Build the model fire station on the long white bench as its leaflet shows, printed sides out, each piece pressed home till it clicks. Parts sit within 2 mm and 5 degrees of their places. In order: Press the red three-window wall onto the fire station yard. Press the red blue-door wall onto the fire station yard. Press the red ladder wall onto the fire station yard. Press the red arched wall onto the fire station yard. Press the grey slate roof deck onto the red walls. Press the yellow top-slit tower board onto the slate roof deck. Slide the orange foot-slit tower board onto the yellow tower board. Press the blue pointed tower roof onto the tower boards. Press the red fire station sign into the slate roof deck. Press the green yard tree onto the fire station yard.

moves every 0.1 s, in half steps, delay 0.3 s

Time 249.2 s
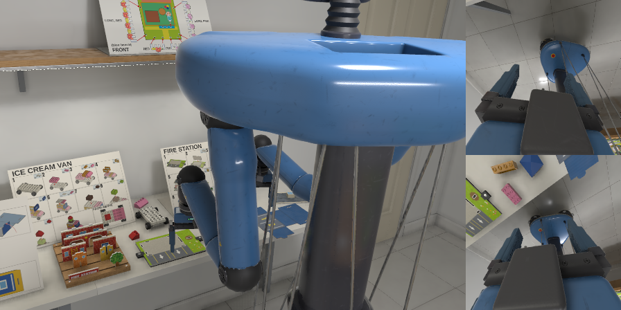C521 R529683594500600500599500514094e576639531 L476683520500600500599500514094e511650453

hold
R500494500 L500494500
R500480500e500482500 L500480500e500482500
R500464500e500464500 L500464500e500464500
R501454498e500456500 L500454500e499456502
R501452498e500458500 L501452498e499458502
R500458500e500458500 L501458498e500460500
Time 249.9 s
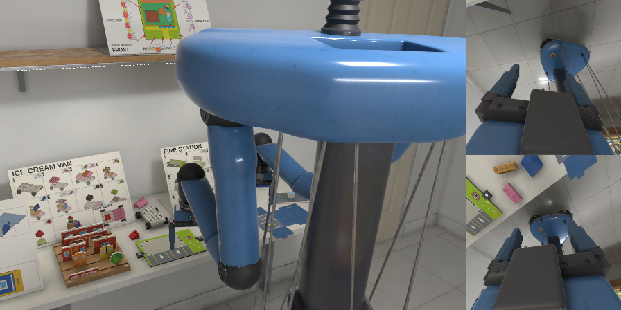C521 R529680594500600500599500514094e576638531 L476680520500600500599500514094e511649453

R500470500e501462498 L500472500e502460496
L500488500
hold
hold
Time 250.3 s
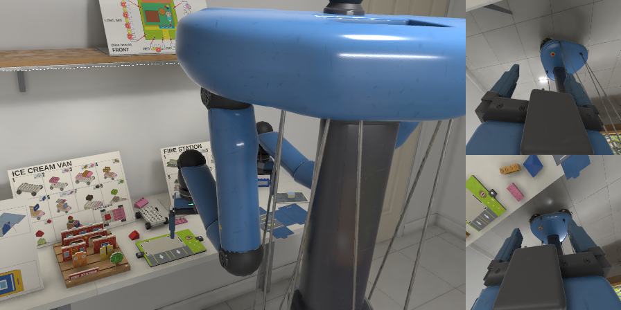C521 R529671594500600500599500514094e576628531 L476671520500600500599500514094e511639453

hold
hold
hold
B503500503
B508501507
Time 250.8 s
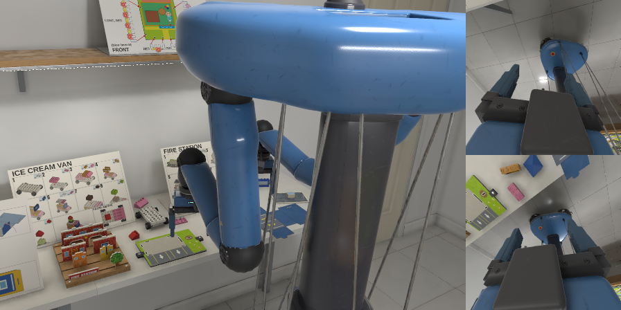C521 R529670594500600500599500514094e576626531 L476670520500600500599500514094e511637453

B513502511
B517503514
B521504519
B526505523
B529505526
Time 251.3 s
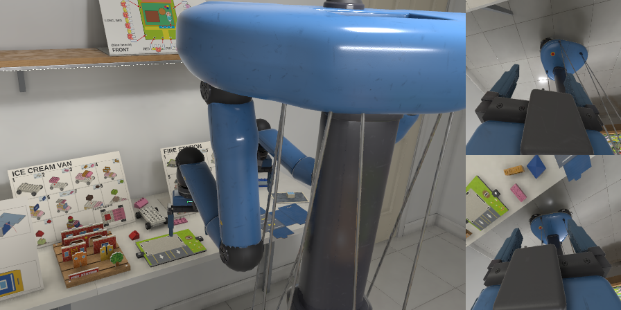C521 R526669596500600500599500516094e574626534 L475670521500600500599500516094e511636455

B532505528
B534506530
B537507532
B538507533
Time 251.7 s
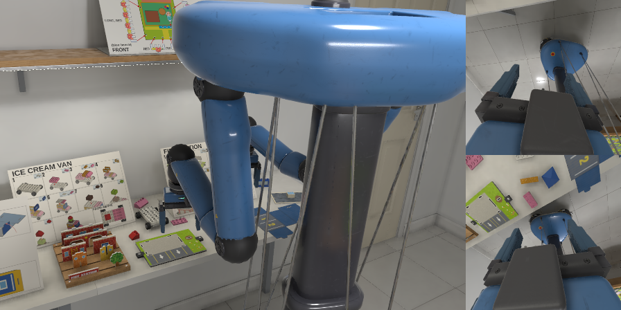C521 R514670604500600500597500523094e566626546 L467670526500600500597500523094e508636462

B538507534
B538507534
B538507533
B536506532
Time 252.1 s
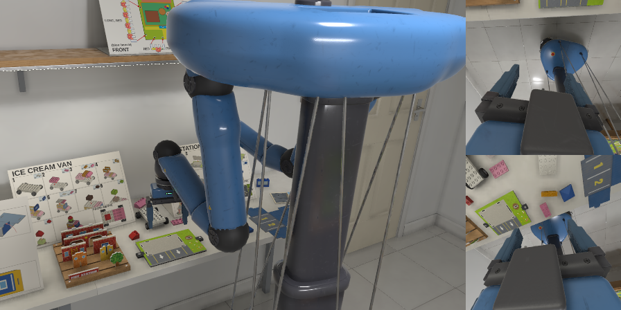C521 R495670615500600500595500532094e553626561 L456670532500600500595500532094e503636473

B534506530
B531506528
B528505525
B525504522
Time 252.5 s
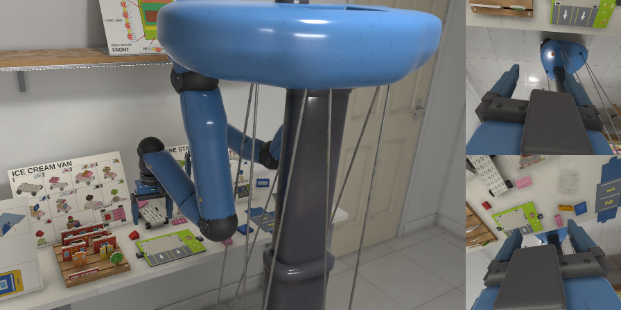C521 R474670624500600500591500542094e537626576 L444670538500600500591500541094e497637483

B521503518
B516503514
B511502510
B507501506
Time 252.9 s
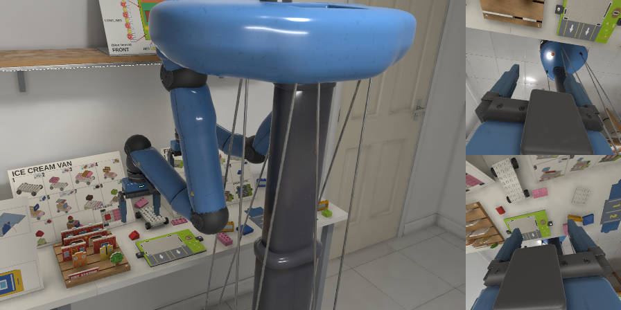C521 R457670629500600500587500548094e524626587 L434670541500600500587500548094e491637491

hold
hold
hold
hold
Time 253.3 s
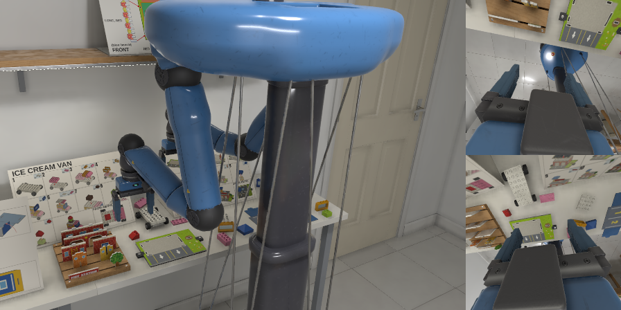C521 R450670631500600500586500551094e518626591 L430670542500600500586500551094e488637494

hold
hold
R513504502 L488506508500508500460
R531508502 L475514520500520500460
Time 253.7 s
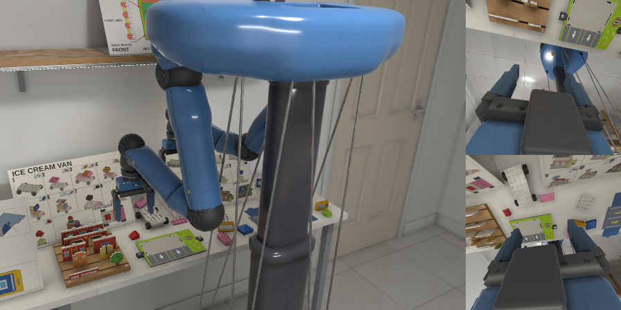C521 R451670631500600500586500551094e518626591 L430670542500600500586500551094e488637494

R559514503 L454524536500536500460
R580518506 L438532550500550500500
R594524510 L424538559500558500500
R600528510 L420542563501560501460
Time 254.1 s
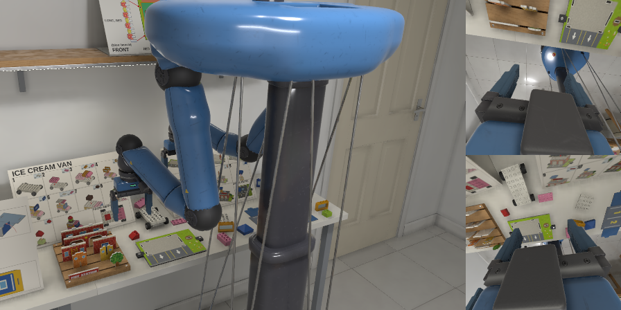C521 R454671631500600500586500551094e521627590 L427672544500600500589500545094e486637496

R602528509 L418542565501562501460
R603526507 L419542562501562501473
R603526507 L419542562501562501500
R603526507 L420542563501562501500
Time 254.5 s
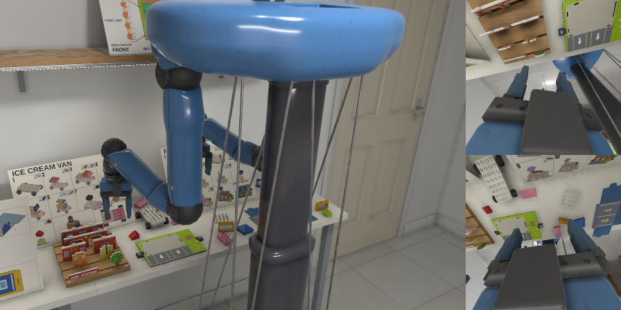C521 R473676633499600500586500551094e536634585 L412680556501600500600499505052e472640508

R596524508 L418542565500564503500
R587522508 L417542563500562503500
R563518505 L421544562501560501500
R540512502 L427546557501556501500
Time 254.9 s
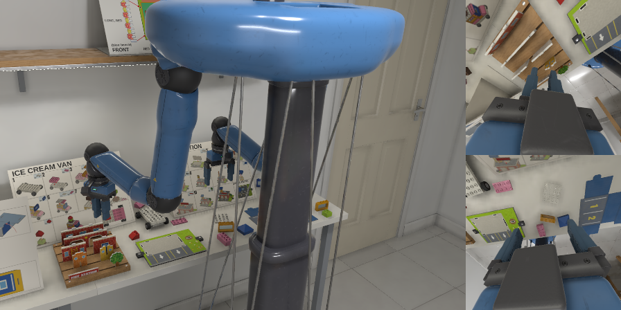C521 R496681634499600500586501551094e550639577 L394690570501600500591499458025e455639521

R518504502 L442554543501544501500
L460562530501530501500
L481564514501516501500
L496556504
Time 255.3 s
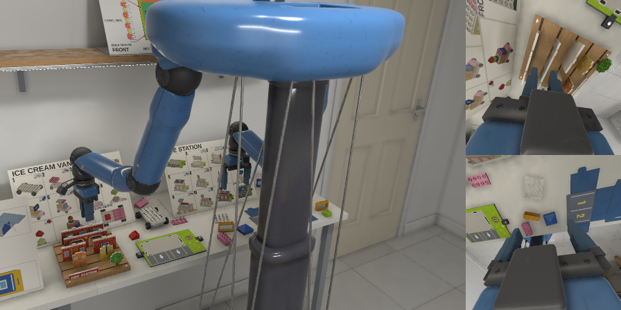C521 R511685636499600500586501551094e557640572 L377700584501600500563499422025e438632534

L501538499
L501520499
L500508500
hold
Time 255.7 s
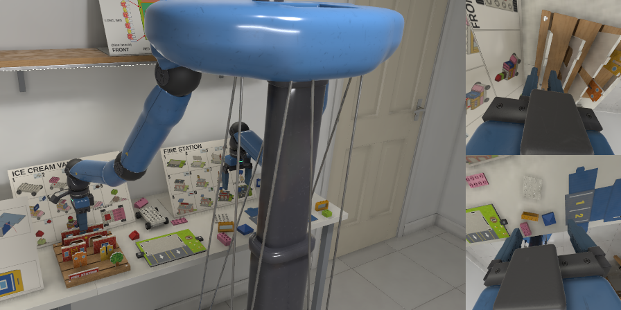C521 R511686636500600500586500551094e557640572 L371713588501600500551500414025e429625542

hold
hold
hold
hold
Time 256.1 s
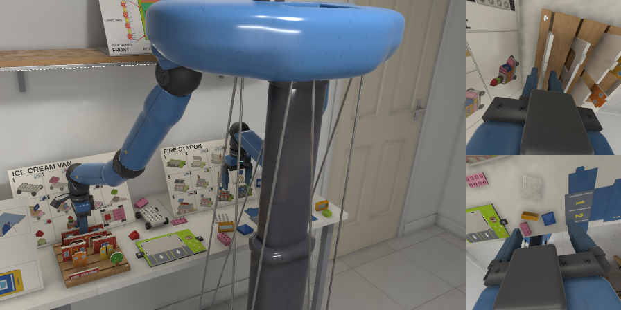C521 R511685636500600500586500551094e557640572 L371716588500600500551500414025e428624542

L500502500
hold
L499502501
hold
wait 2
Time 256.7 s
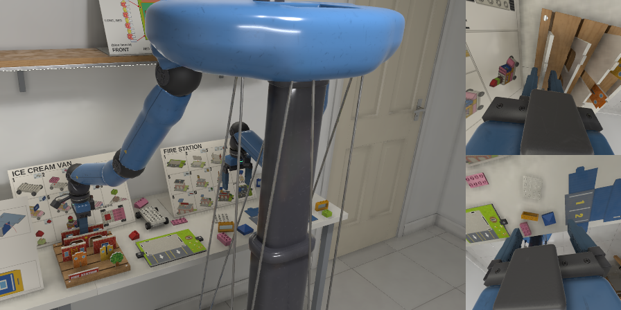C521 R511685636500600500586500551094e557640572 L371716588500600500551500414025e428624542

hold
hold
L500498500500500500475
hold
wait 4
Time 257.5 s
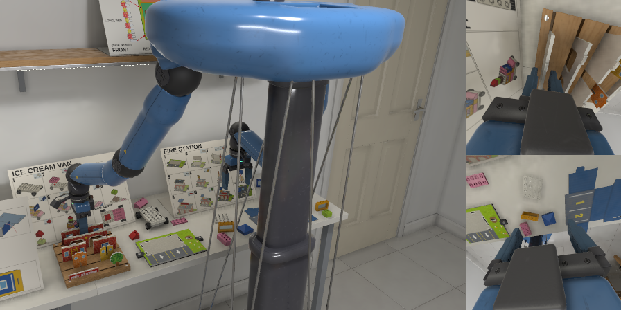C521 R511685636500600500586500551094e557640572 L371716588500600500551500414025e428624543

hold
hold
L500490500
L500474500
L503448500500494500500
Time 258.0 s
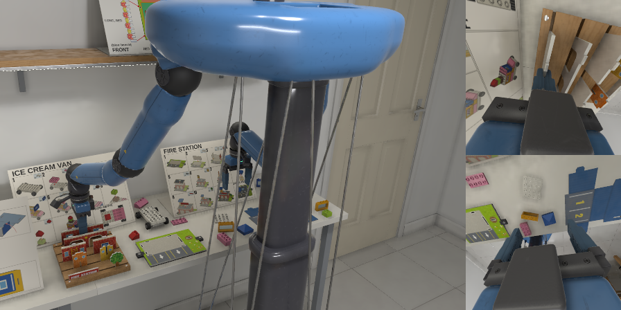C521 R511685636500600500586500551094e557640572 L371716588500600500551500414004e428624543

L503416500500482500500
L513410502500462500500
L531428505499440499500
L549456507499424499500
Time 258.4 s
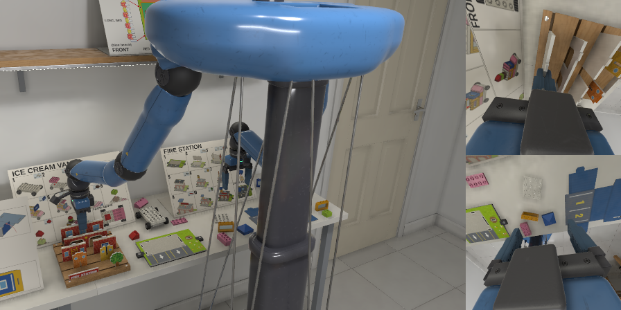C521 R511686636500600500586500551094e557640572 L371712588500600500552500415004e430626541

L564482512499418499500
L577498514500414497500
L579502513501414499500
L580502512500414500500
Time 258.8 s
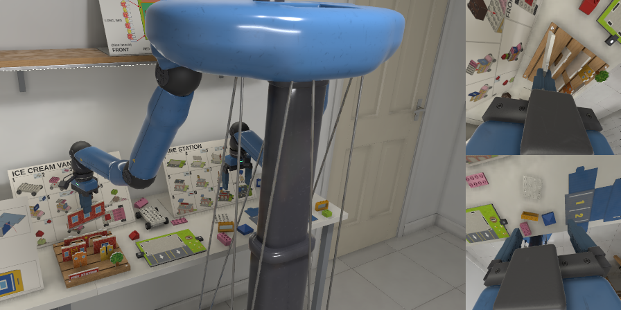C521 R511685636500600500586500551094e557640572 L377695589499600500583501444004e438631537

L580502512500414500500
L579502513501414499500
L579502513500414497500
L579502513500414497500
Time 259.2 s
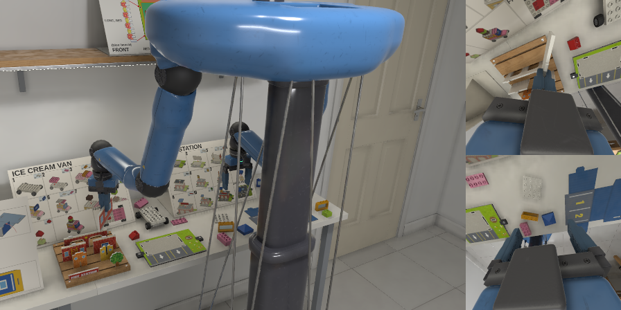C521 R511685636500600500586500551094e557640572 L394694592499600500600501505004e448635533

L577502514500414500500
L579502513500414500500
L579502513501414499500
L579504513501414499500
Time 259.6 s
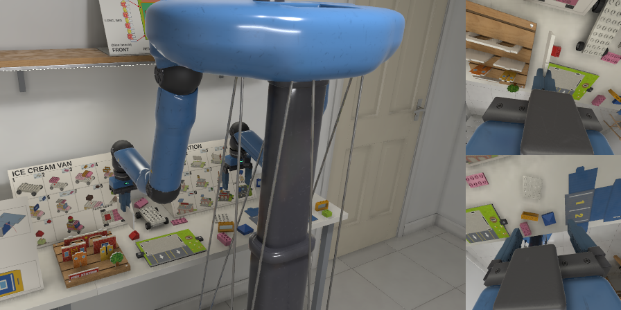C521 R511685636500600500586500551094e557640572 L411695595500600500576500565004e456638529

L574508511501414499500
L560522510501414499500
L541546507500416497500
L522562504499428499500
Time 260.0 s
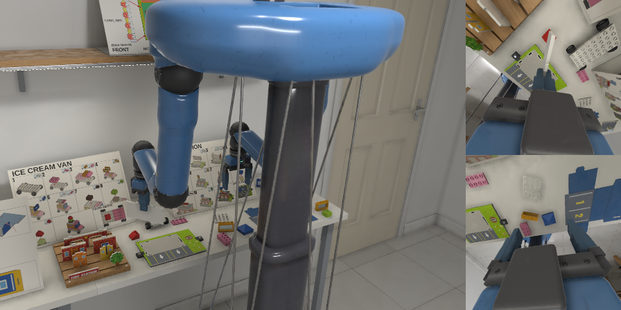C521 R511685636500600500586500551094e557640572 L429696598499600500521500598004e462639525

L507568502500446500500
L500556500501468501500
L500536500
L501516499501498499500
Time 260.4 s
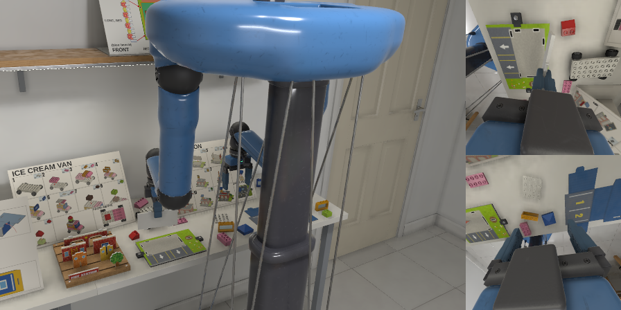C521 R511685636500600500586500551094e557640572 L438705599500600499462501592004e464639525

R501500499
L500500500500500500500
hold
L500498500
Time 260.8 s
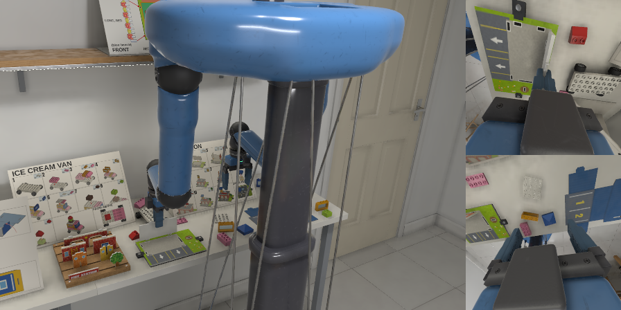C521 R511685636500600500586500551094e557640572 L438714600500600500449500586004e463639525

hold
hold
L499504499
L499508499
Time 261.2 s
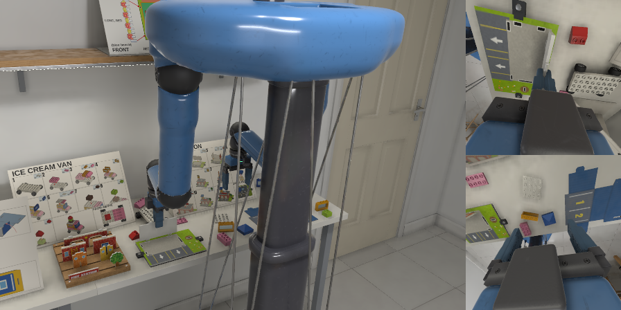C521 R511686636500600500586500551094e557640571 L438713600500600500449500586004e463639525

L497510500
L499508501
L500510500
L500512500
L500512500
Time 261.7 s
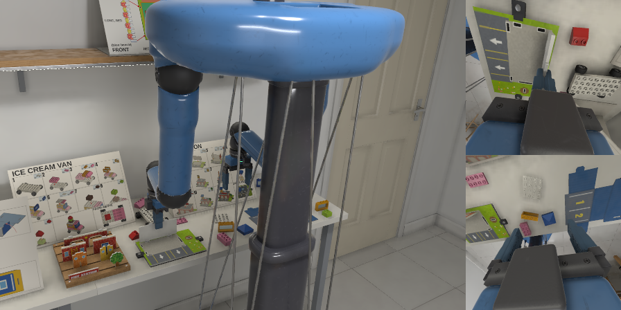C521 R511686636500600500586500551094e557640571 L438715599500600500449500586004e463639526

L500514500
hold
hold
hold
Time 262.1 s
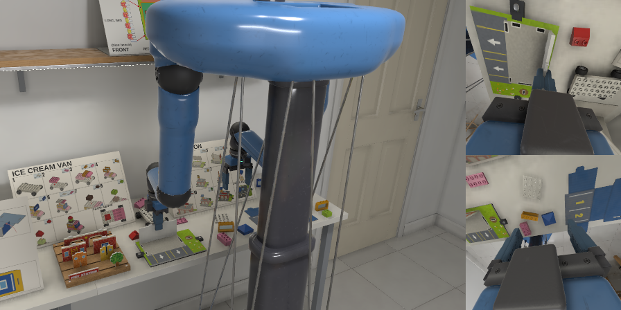C521 R511685636500600500586500551094e557640571 L438716599500600500449500586004e463639526

L500506500
L500498500
L500496500
hold
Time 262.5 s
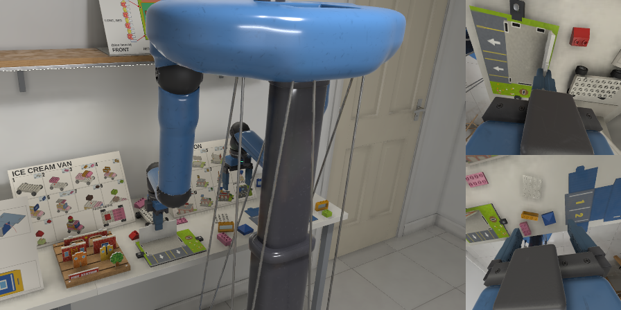C521 R511685635500600500586500551094e557640571 L438716599500600500449500586004e463639526

hold
hold
L500496500500500500521
hold
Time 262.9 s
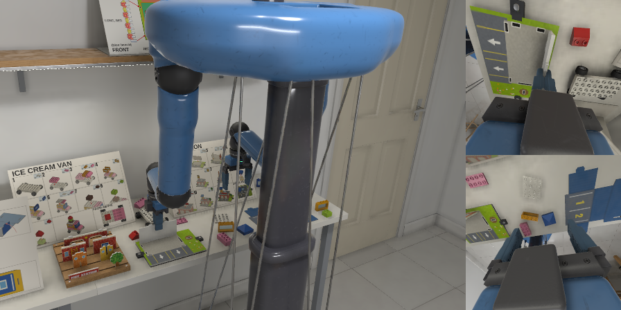C521 R511686636500600500586500551094e557640572 L438716599500600500449500586004e463639526

hold
hold
hold
hold
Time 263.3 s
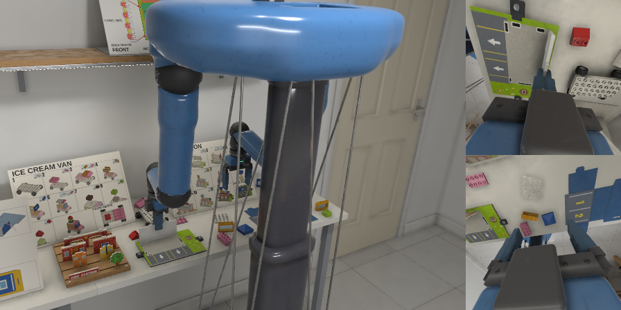C521 R511686636500600500586500551094e557640571 L438716599500600500449500586004e463639526

hold
hold
L500494500
L500480500
L496460496
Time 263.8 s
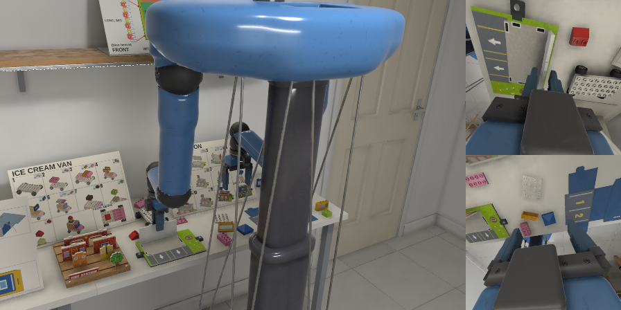C521 R511686636500600500586500551094e557640571 L438716599500600500449500586025e463639526

L489440491
L471442480
L445460466
L426478453
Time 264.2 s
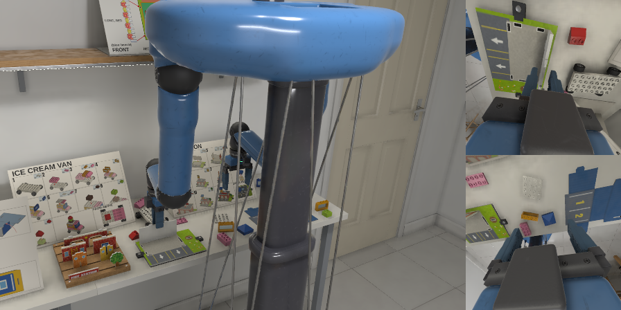C521 R511686636500600500586500551094e557640571 L438711599500600500449500586025e463639525

L414492446
L408500442
L407502441
L411502443
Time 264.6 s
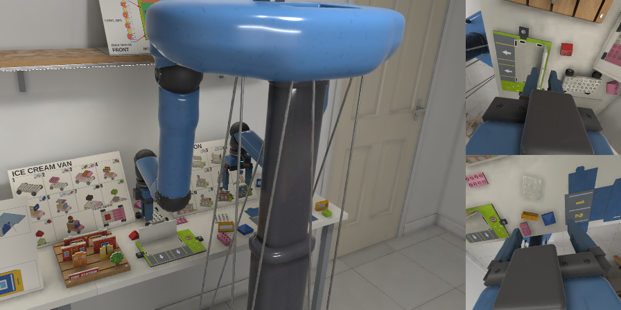C521 R511686636500600500586500551094e557640571 L427702592500600500449500586025e463639521

L415504444
L429518453
L448538469
L471552483
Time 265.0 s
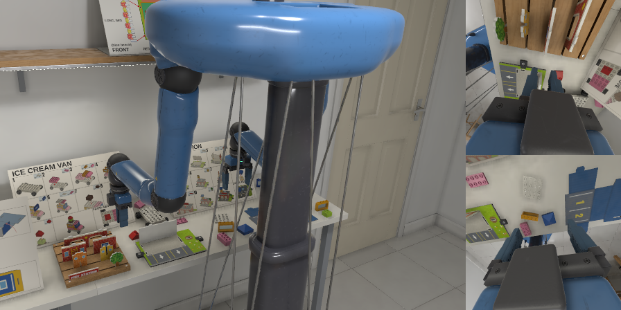C521 R511686636500600500586500551094e557640571 L407702580501600500449500586025e460639520

L489554494
L497542500
L500526500
L501512499
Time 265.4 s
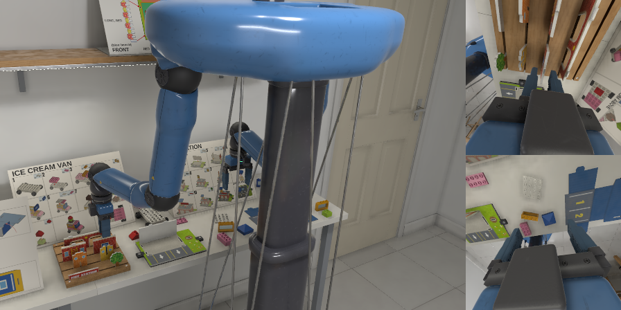C521 R511686636500600500586500551094e557640571 L396709572501600500449500586025e456639521

hold
L500500500
hold
hold
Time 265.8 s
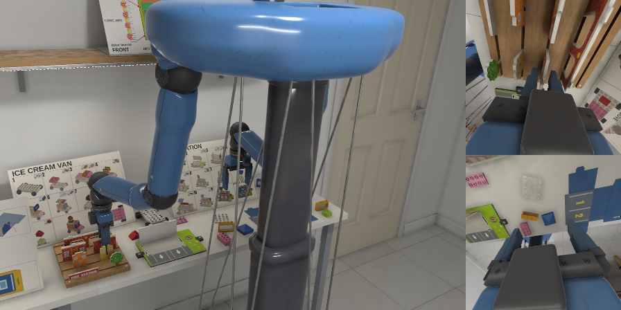C521 R511686636500600500586500551094e557640571 L395716572500600500449500586025e454638522

hold
L500500500500500500475
hold
hold
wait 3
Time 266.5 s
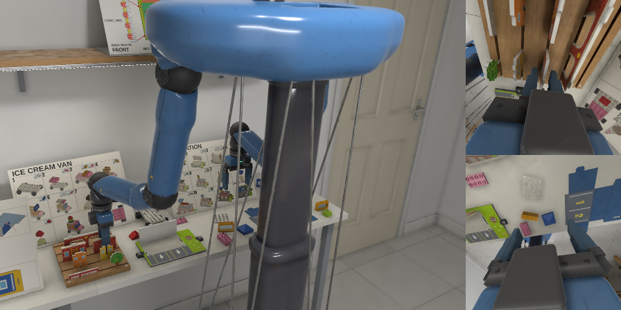C521 R511686636500600500586500551094e557640571 L395716572500600500449500586025e454638522

hold
hold
L501490499
L501476499
L501452499
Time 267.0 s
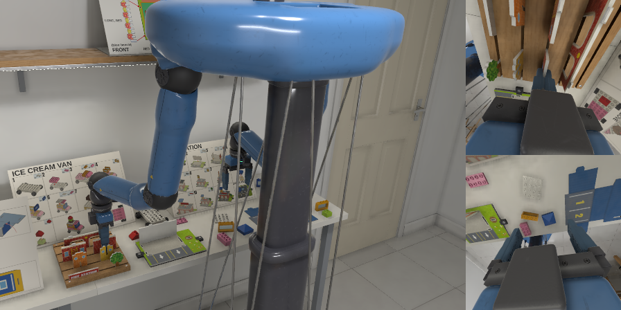C521 R511686636500600500586500551094e557640571 L395716572500600500449500586004e454638522

L501422499
L506412500500508500500
L515420502500520500500
L529442506500538500500
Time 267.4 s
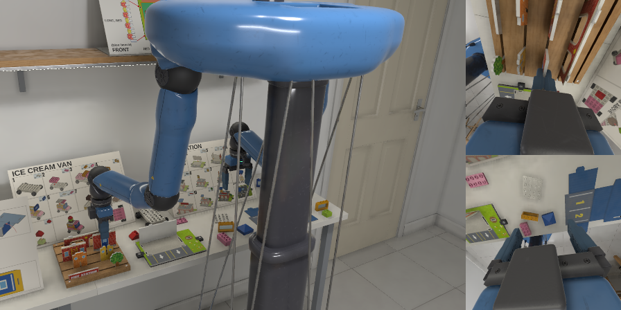C521 R511686636500600500586500551094e557640571 L395708572500600500449500586004e456639521

L545470511500560500500
L555490513499572499500
L560498510499578499500
L560498510500580500500
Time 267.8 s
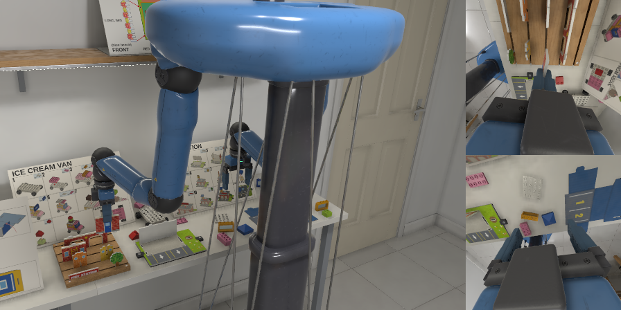C521 R511686636500600500586500551094e557640571 L400693573499600500468499595004e459639519

L562500512500580500500
L562500512501580499500
L560500510501580499500
L555508510500574500500
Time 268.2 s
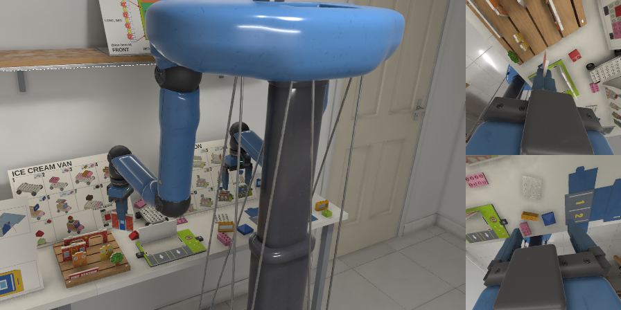C521 R511686636500600500586500551094e557640571 L413692576499600500527500596004e464640515

L548520511499564499500
L533538510499546499500
L515562508500524500500
L504572507501510499500
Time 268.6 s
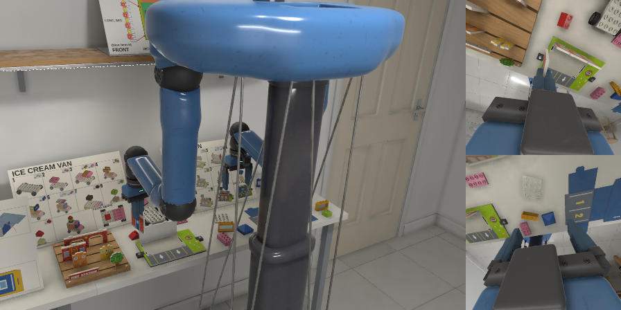C521 R511686636500600500586500551094e557640571 L426694578499600500576500565004e468640511

L500568506
L497552503
L499530501
L500512500
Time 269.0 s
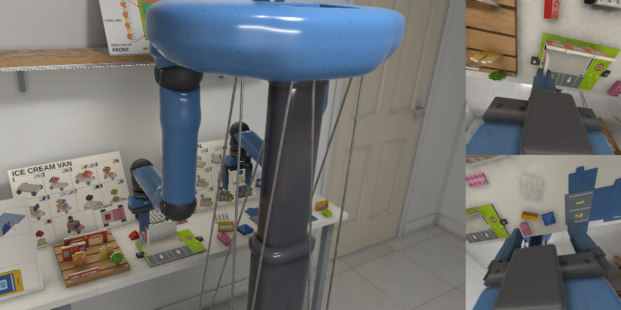C521 R511686636500600500586500551094e557640571 L429705580500600500586500551004e468640511

hold
L500500500
hold
hold
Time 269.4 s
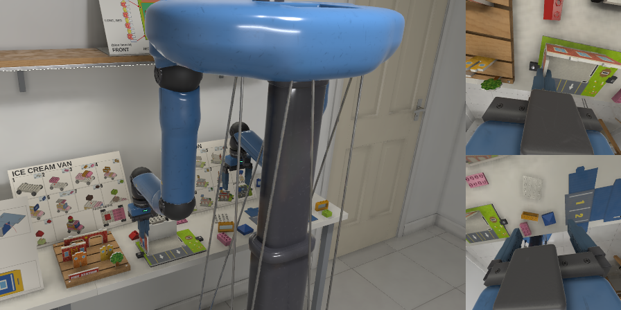C521 R511686636500600500586500551094e557640571 L429713580500600500586500551004e468640512

hold
L498502504
L497504505
L497504505
L499504501
L500504500
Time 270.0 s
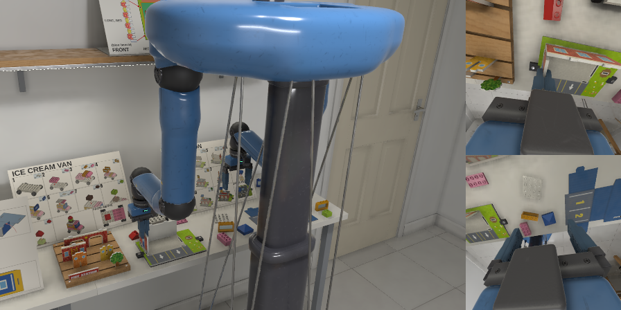C521 R511686636500600500586500551094e557640571 L428714581500600500586500551004e467640512

L500508500
L500512500
L500512500
L500512500
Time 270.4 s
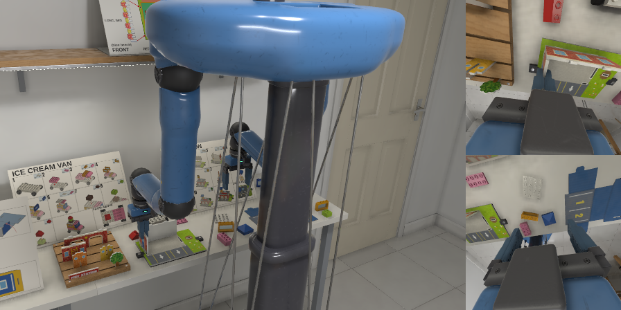C521 R511686636500600500586500551094e557640571 L428715581500600500586500551004e467640513

L500512500501500501500
hold
hold
hold
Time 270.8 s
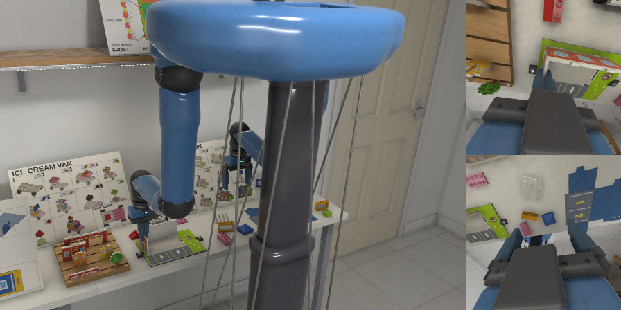C521 R511685636500600500586500551094e557640571 L428716581500600500586500551004e467640514

L500504500
L500498500
hold
hold
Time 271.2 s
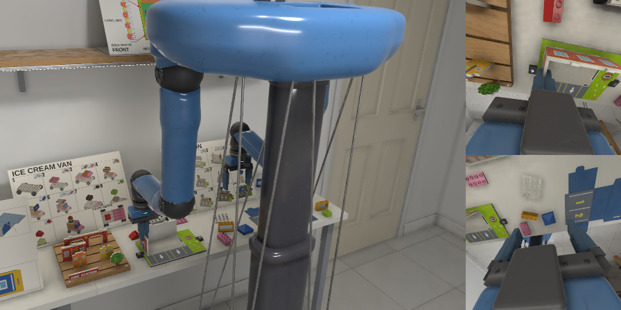C521 R511686636500600500586500551094e557640571 L428716581500600500586500551004e467640514

hold
L499496501500500500521
hold
hold
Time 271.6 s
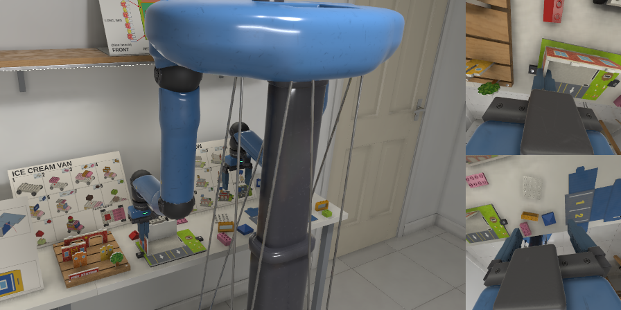C521 R511686636500600500586500551094e557640572 L428716581500600500586500551004e467640513

hold
L501500499
hold
L501498499
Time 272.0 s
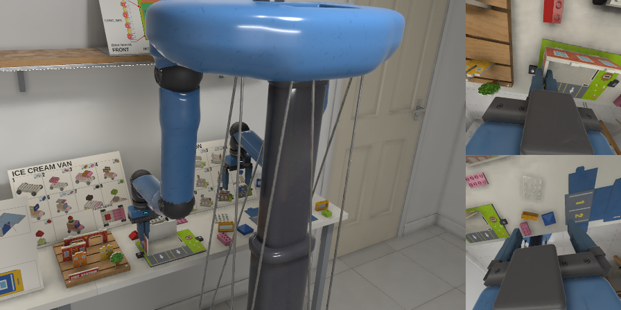C521 R511685636500600500586500551094e557640571 L428716581500600500586500551017e467640513

L500484500
L499468499500502500500
L492450497500508500500
L481440493500516500500
L458450483500534500500
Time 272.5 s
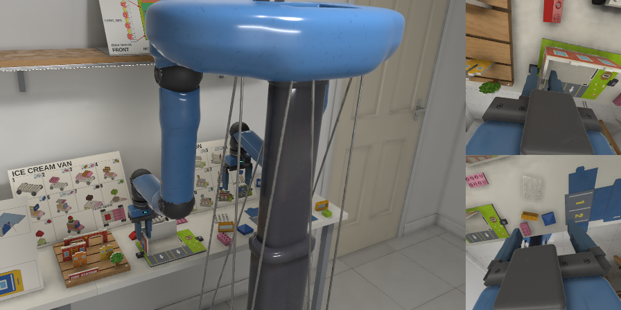C521 R511686636500600500586500551094e557640571 L428714581500600500586500551025e467640513

L436470474500554500500
L418486468499568501500
L410496465499576501500
L409502464499578501500
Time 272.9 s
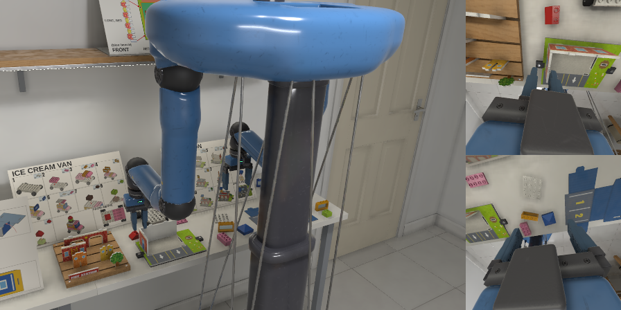C521 R511686636500600500586500551094e557640571 L423703579500600501592500538025e467640512

L407502462499578501500
L407500462499578501500
L409500464499578501500
L411504464499576501500
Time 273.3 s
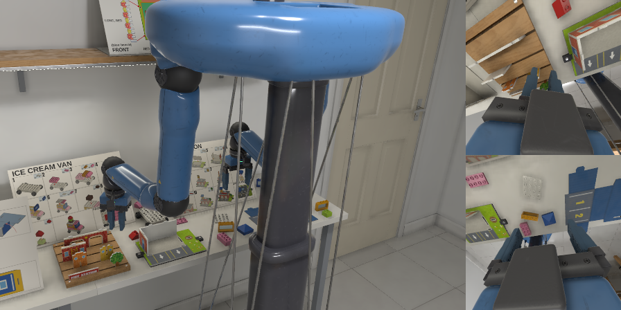C521 R511686636500600500586500551094e557640571 L407701573500600501600500492025e462640516

L418510468499570501500
L438528475500552500500
L458544483501534501500
L481552493500518503500
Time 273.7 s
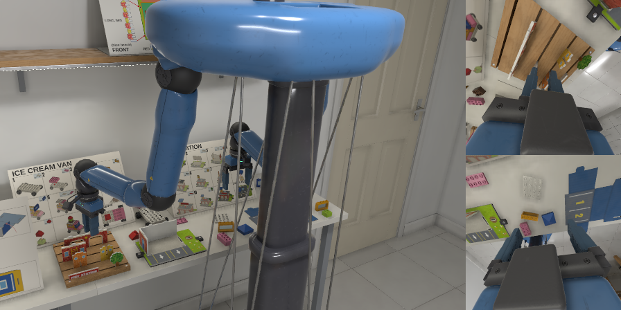C521 R511686636500600500586500551094e557640571 L385702564500600500574500432025e452638521

L496552498
L503536500
L501518501
L500506500
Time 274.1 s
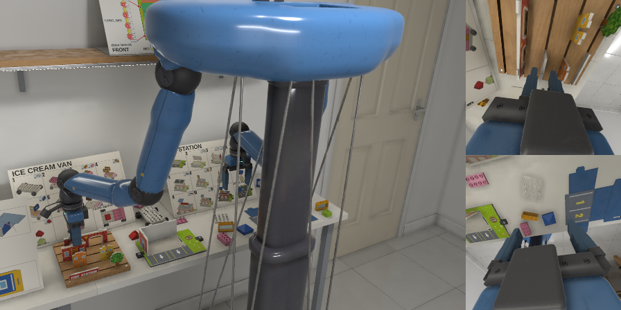C521 R511686636500600500586500551094e557640571 L375709560500600501552500415025e444636523

L500502500
hold
hold
hold
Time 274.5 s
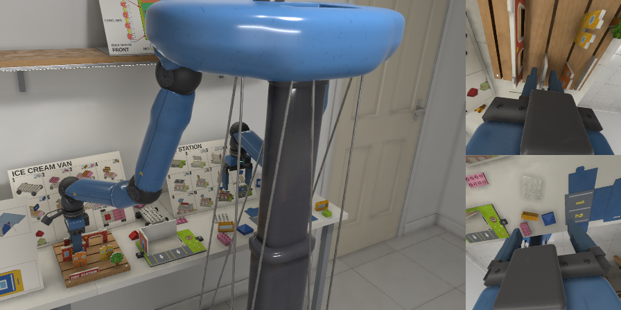C521 R511686636500600500586500551094e557640571 L375716560500600500551500414025e443636524

L500500500500500500475
hold
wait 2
L501498499
hold
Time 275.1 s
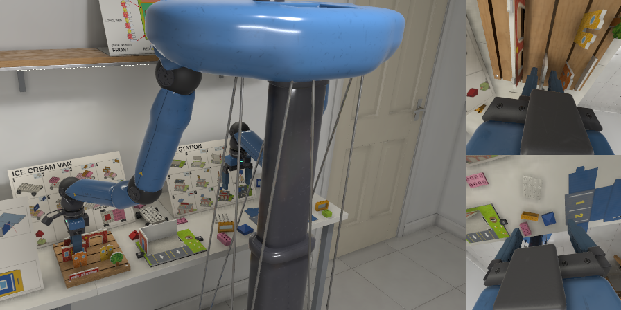C521 R511686636500600500586500551094e557640571 L375716560500600500551500414025e443636524

hold
hold
L500490500
L500476500
L500450500
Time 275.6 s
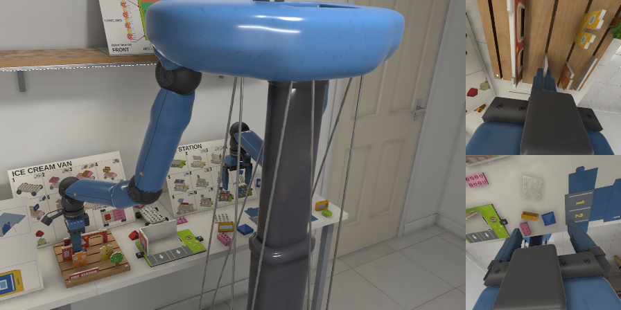C521 R511686636500600500586500551094e557640571 L375716560500600500551500414005e443636524

L501418499
L512408505500492500500
L530422513499478499500
L557446524500462497500
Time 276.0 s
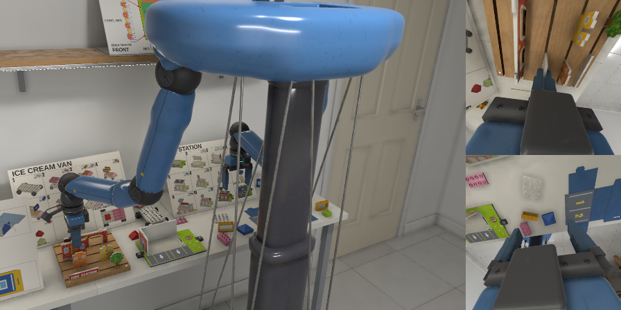C521 R511686636500600500586500551094e557640571 L375710560499600500551500414004e445636523

L583474536500444497500
L601492544500432500500
L608498546500426500500
L608500546501426499500
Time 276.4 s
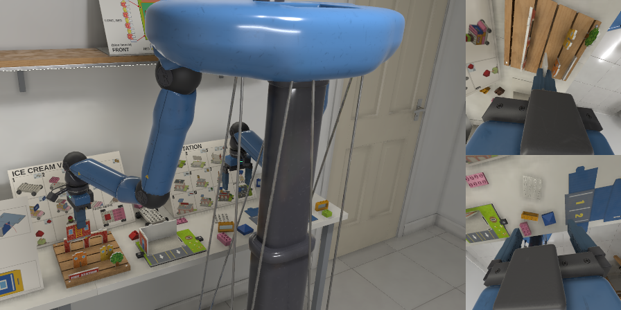C521 R511686636500600500586500551094e557640571 L382694563499600500564500423004e450638521

L608502546501426499500
L608502546501424499500
L609500547501424499500
L609500547501428499500
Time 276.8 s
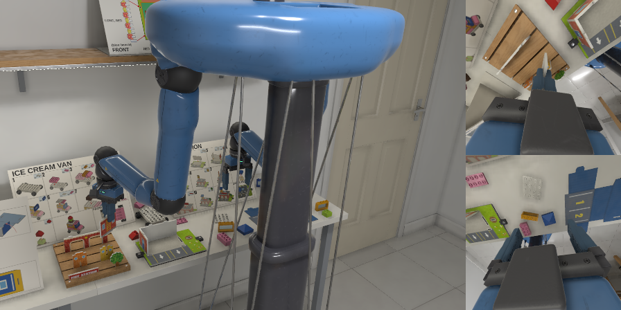C521 R511686636500600500586500551094e557640571 L404692573499600500594501467004e462640517

L608502549502430496500
L606502550502442496500
L606500553501462499500
L599506554501480499500
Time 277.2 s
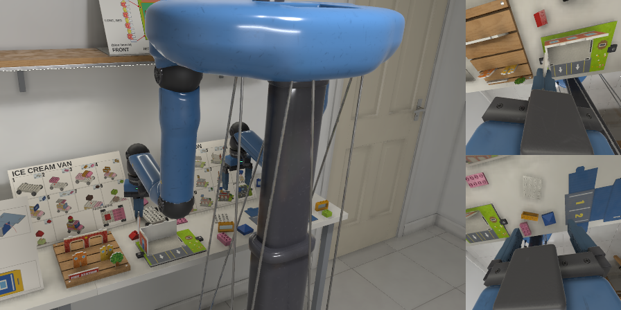C521 R511686636500600500586500551094e557640571 L428692583499600500598502522004e467640513

L585516550500492497500
L563534540
L535560527
L513574518
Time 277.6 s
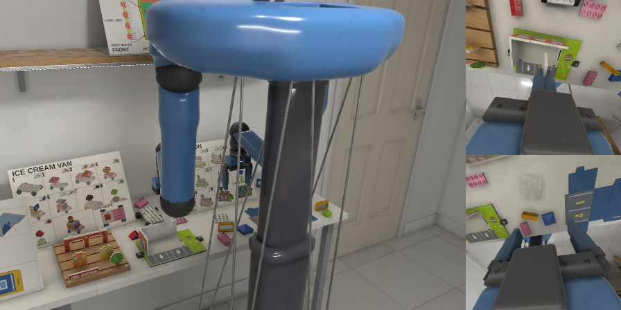C521 R511686636500600500586500551094e557640571 L450693594499600500586501551004e467640516

L502572509
L498556504
L499534501
L500516500
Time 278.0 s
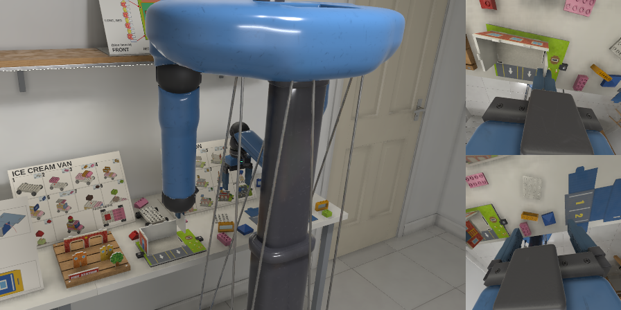C521 R511686636500600500586500551094e557640571 L459705600500600499586500551004e467640522

hold
hold
hold
hold
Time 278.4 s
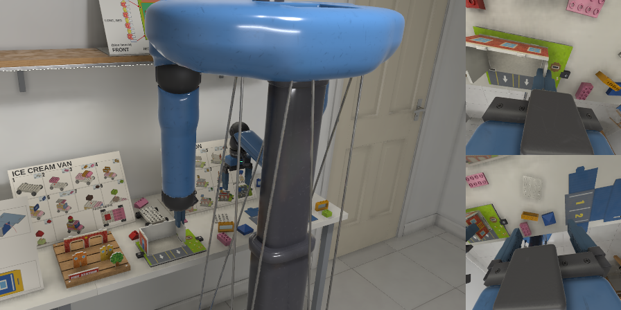C521 R511686636500600500586500551094e557640571 L459713601500600500586500551004e467639523

hold
L500504503
L498506504
L498508504
L499508501
L500510500
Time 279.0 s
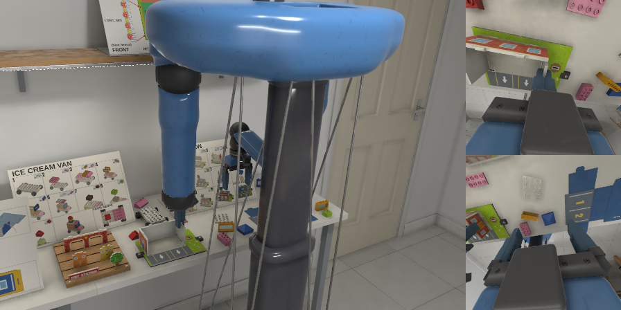C521 R511686636500600500586500551094e557640571 L458714601500600500586500551004e467639523

L500512500
L500512500
L500512500
hold
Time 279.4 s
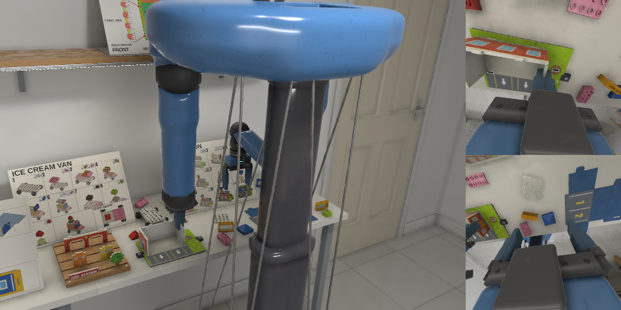C521 R511686636500600500586500551094e557640571 L458716602500600500586500551004e467639524

hold
hold
L501504499
L501498499
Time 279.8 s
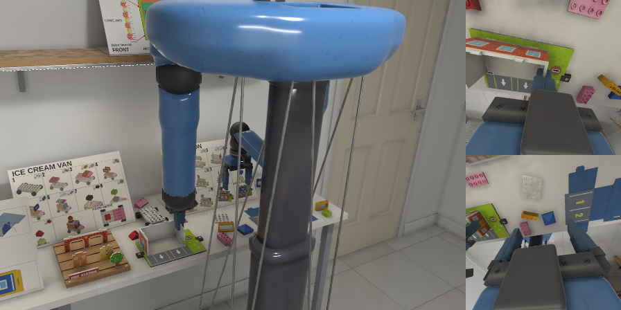C521 R511685635500600500586500551094e557640571 L458716602500600500586500551004e467639525

hold
L501496499
hold
hold
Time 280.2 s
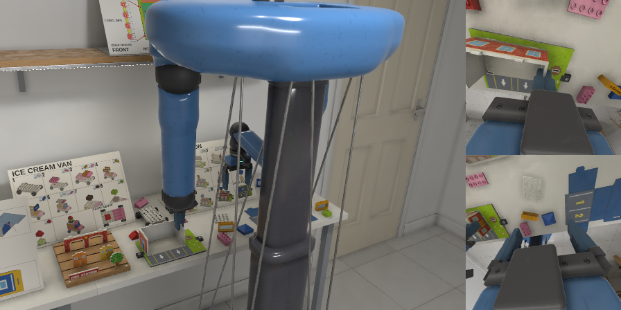C521 R511686636500600500586500551094e557640571 L458716602500600500586500551004e467639524

L500496500500500500521
hold
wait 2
L501498499
hold
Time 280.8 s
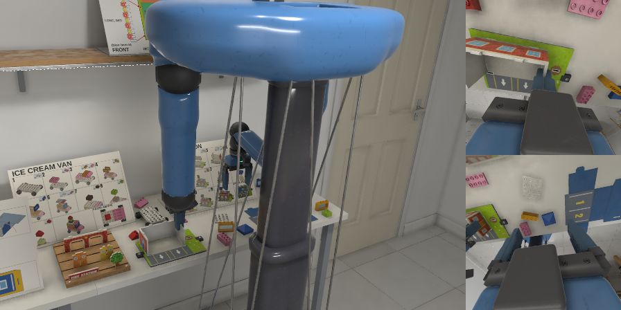C521 R511686636500600500586500551094e557640571 L458716602500600500586500551004e467639524

L500492500
L500474500
L493456498500504500500
L481438493500510500500
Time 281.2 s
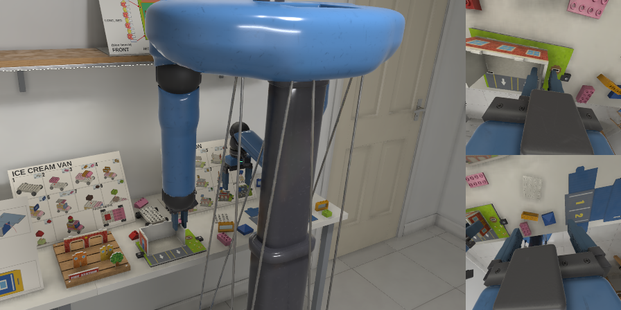C521 R511685636500600500586500551094e557640571 L458716602500600500586500551025e467639524

L457442485500524500500
L428464476500540500500
L404484470499552501500
L391496468499560501500
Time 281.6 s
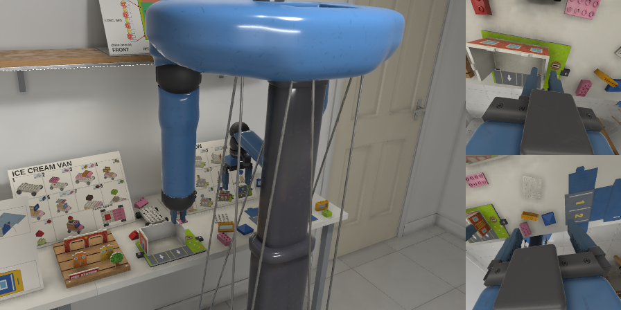C521 R511686636500600500586500551094e557640571 L456707601500600500588500548025e467639522

L387500467499564501500
L387500467500564500500
L389500465501562501500
L387500464500562503500
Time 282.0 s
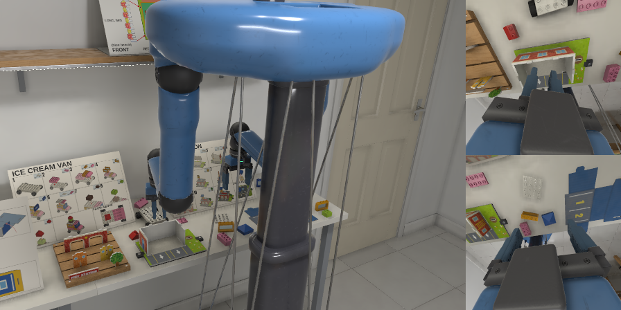C521 R511686636500600500586500551094e557640571 L437702595500600500599500513025e465640520

L386500465500564503500
L386500465499564501500
L387502467499562501500
L388502468500562503500
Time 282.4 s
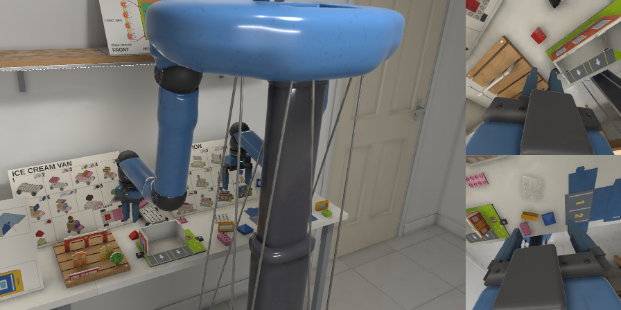C521 R511686636500600500586500551094e557640571 L416702588501600501596499472025e459639523

L404514470500554503500
L426532477500540503500
L455548486499524501500
L481556493499510501500
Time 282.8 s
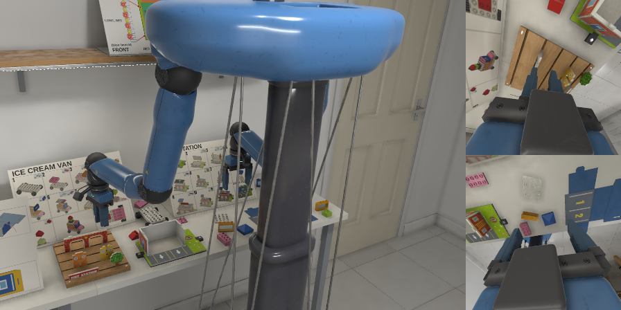C521 R511686636500600500586500551094e557640571 L388702580501600500568500427025e448636528

L494550500501504501500
L500530500
L500512500
L500504500
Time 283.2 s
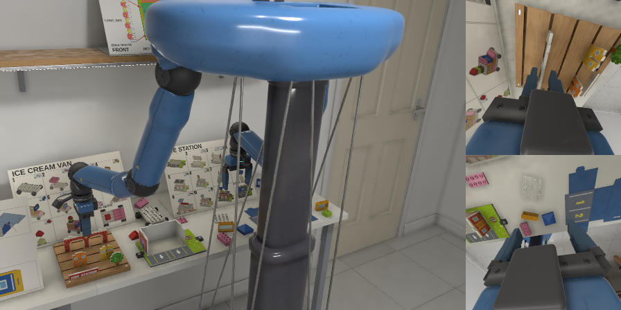C521 R511686636500600500586500551094e557640571 L377712577501600500552499414025e440633531

hold
hold
hold
hold
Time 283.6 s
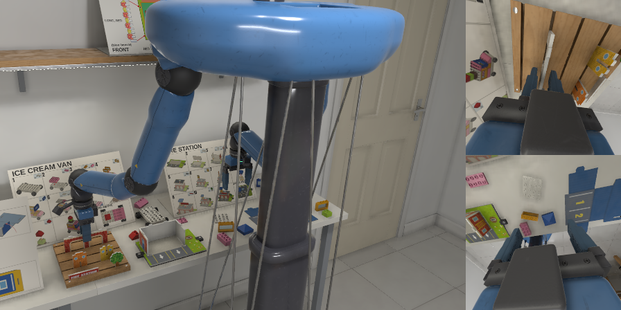C521 R511686636500600500586500551094e557640571 L377716577500600500551500414025e439633532

L500500500500500500475
hold
hold
hold
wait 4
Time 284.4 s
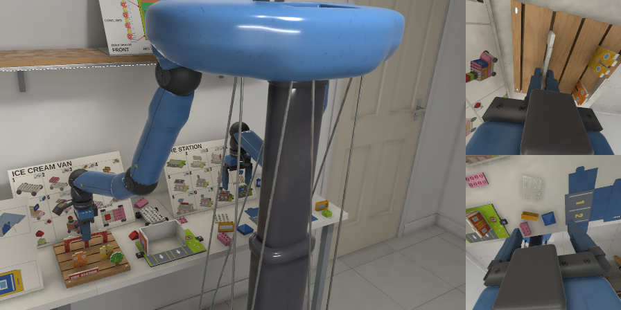C521 R511686636500600500586500551094e557640571 L377716577500600500551500414006e439633532

L501492499
L501476499
L500452500
L500422500
L511412498
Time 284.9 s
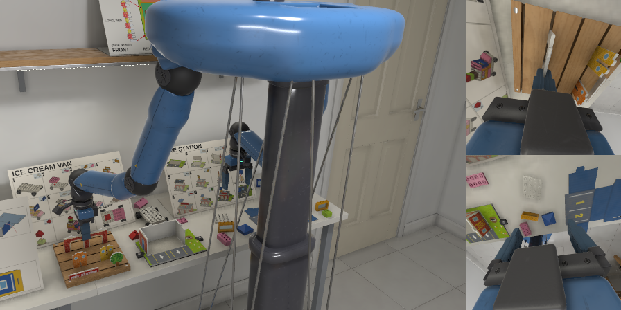C521 R511686636500600500586500551094e557640571 L377715577500600500551500414004e439633532

L529420496
L554444495
L583470491
L603490486
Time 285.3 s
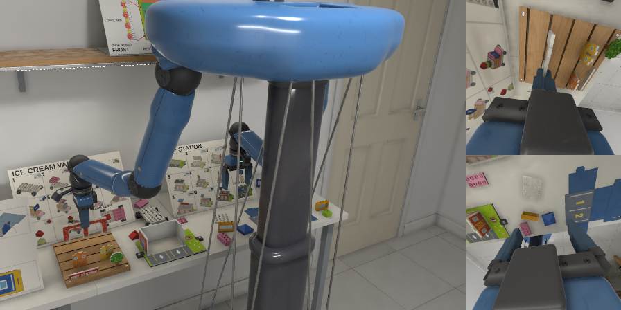C521 R511686636500600500586500551094e557640571 L378701577500600501551501414004e443634529

L610498485
L613500485
L614500487
L614502489
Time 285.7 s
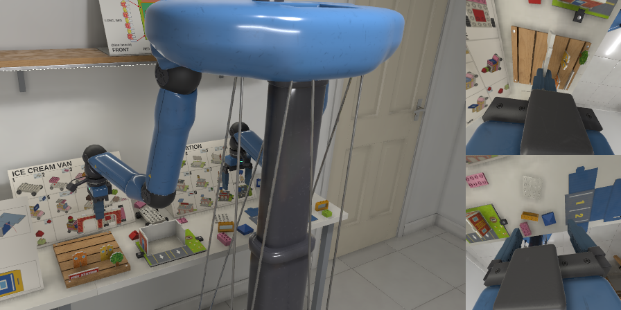C521 R511686636500600500586500551094e557640571 L394693575499600500551501414004e455638522

L612502494
L610502506
L608502522
L597508531
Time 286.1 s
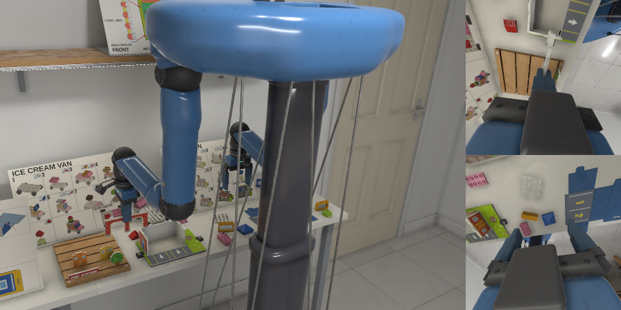C521 R511686636500600500586500551094e557640571 L419692572499600500551501414004e469640510

L582520534
L558540529
L530562522
L511574512
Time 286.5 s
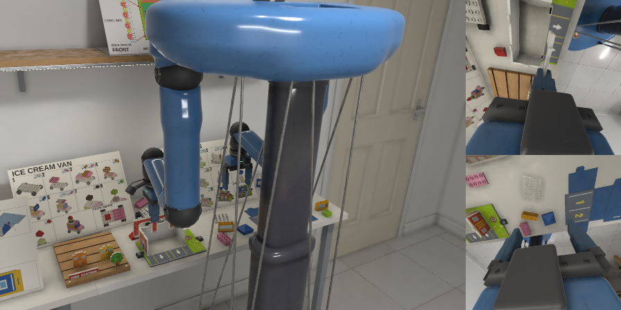C521 R511685636500600500586500551094e557640571 L442693575499600500551501414004e472640501

L501570507
L498552504
L500530503
L501514501
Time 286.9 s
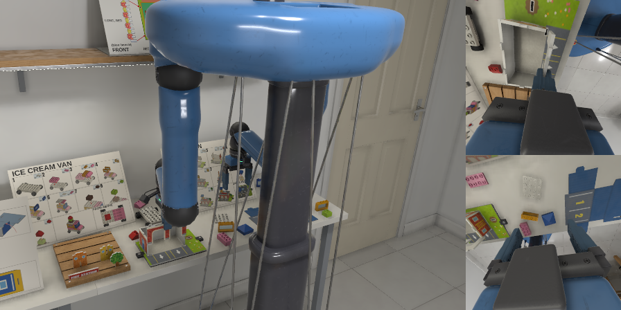C521 R511686636500600500586500551094e557640571 L450705580500600500551500414004e470640503

hold
hold
hold
hold
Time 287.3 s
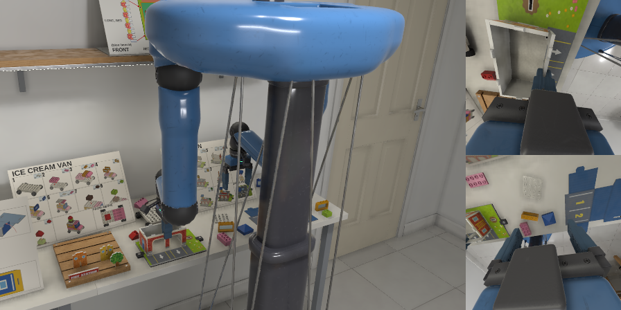C521 R511686636500600500586500551094e557640571 L450713581500600500551500414004e470640505

hold
L499502501
L497506503
L497508503
L499508501
L500510500
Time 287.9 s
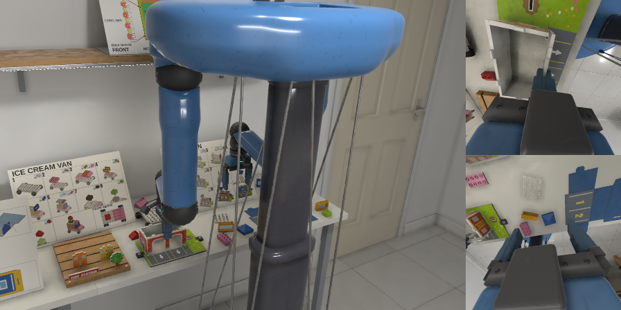C521 R511686636500600500586500551094e557640571 L449714581500600500551500414004e470640505

L500512500
L500512500
L500512500
hold
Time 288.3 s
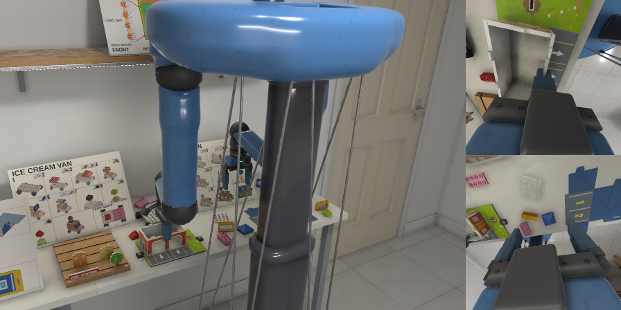C521 R511686636500600500586500551094e557640571 L449716581500600500551500414004e470640506

hold
hold
L500504500
L500498500
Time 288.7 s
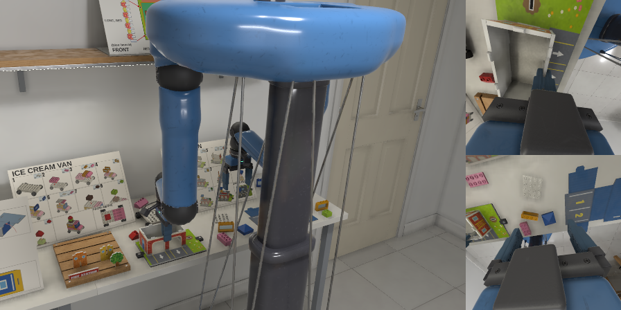C521 R511685635500600500586500551094e557640571 L449716581500600500551500414004e470640506

hold
L500496500
hold
hold
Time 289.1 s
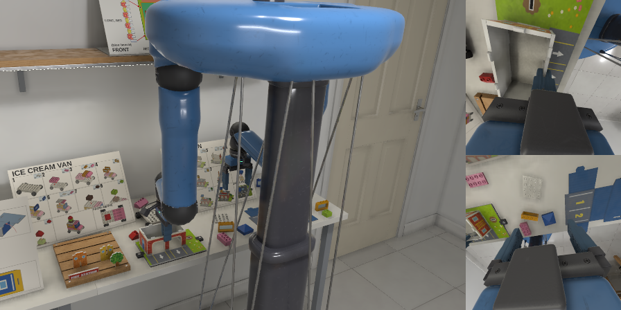C521 R511686636500600500586500551094e557640571 L449716581500600500551500414004e470640506

R500500500500500500464 L500496500500500500521
hold
hold
hold
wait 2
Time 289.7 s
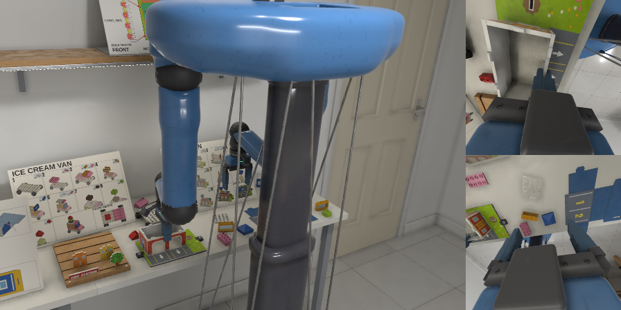C521 R511686636500600500586500551094e557640572 L449716581500600500551500414008e470640506

hold
hold
R507498505 L501492499
R517498517500502500500 L501478499
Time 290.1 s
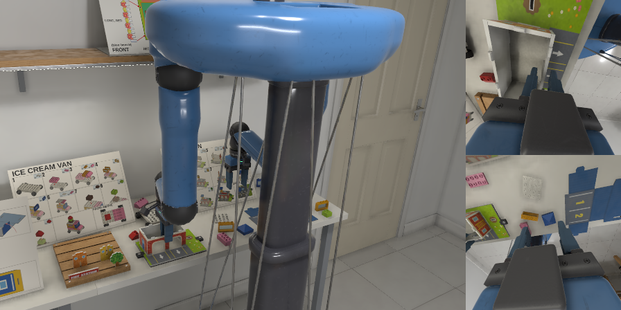C521 R511686636500600500586500551058e557640572 L449716581500600500551500414025e470640506

R536498537500506500500 L497456500500496500500
R558500559500510500500 L489434499500488497500
R571498573500512500500 L475426499502472496500
R579498580500512500500 L456434496503454495500
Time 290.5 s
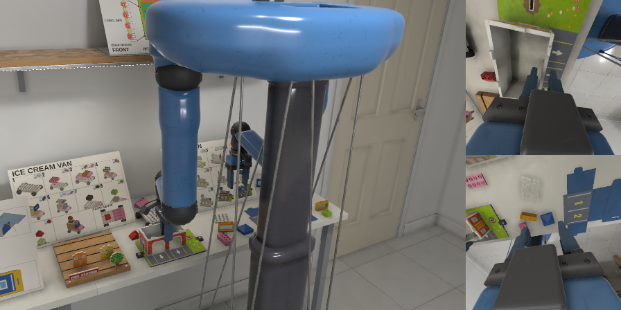C521 R513685637500600500586500551058e557640572 L449713581500600500551500414025e470640505

R582498583501512499500 L440442492507438493500
R582498583501512499500 L430448493510426494500
R582498583501512499500 L425452492510422493500
R583498584501514499500 L423454491512422495500
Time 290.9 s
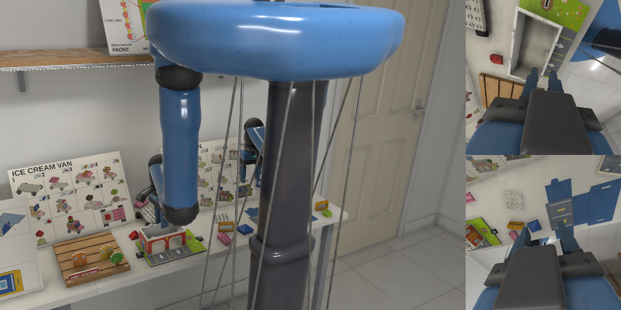C521 R527685652499600499590501543058e556639579 L444699580503600502568500426025e471640504

R583498584501514499500 L421454493511422498500
R583496584501512499500 L421454493511422501500
R583496584501512499500 L423454491513424502500
R582498583500512500500 L425456492511428503500
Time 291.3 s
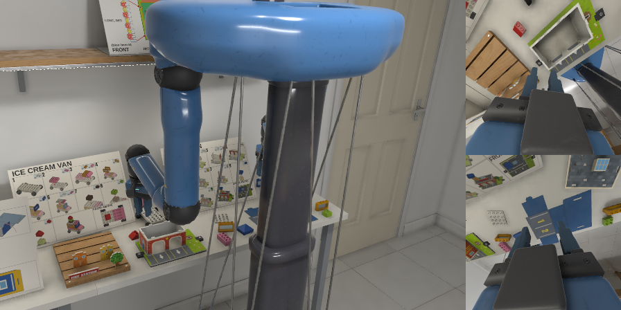C521 R543685668499600500593501536058e557636592 L430689579504599512595500468025e471640506

R579498582500512500500 L438464494508440503500
R576496579501512499500 L458474495505458503500
R564496566501510499500 L476486497503476503500
R546498545501508499500
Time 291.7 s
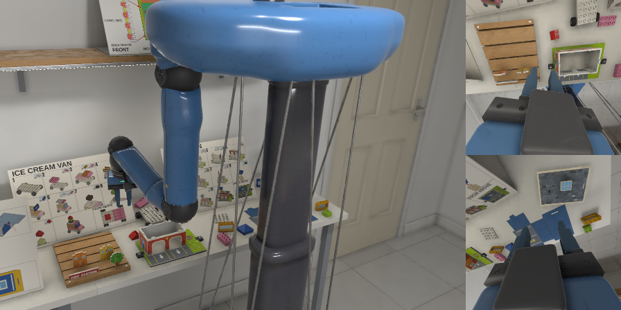C521 R563685689499600500597501526058e562629609 L411678577493597521595500532025e469640509

R525498526
hold
hold
hold
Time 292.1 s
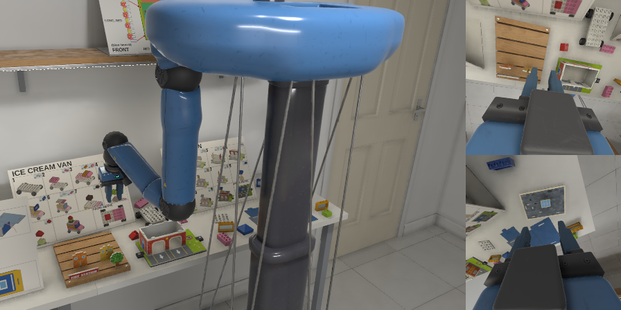C521 R577685703499600499598501518058e568619624 L405674576487597522586500552025e468640511

hold
L500498500
L500500500
R500506500e499506501 L500506500e500508500
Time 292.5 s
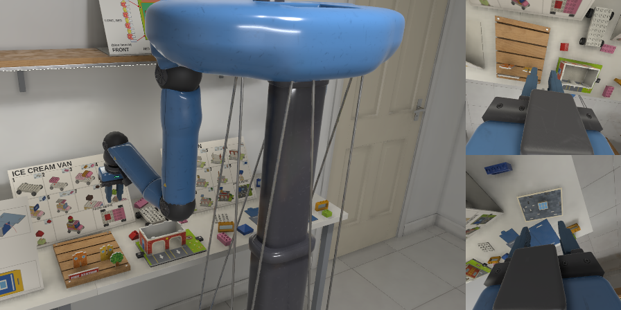C521 R578684704500600500598500518058e569618625 L405674576487597522586500551025e468640511

R500520500e499520501 L500520500e501522499
R500534500e499534501 L500534500e501536499
R500546500e499540501 L500546500e501542499
R500552500e500540503 L500552500e503542497
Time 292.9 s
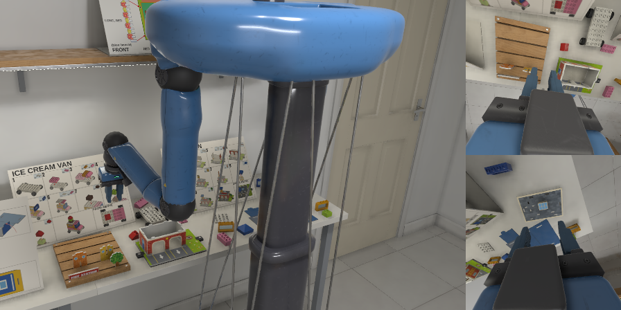C521 R578685704500600500598500518058e569618625 L405675576487597522586500551025e468641511

R500546500e499540501 L500546500e503540497
R500538500e500540500 L500538500e501540499
R500536500e500540500 L500536500e500540500
R500540500e500540500 L499540499e501540499
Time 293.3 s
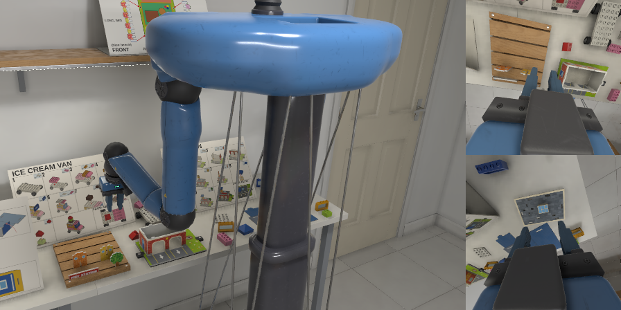C521 R578695704500600500598500518058e569626625 L405685576487597522586500551025e468649510

R500538500e500540500 L499538499e501540499
R500538500e500540500 L500538500e500540500
R500540500e500540500 L500540500e500540500
R500538500e500540500 L500538500e500540500
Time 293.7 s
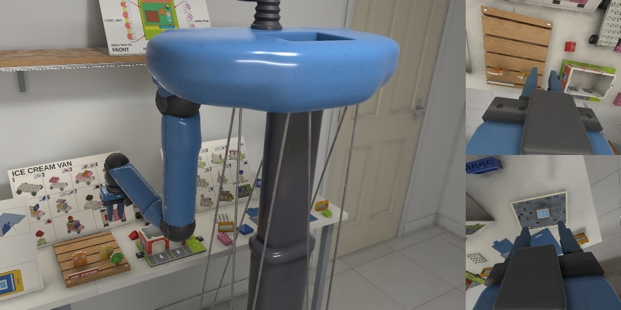C521 R578704704500600500598500518058e569635625 L404694576487597522586500551025e468658510

R500528497e499542499 L500528500e499540501
R500514497e499530499 L500514500e499530501
R500504500
hold
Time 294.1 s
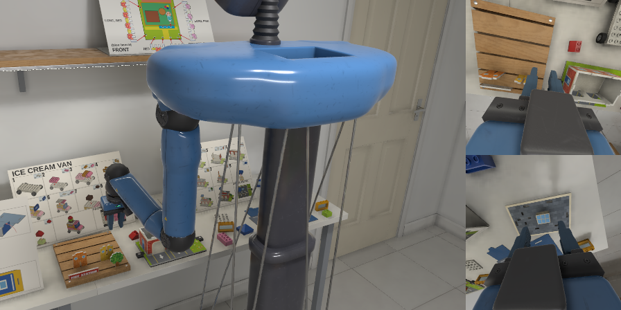C521 R578712704500600500598500518058e569644625 L404701576487597522586500551025e468667510

hold
hold
R500508500
R501518501
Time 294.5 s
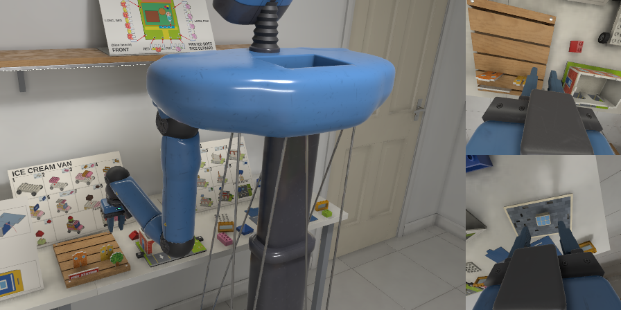C521 R578714704500600500598500518058e569648625 L404704576487597522586500551025e468670511

R500530503
R500542503
R500546500
R500540500
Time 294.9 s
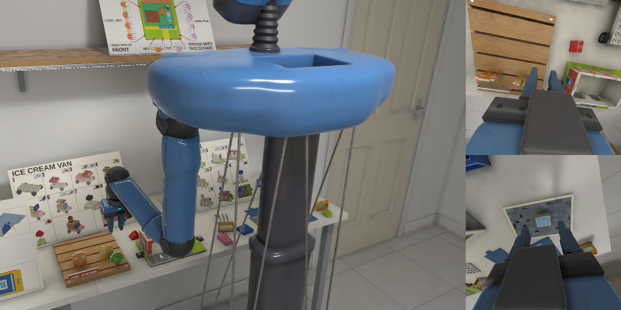C521 R578716704500600500598500518058e569647625 L404704576487597522586500551025e468670511

R500526500
R500514500
hold
hold
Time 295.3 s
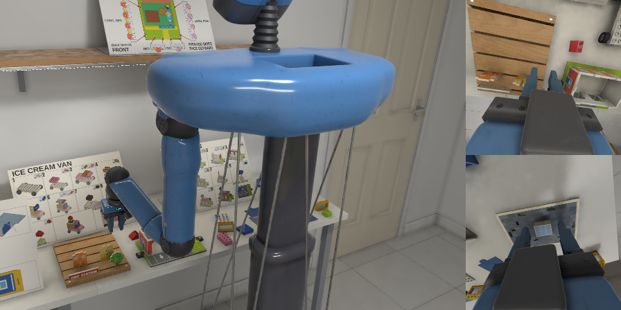C521 R578725705500600500598500518058e569645628 L404704576487597522586500551025e468670511

R500500500
hold
hold
hold
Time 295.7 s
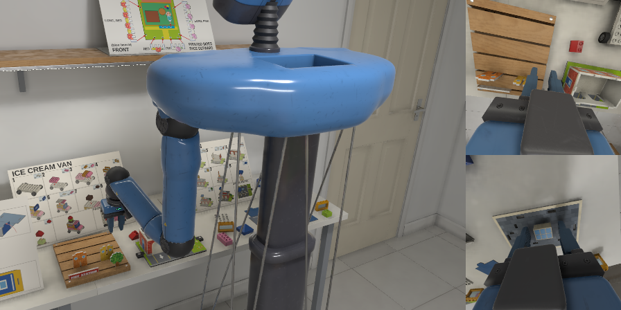C521 R578727705500600500598500518058e569644629 L404704576487597522586500551025e468670511

R500498500500500500492
hold
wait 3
R500500500500500500492
hold
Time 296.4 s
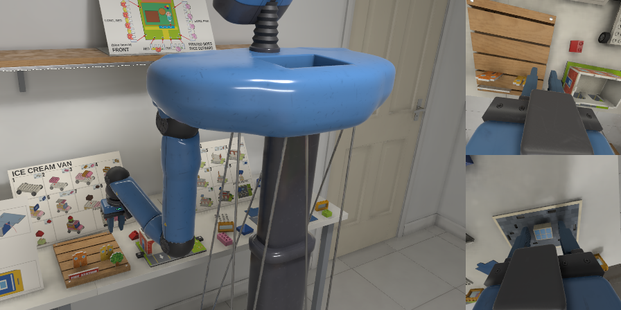C521 R578727705500600500598500518052e569644629 L404704576487597522586500551025e468670511

R499500499500500500492
hold
R500500500500500500492
hold
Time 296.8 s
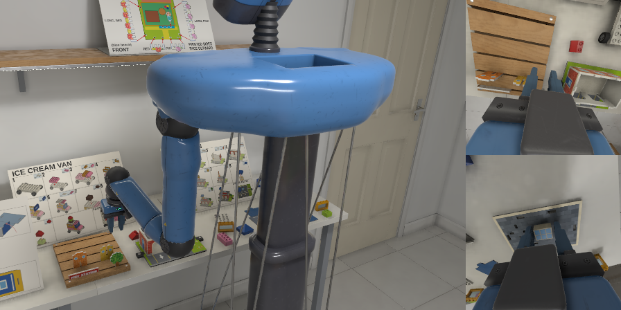C521 R578727705500600500598500518036e569644629 L404704576487597522586500551025e468670511

R500500500500500500492
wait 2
R501496499 L500496500
R501486499e500488500 L500486500e501488499
R500472500e499470501 L500472500e501470499
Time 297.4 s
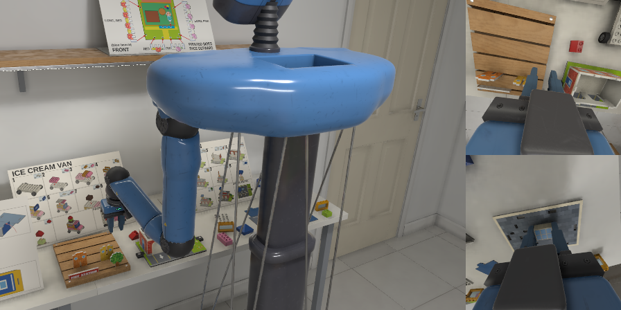C521 R578727705500600500598500518033e569644629 L404704576487597522586500551025e468670511

R500458500e499460501 L501458499e501460499
R499448499e499462496 L501450499e500458500
R499446499e499462496 L500448500e499458501
R500454500e500458500 L500454500e499458501
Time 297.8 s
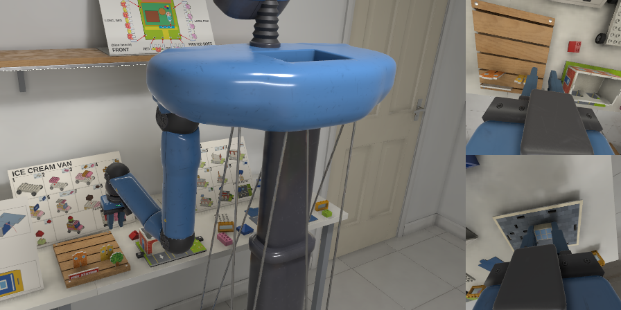C521 R578723705500600500598500518033e569641629 L404700576487597522586500551025e468667511

R501462499e500458503 L500460500e501460499
R500460500e500460500 L500458500e500460500
R500458500e500460500 L500460500e501460499
R500460500e499458501 L499462499e501460499
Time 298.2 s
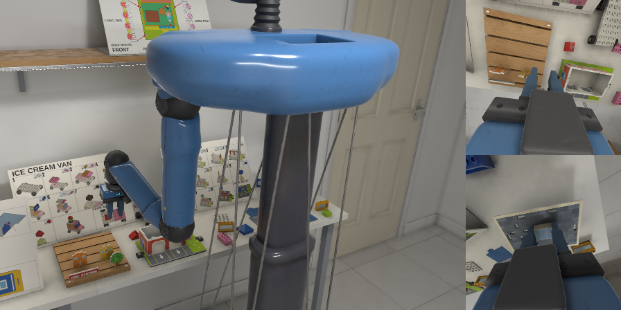C521 R578712705500600500598500518033e569632628 L405689576487597522586500551025e468658511

R501460499e499458501 L500460497e501460499
R500460500e500458500 L500460500e501460499
R500466500e500456503 L500466500e503460497
R499480499e500462506 L500480500e503466497
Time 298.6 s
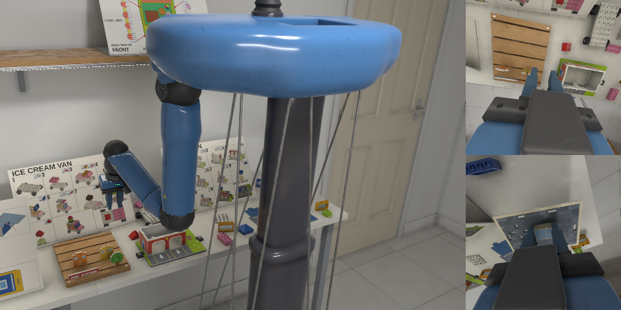C521 R578703705500600500598500518033e569623628 L404680576487597522586500551025e468649511

R500492500
hold
L500498500
hold
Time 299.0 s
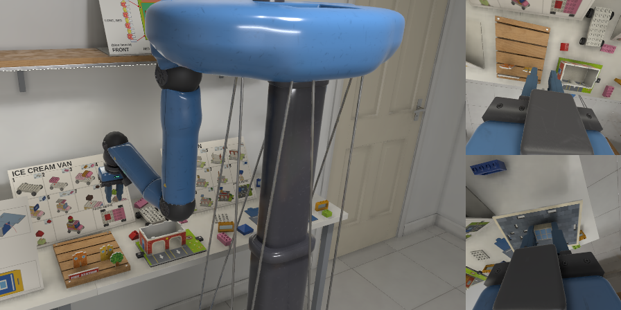C521 R578698704500600500598500518033e569614629 L405674576487597522586500551025e468640511

hold
R487498488500498500500 L504504496500510500500
R470498476 L510510491499522499500
R447502456500496500500 L520518480495542497500
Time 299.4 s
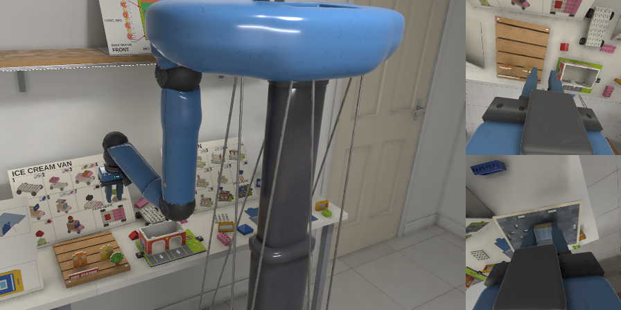C521 R578698705500600500598500518033e569614629 L404674576487597522586500551025e468640511

R427500439500494500500 L527526473489560497500
R413502427500494500500 L530532471487570498500
R409502423500494500500 L532532466489574499500
R409502423499492501500 L533534465487576501500
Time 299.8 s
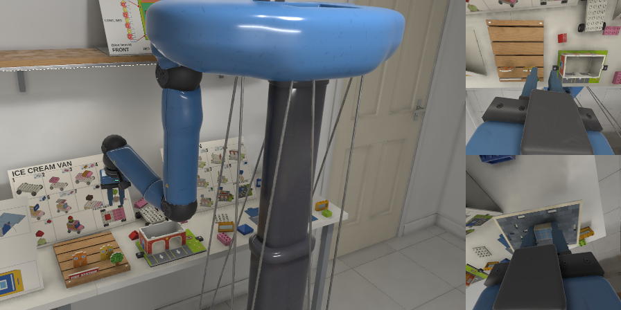C521 R570698698500600500598500520033e566621622 L408677574493597521596500529025e469640510

R409502425499492501500 L532534466486576502500
R409502425499494501500 L530532468488578505500
R409502425500494500500 L529532466490576507500
R408502424500492500500 L526532469490572507500
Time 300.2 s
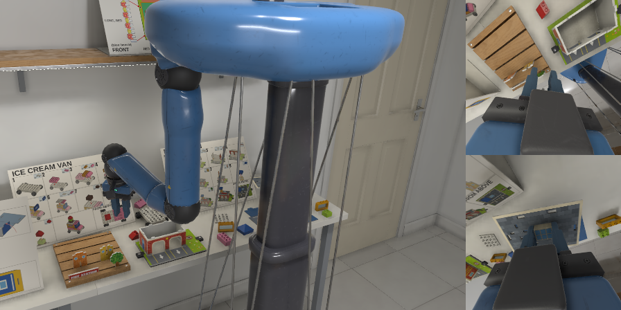C521 R550698681500600500597500525033e558632604 L415685566503599512596500474025e472640507

R408502424499492501500 L523528472491566508500
R409502423499492501500 L518520478495548507500
R411502424499494501500 L511512488498530504500
R409502425499494501500 L505506493499514501500
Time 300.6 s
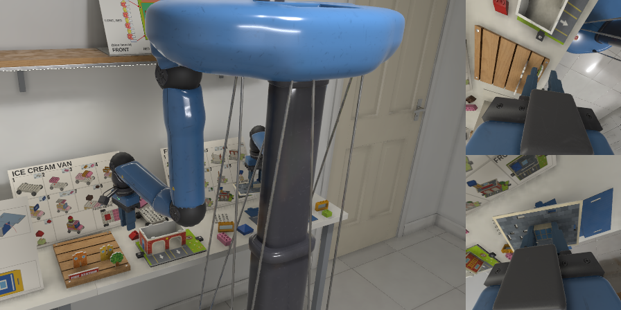C521 R530698665501600501595499531033e554637590 L421692559503600502568500426025e476640503

R408502427499492501500 L501500499499504501500
R408502427499492501500
R409502425499494501500 L499500501500500500500
R409502425499494501500
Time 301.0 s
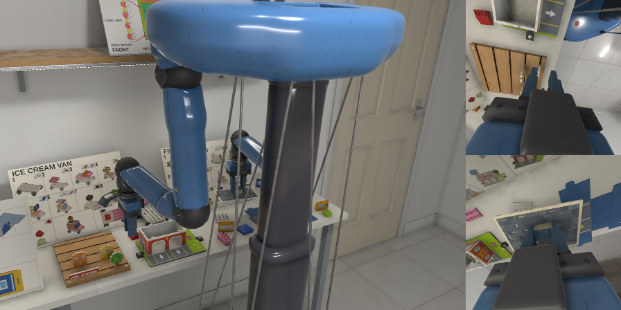C521 R511698648500600500594499535033e552638581 L423695557500600500551500414025e479639500

R408502424499492501500
R406502425500492503500
R408502427501494501500
R408500427500494500500
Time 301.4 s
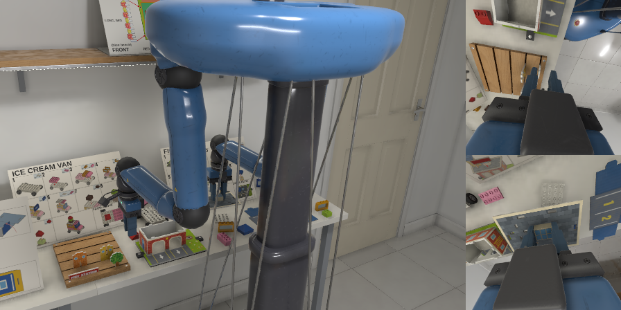C521 R491699632501600500592499540033e549639577 L423695557500600500551500414025e479639500

R408500427499492501500
R406502425499492501500
R406502425499494501500
R411502427499494501500
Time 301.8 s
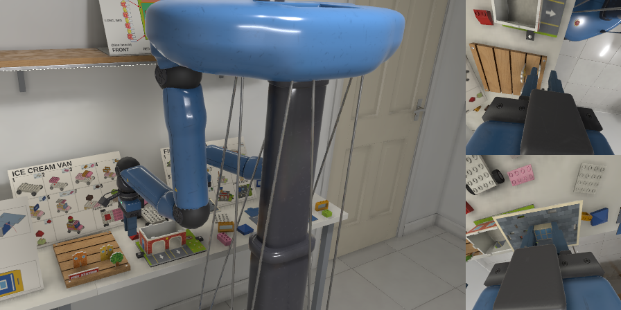C521 R473699617501600501590499544033e542637577 L423695557500600500551500414025e479639500

R419506433499494501500
R438516451499496501500
R459526469499496501500
R482524486
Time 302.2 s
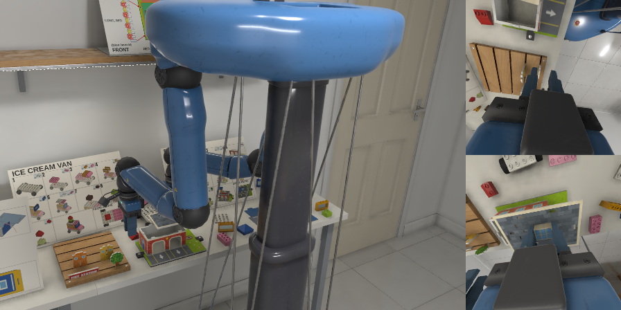C521 R452700599500600500587499550033e529634576 L423695557500600500551500414025e479639500

R495516497
R501508501
R501502501
hold
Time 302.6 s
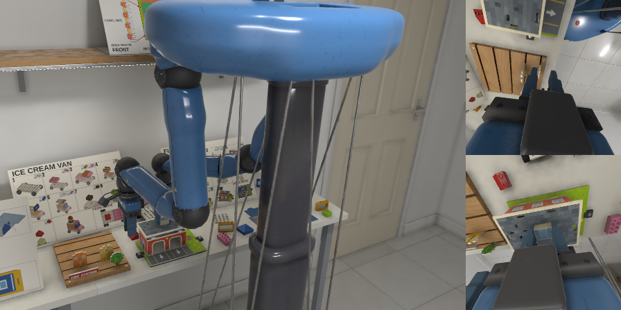C521 R444705593500600500586500552033e520630575 L423695557500600500551500414025e479639500

hold
hold
R500504500
R500506500
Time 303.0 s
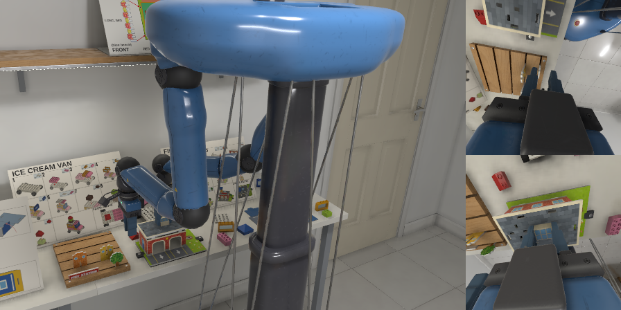C521 R444706593500600500586500552033e520630575 L423695557500600500551500414025e479639500

R500508500
R500508500
R499510501
R500514500
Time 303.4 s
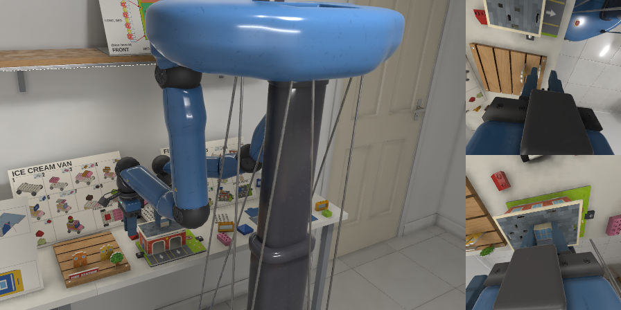C521 R444707593500600500586500552033e520630575 L423695557500600500551500414025e479639500

R500512500
R501514499
hold
R500512500500500500500 L499500501
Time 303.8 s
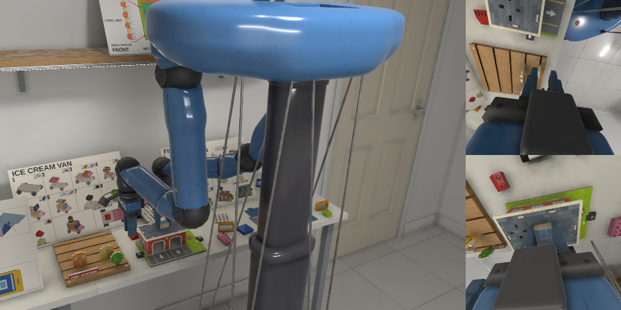C521 R444709594500600500586500551033e519629576 L423695557500600500551500414025e479639500

hold
hold
R500504500
R500498500
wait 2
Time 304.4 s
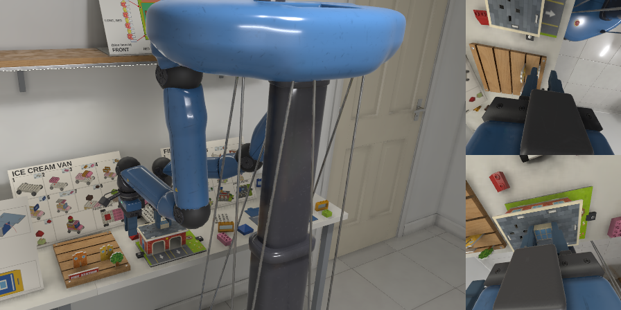C521 R444709594500600500586500551033e519629576 L423695557500600500551500414025e479639500

hold
R500498500500500500515
hold
hold
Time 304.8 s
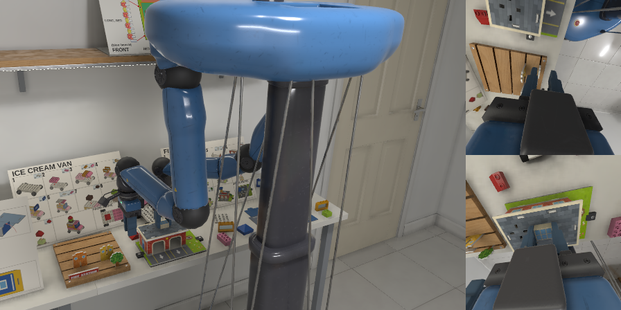C521 R444709594500600500586500551033e520630576 L423695557500600500551500414025e479639500

hold
R501496499 L497500500
R501482499 L483504502
R503468500 L464512505
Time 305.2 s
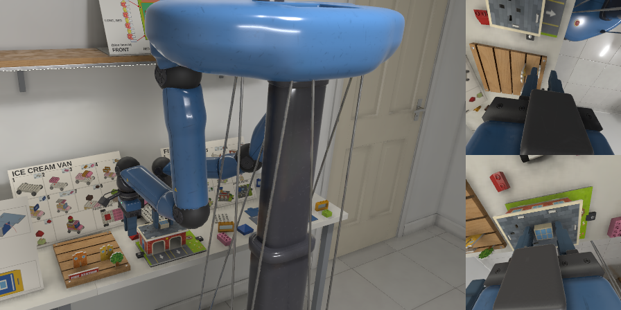C521 R444709594500600500586500552048e519629576 L423695557500600500551500414025e479639500

R512452508 L436522509
R529442517 L413532513
R555452531 L416546514
R580468541 L437558511
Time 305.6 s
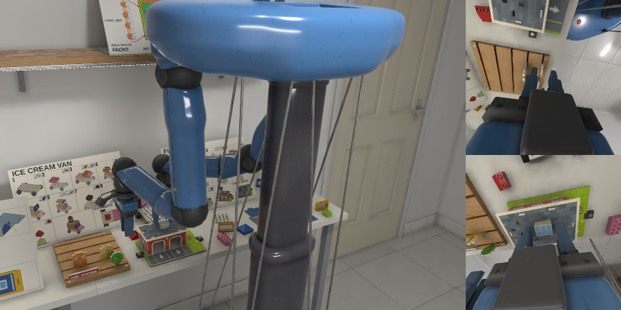C521 R444705593500600500586500552048e521630575 L419696557500600500551500414025e477639503

R594480548 L467562505
R601484550 L490560501
R603486553 L500542500
R603486553 L501522499
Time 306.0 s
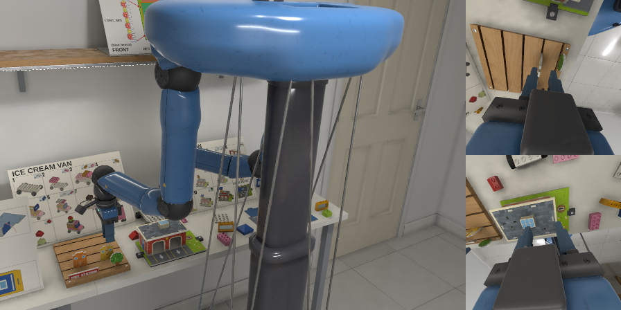C521 R455694600500600500586500552048e532635575 L402706560501600500551499414025e465640513

R600488552 L501510499
R599488554
R600488552
R600488552
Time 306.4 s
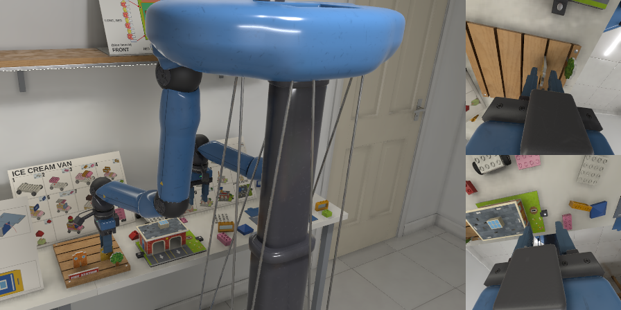C521 R477691611499600500586501552048e548639573 L400715560500600500551500414025e463640514

R596486551
R588488547
R566492535
R543496524
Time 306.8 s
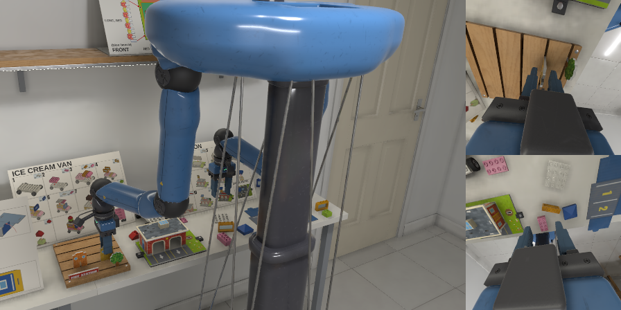C521 R499688623499600500586501552048e557640569 L400716560500600500551500414025e463640514

R521498511
hold
hold
hold
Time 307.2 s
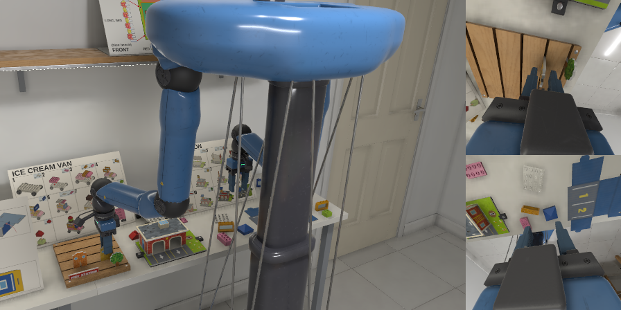C521 R513686630499600500586501552048e560640567 L401716560500600500551500414025e463640514

hold
L500500500500500500475
hold
hold
hold
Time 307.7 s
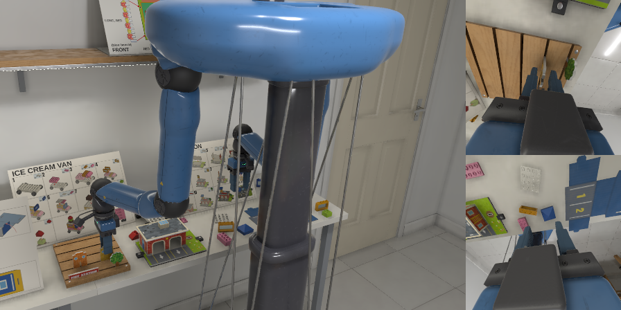C521 R514686631500600500586500552048e560640567 L401716560500600500551500414025e463640514

hold
hold
L500490500
L500472500
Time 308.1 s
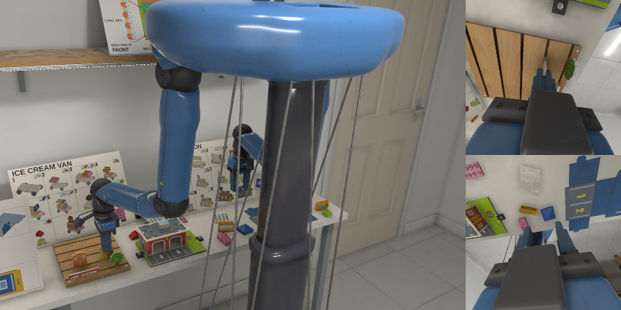C521 R514686631500600500586500552048e560640567 L400716560500600500551500414005e463640514

L503446500
L507420505
L520410520
L542418538
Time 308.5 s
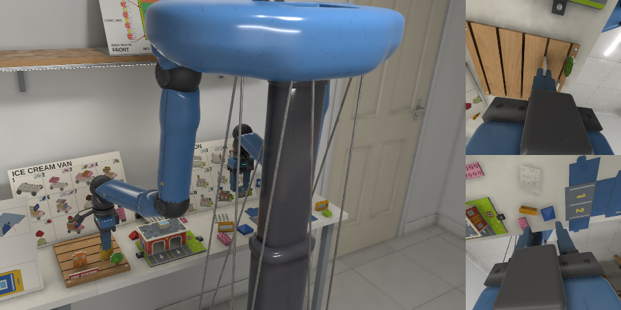C521 R514686631500600500586500552048e560640567 L400712560500600500551500414005e464640514

L563438556
L580460568
L588480572
L592494573
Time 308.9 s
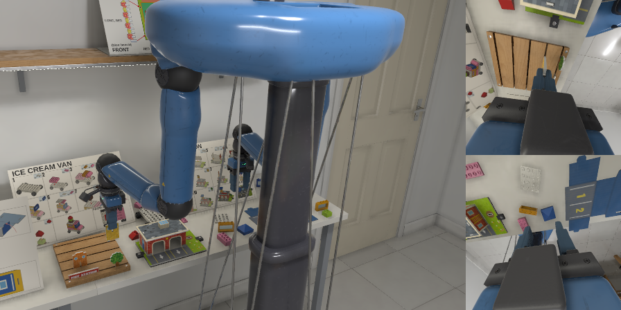C521 R514686631500600500586500552048e560640567 L407694566499600500551500414005e466640512

L581508564
L562522549
L538526530
L516522512
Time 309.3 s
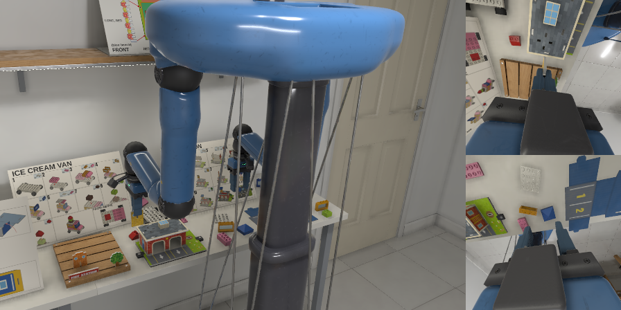C521 R514686631500600500586500551048e560640567 L426690581499600499551500414005e467640513

L504514504
L500506500
hold
hold
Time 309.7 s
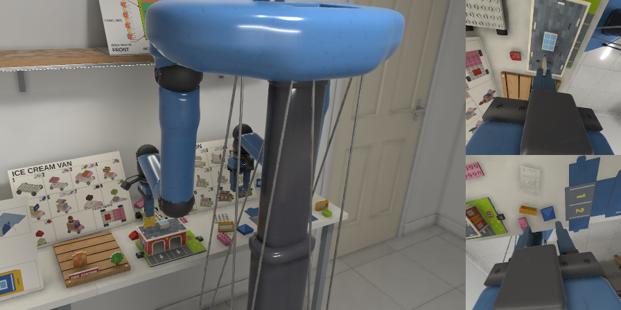C521 R514686631500600500586500552048e560640567 L433695587500600500551500414005e466640515

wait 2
L503504500
L503508500
L501508499
L500508500
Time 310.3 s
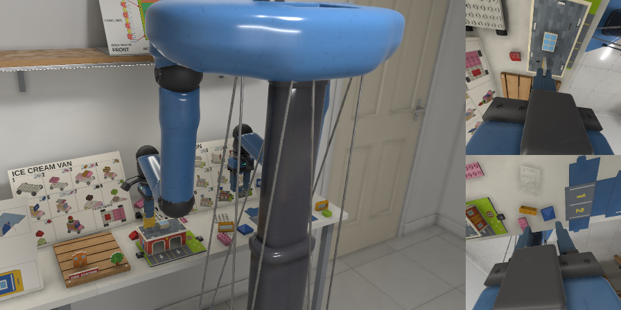C521 R514686631500600500586500551048e560640567 L433696587500600500551500414005e466640515

L500510500
L500510500
L500508500
L500506500
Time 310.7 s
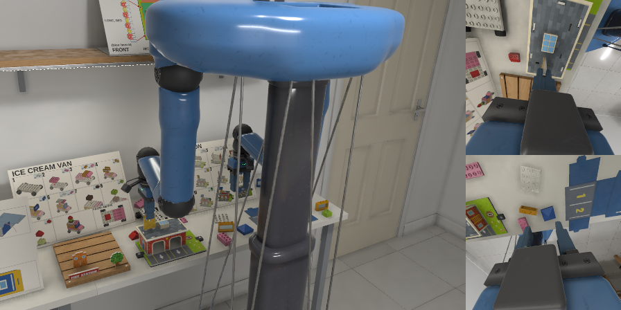C521 R514686631500600500586500552048e560640567 L433697587500600500551500414005e467640514

hold
hold
hold
L501502501
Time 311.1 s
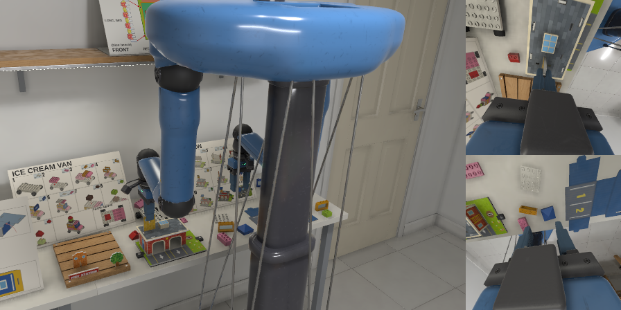C521 R514686630500600500586500552048e560640567 L433698587500600500551500414005e467640515

L501498501
L500496500
hold
hold
hold
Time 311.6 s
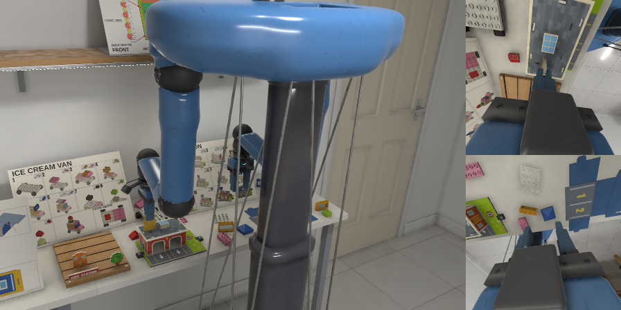C521 R514686631500600500586500552048e560640567 L433698587500600500551500414005e467640514

L503496500500500500520
hold
hold
L500498500
hold
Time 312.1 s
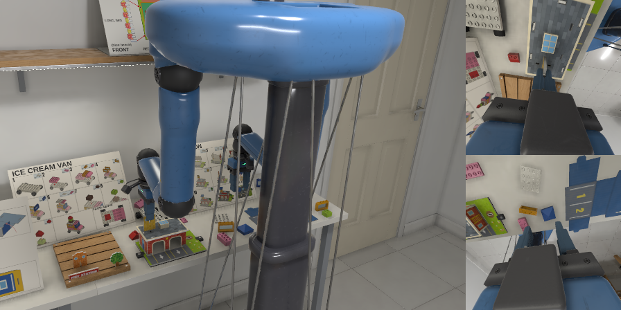C521 R514686631500600500586500551048e560640567 L433698587500600500551500414005e467640514

hold
L500492500
L500478500
L496460496
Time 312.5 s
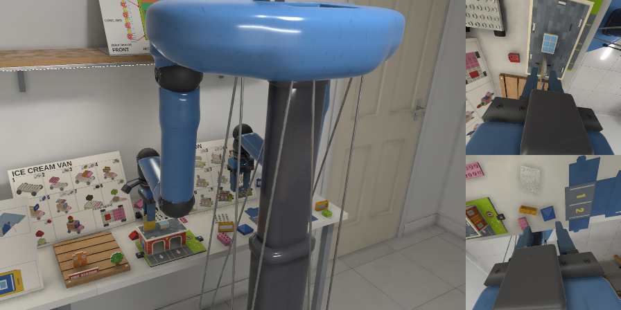C521 R514686631500600500586500551048e560640567 L433698587500600500551500414025e467640515

L489444491
L473452479
L451478463
L432506448500500500500
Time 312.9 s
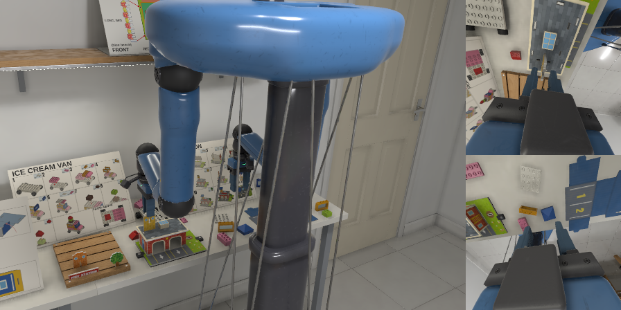C521 R514686631500600500586500552048e560640567 L432692586500600500551500414025e466640515

L421522442
L417530437
L416532436
L416532439
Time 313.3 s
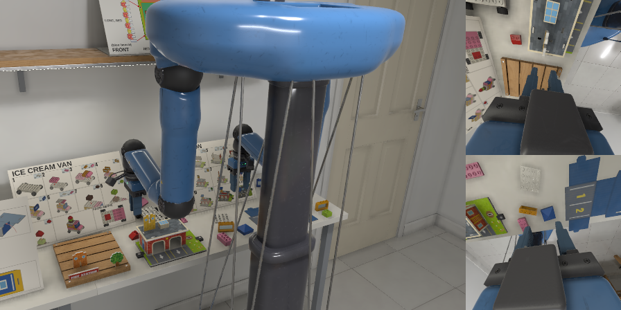C521 R514686631500600500586500552048e560640567 L420688577500600500551500414025e466640513

L416532439
L418534439
L422536443
L436544452
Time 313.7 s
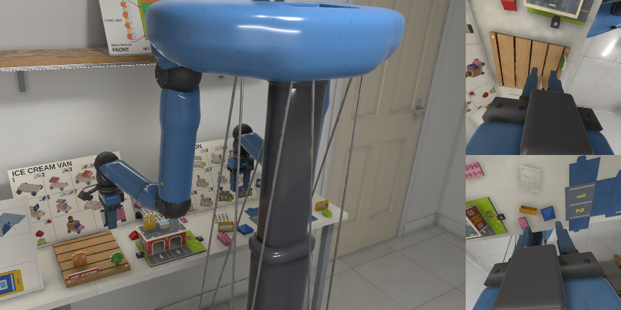C521 R514686631500600500586500552048e560640567 L404695565501600500551500414025e465640514

L456558469
L477562483
L492560494
L497546500
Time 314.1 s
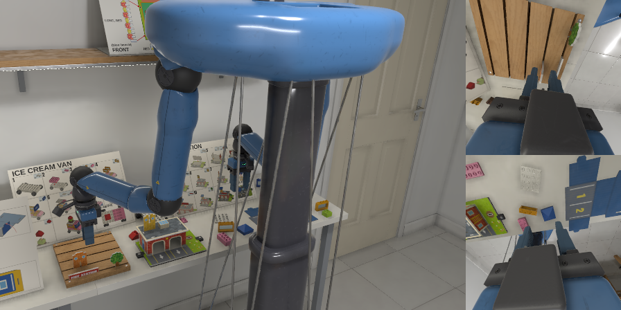C521 R514686631500600500586500552048e560640567 L387705552501600500551500414025e458639516

L501526501
L501512501
hold
hold
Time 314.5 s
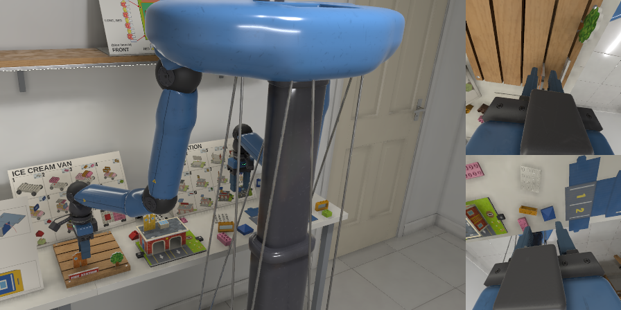C521 R514686631500600500586500552048e560640567 L385715551500600500551500414025e455639517

hold
L501500499
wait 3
L500500500500500500475
hold
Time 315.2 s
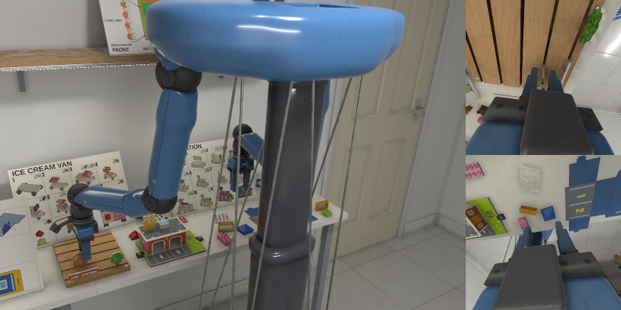C521 R514686631500600500586500552048e560640567 L385717551500600500551500414025e455639517

hold
hold
hold
hold
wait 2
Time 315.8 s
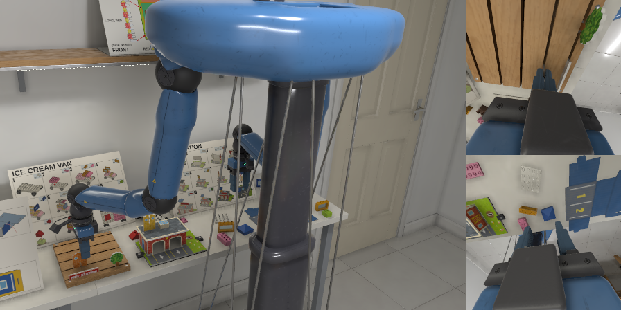C521 R514686631500600500586500552048e560640567 L385717551500600500551500414005e455639517

L500482500
L501462501500498500500
L507438505500492500500
L516420512500482500500
L532422530501460499500
L550432544500438497500
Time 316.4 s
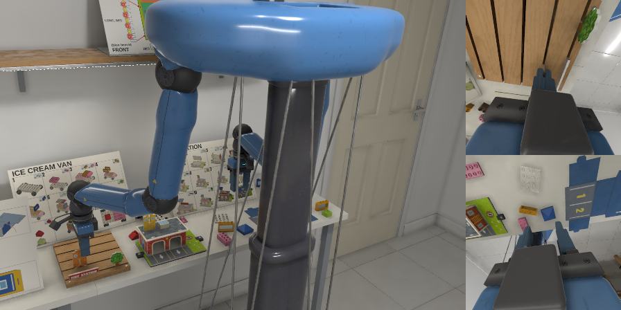C521 R514686631500600500586500552048e560640567 L385713551500600500552500415004e456639517

L559440554499426499500
L563446559500420500500
L567448560501416499500
L567446560501416499500
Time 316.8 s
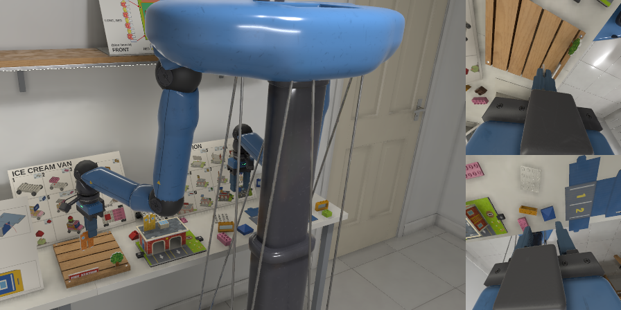C521 R514686631500600500586500551048e560640567 L390699556500600500569501428004e460640515

L567450560500418497500
L570456563500422497500
L576468567501432499500
L578480567501442499500
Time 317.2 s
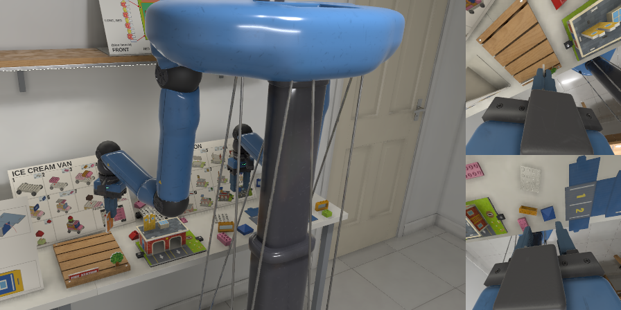C521 R514686631500600500586500552048e560640567 L404686569499600500598501480004e463640515

L570498558501458499500
L557510546501472499500
L534514526500484497500
L513510512
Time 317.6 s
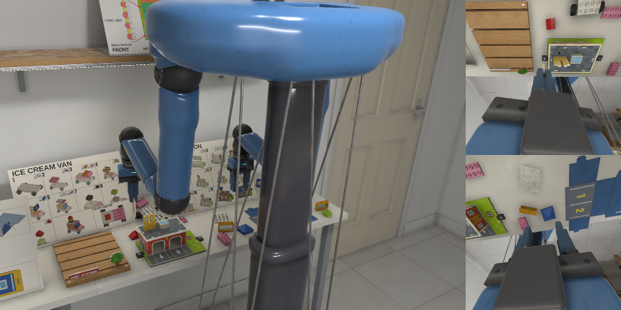C521 R514686631500600500586500552048e560640567 L422678584499600500592501539004e463640519

L503506503501498499500
hold
hold
hold
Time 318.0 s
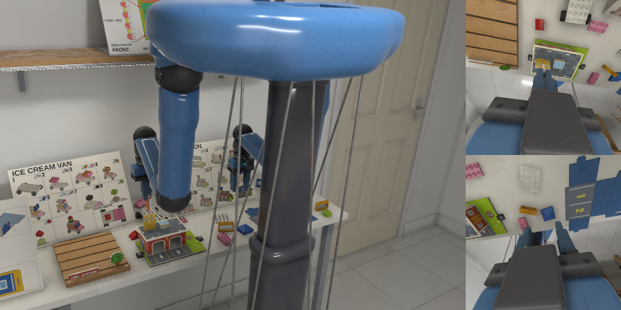C521 R514686631500600500586500552048e560640567 L430680591500600499586500551004e463639521

L501500501
hold
hold
hold
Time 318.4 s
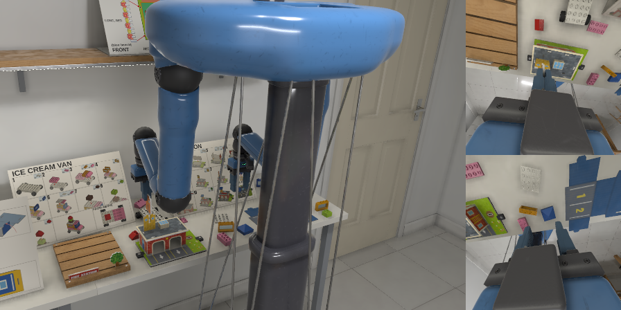C521 R514686631500600500586500552048e560640567 L430680591500600500586500551004e464639520

L500502500
L500508500
L503518500
L501526499
L500532500
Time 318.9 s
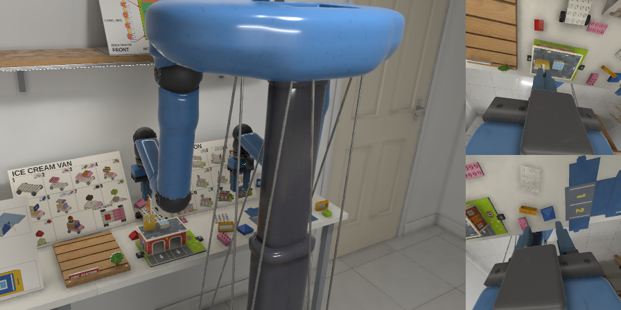C521 R514686631500600500586500552048e560640567 L430681591500600500586500551004e464639520

L500532500
L500530500
L500524500
L500518500
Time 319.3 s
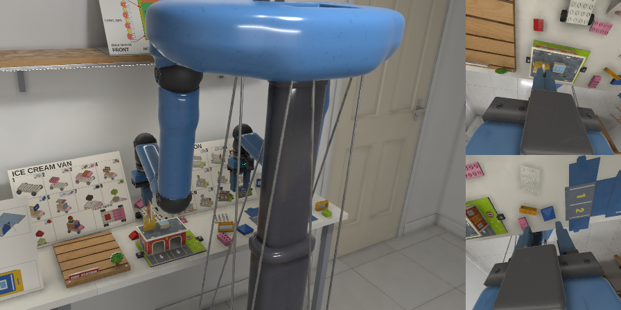C521 R514686631500600500586500552048e560640567 L430687591501600500586500551004e464640520

L500512500
L500506500
hold
hold
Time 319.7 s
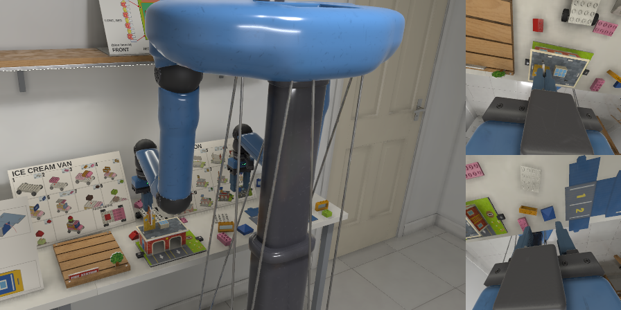C521 R514686631500600500586500552048e560640567 L430692591500600500586500551004e464640519

hold
L500512500
L500522500
L500524500
L500522500
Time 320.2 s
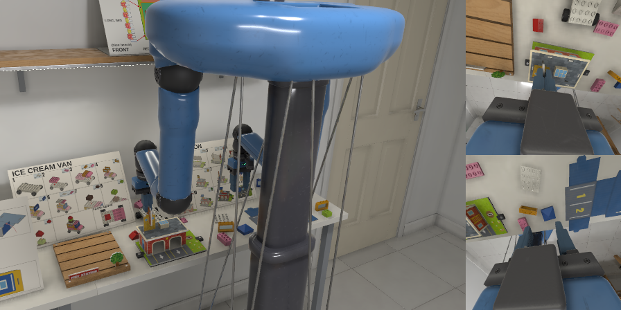C521 R514686631500600500586500552048e560640567 L430693591500600500586500551004e464640519

L500516500
L500510500
L500510500
L500510500
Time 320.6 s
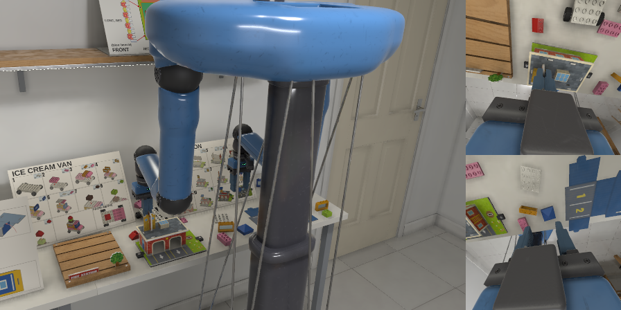C521 R514686631500600500586500552048e560640567 L430697591500600500586500551004e464640519

L501510501
L501508501
hold
hold
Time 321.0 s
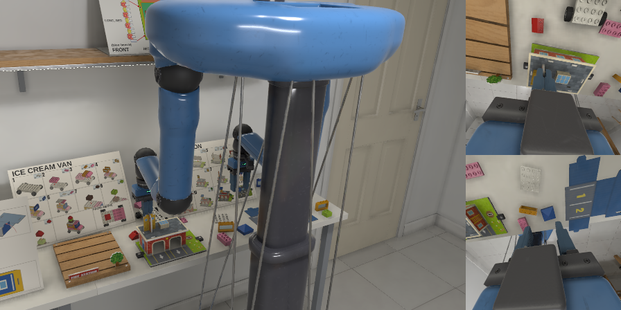C521 R514686631500600500586500552048e560640567 L430700591500600500586500551004e464640519

R500500503
hold
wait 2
L500502500
L501498501
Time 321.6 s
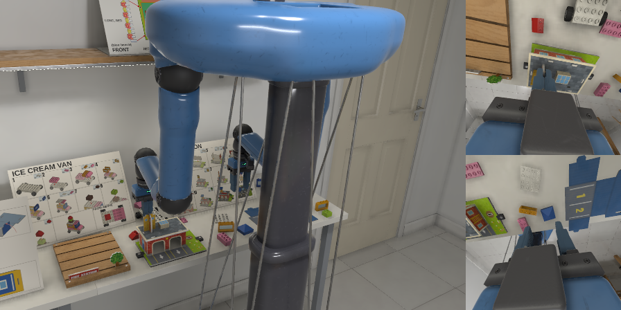C521 R514686631500600500586500552048e560640567 L430700591500600500586500551004e464640519

L501496501
hold
hold
R501500499500500500520 L501498501500500500521
hold
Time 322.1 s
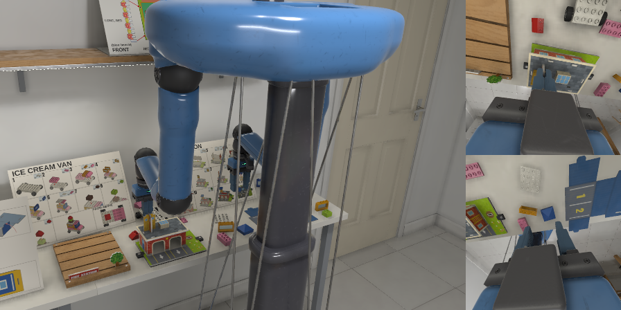C521 R514686631500600500586500551048e560640567 L430699591500600500586500551004e465640519

hold
R500500500 L500498500
hold
hold
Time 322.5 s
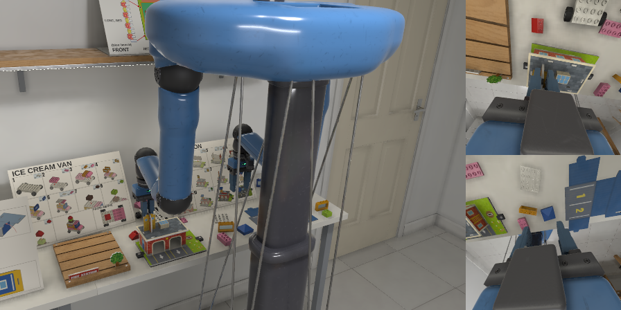C521 R514686631500600500586500551060e560640567 L430699591500600500586500551021e464640519

R500500500500502500500 L500498497
R501504499500512500500 L500486497
R504512496500526500500 L499468499500498500500
R512524492500546500500 L495450494500492500500
R515534490500566500500 L487442482500482500500
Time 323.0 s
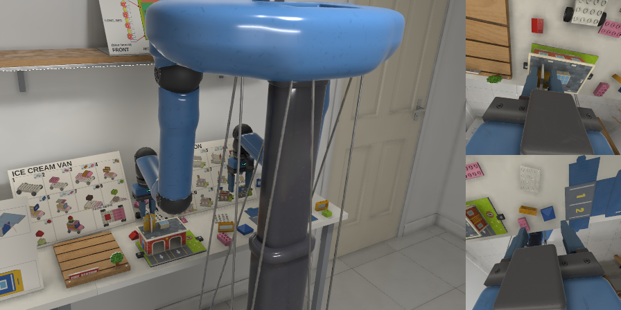C521 R514686631500600500586500551068e560640567 L430699591500600500586500551025e464640519

R516538488500576500500 L471458459500464500500
R515540487500580500500 L455482441500446500500
R515542487500582500500 L443502427500432500500
R515542487501582499500 L438514419500424500500
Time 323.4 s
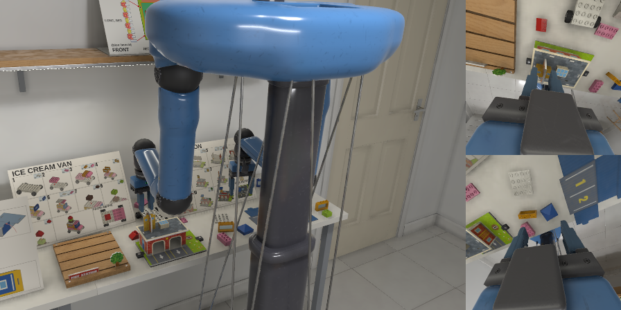C521 R516691629500600500598500520068e562640564 L429689589500600500582500557025e465640518

R516542488501580499500 L437518417499422501500
R515544490501574501500 L437516417499420501500
R512550492501558501500 L437516417499420501500
R507556493500540500500 L437518417499422501500
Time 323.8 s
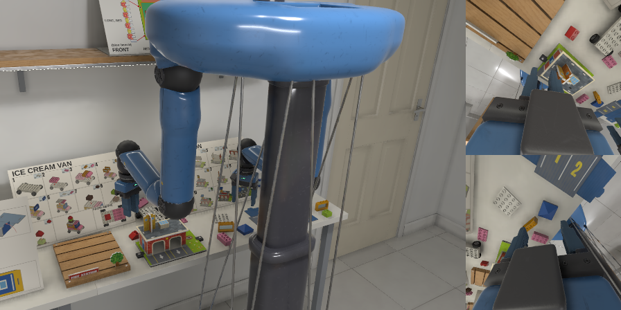C521 R520700627500600500591500459068e564640561 L417688574501600501546499589025e467640512

R503546497500522500500 L438518421499426501500
R500532500 L443514427499432501500
R500516500 L456510445499450501500
L472508466499468501500
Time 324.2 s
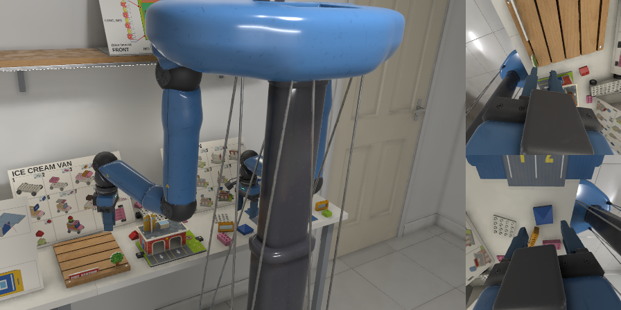C521 R522712625500600500564500423068e565640559 L404692556500600501487500599025e469640510

L487504485499484501500
hold
hold
hold
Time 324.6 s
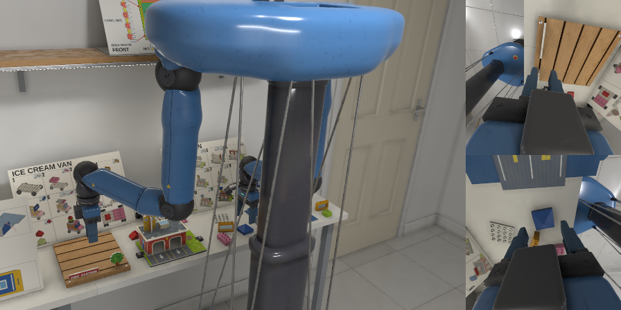C521 R522716625500600500562500421068e565640559 L394695543500600500450500587025e467640511

hold
R500508500
R500516500
R500530500
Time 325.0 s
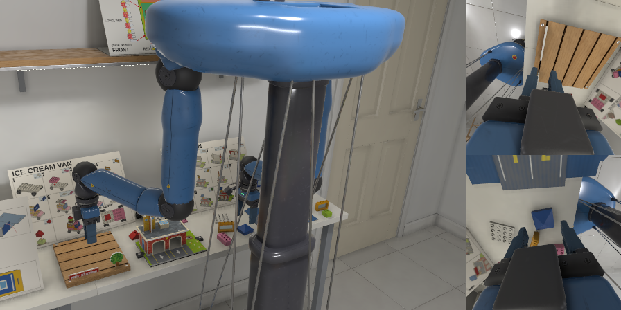C521 R522716625500600500562500422068e565640559 L394695543500600500449500586025e467640511

R501542501
R501544501
R500540500
R500526500
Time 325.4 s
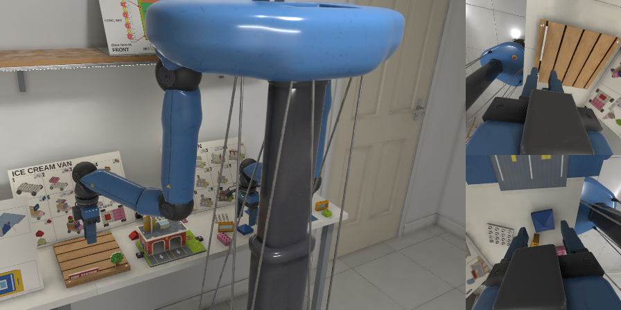C521 R522720625500600500562500422068e565640560 L394695543500600500449500586025e467640511

R500514500
hold
hold
hold
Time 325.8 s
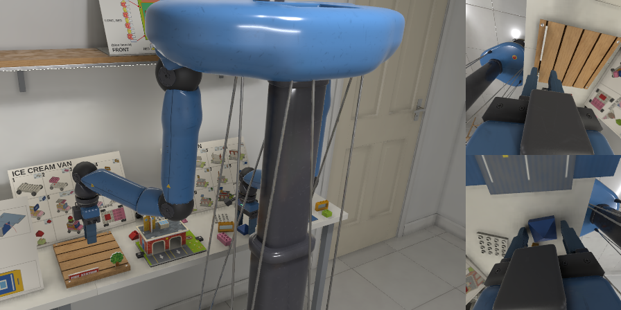C521 R522728625500600500562500422068e563640563 L394695543500600500449500586025e467640511

R500500500500500500497
hold
hold
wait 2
R500500500500500500497
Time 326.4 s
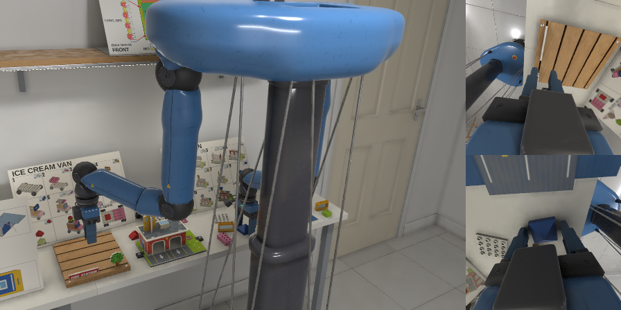C521 R522729625500600500562500422068e563640563 L394695543500600500449500586025e467640511

hold
R500500500500500500497
hold
R501498499500500500497
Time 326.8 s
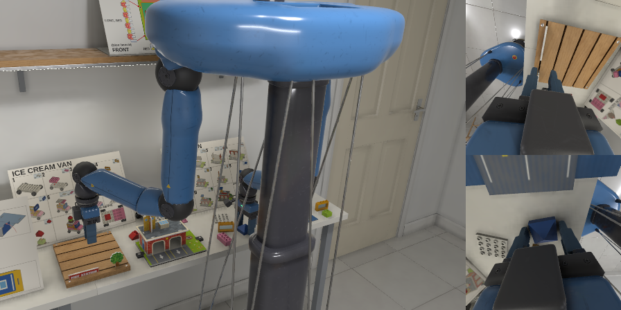C521 R522729625500600500562500422062e563640563 L394695543500600500449500586025e467640511

hold
R500500500500500500497
hold
R500500500500500500497
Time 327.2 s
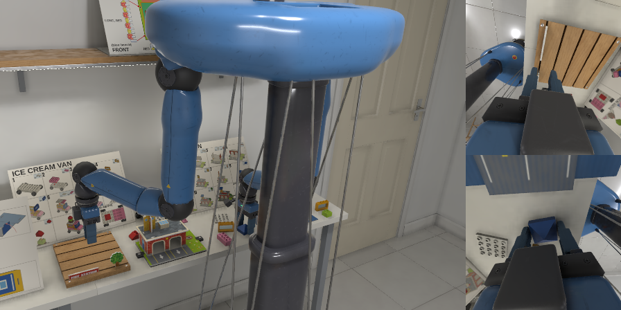C521 R522729625500600500562500422056e563640563 L394695543500600500449500586025e467640511

hold
R500500500500500500497
hold
R500498500500500500497
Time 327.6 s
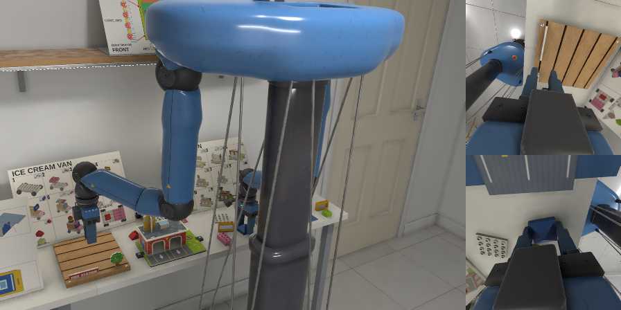C521 R522729625500600500562500422050e563640563 L394695543500600500449500586025e467640511

hold
R500500500500500500497
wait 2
R500488500
R501472499
R501450499
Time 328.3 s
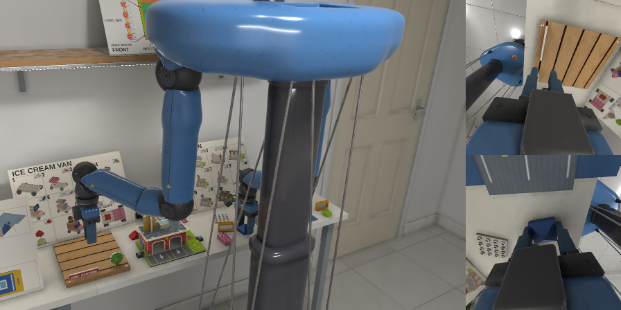C521 R522729625500600500562500422049e563640563 L394695543500600500449500586025e467640511

R499434499500498500500
R490428495500494500500
R478430490500490500500
R453444480499480499500
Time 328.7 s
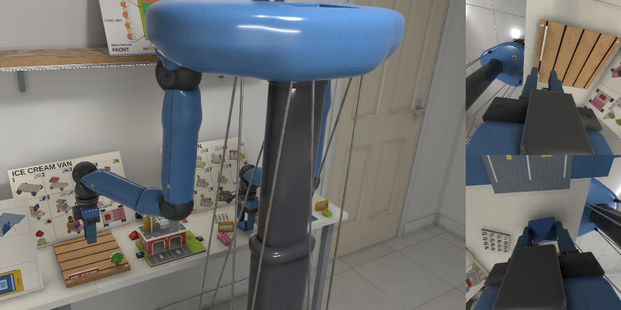C521 R522723625500600500562500422049e564640561 L394695543500600500449500586025e467640511

R428458470499468499500
R411466464500460500500
R403472461499454501500
R399474459499454501500
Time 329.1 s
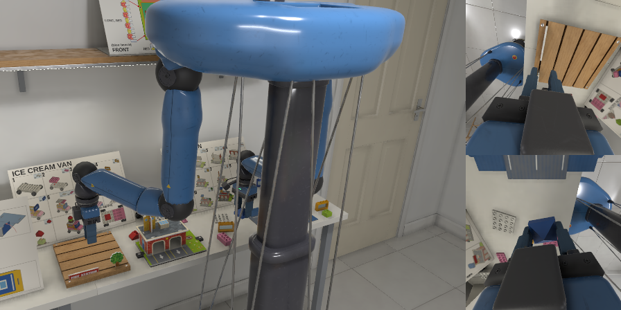C521 R517708622500600500569500427049e566640560 L394695543500600500449500586025e467640511

R398474457499454501500
R398474457499452501500
R398474457500452500500
R399474456500454500500
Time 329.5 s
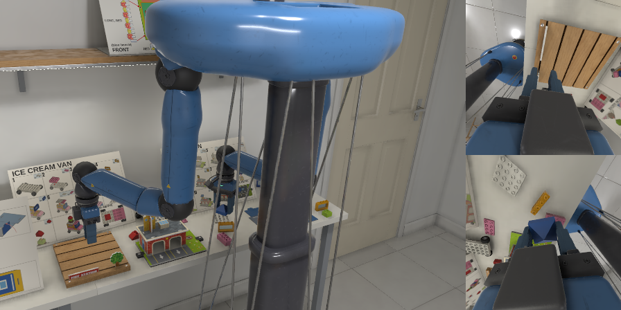C521 R497702614500600501588500453049e561640566 L394695543500600500449500586025e467640511

R399474456497454500500
R398474457497454500500
R399472459499454501500
R399472459499454501500
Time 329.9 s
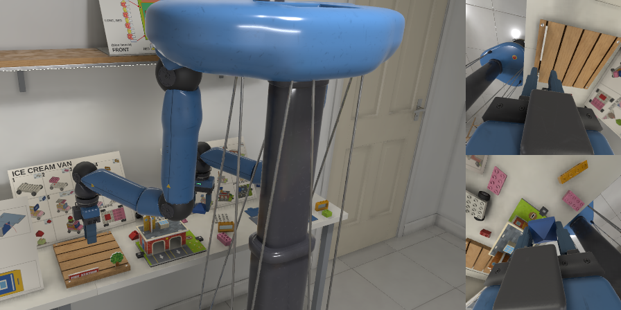C521 R477697606500600501598500483049e548639572 L394695543500600500449500586025e467640511

R400474458499454501500
R406478461501456501500
R417486464501462501500
R439502474499472501500
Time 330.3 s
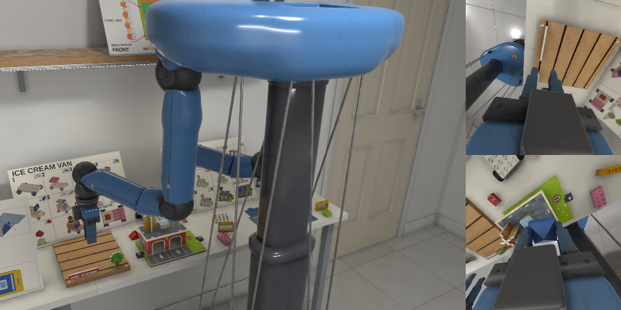C521 R452690596501600500598499522049e529634574 L394695543500600500449500586025e467640511

R464514484499484501500
R483518493499492501500
R497514500
R501508501
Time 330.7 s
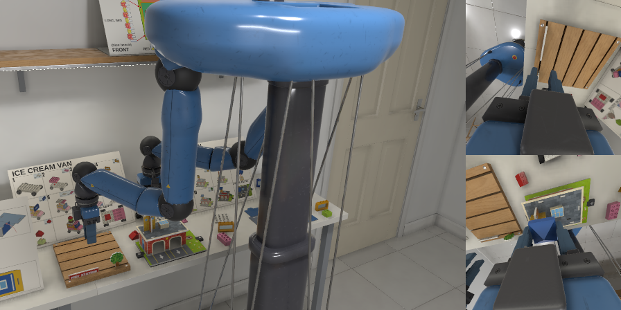C521 R435688588501600500587499549049e513626574 L394695543500600500449500586025e467640511

hold
hold
hold
hold
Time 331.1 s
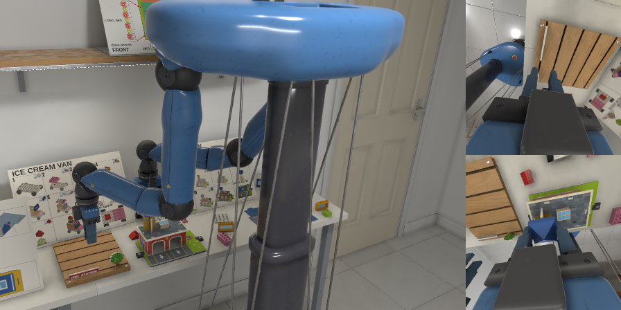C521 R432691587500600500586500552050e511625574 L394695543500600500449500586025e467640511

R500502500
R499504499
R499506499
R501506499
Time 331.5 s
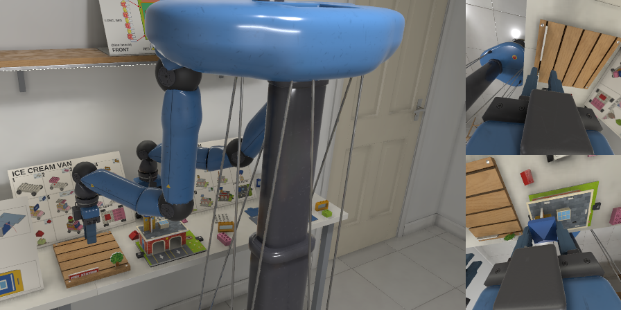C521 R432691587500600500586500552050e511625574 L394695543500600500449500586025e467640511

R500504500
R500502503
R500502500
R502500496
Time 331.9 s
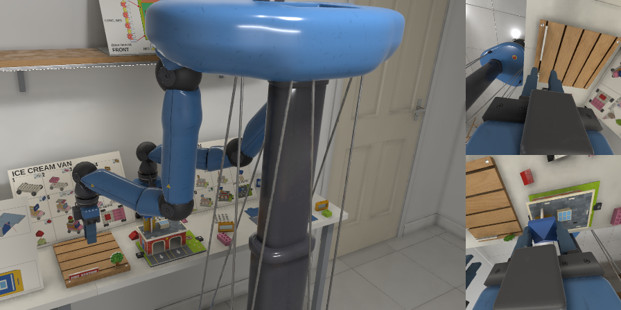C521 R432693587500600500586500552050e511625574 L394695543500600500449500586025e467640511

R502500496
R501502499
R500504500
R500508500
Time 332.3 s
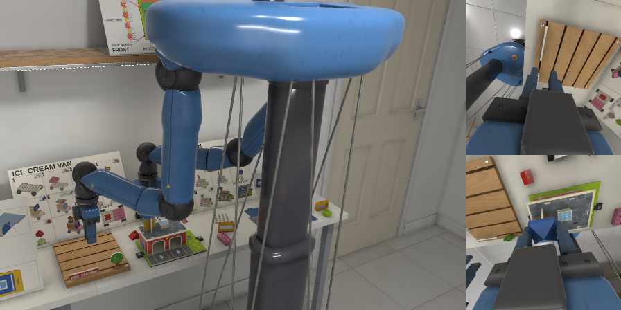C521 R432693587500600500586500552050e511625574 L394695543500600500449500586025e467640511

R500506500
R500506500
hold
hold
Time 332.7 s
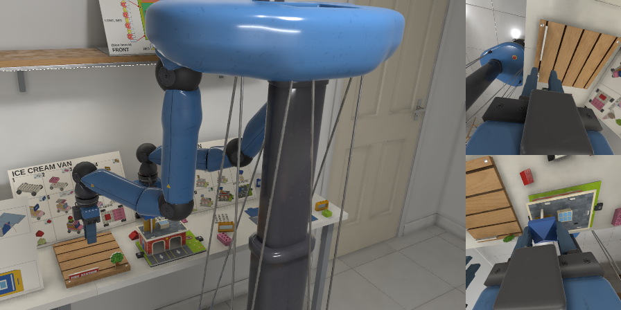C521 R432694587500600500586500552050e510624574 L394695543500600500449500586025e467640511

hold
R501500499
R501496499
hold
hold
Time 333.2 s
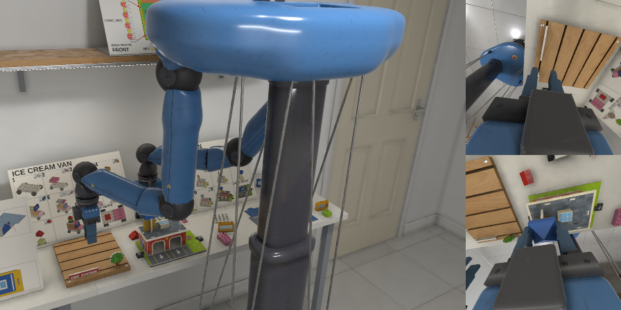C521 R432694587500600500586500552050e510624574 L394695543500600500449500586025e467640511

hold
R500496500500500500515 L501498499500500500492
hold
hold
hold
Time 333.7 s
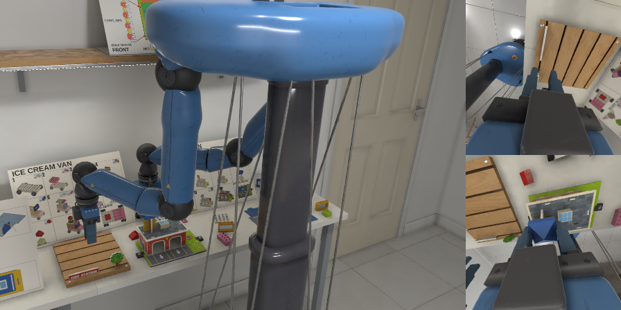C521 R432694587500600500586500552050e511625574 L394695543500600500449500586025e467640511

hold
hold
R501492499 L496506496
R501476499 L488518489
R505454503 L478538482
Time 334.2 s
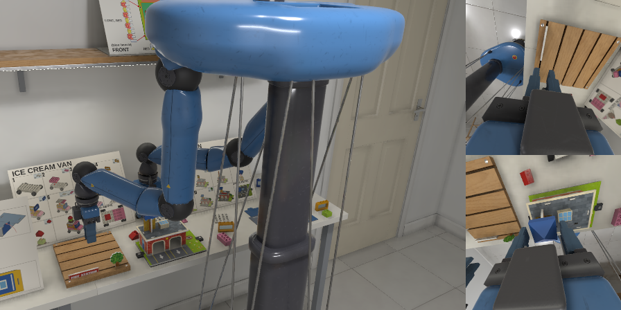C521 R432693587500600500586500552065e511624574 L394694543500600500449500586017e467640511

R514434506 L473558476
R534440518 L477574477
R562466533 L487582488
R584488546 L495578497
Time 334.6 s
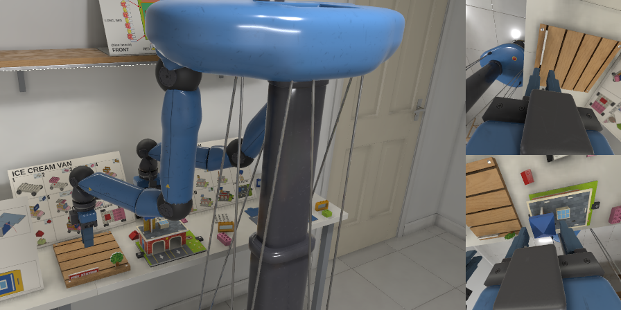C521 R433688587500600500586500552065e512625574 L391699541500600500449500586017e465640512

R599502554 L500568500
R606510556 L503550500
R606512556 L501528499
R605512554 L501514499
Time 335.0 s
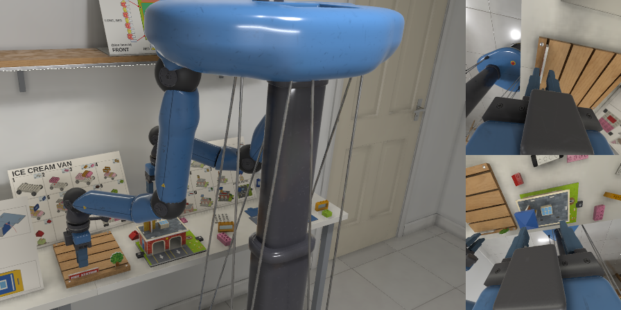C521 R444679593499600500586501552065e522631575 L387716538501600500449500586017e461640513

R605512554
R605510554 L500500500
R604510557
R604512557
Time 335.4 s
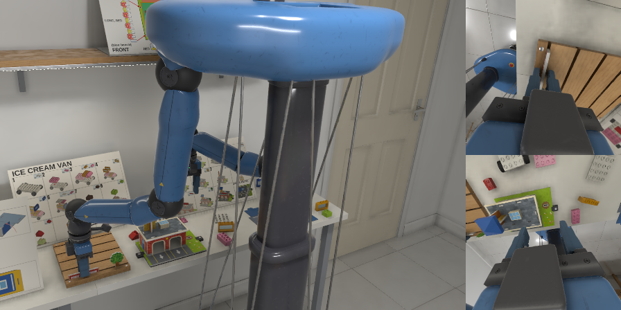C521 R467681606499600499586501552065e540637575 L388724538500600500449500586017e459640513

R605512554
R602512554
R598510552
R584508543
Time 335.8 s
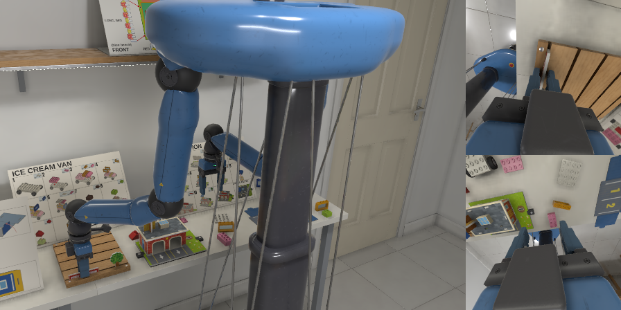C521 R490683618499600499586501552065e553640571 L388724538500600500449500586017e459640513

R559506530
R532504517
R512502508
hold
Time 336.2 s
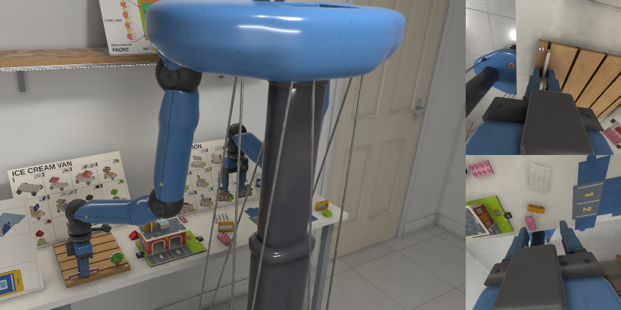C521 R510685628499600499586501552065e560640567 L388724538500600500449500586017e460640513

hold
hold
hold
L500500500500500500483
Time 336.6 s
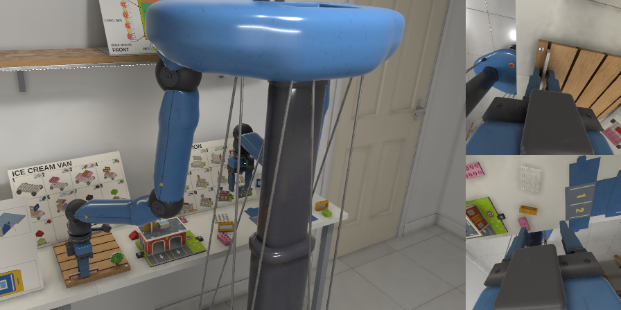C521 R514686631500600500586500552065e560640567 L388724538500600500449500586017e460640513

hold
hold
R500500500 L500498500
hold
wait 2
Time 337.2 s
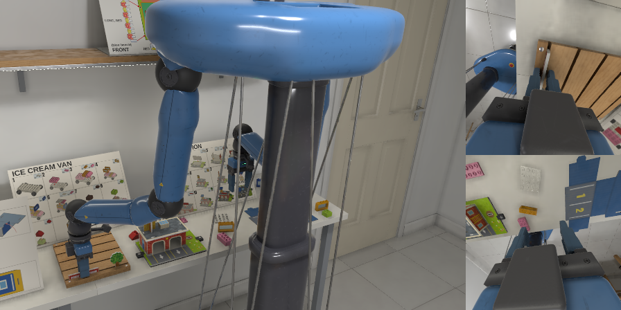C521 R514686631500600500586500552065e560640567 L388724538500600500449500586010e459640513

hold
hold
L500500500
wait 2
L500484500
L500466500
L503440500
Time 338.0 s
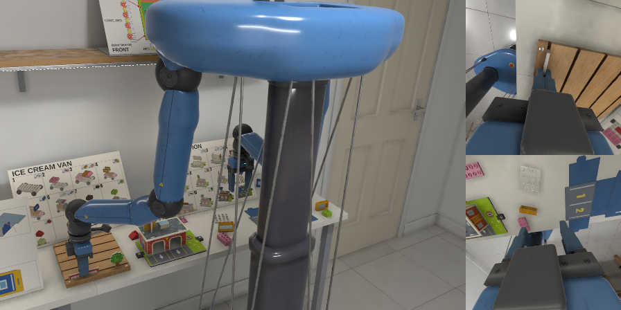C521 R514686631500600500586500552065e560640567 L388724538500600500449500586004e459640513

L505418503
L522418513
L541432525
L563452540
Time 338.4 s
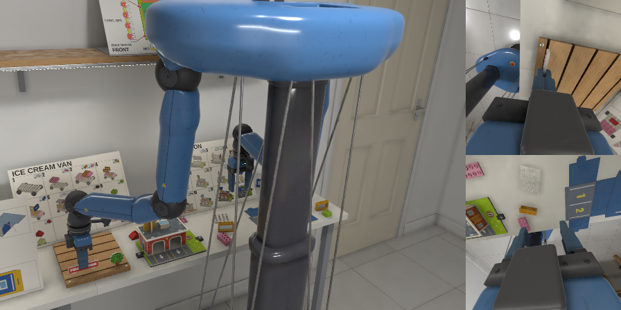C521 R514686631500600500586500552065e560640567 L388714538499600500449500586004e462640513

L581468551
L592480558501500499500
L593488559
L594496561
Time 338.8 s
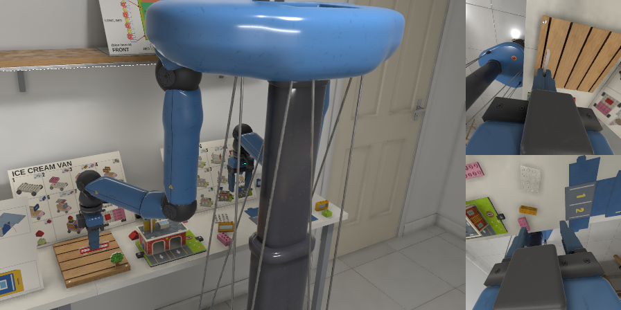C521 R514686631500600500586500552065e560640567 L398701544499600499449500586004e469640510

L594500561
L593502562
L594504563
L593504565
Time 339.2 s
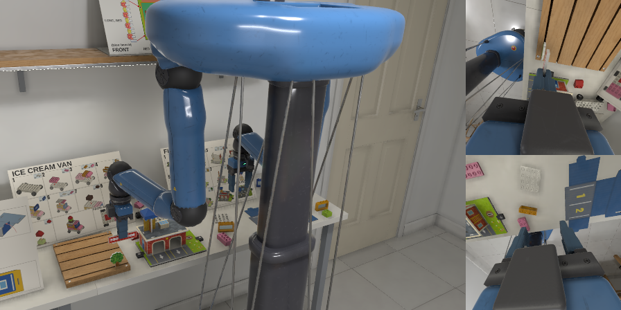C521 R514686631500600500586500552065e560640567 L419698557499600500449500586004e476640503

L589502563
L576504567
L559508566
L538514557
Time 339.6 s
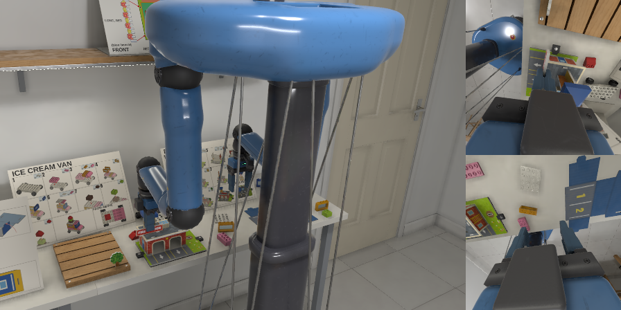C521 R514686631500600500586500552065e560640567 L438699571499600500449500586004e474639499

L519520542
L509520525
L502514509
hold
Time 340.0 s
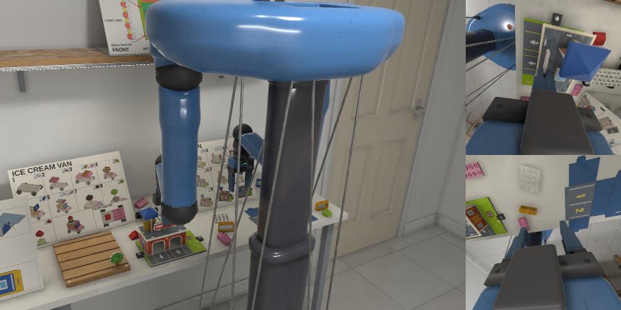C521 R514686631500600500586500552065e560640567 L449701584500600500449500586004e470640506

hold
hold
hold
hold
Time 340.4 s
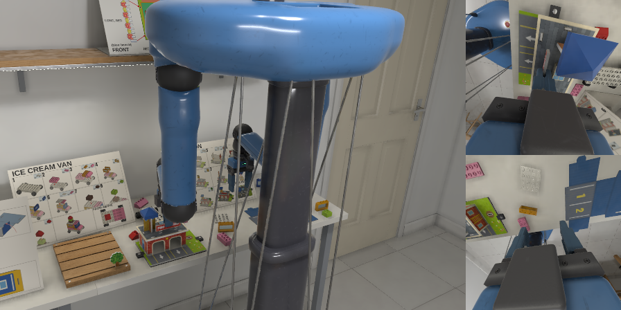C521 R514686631500600500586500552065e560640567 L450704586500600500449500586004e469640508

L500504500
L500508500499500499500
L500508500
L500508500
L500510500
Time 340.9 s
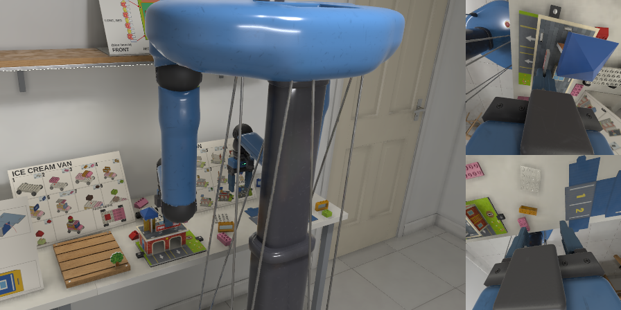C521 R514686631500600500586500552065e560640567 L450704586500600500449500586004e469640508

L500510500
L500508500
L499508499
hold
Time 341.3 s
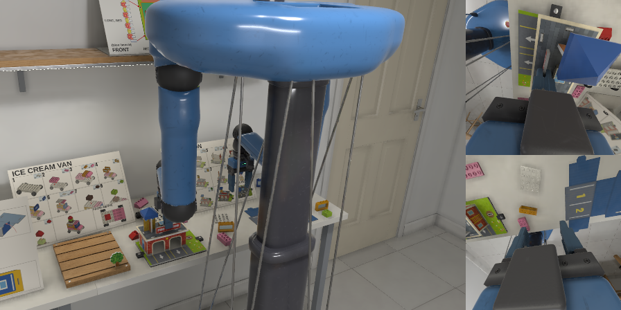C521 R514686631500600500586500552065e560640567 L450706586501600500449501586004e469640509

hold
hold
L499502499
L499498499
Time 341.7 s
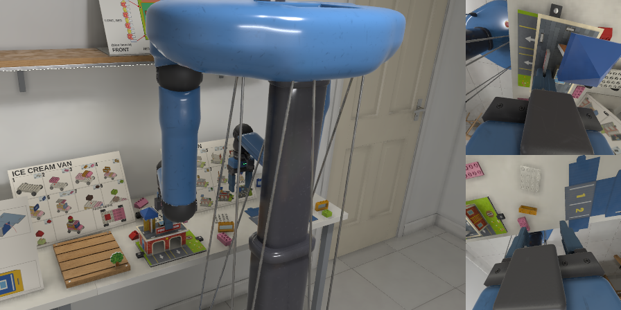C521 R514686631500600500586500552065e560640567 L450706586500600500449500586004e469640509

hold
hold
hold
L500498500499500501513
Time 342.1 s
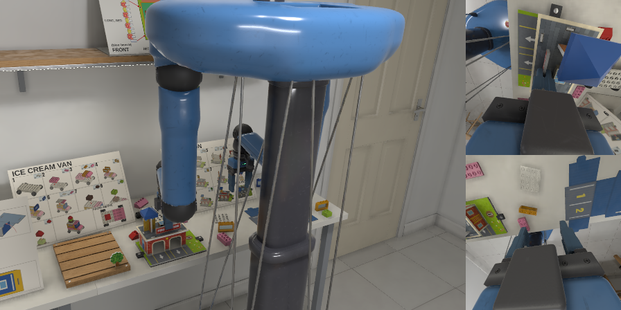C521 R514686631500600500586500552065e560640567 L450706586501600500449501586004e469640509

hold
L499498499500500500500
hold
hold
hold
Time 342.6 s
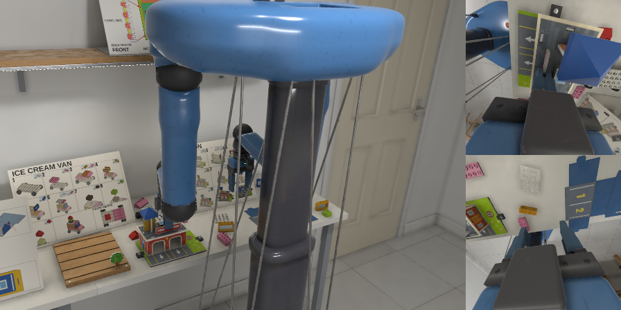C521 R514686631500600500586500552065e560640567 L450706586500600499449501586004e469640509

L503492500
L500478500
L499464490
L497454473
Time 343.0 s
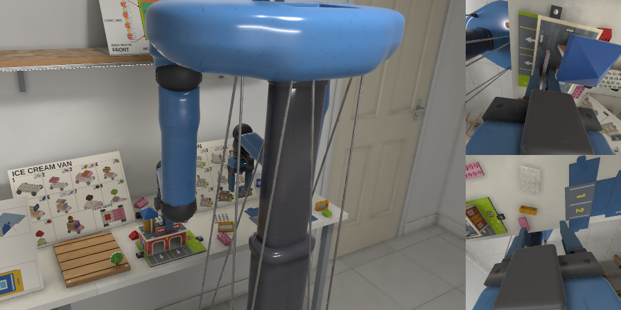C521 R514686631500600500586500552065e560640567 L450706586500600499449501586017e469640509

L484462452
L465482434
L445502429
L424512433
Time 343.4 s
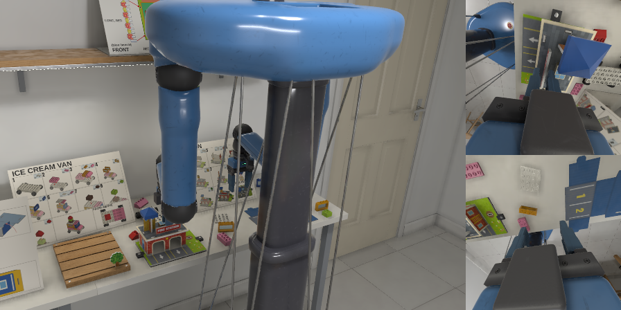C521 R514686631500600500586500552065e560640567 L449699583500600499449501586017e470640506

L413518441
L408520442
L410520444
L413522444500500503500
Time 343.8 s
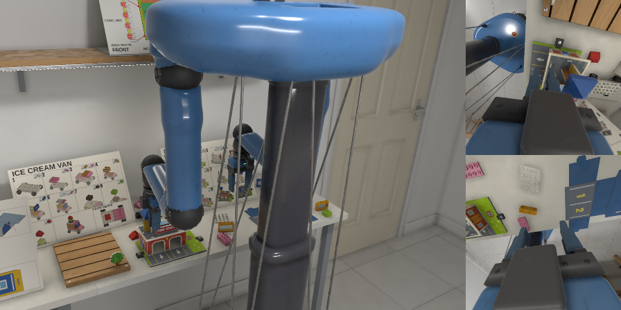C521 R514686631500600500586500552065e560640567 L438698569501600500449500586017e475639498

L428534452
L449548467
L470556481
L486558494
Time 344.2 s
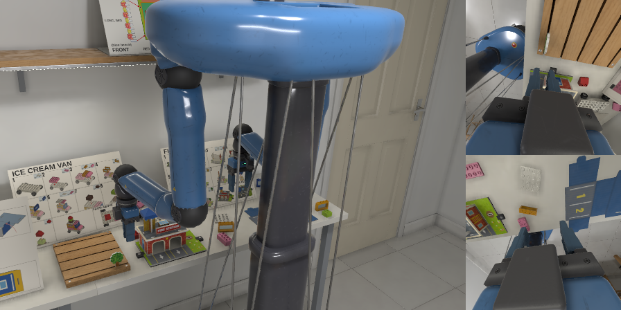C521 R514686631500600500586500552065e560640567 L419702556501600500449500586017e477639502

L494546500
L500528500
L500512500
hold
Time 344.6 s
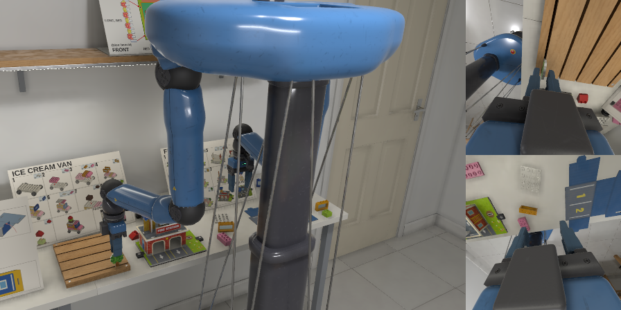C521 R514686631500600500586500552065e560640567 L411714552500600500449500586017e475640506

L500500500
hold
hold
hold
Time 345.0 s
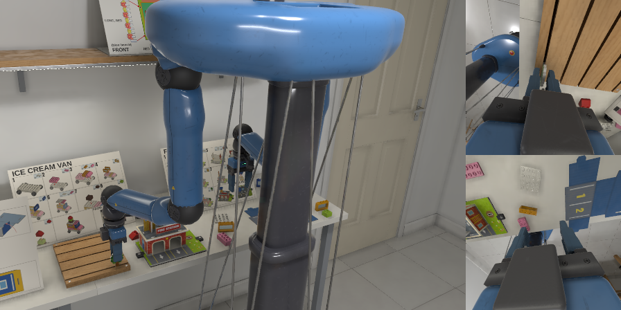C521 R514686631500600500586500552065e560640567 L411718552500600500449500586017e474640506

L500500500500500500483
hold
hold
hold
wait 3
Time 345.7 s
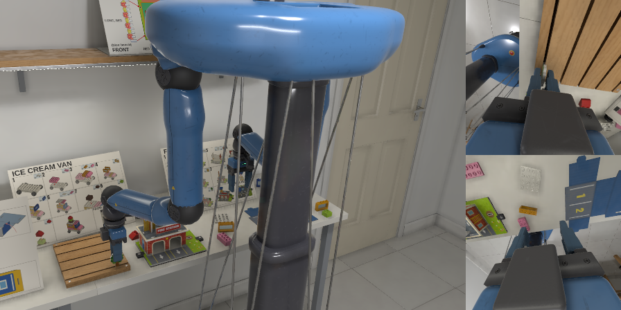C521 R514686631500600500586500552065e560640567 L411718552500600500449500586006e474640506

hold
L501482499
L501460499
L505434503
L514416506
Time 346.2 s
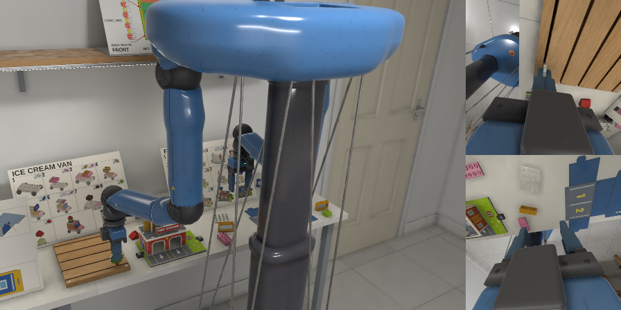C521 R514686631500600500586500552065e560640567 L411717552500600500449500586004e474640506

L534416520
L558428534
L577448547
L589466555
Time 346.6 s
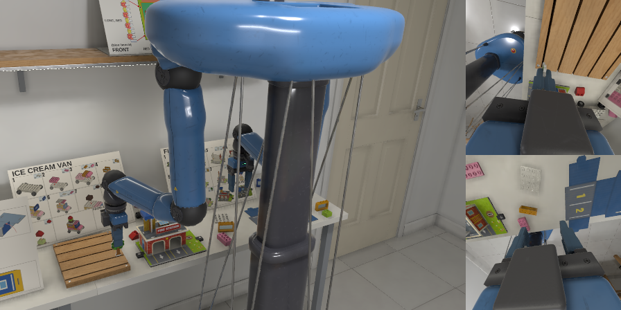C521 R514686631500600500586500552065e560640567 L413702553499600500449500586004e476640504

L597482561
L600494564
L600500567
L600500567
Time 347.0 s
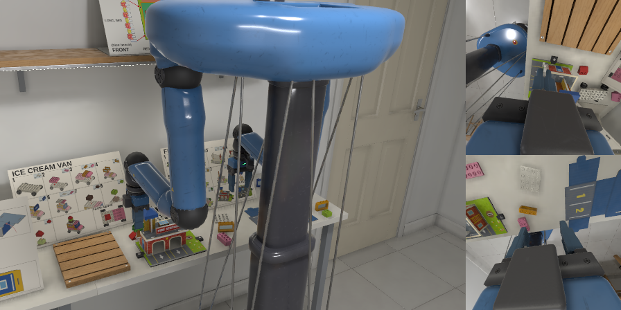C521 R514686631500600500586500552065e560640567 L431692563499600499449500586004e477639499

L598500568
L592502570
L578504581
L559506590
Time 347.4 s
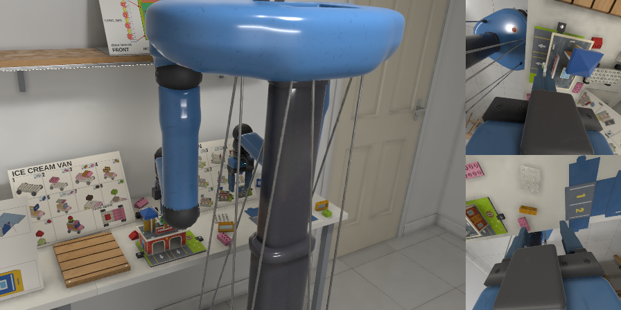C521 R514686631500600500586500552065e560640567 L449691576499600499449500586004e471639500

L536518588
L517534576
L506558548
L499576520
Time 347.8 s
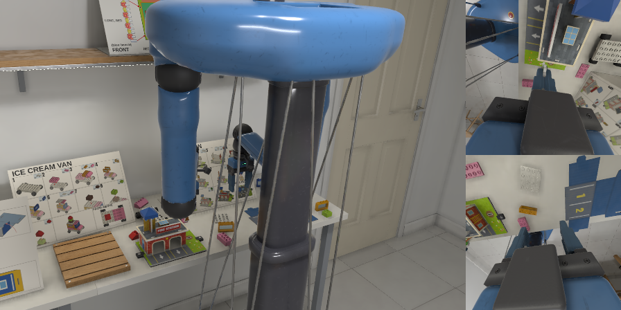C521 R514686631500600500586500552065e560640567 L467693595499600499449500586004e468640514

L494578503
L495568497
L497546497
L500524500
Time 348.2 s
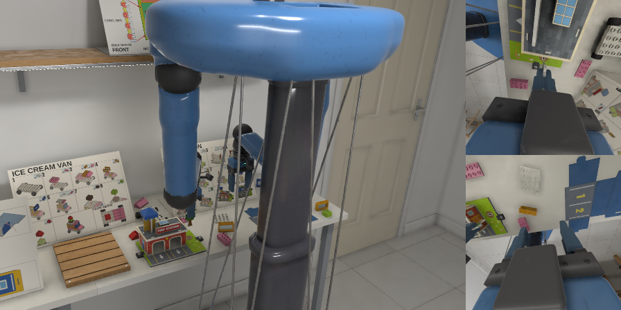C521 R514686631500600500586500552065e560640567 L468706604500600499449501586004e468639525

L500510500
hold
hold
hold
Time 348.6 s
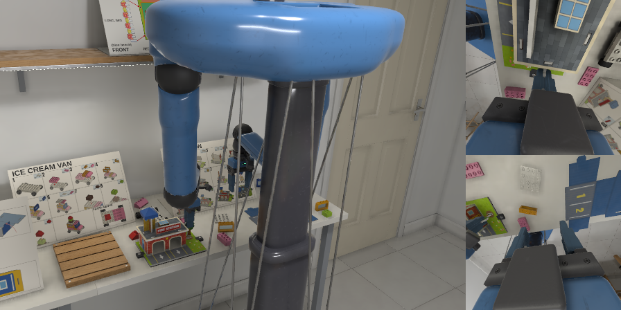C521 R514686631500600500586500552065e560640567 L467715604500600500449500586004e468639526

hold
L500502500
L500506500
L500508500
L500508500
L500510500
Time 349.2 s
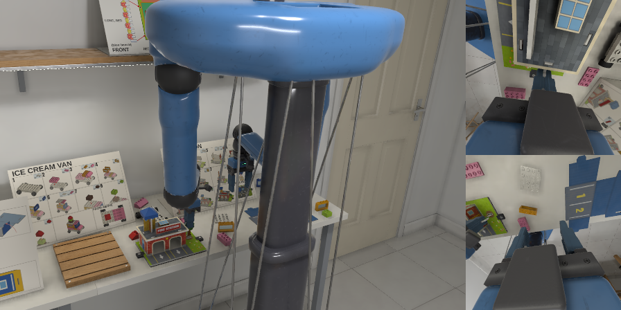C521 R514686631500600500586500552065e560640567 L467715604500600500449500586004e468639526

L500510500
L500508500
L500506500
hold
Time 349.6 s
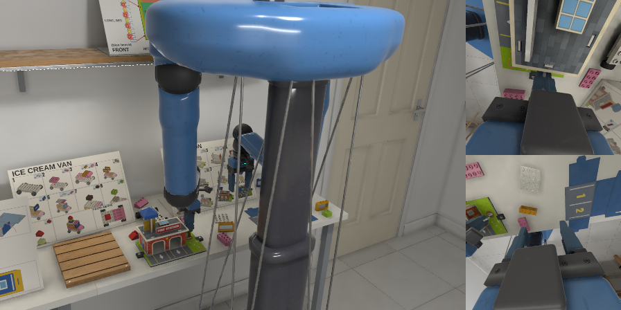C521 R514686631500600500586500552065e560640567 L467718604500600500449500586004e468639527

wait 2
L500502500
L500498500
L500496500
hold
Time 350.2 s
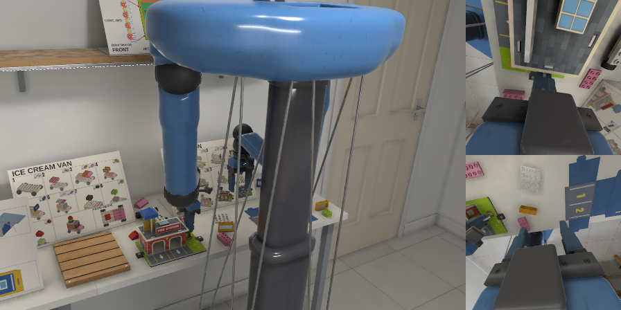C521 R514686631500600500586500552065e560640567 L467718604500600500449500586004e468639527

hold
L500496500500500500521
hold
hold
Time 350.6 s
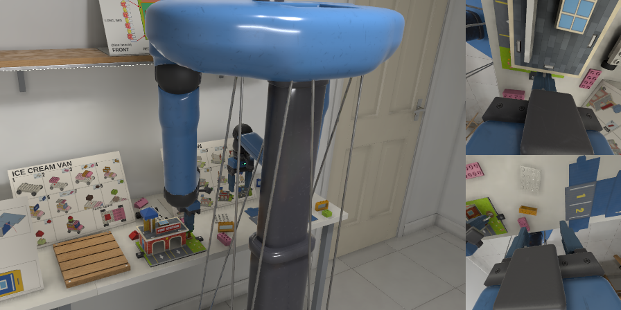C521 R514686631500600500586500552065e560640567 L467718604500600500449500586004e468639527

hold
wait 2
L501498499
L501486499
L500470497
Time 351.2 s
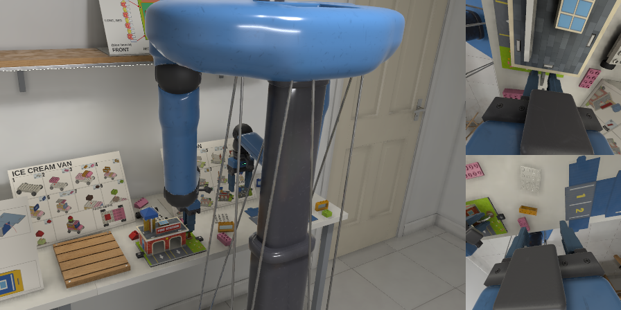C521 R514686631500600500586500552065e560640567 L467718604500600500449500586025e468639527

L500446492
L501426483
L506420465
L509422447
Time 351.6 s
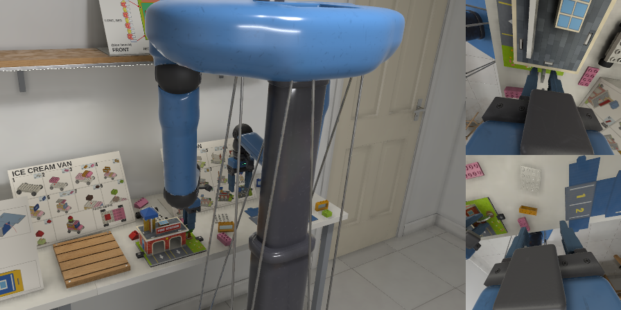C521 R514686631500600500586500552065e560640567 L467714604500600500449500586025e468639526

L508430434
L508440434
L507458448
L505474466
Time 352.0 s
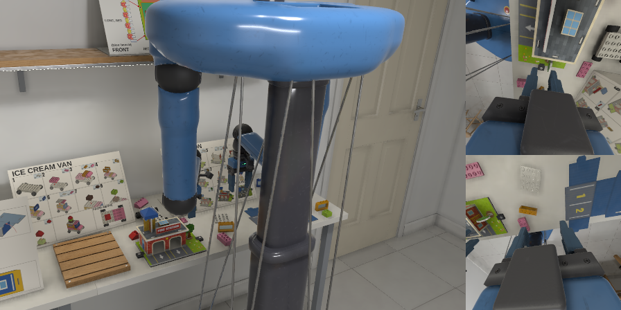C521 R514686631500600500586500552065e560640567 L468697597500600500449500586025e468640517

L501488483
hold
hold
hold
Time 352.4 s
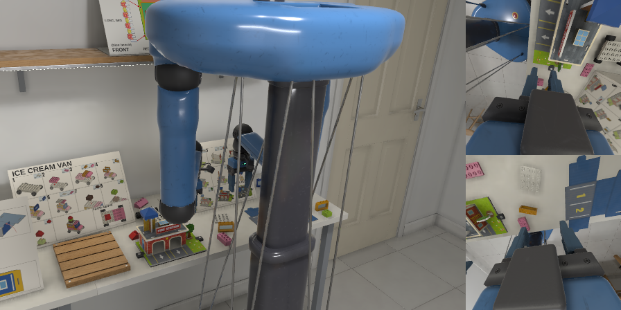C521 R514686631500600500586500552065e560640567 L470687585500600500449500586025e468640506

hold
hold
hold
hold
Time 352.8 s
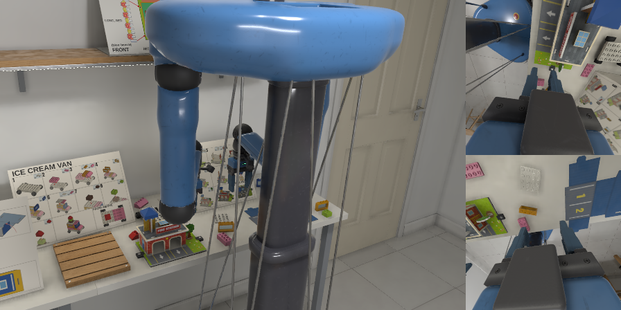C521 R514686631500600500586500552065e560640567 L470687585500600500449500586025e468640506

hold
hold
hold
hold
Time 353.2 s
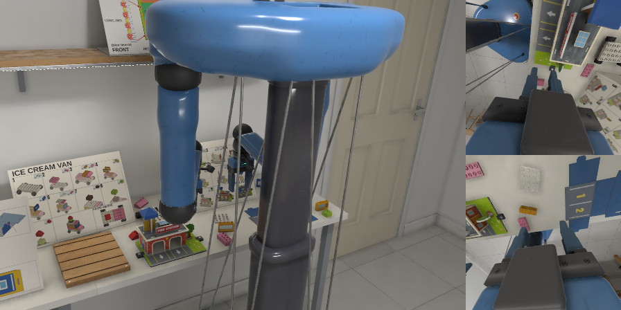C521 R514686631500600500586500552065e560640567 L470687585500600500449500586025e468640506

hold
hold
hold
hold
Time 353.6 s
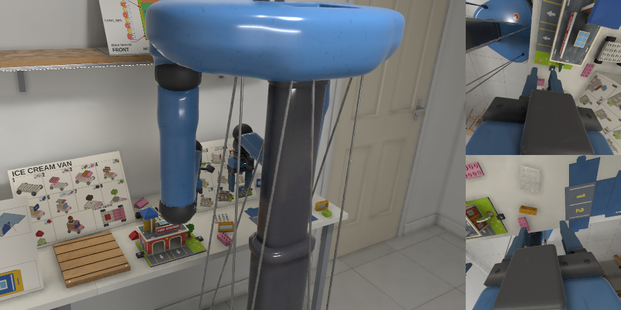C521 R514686631500600500586500552065e560640567 L470687585500600500449500586025e468640506

done
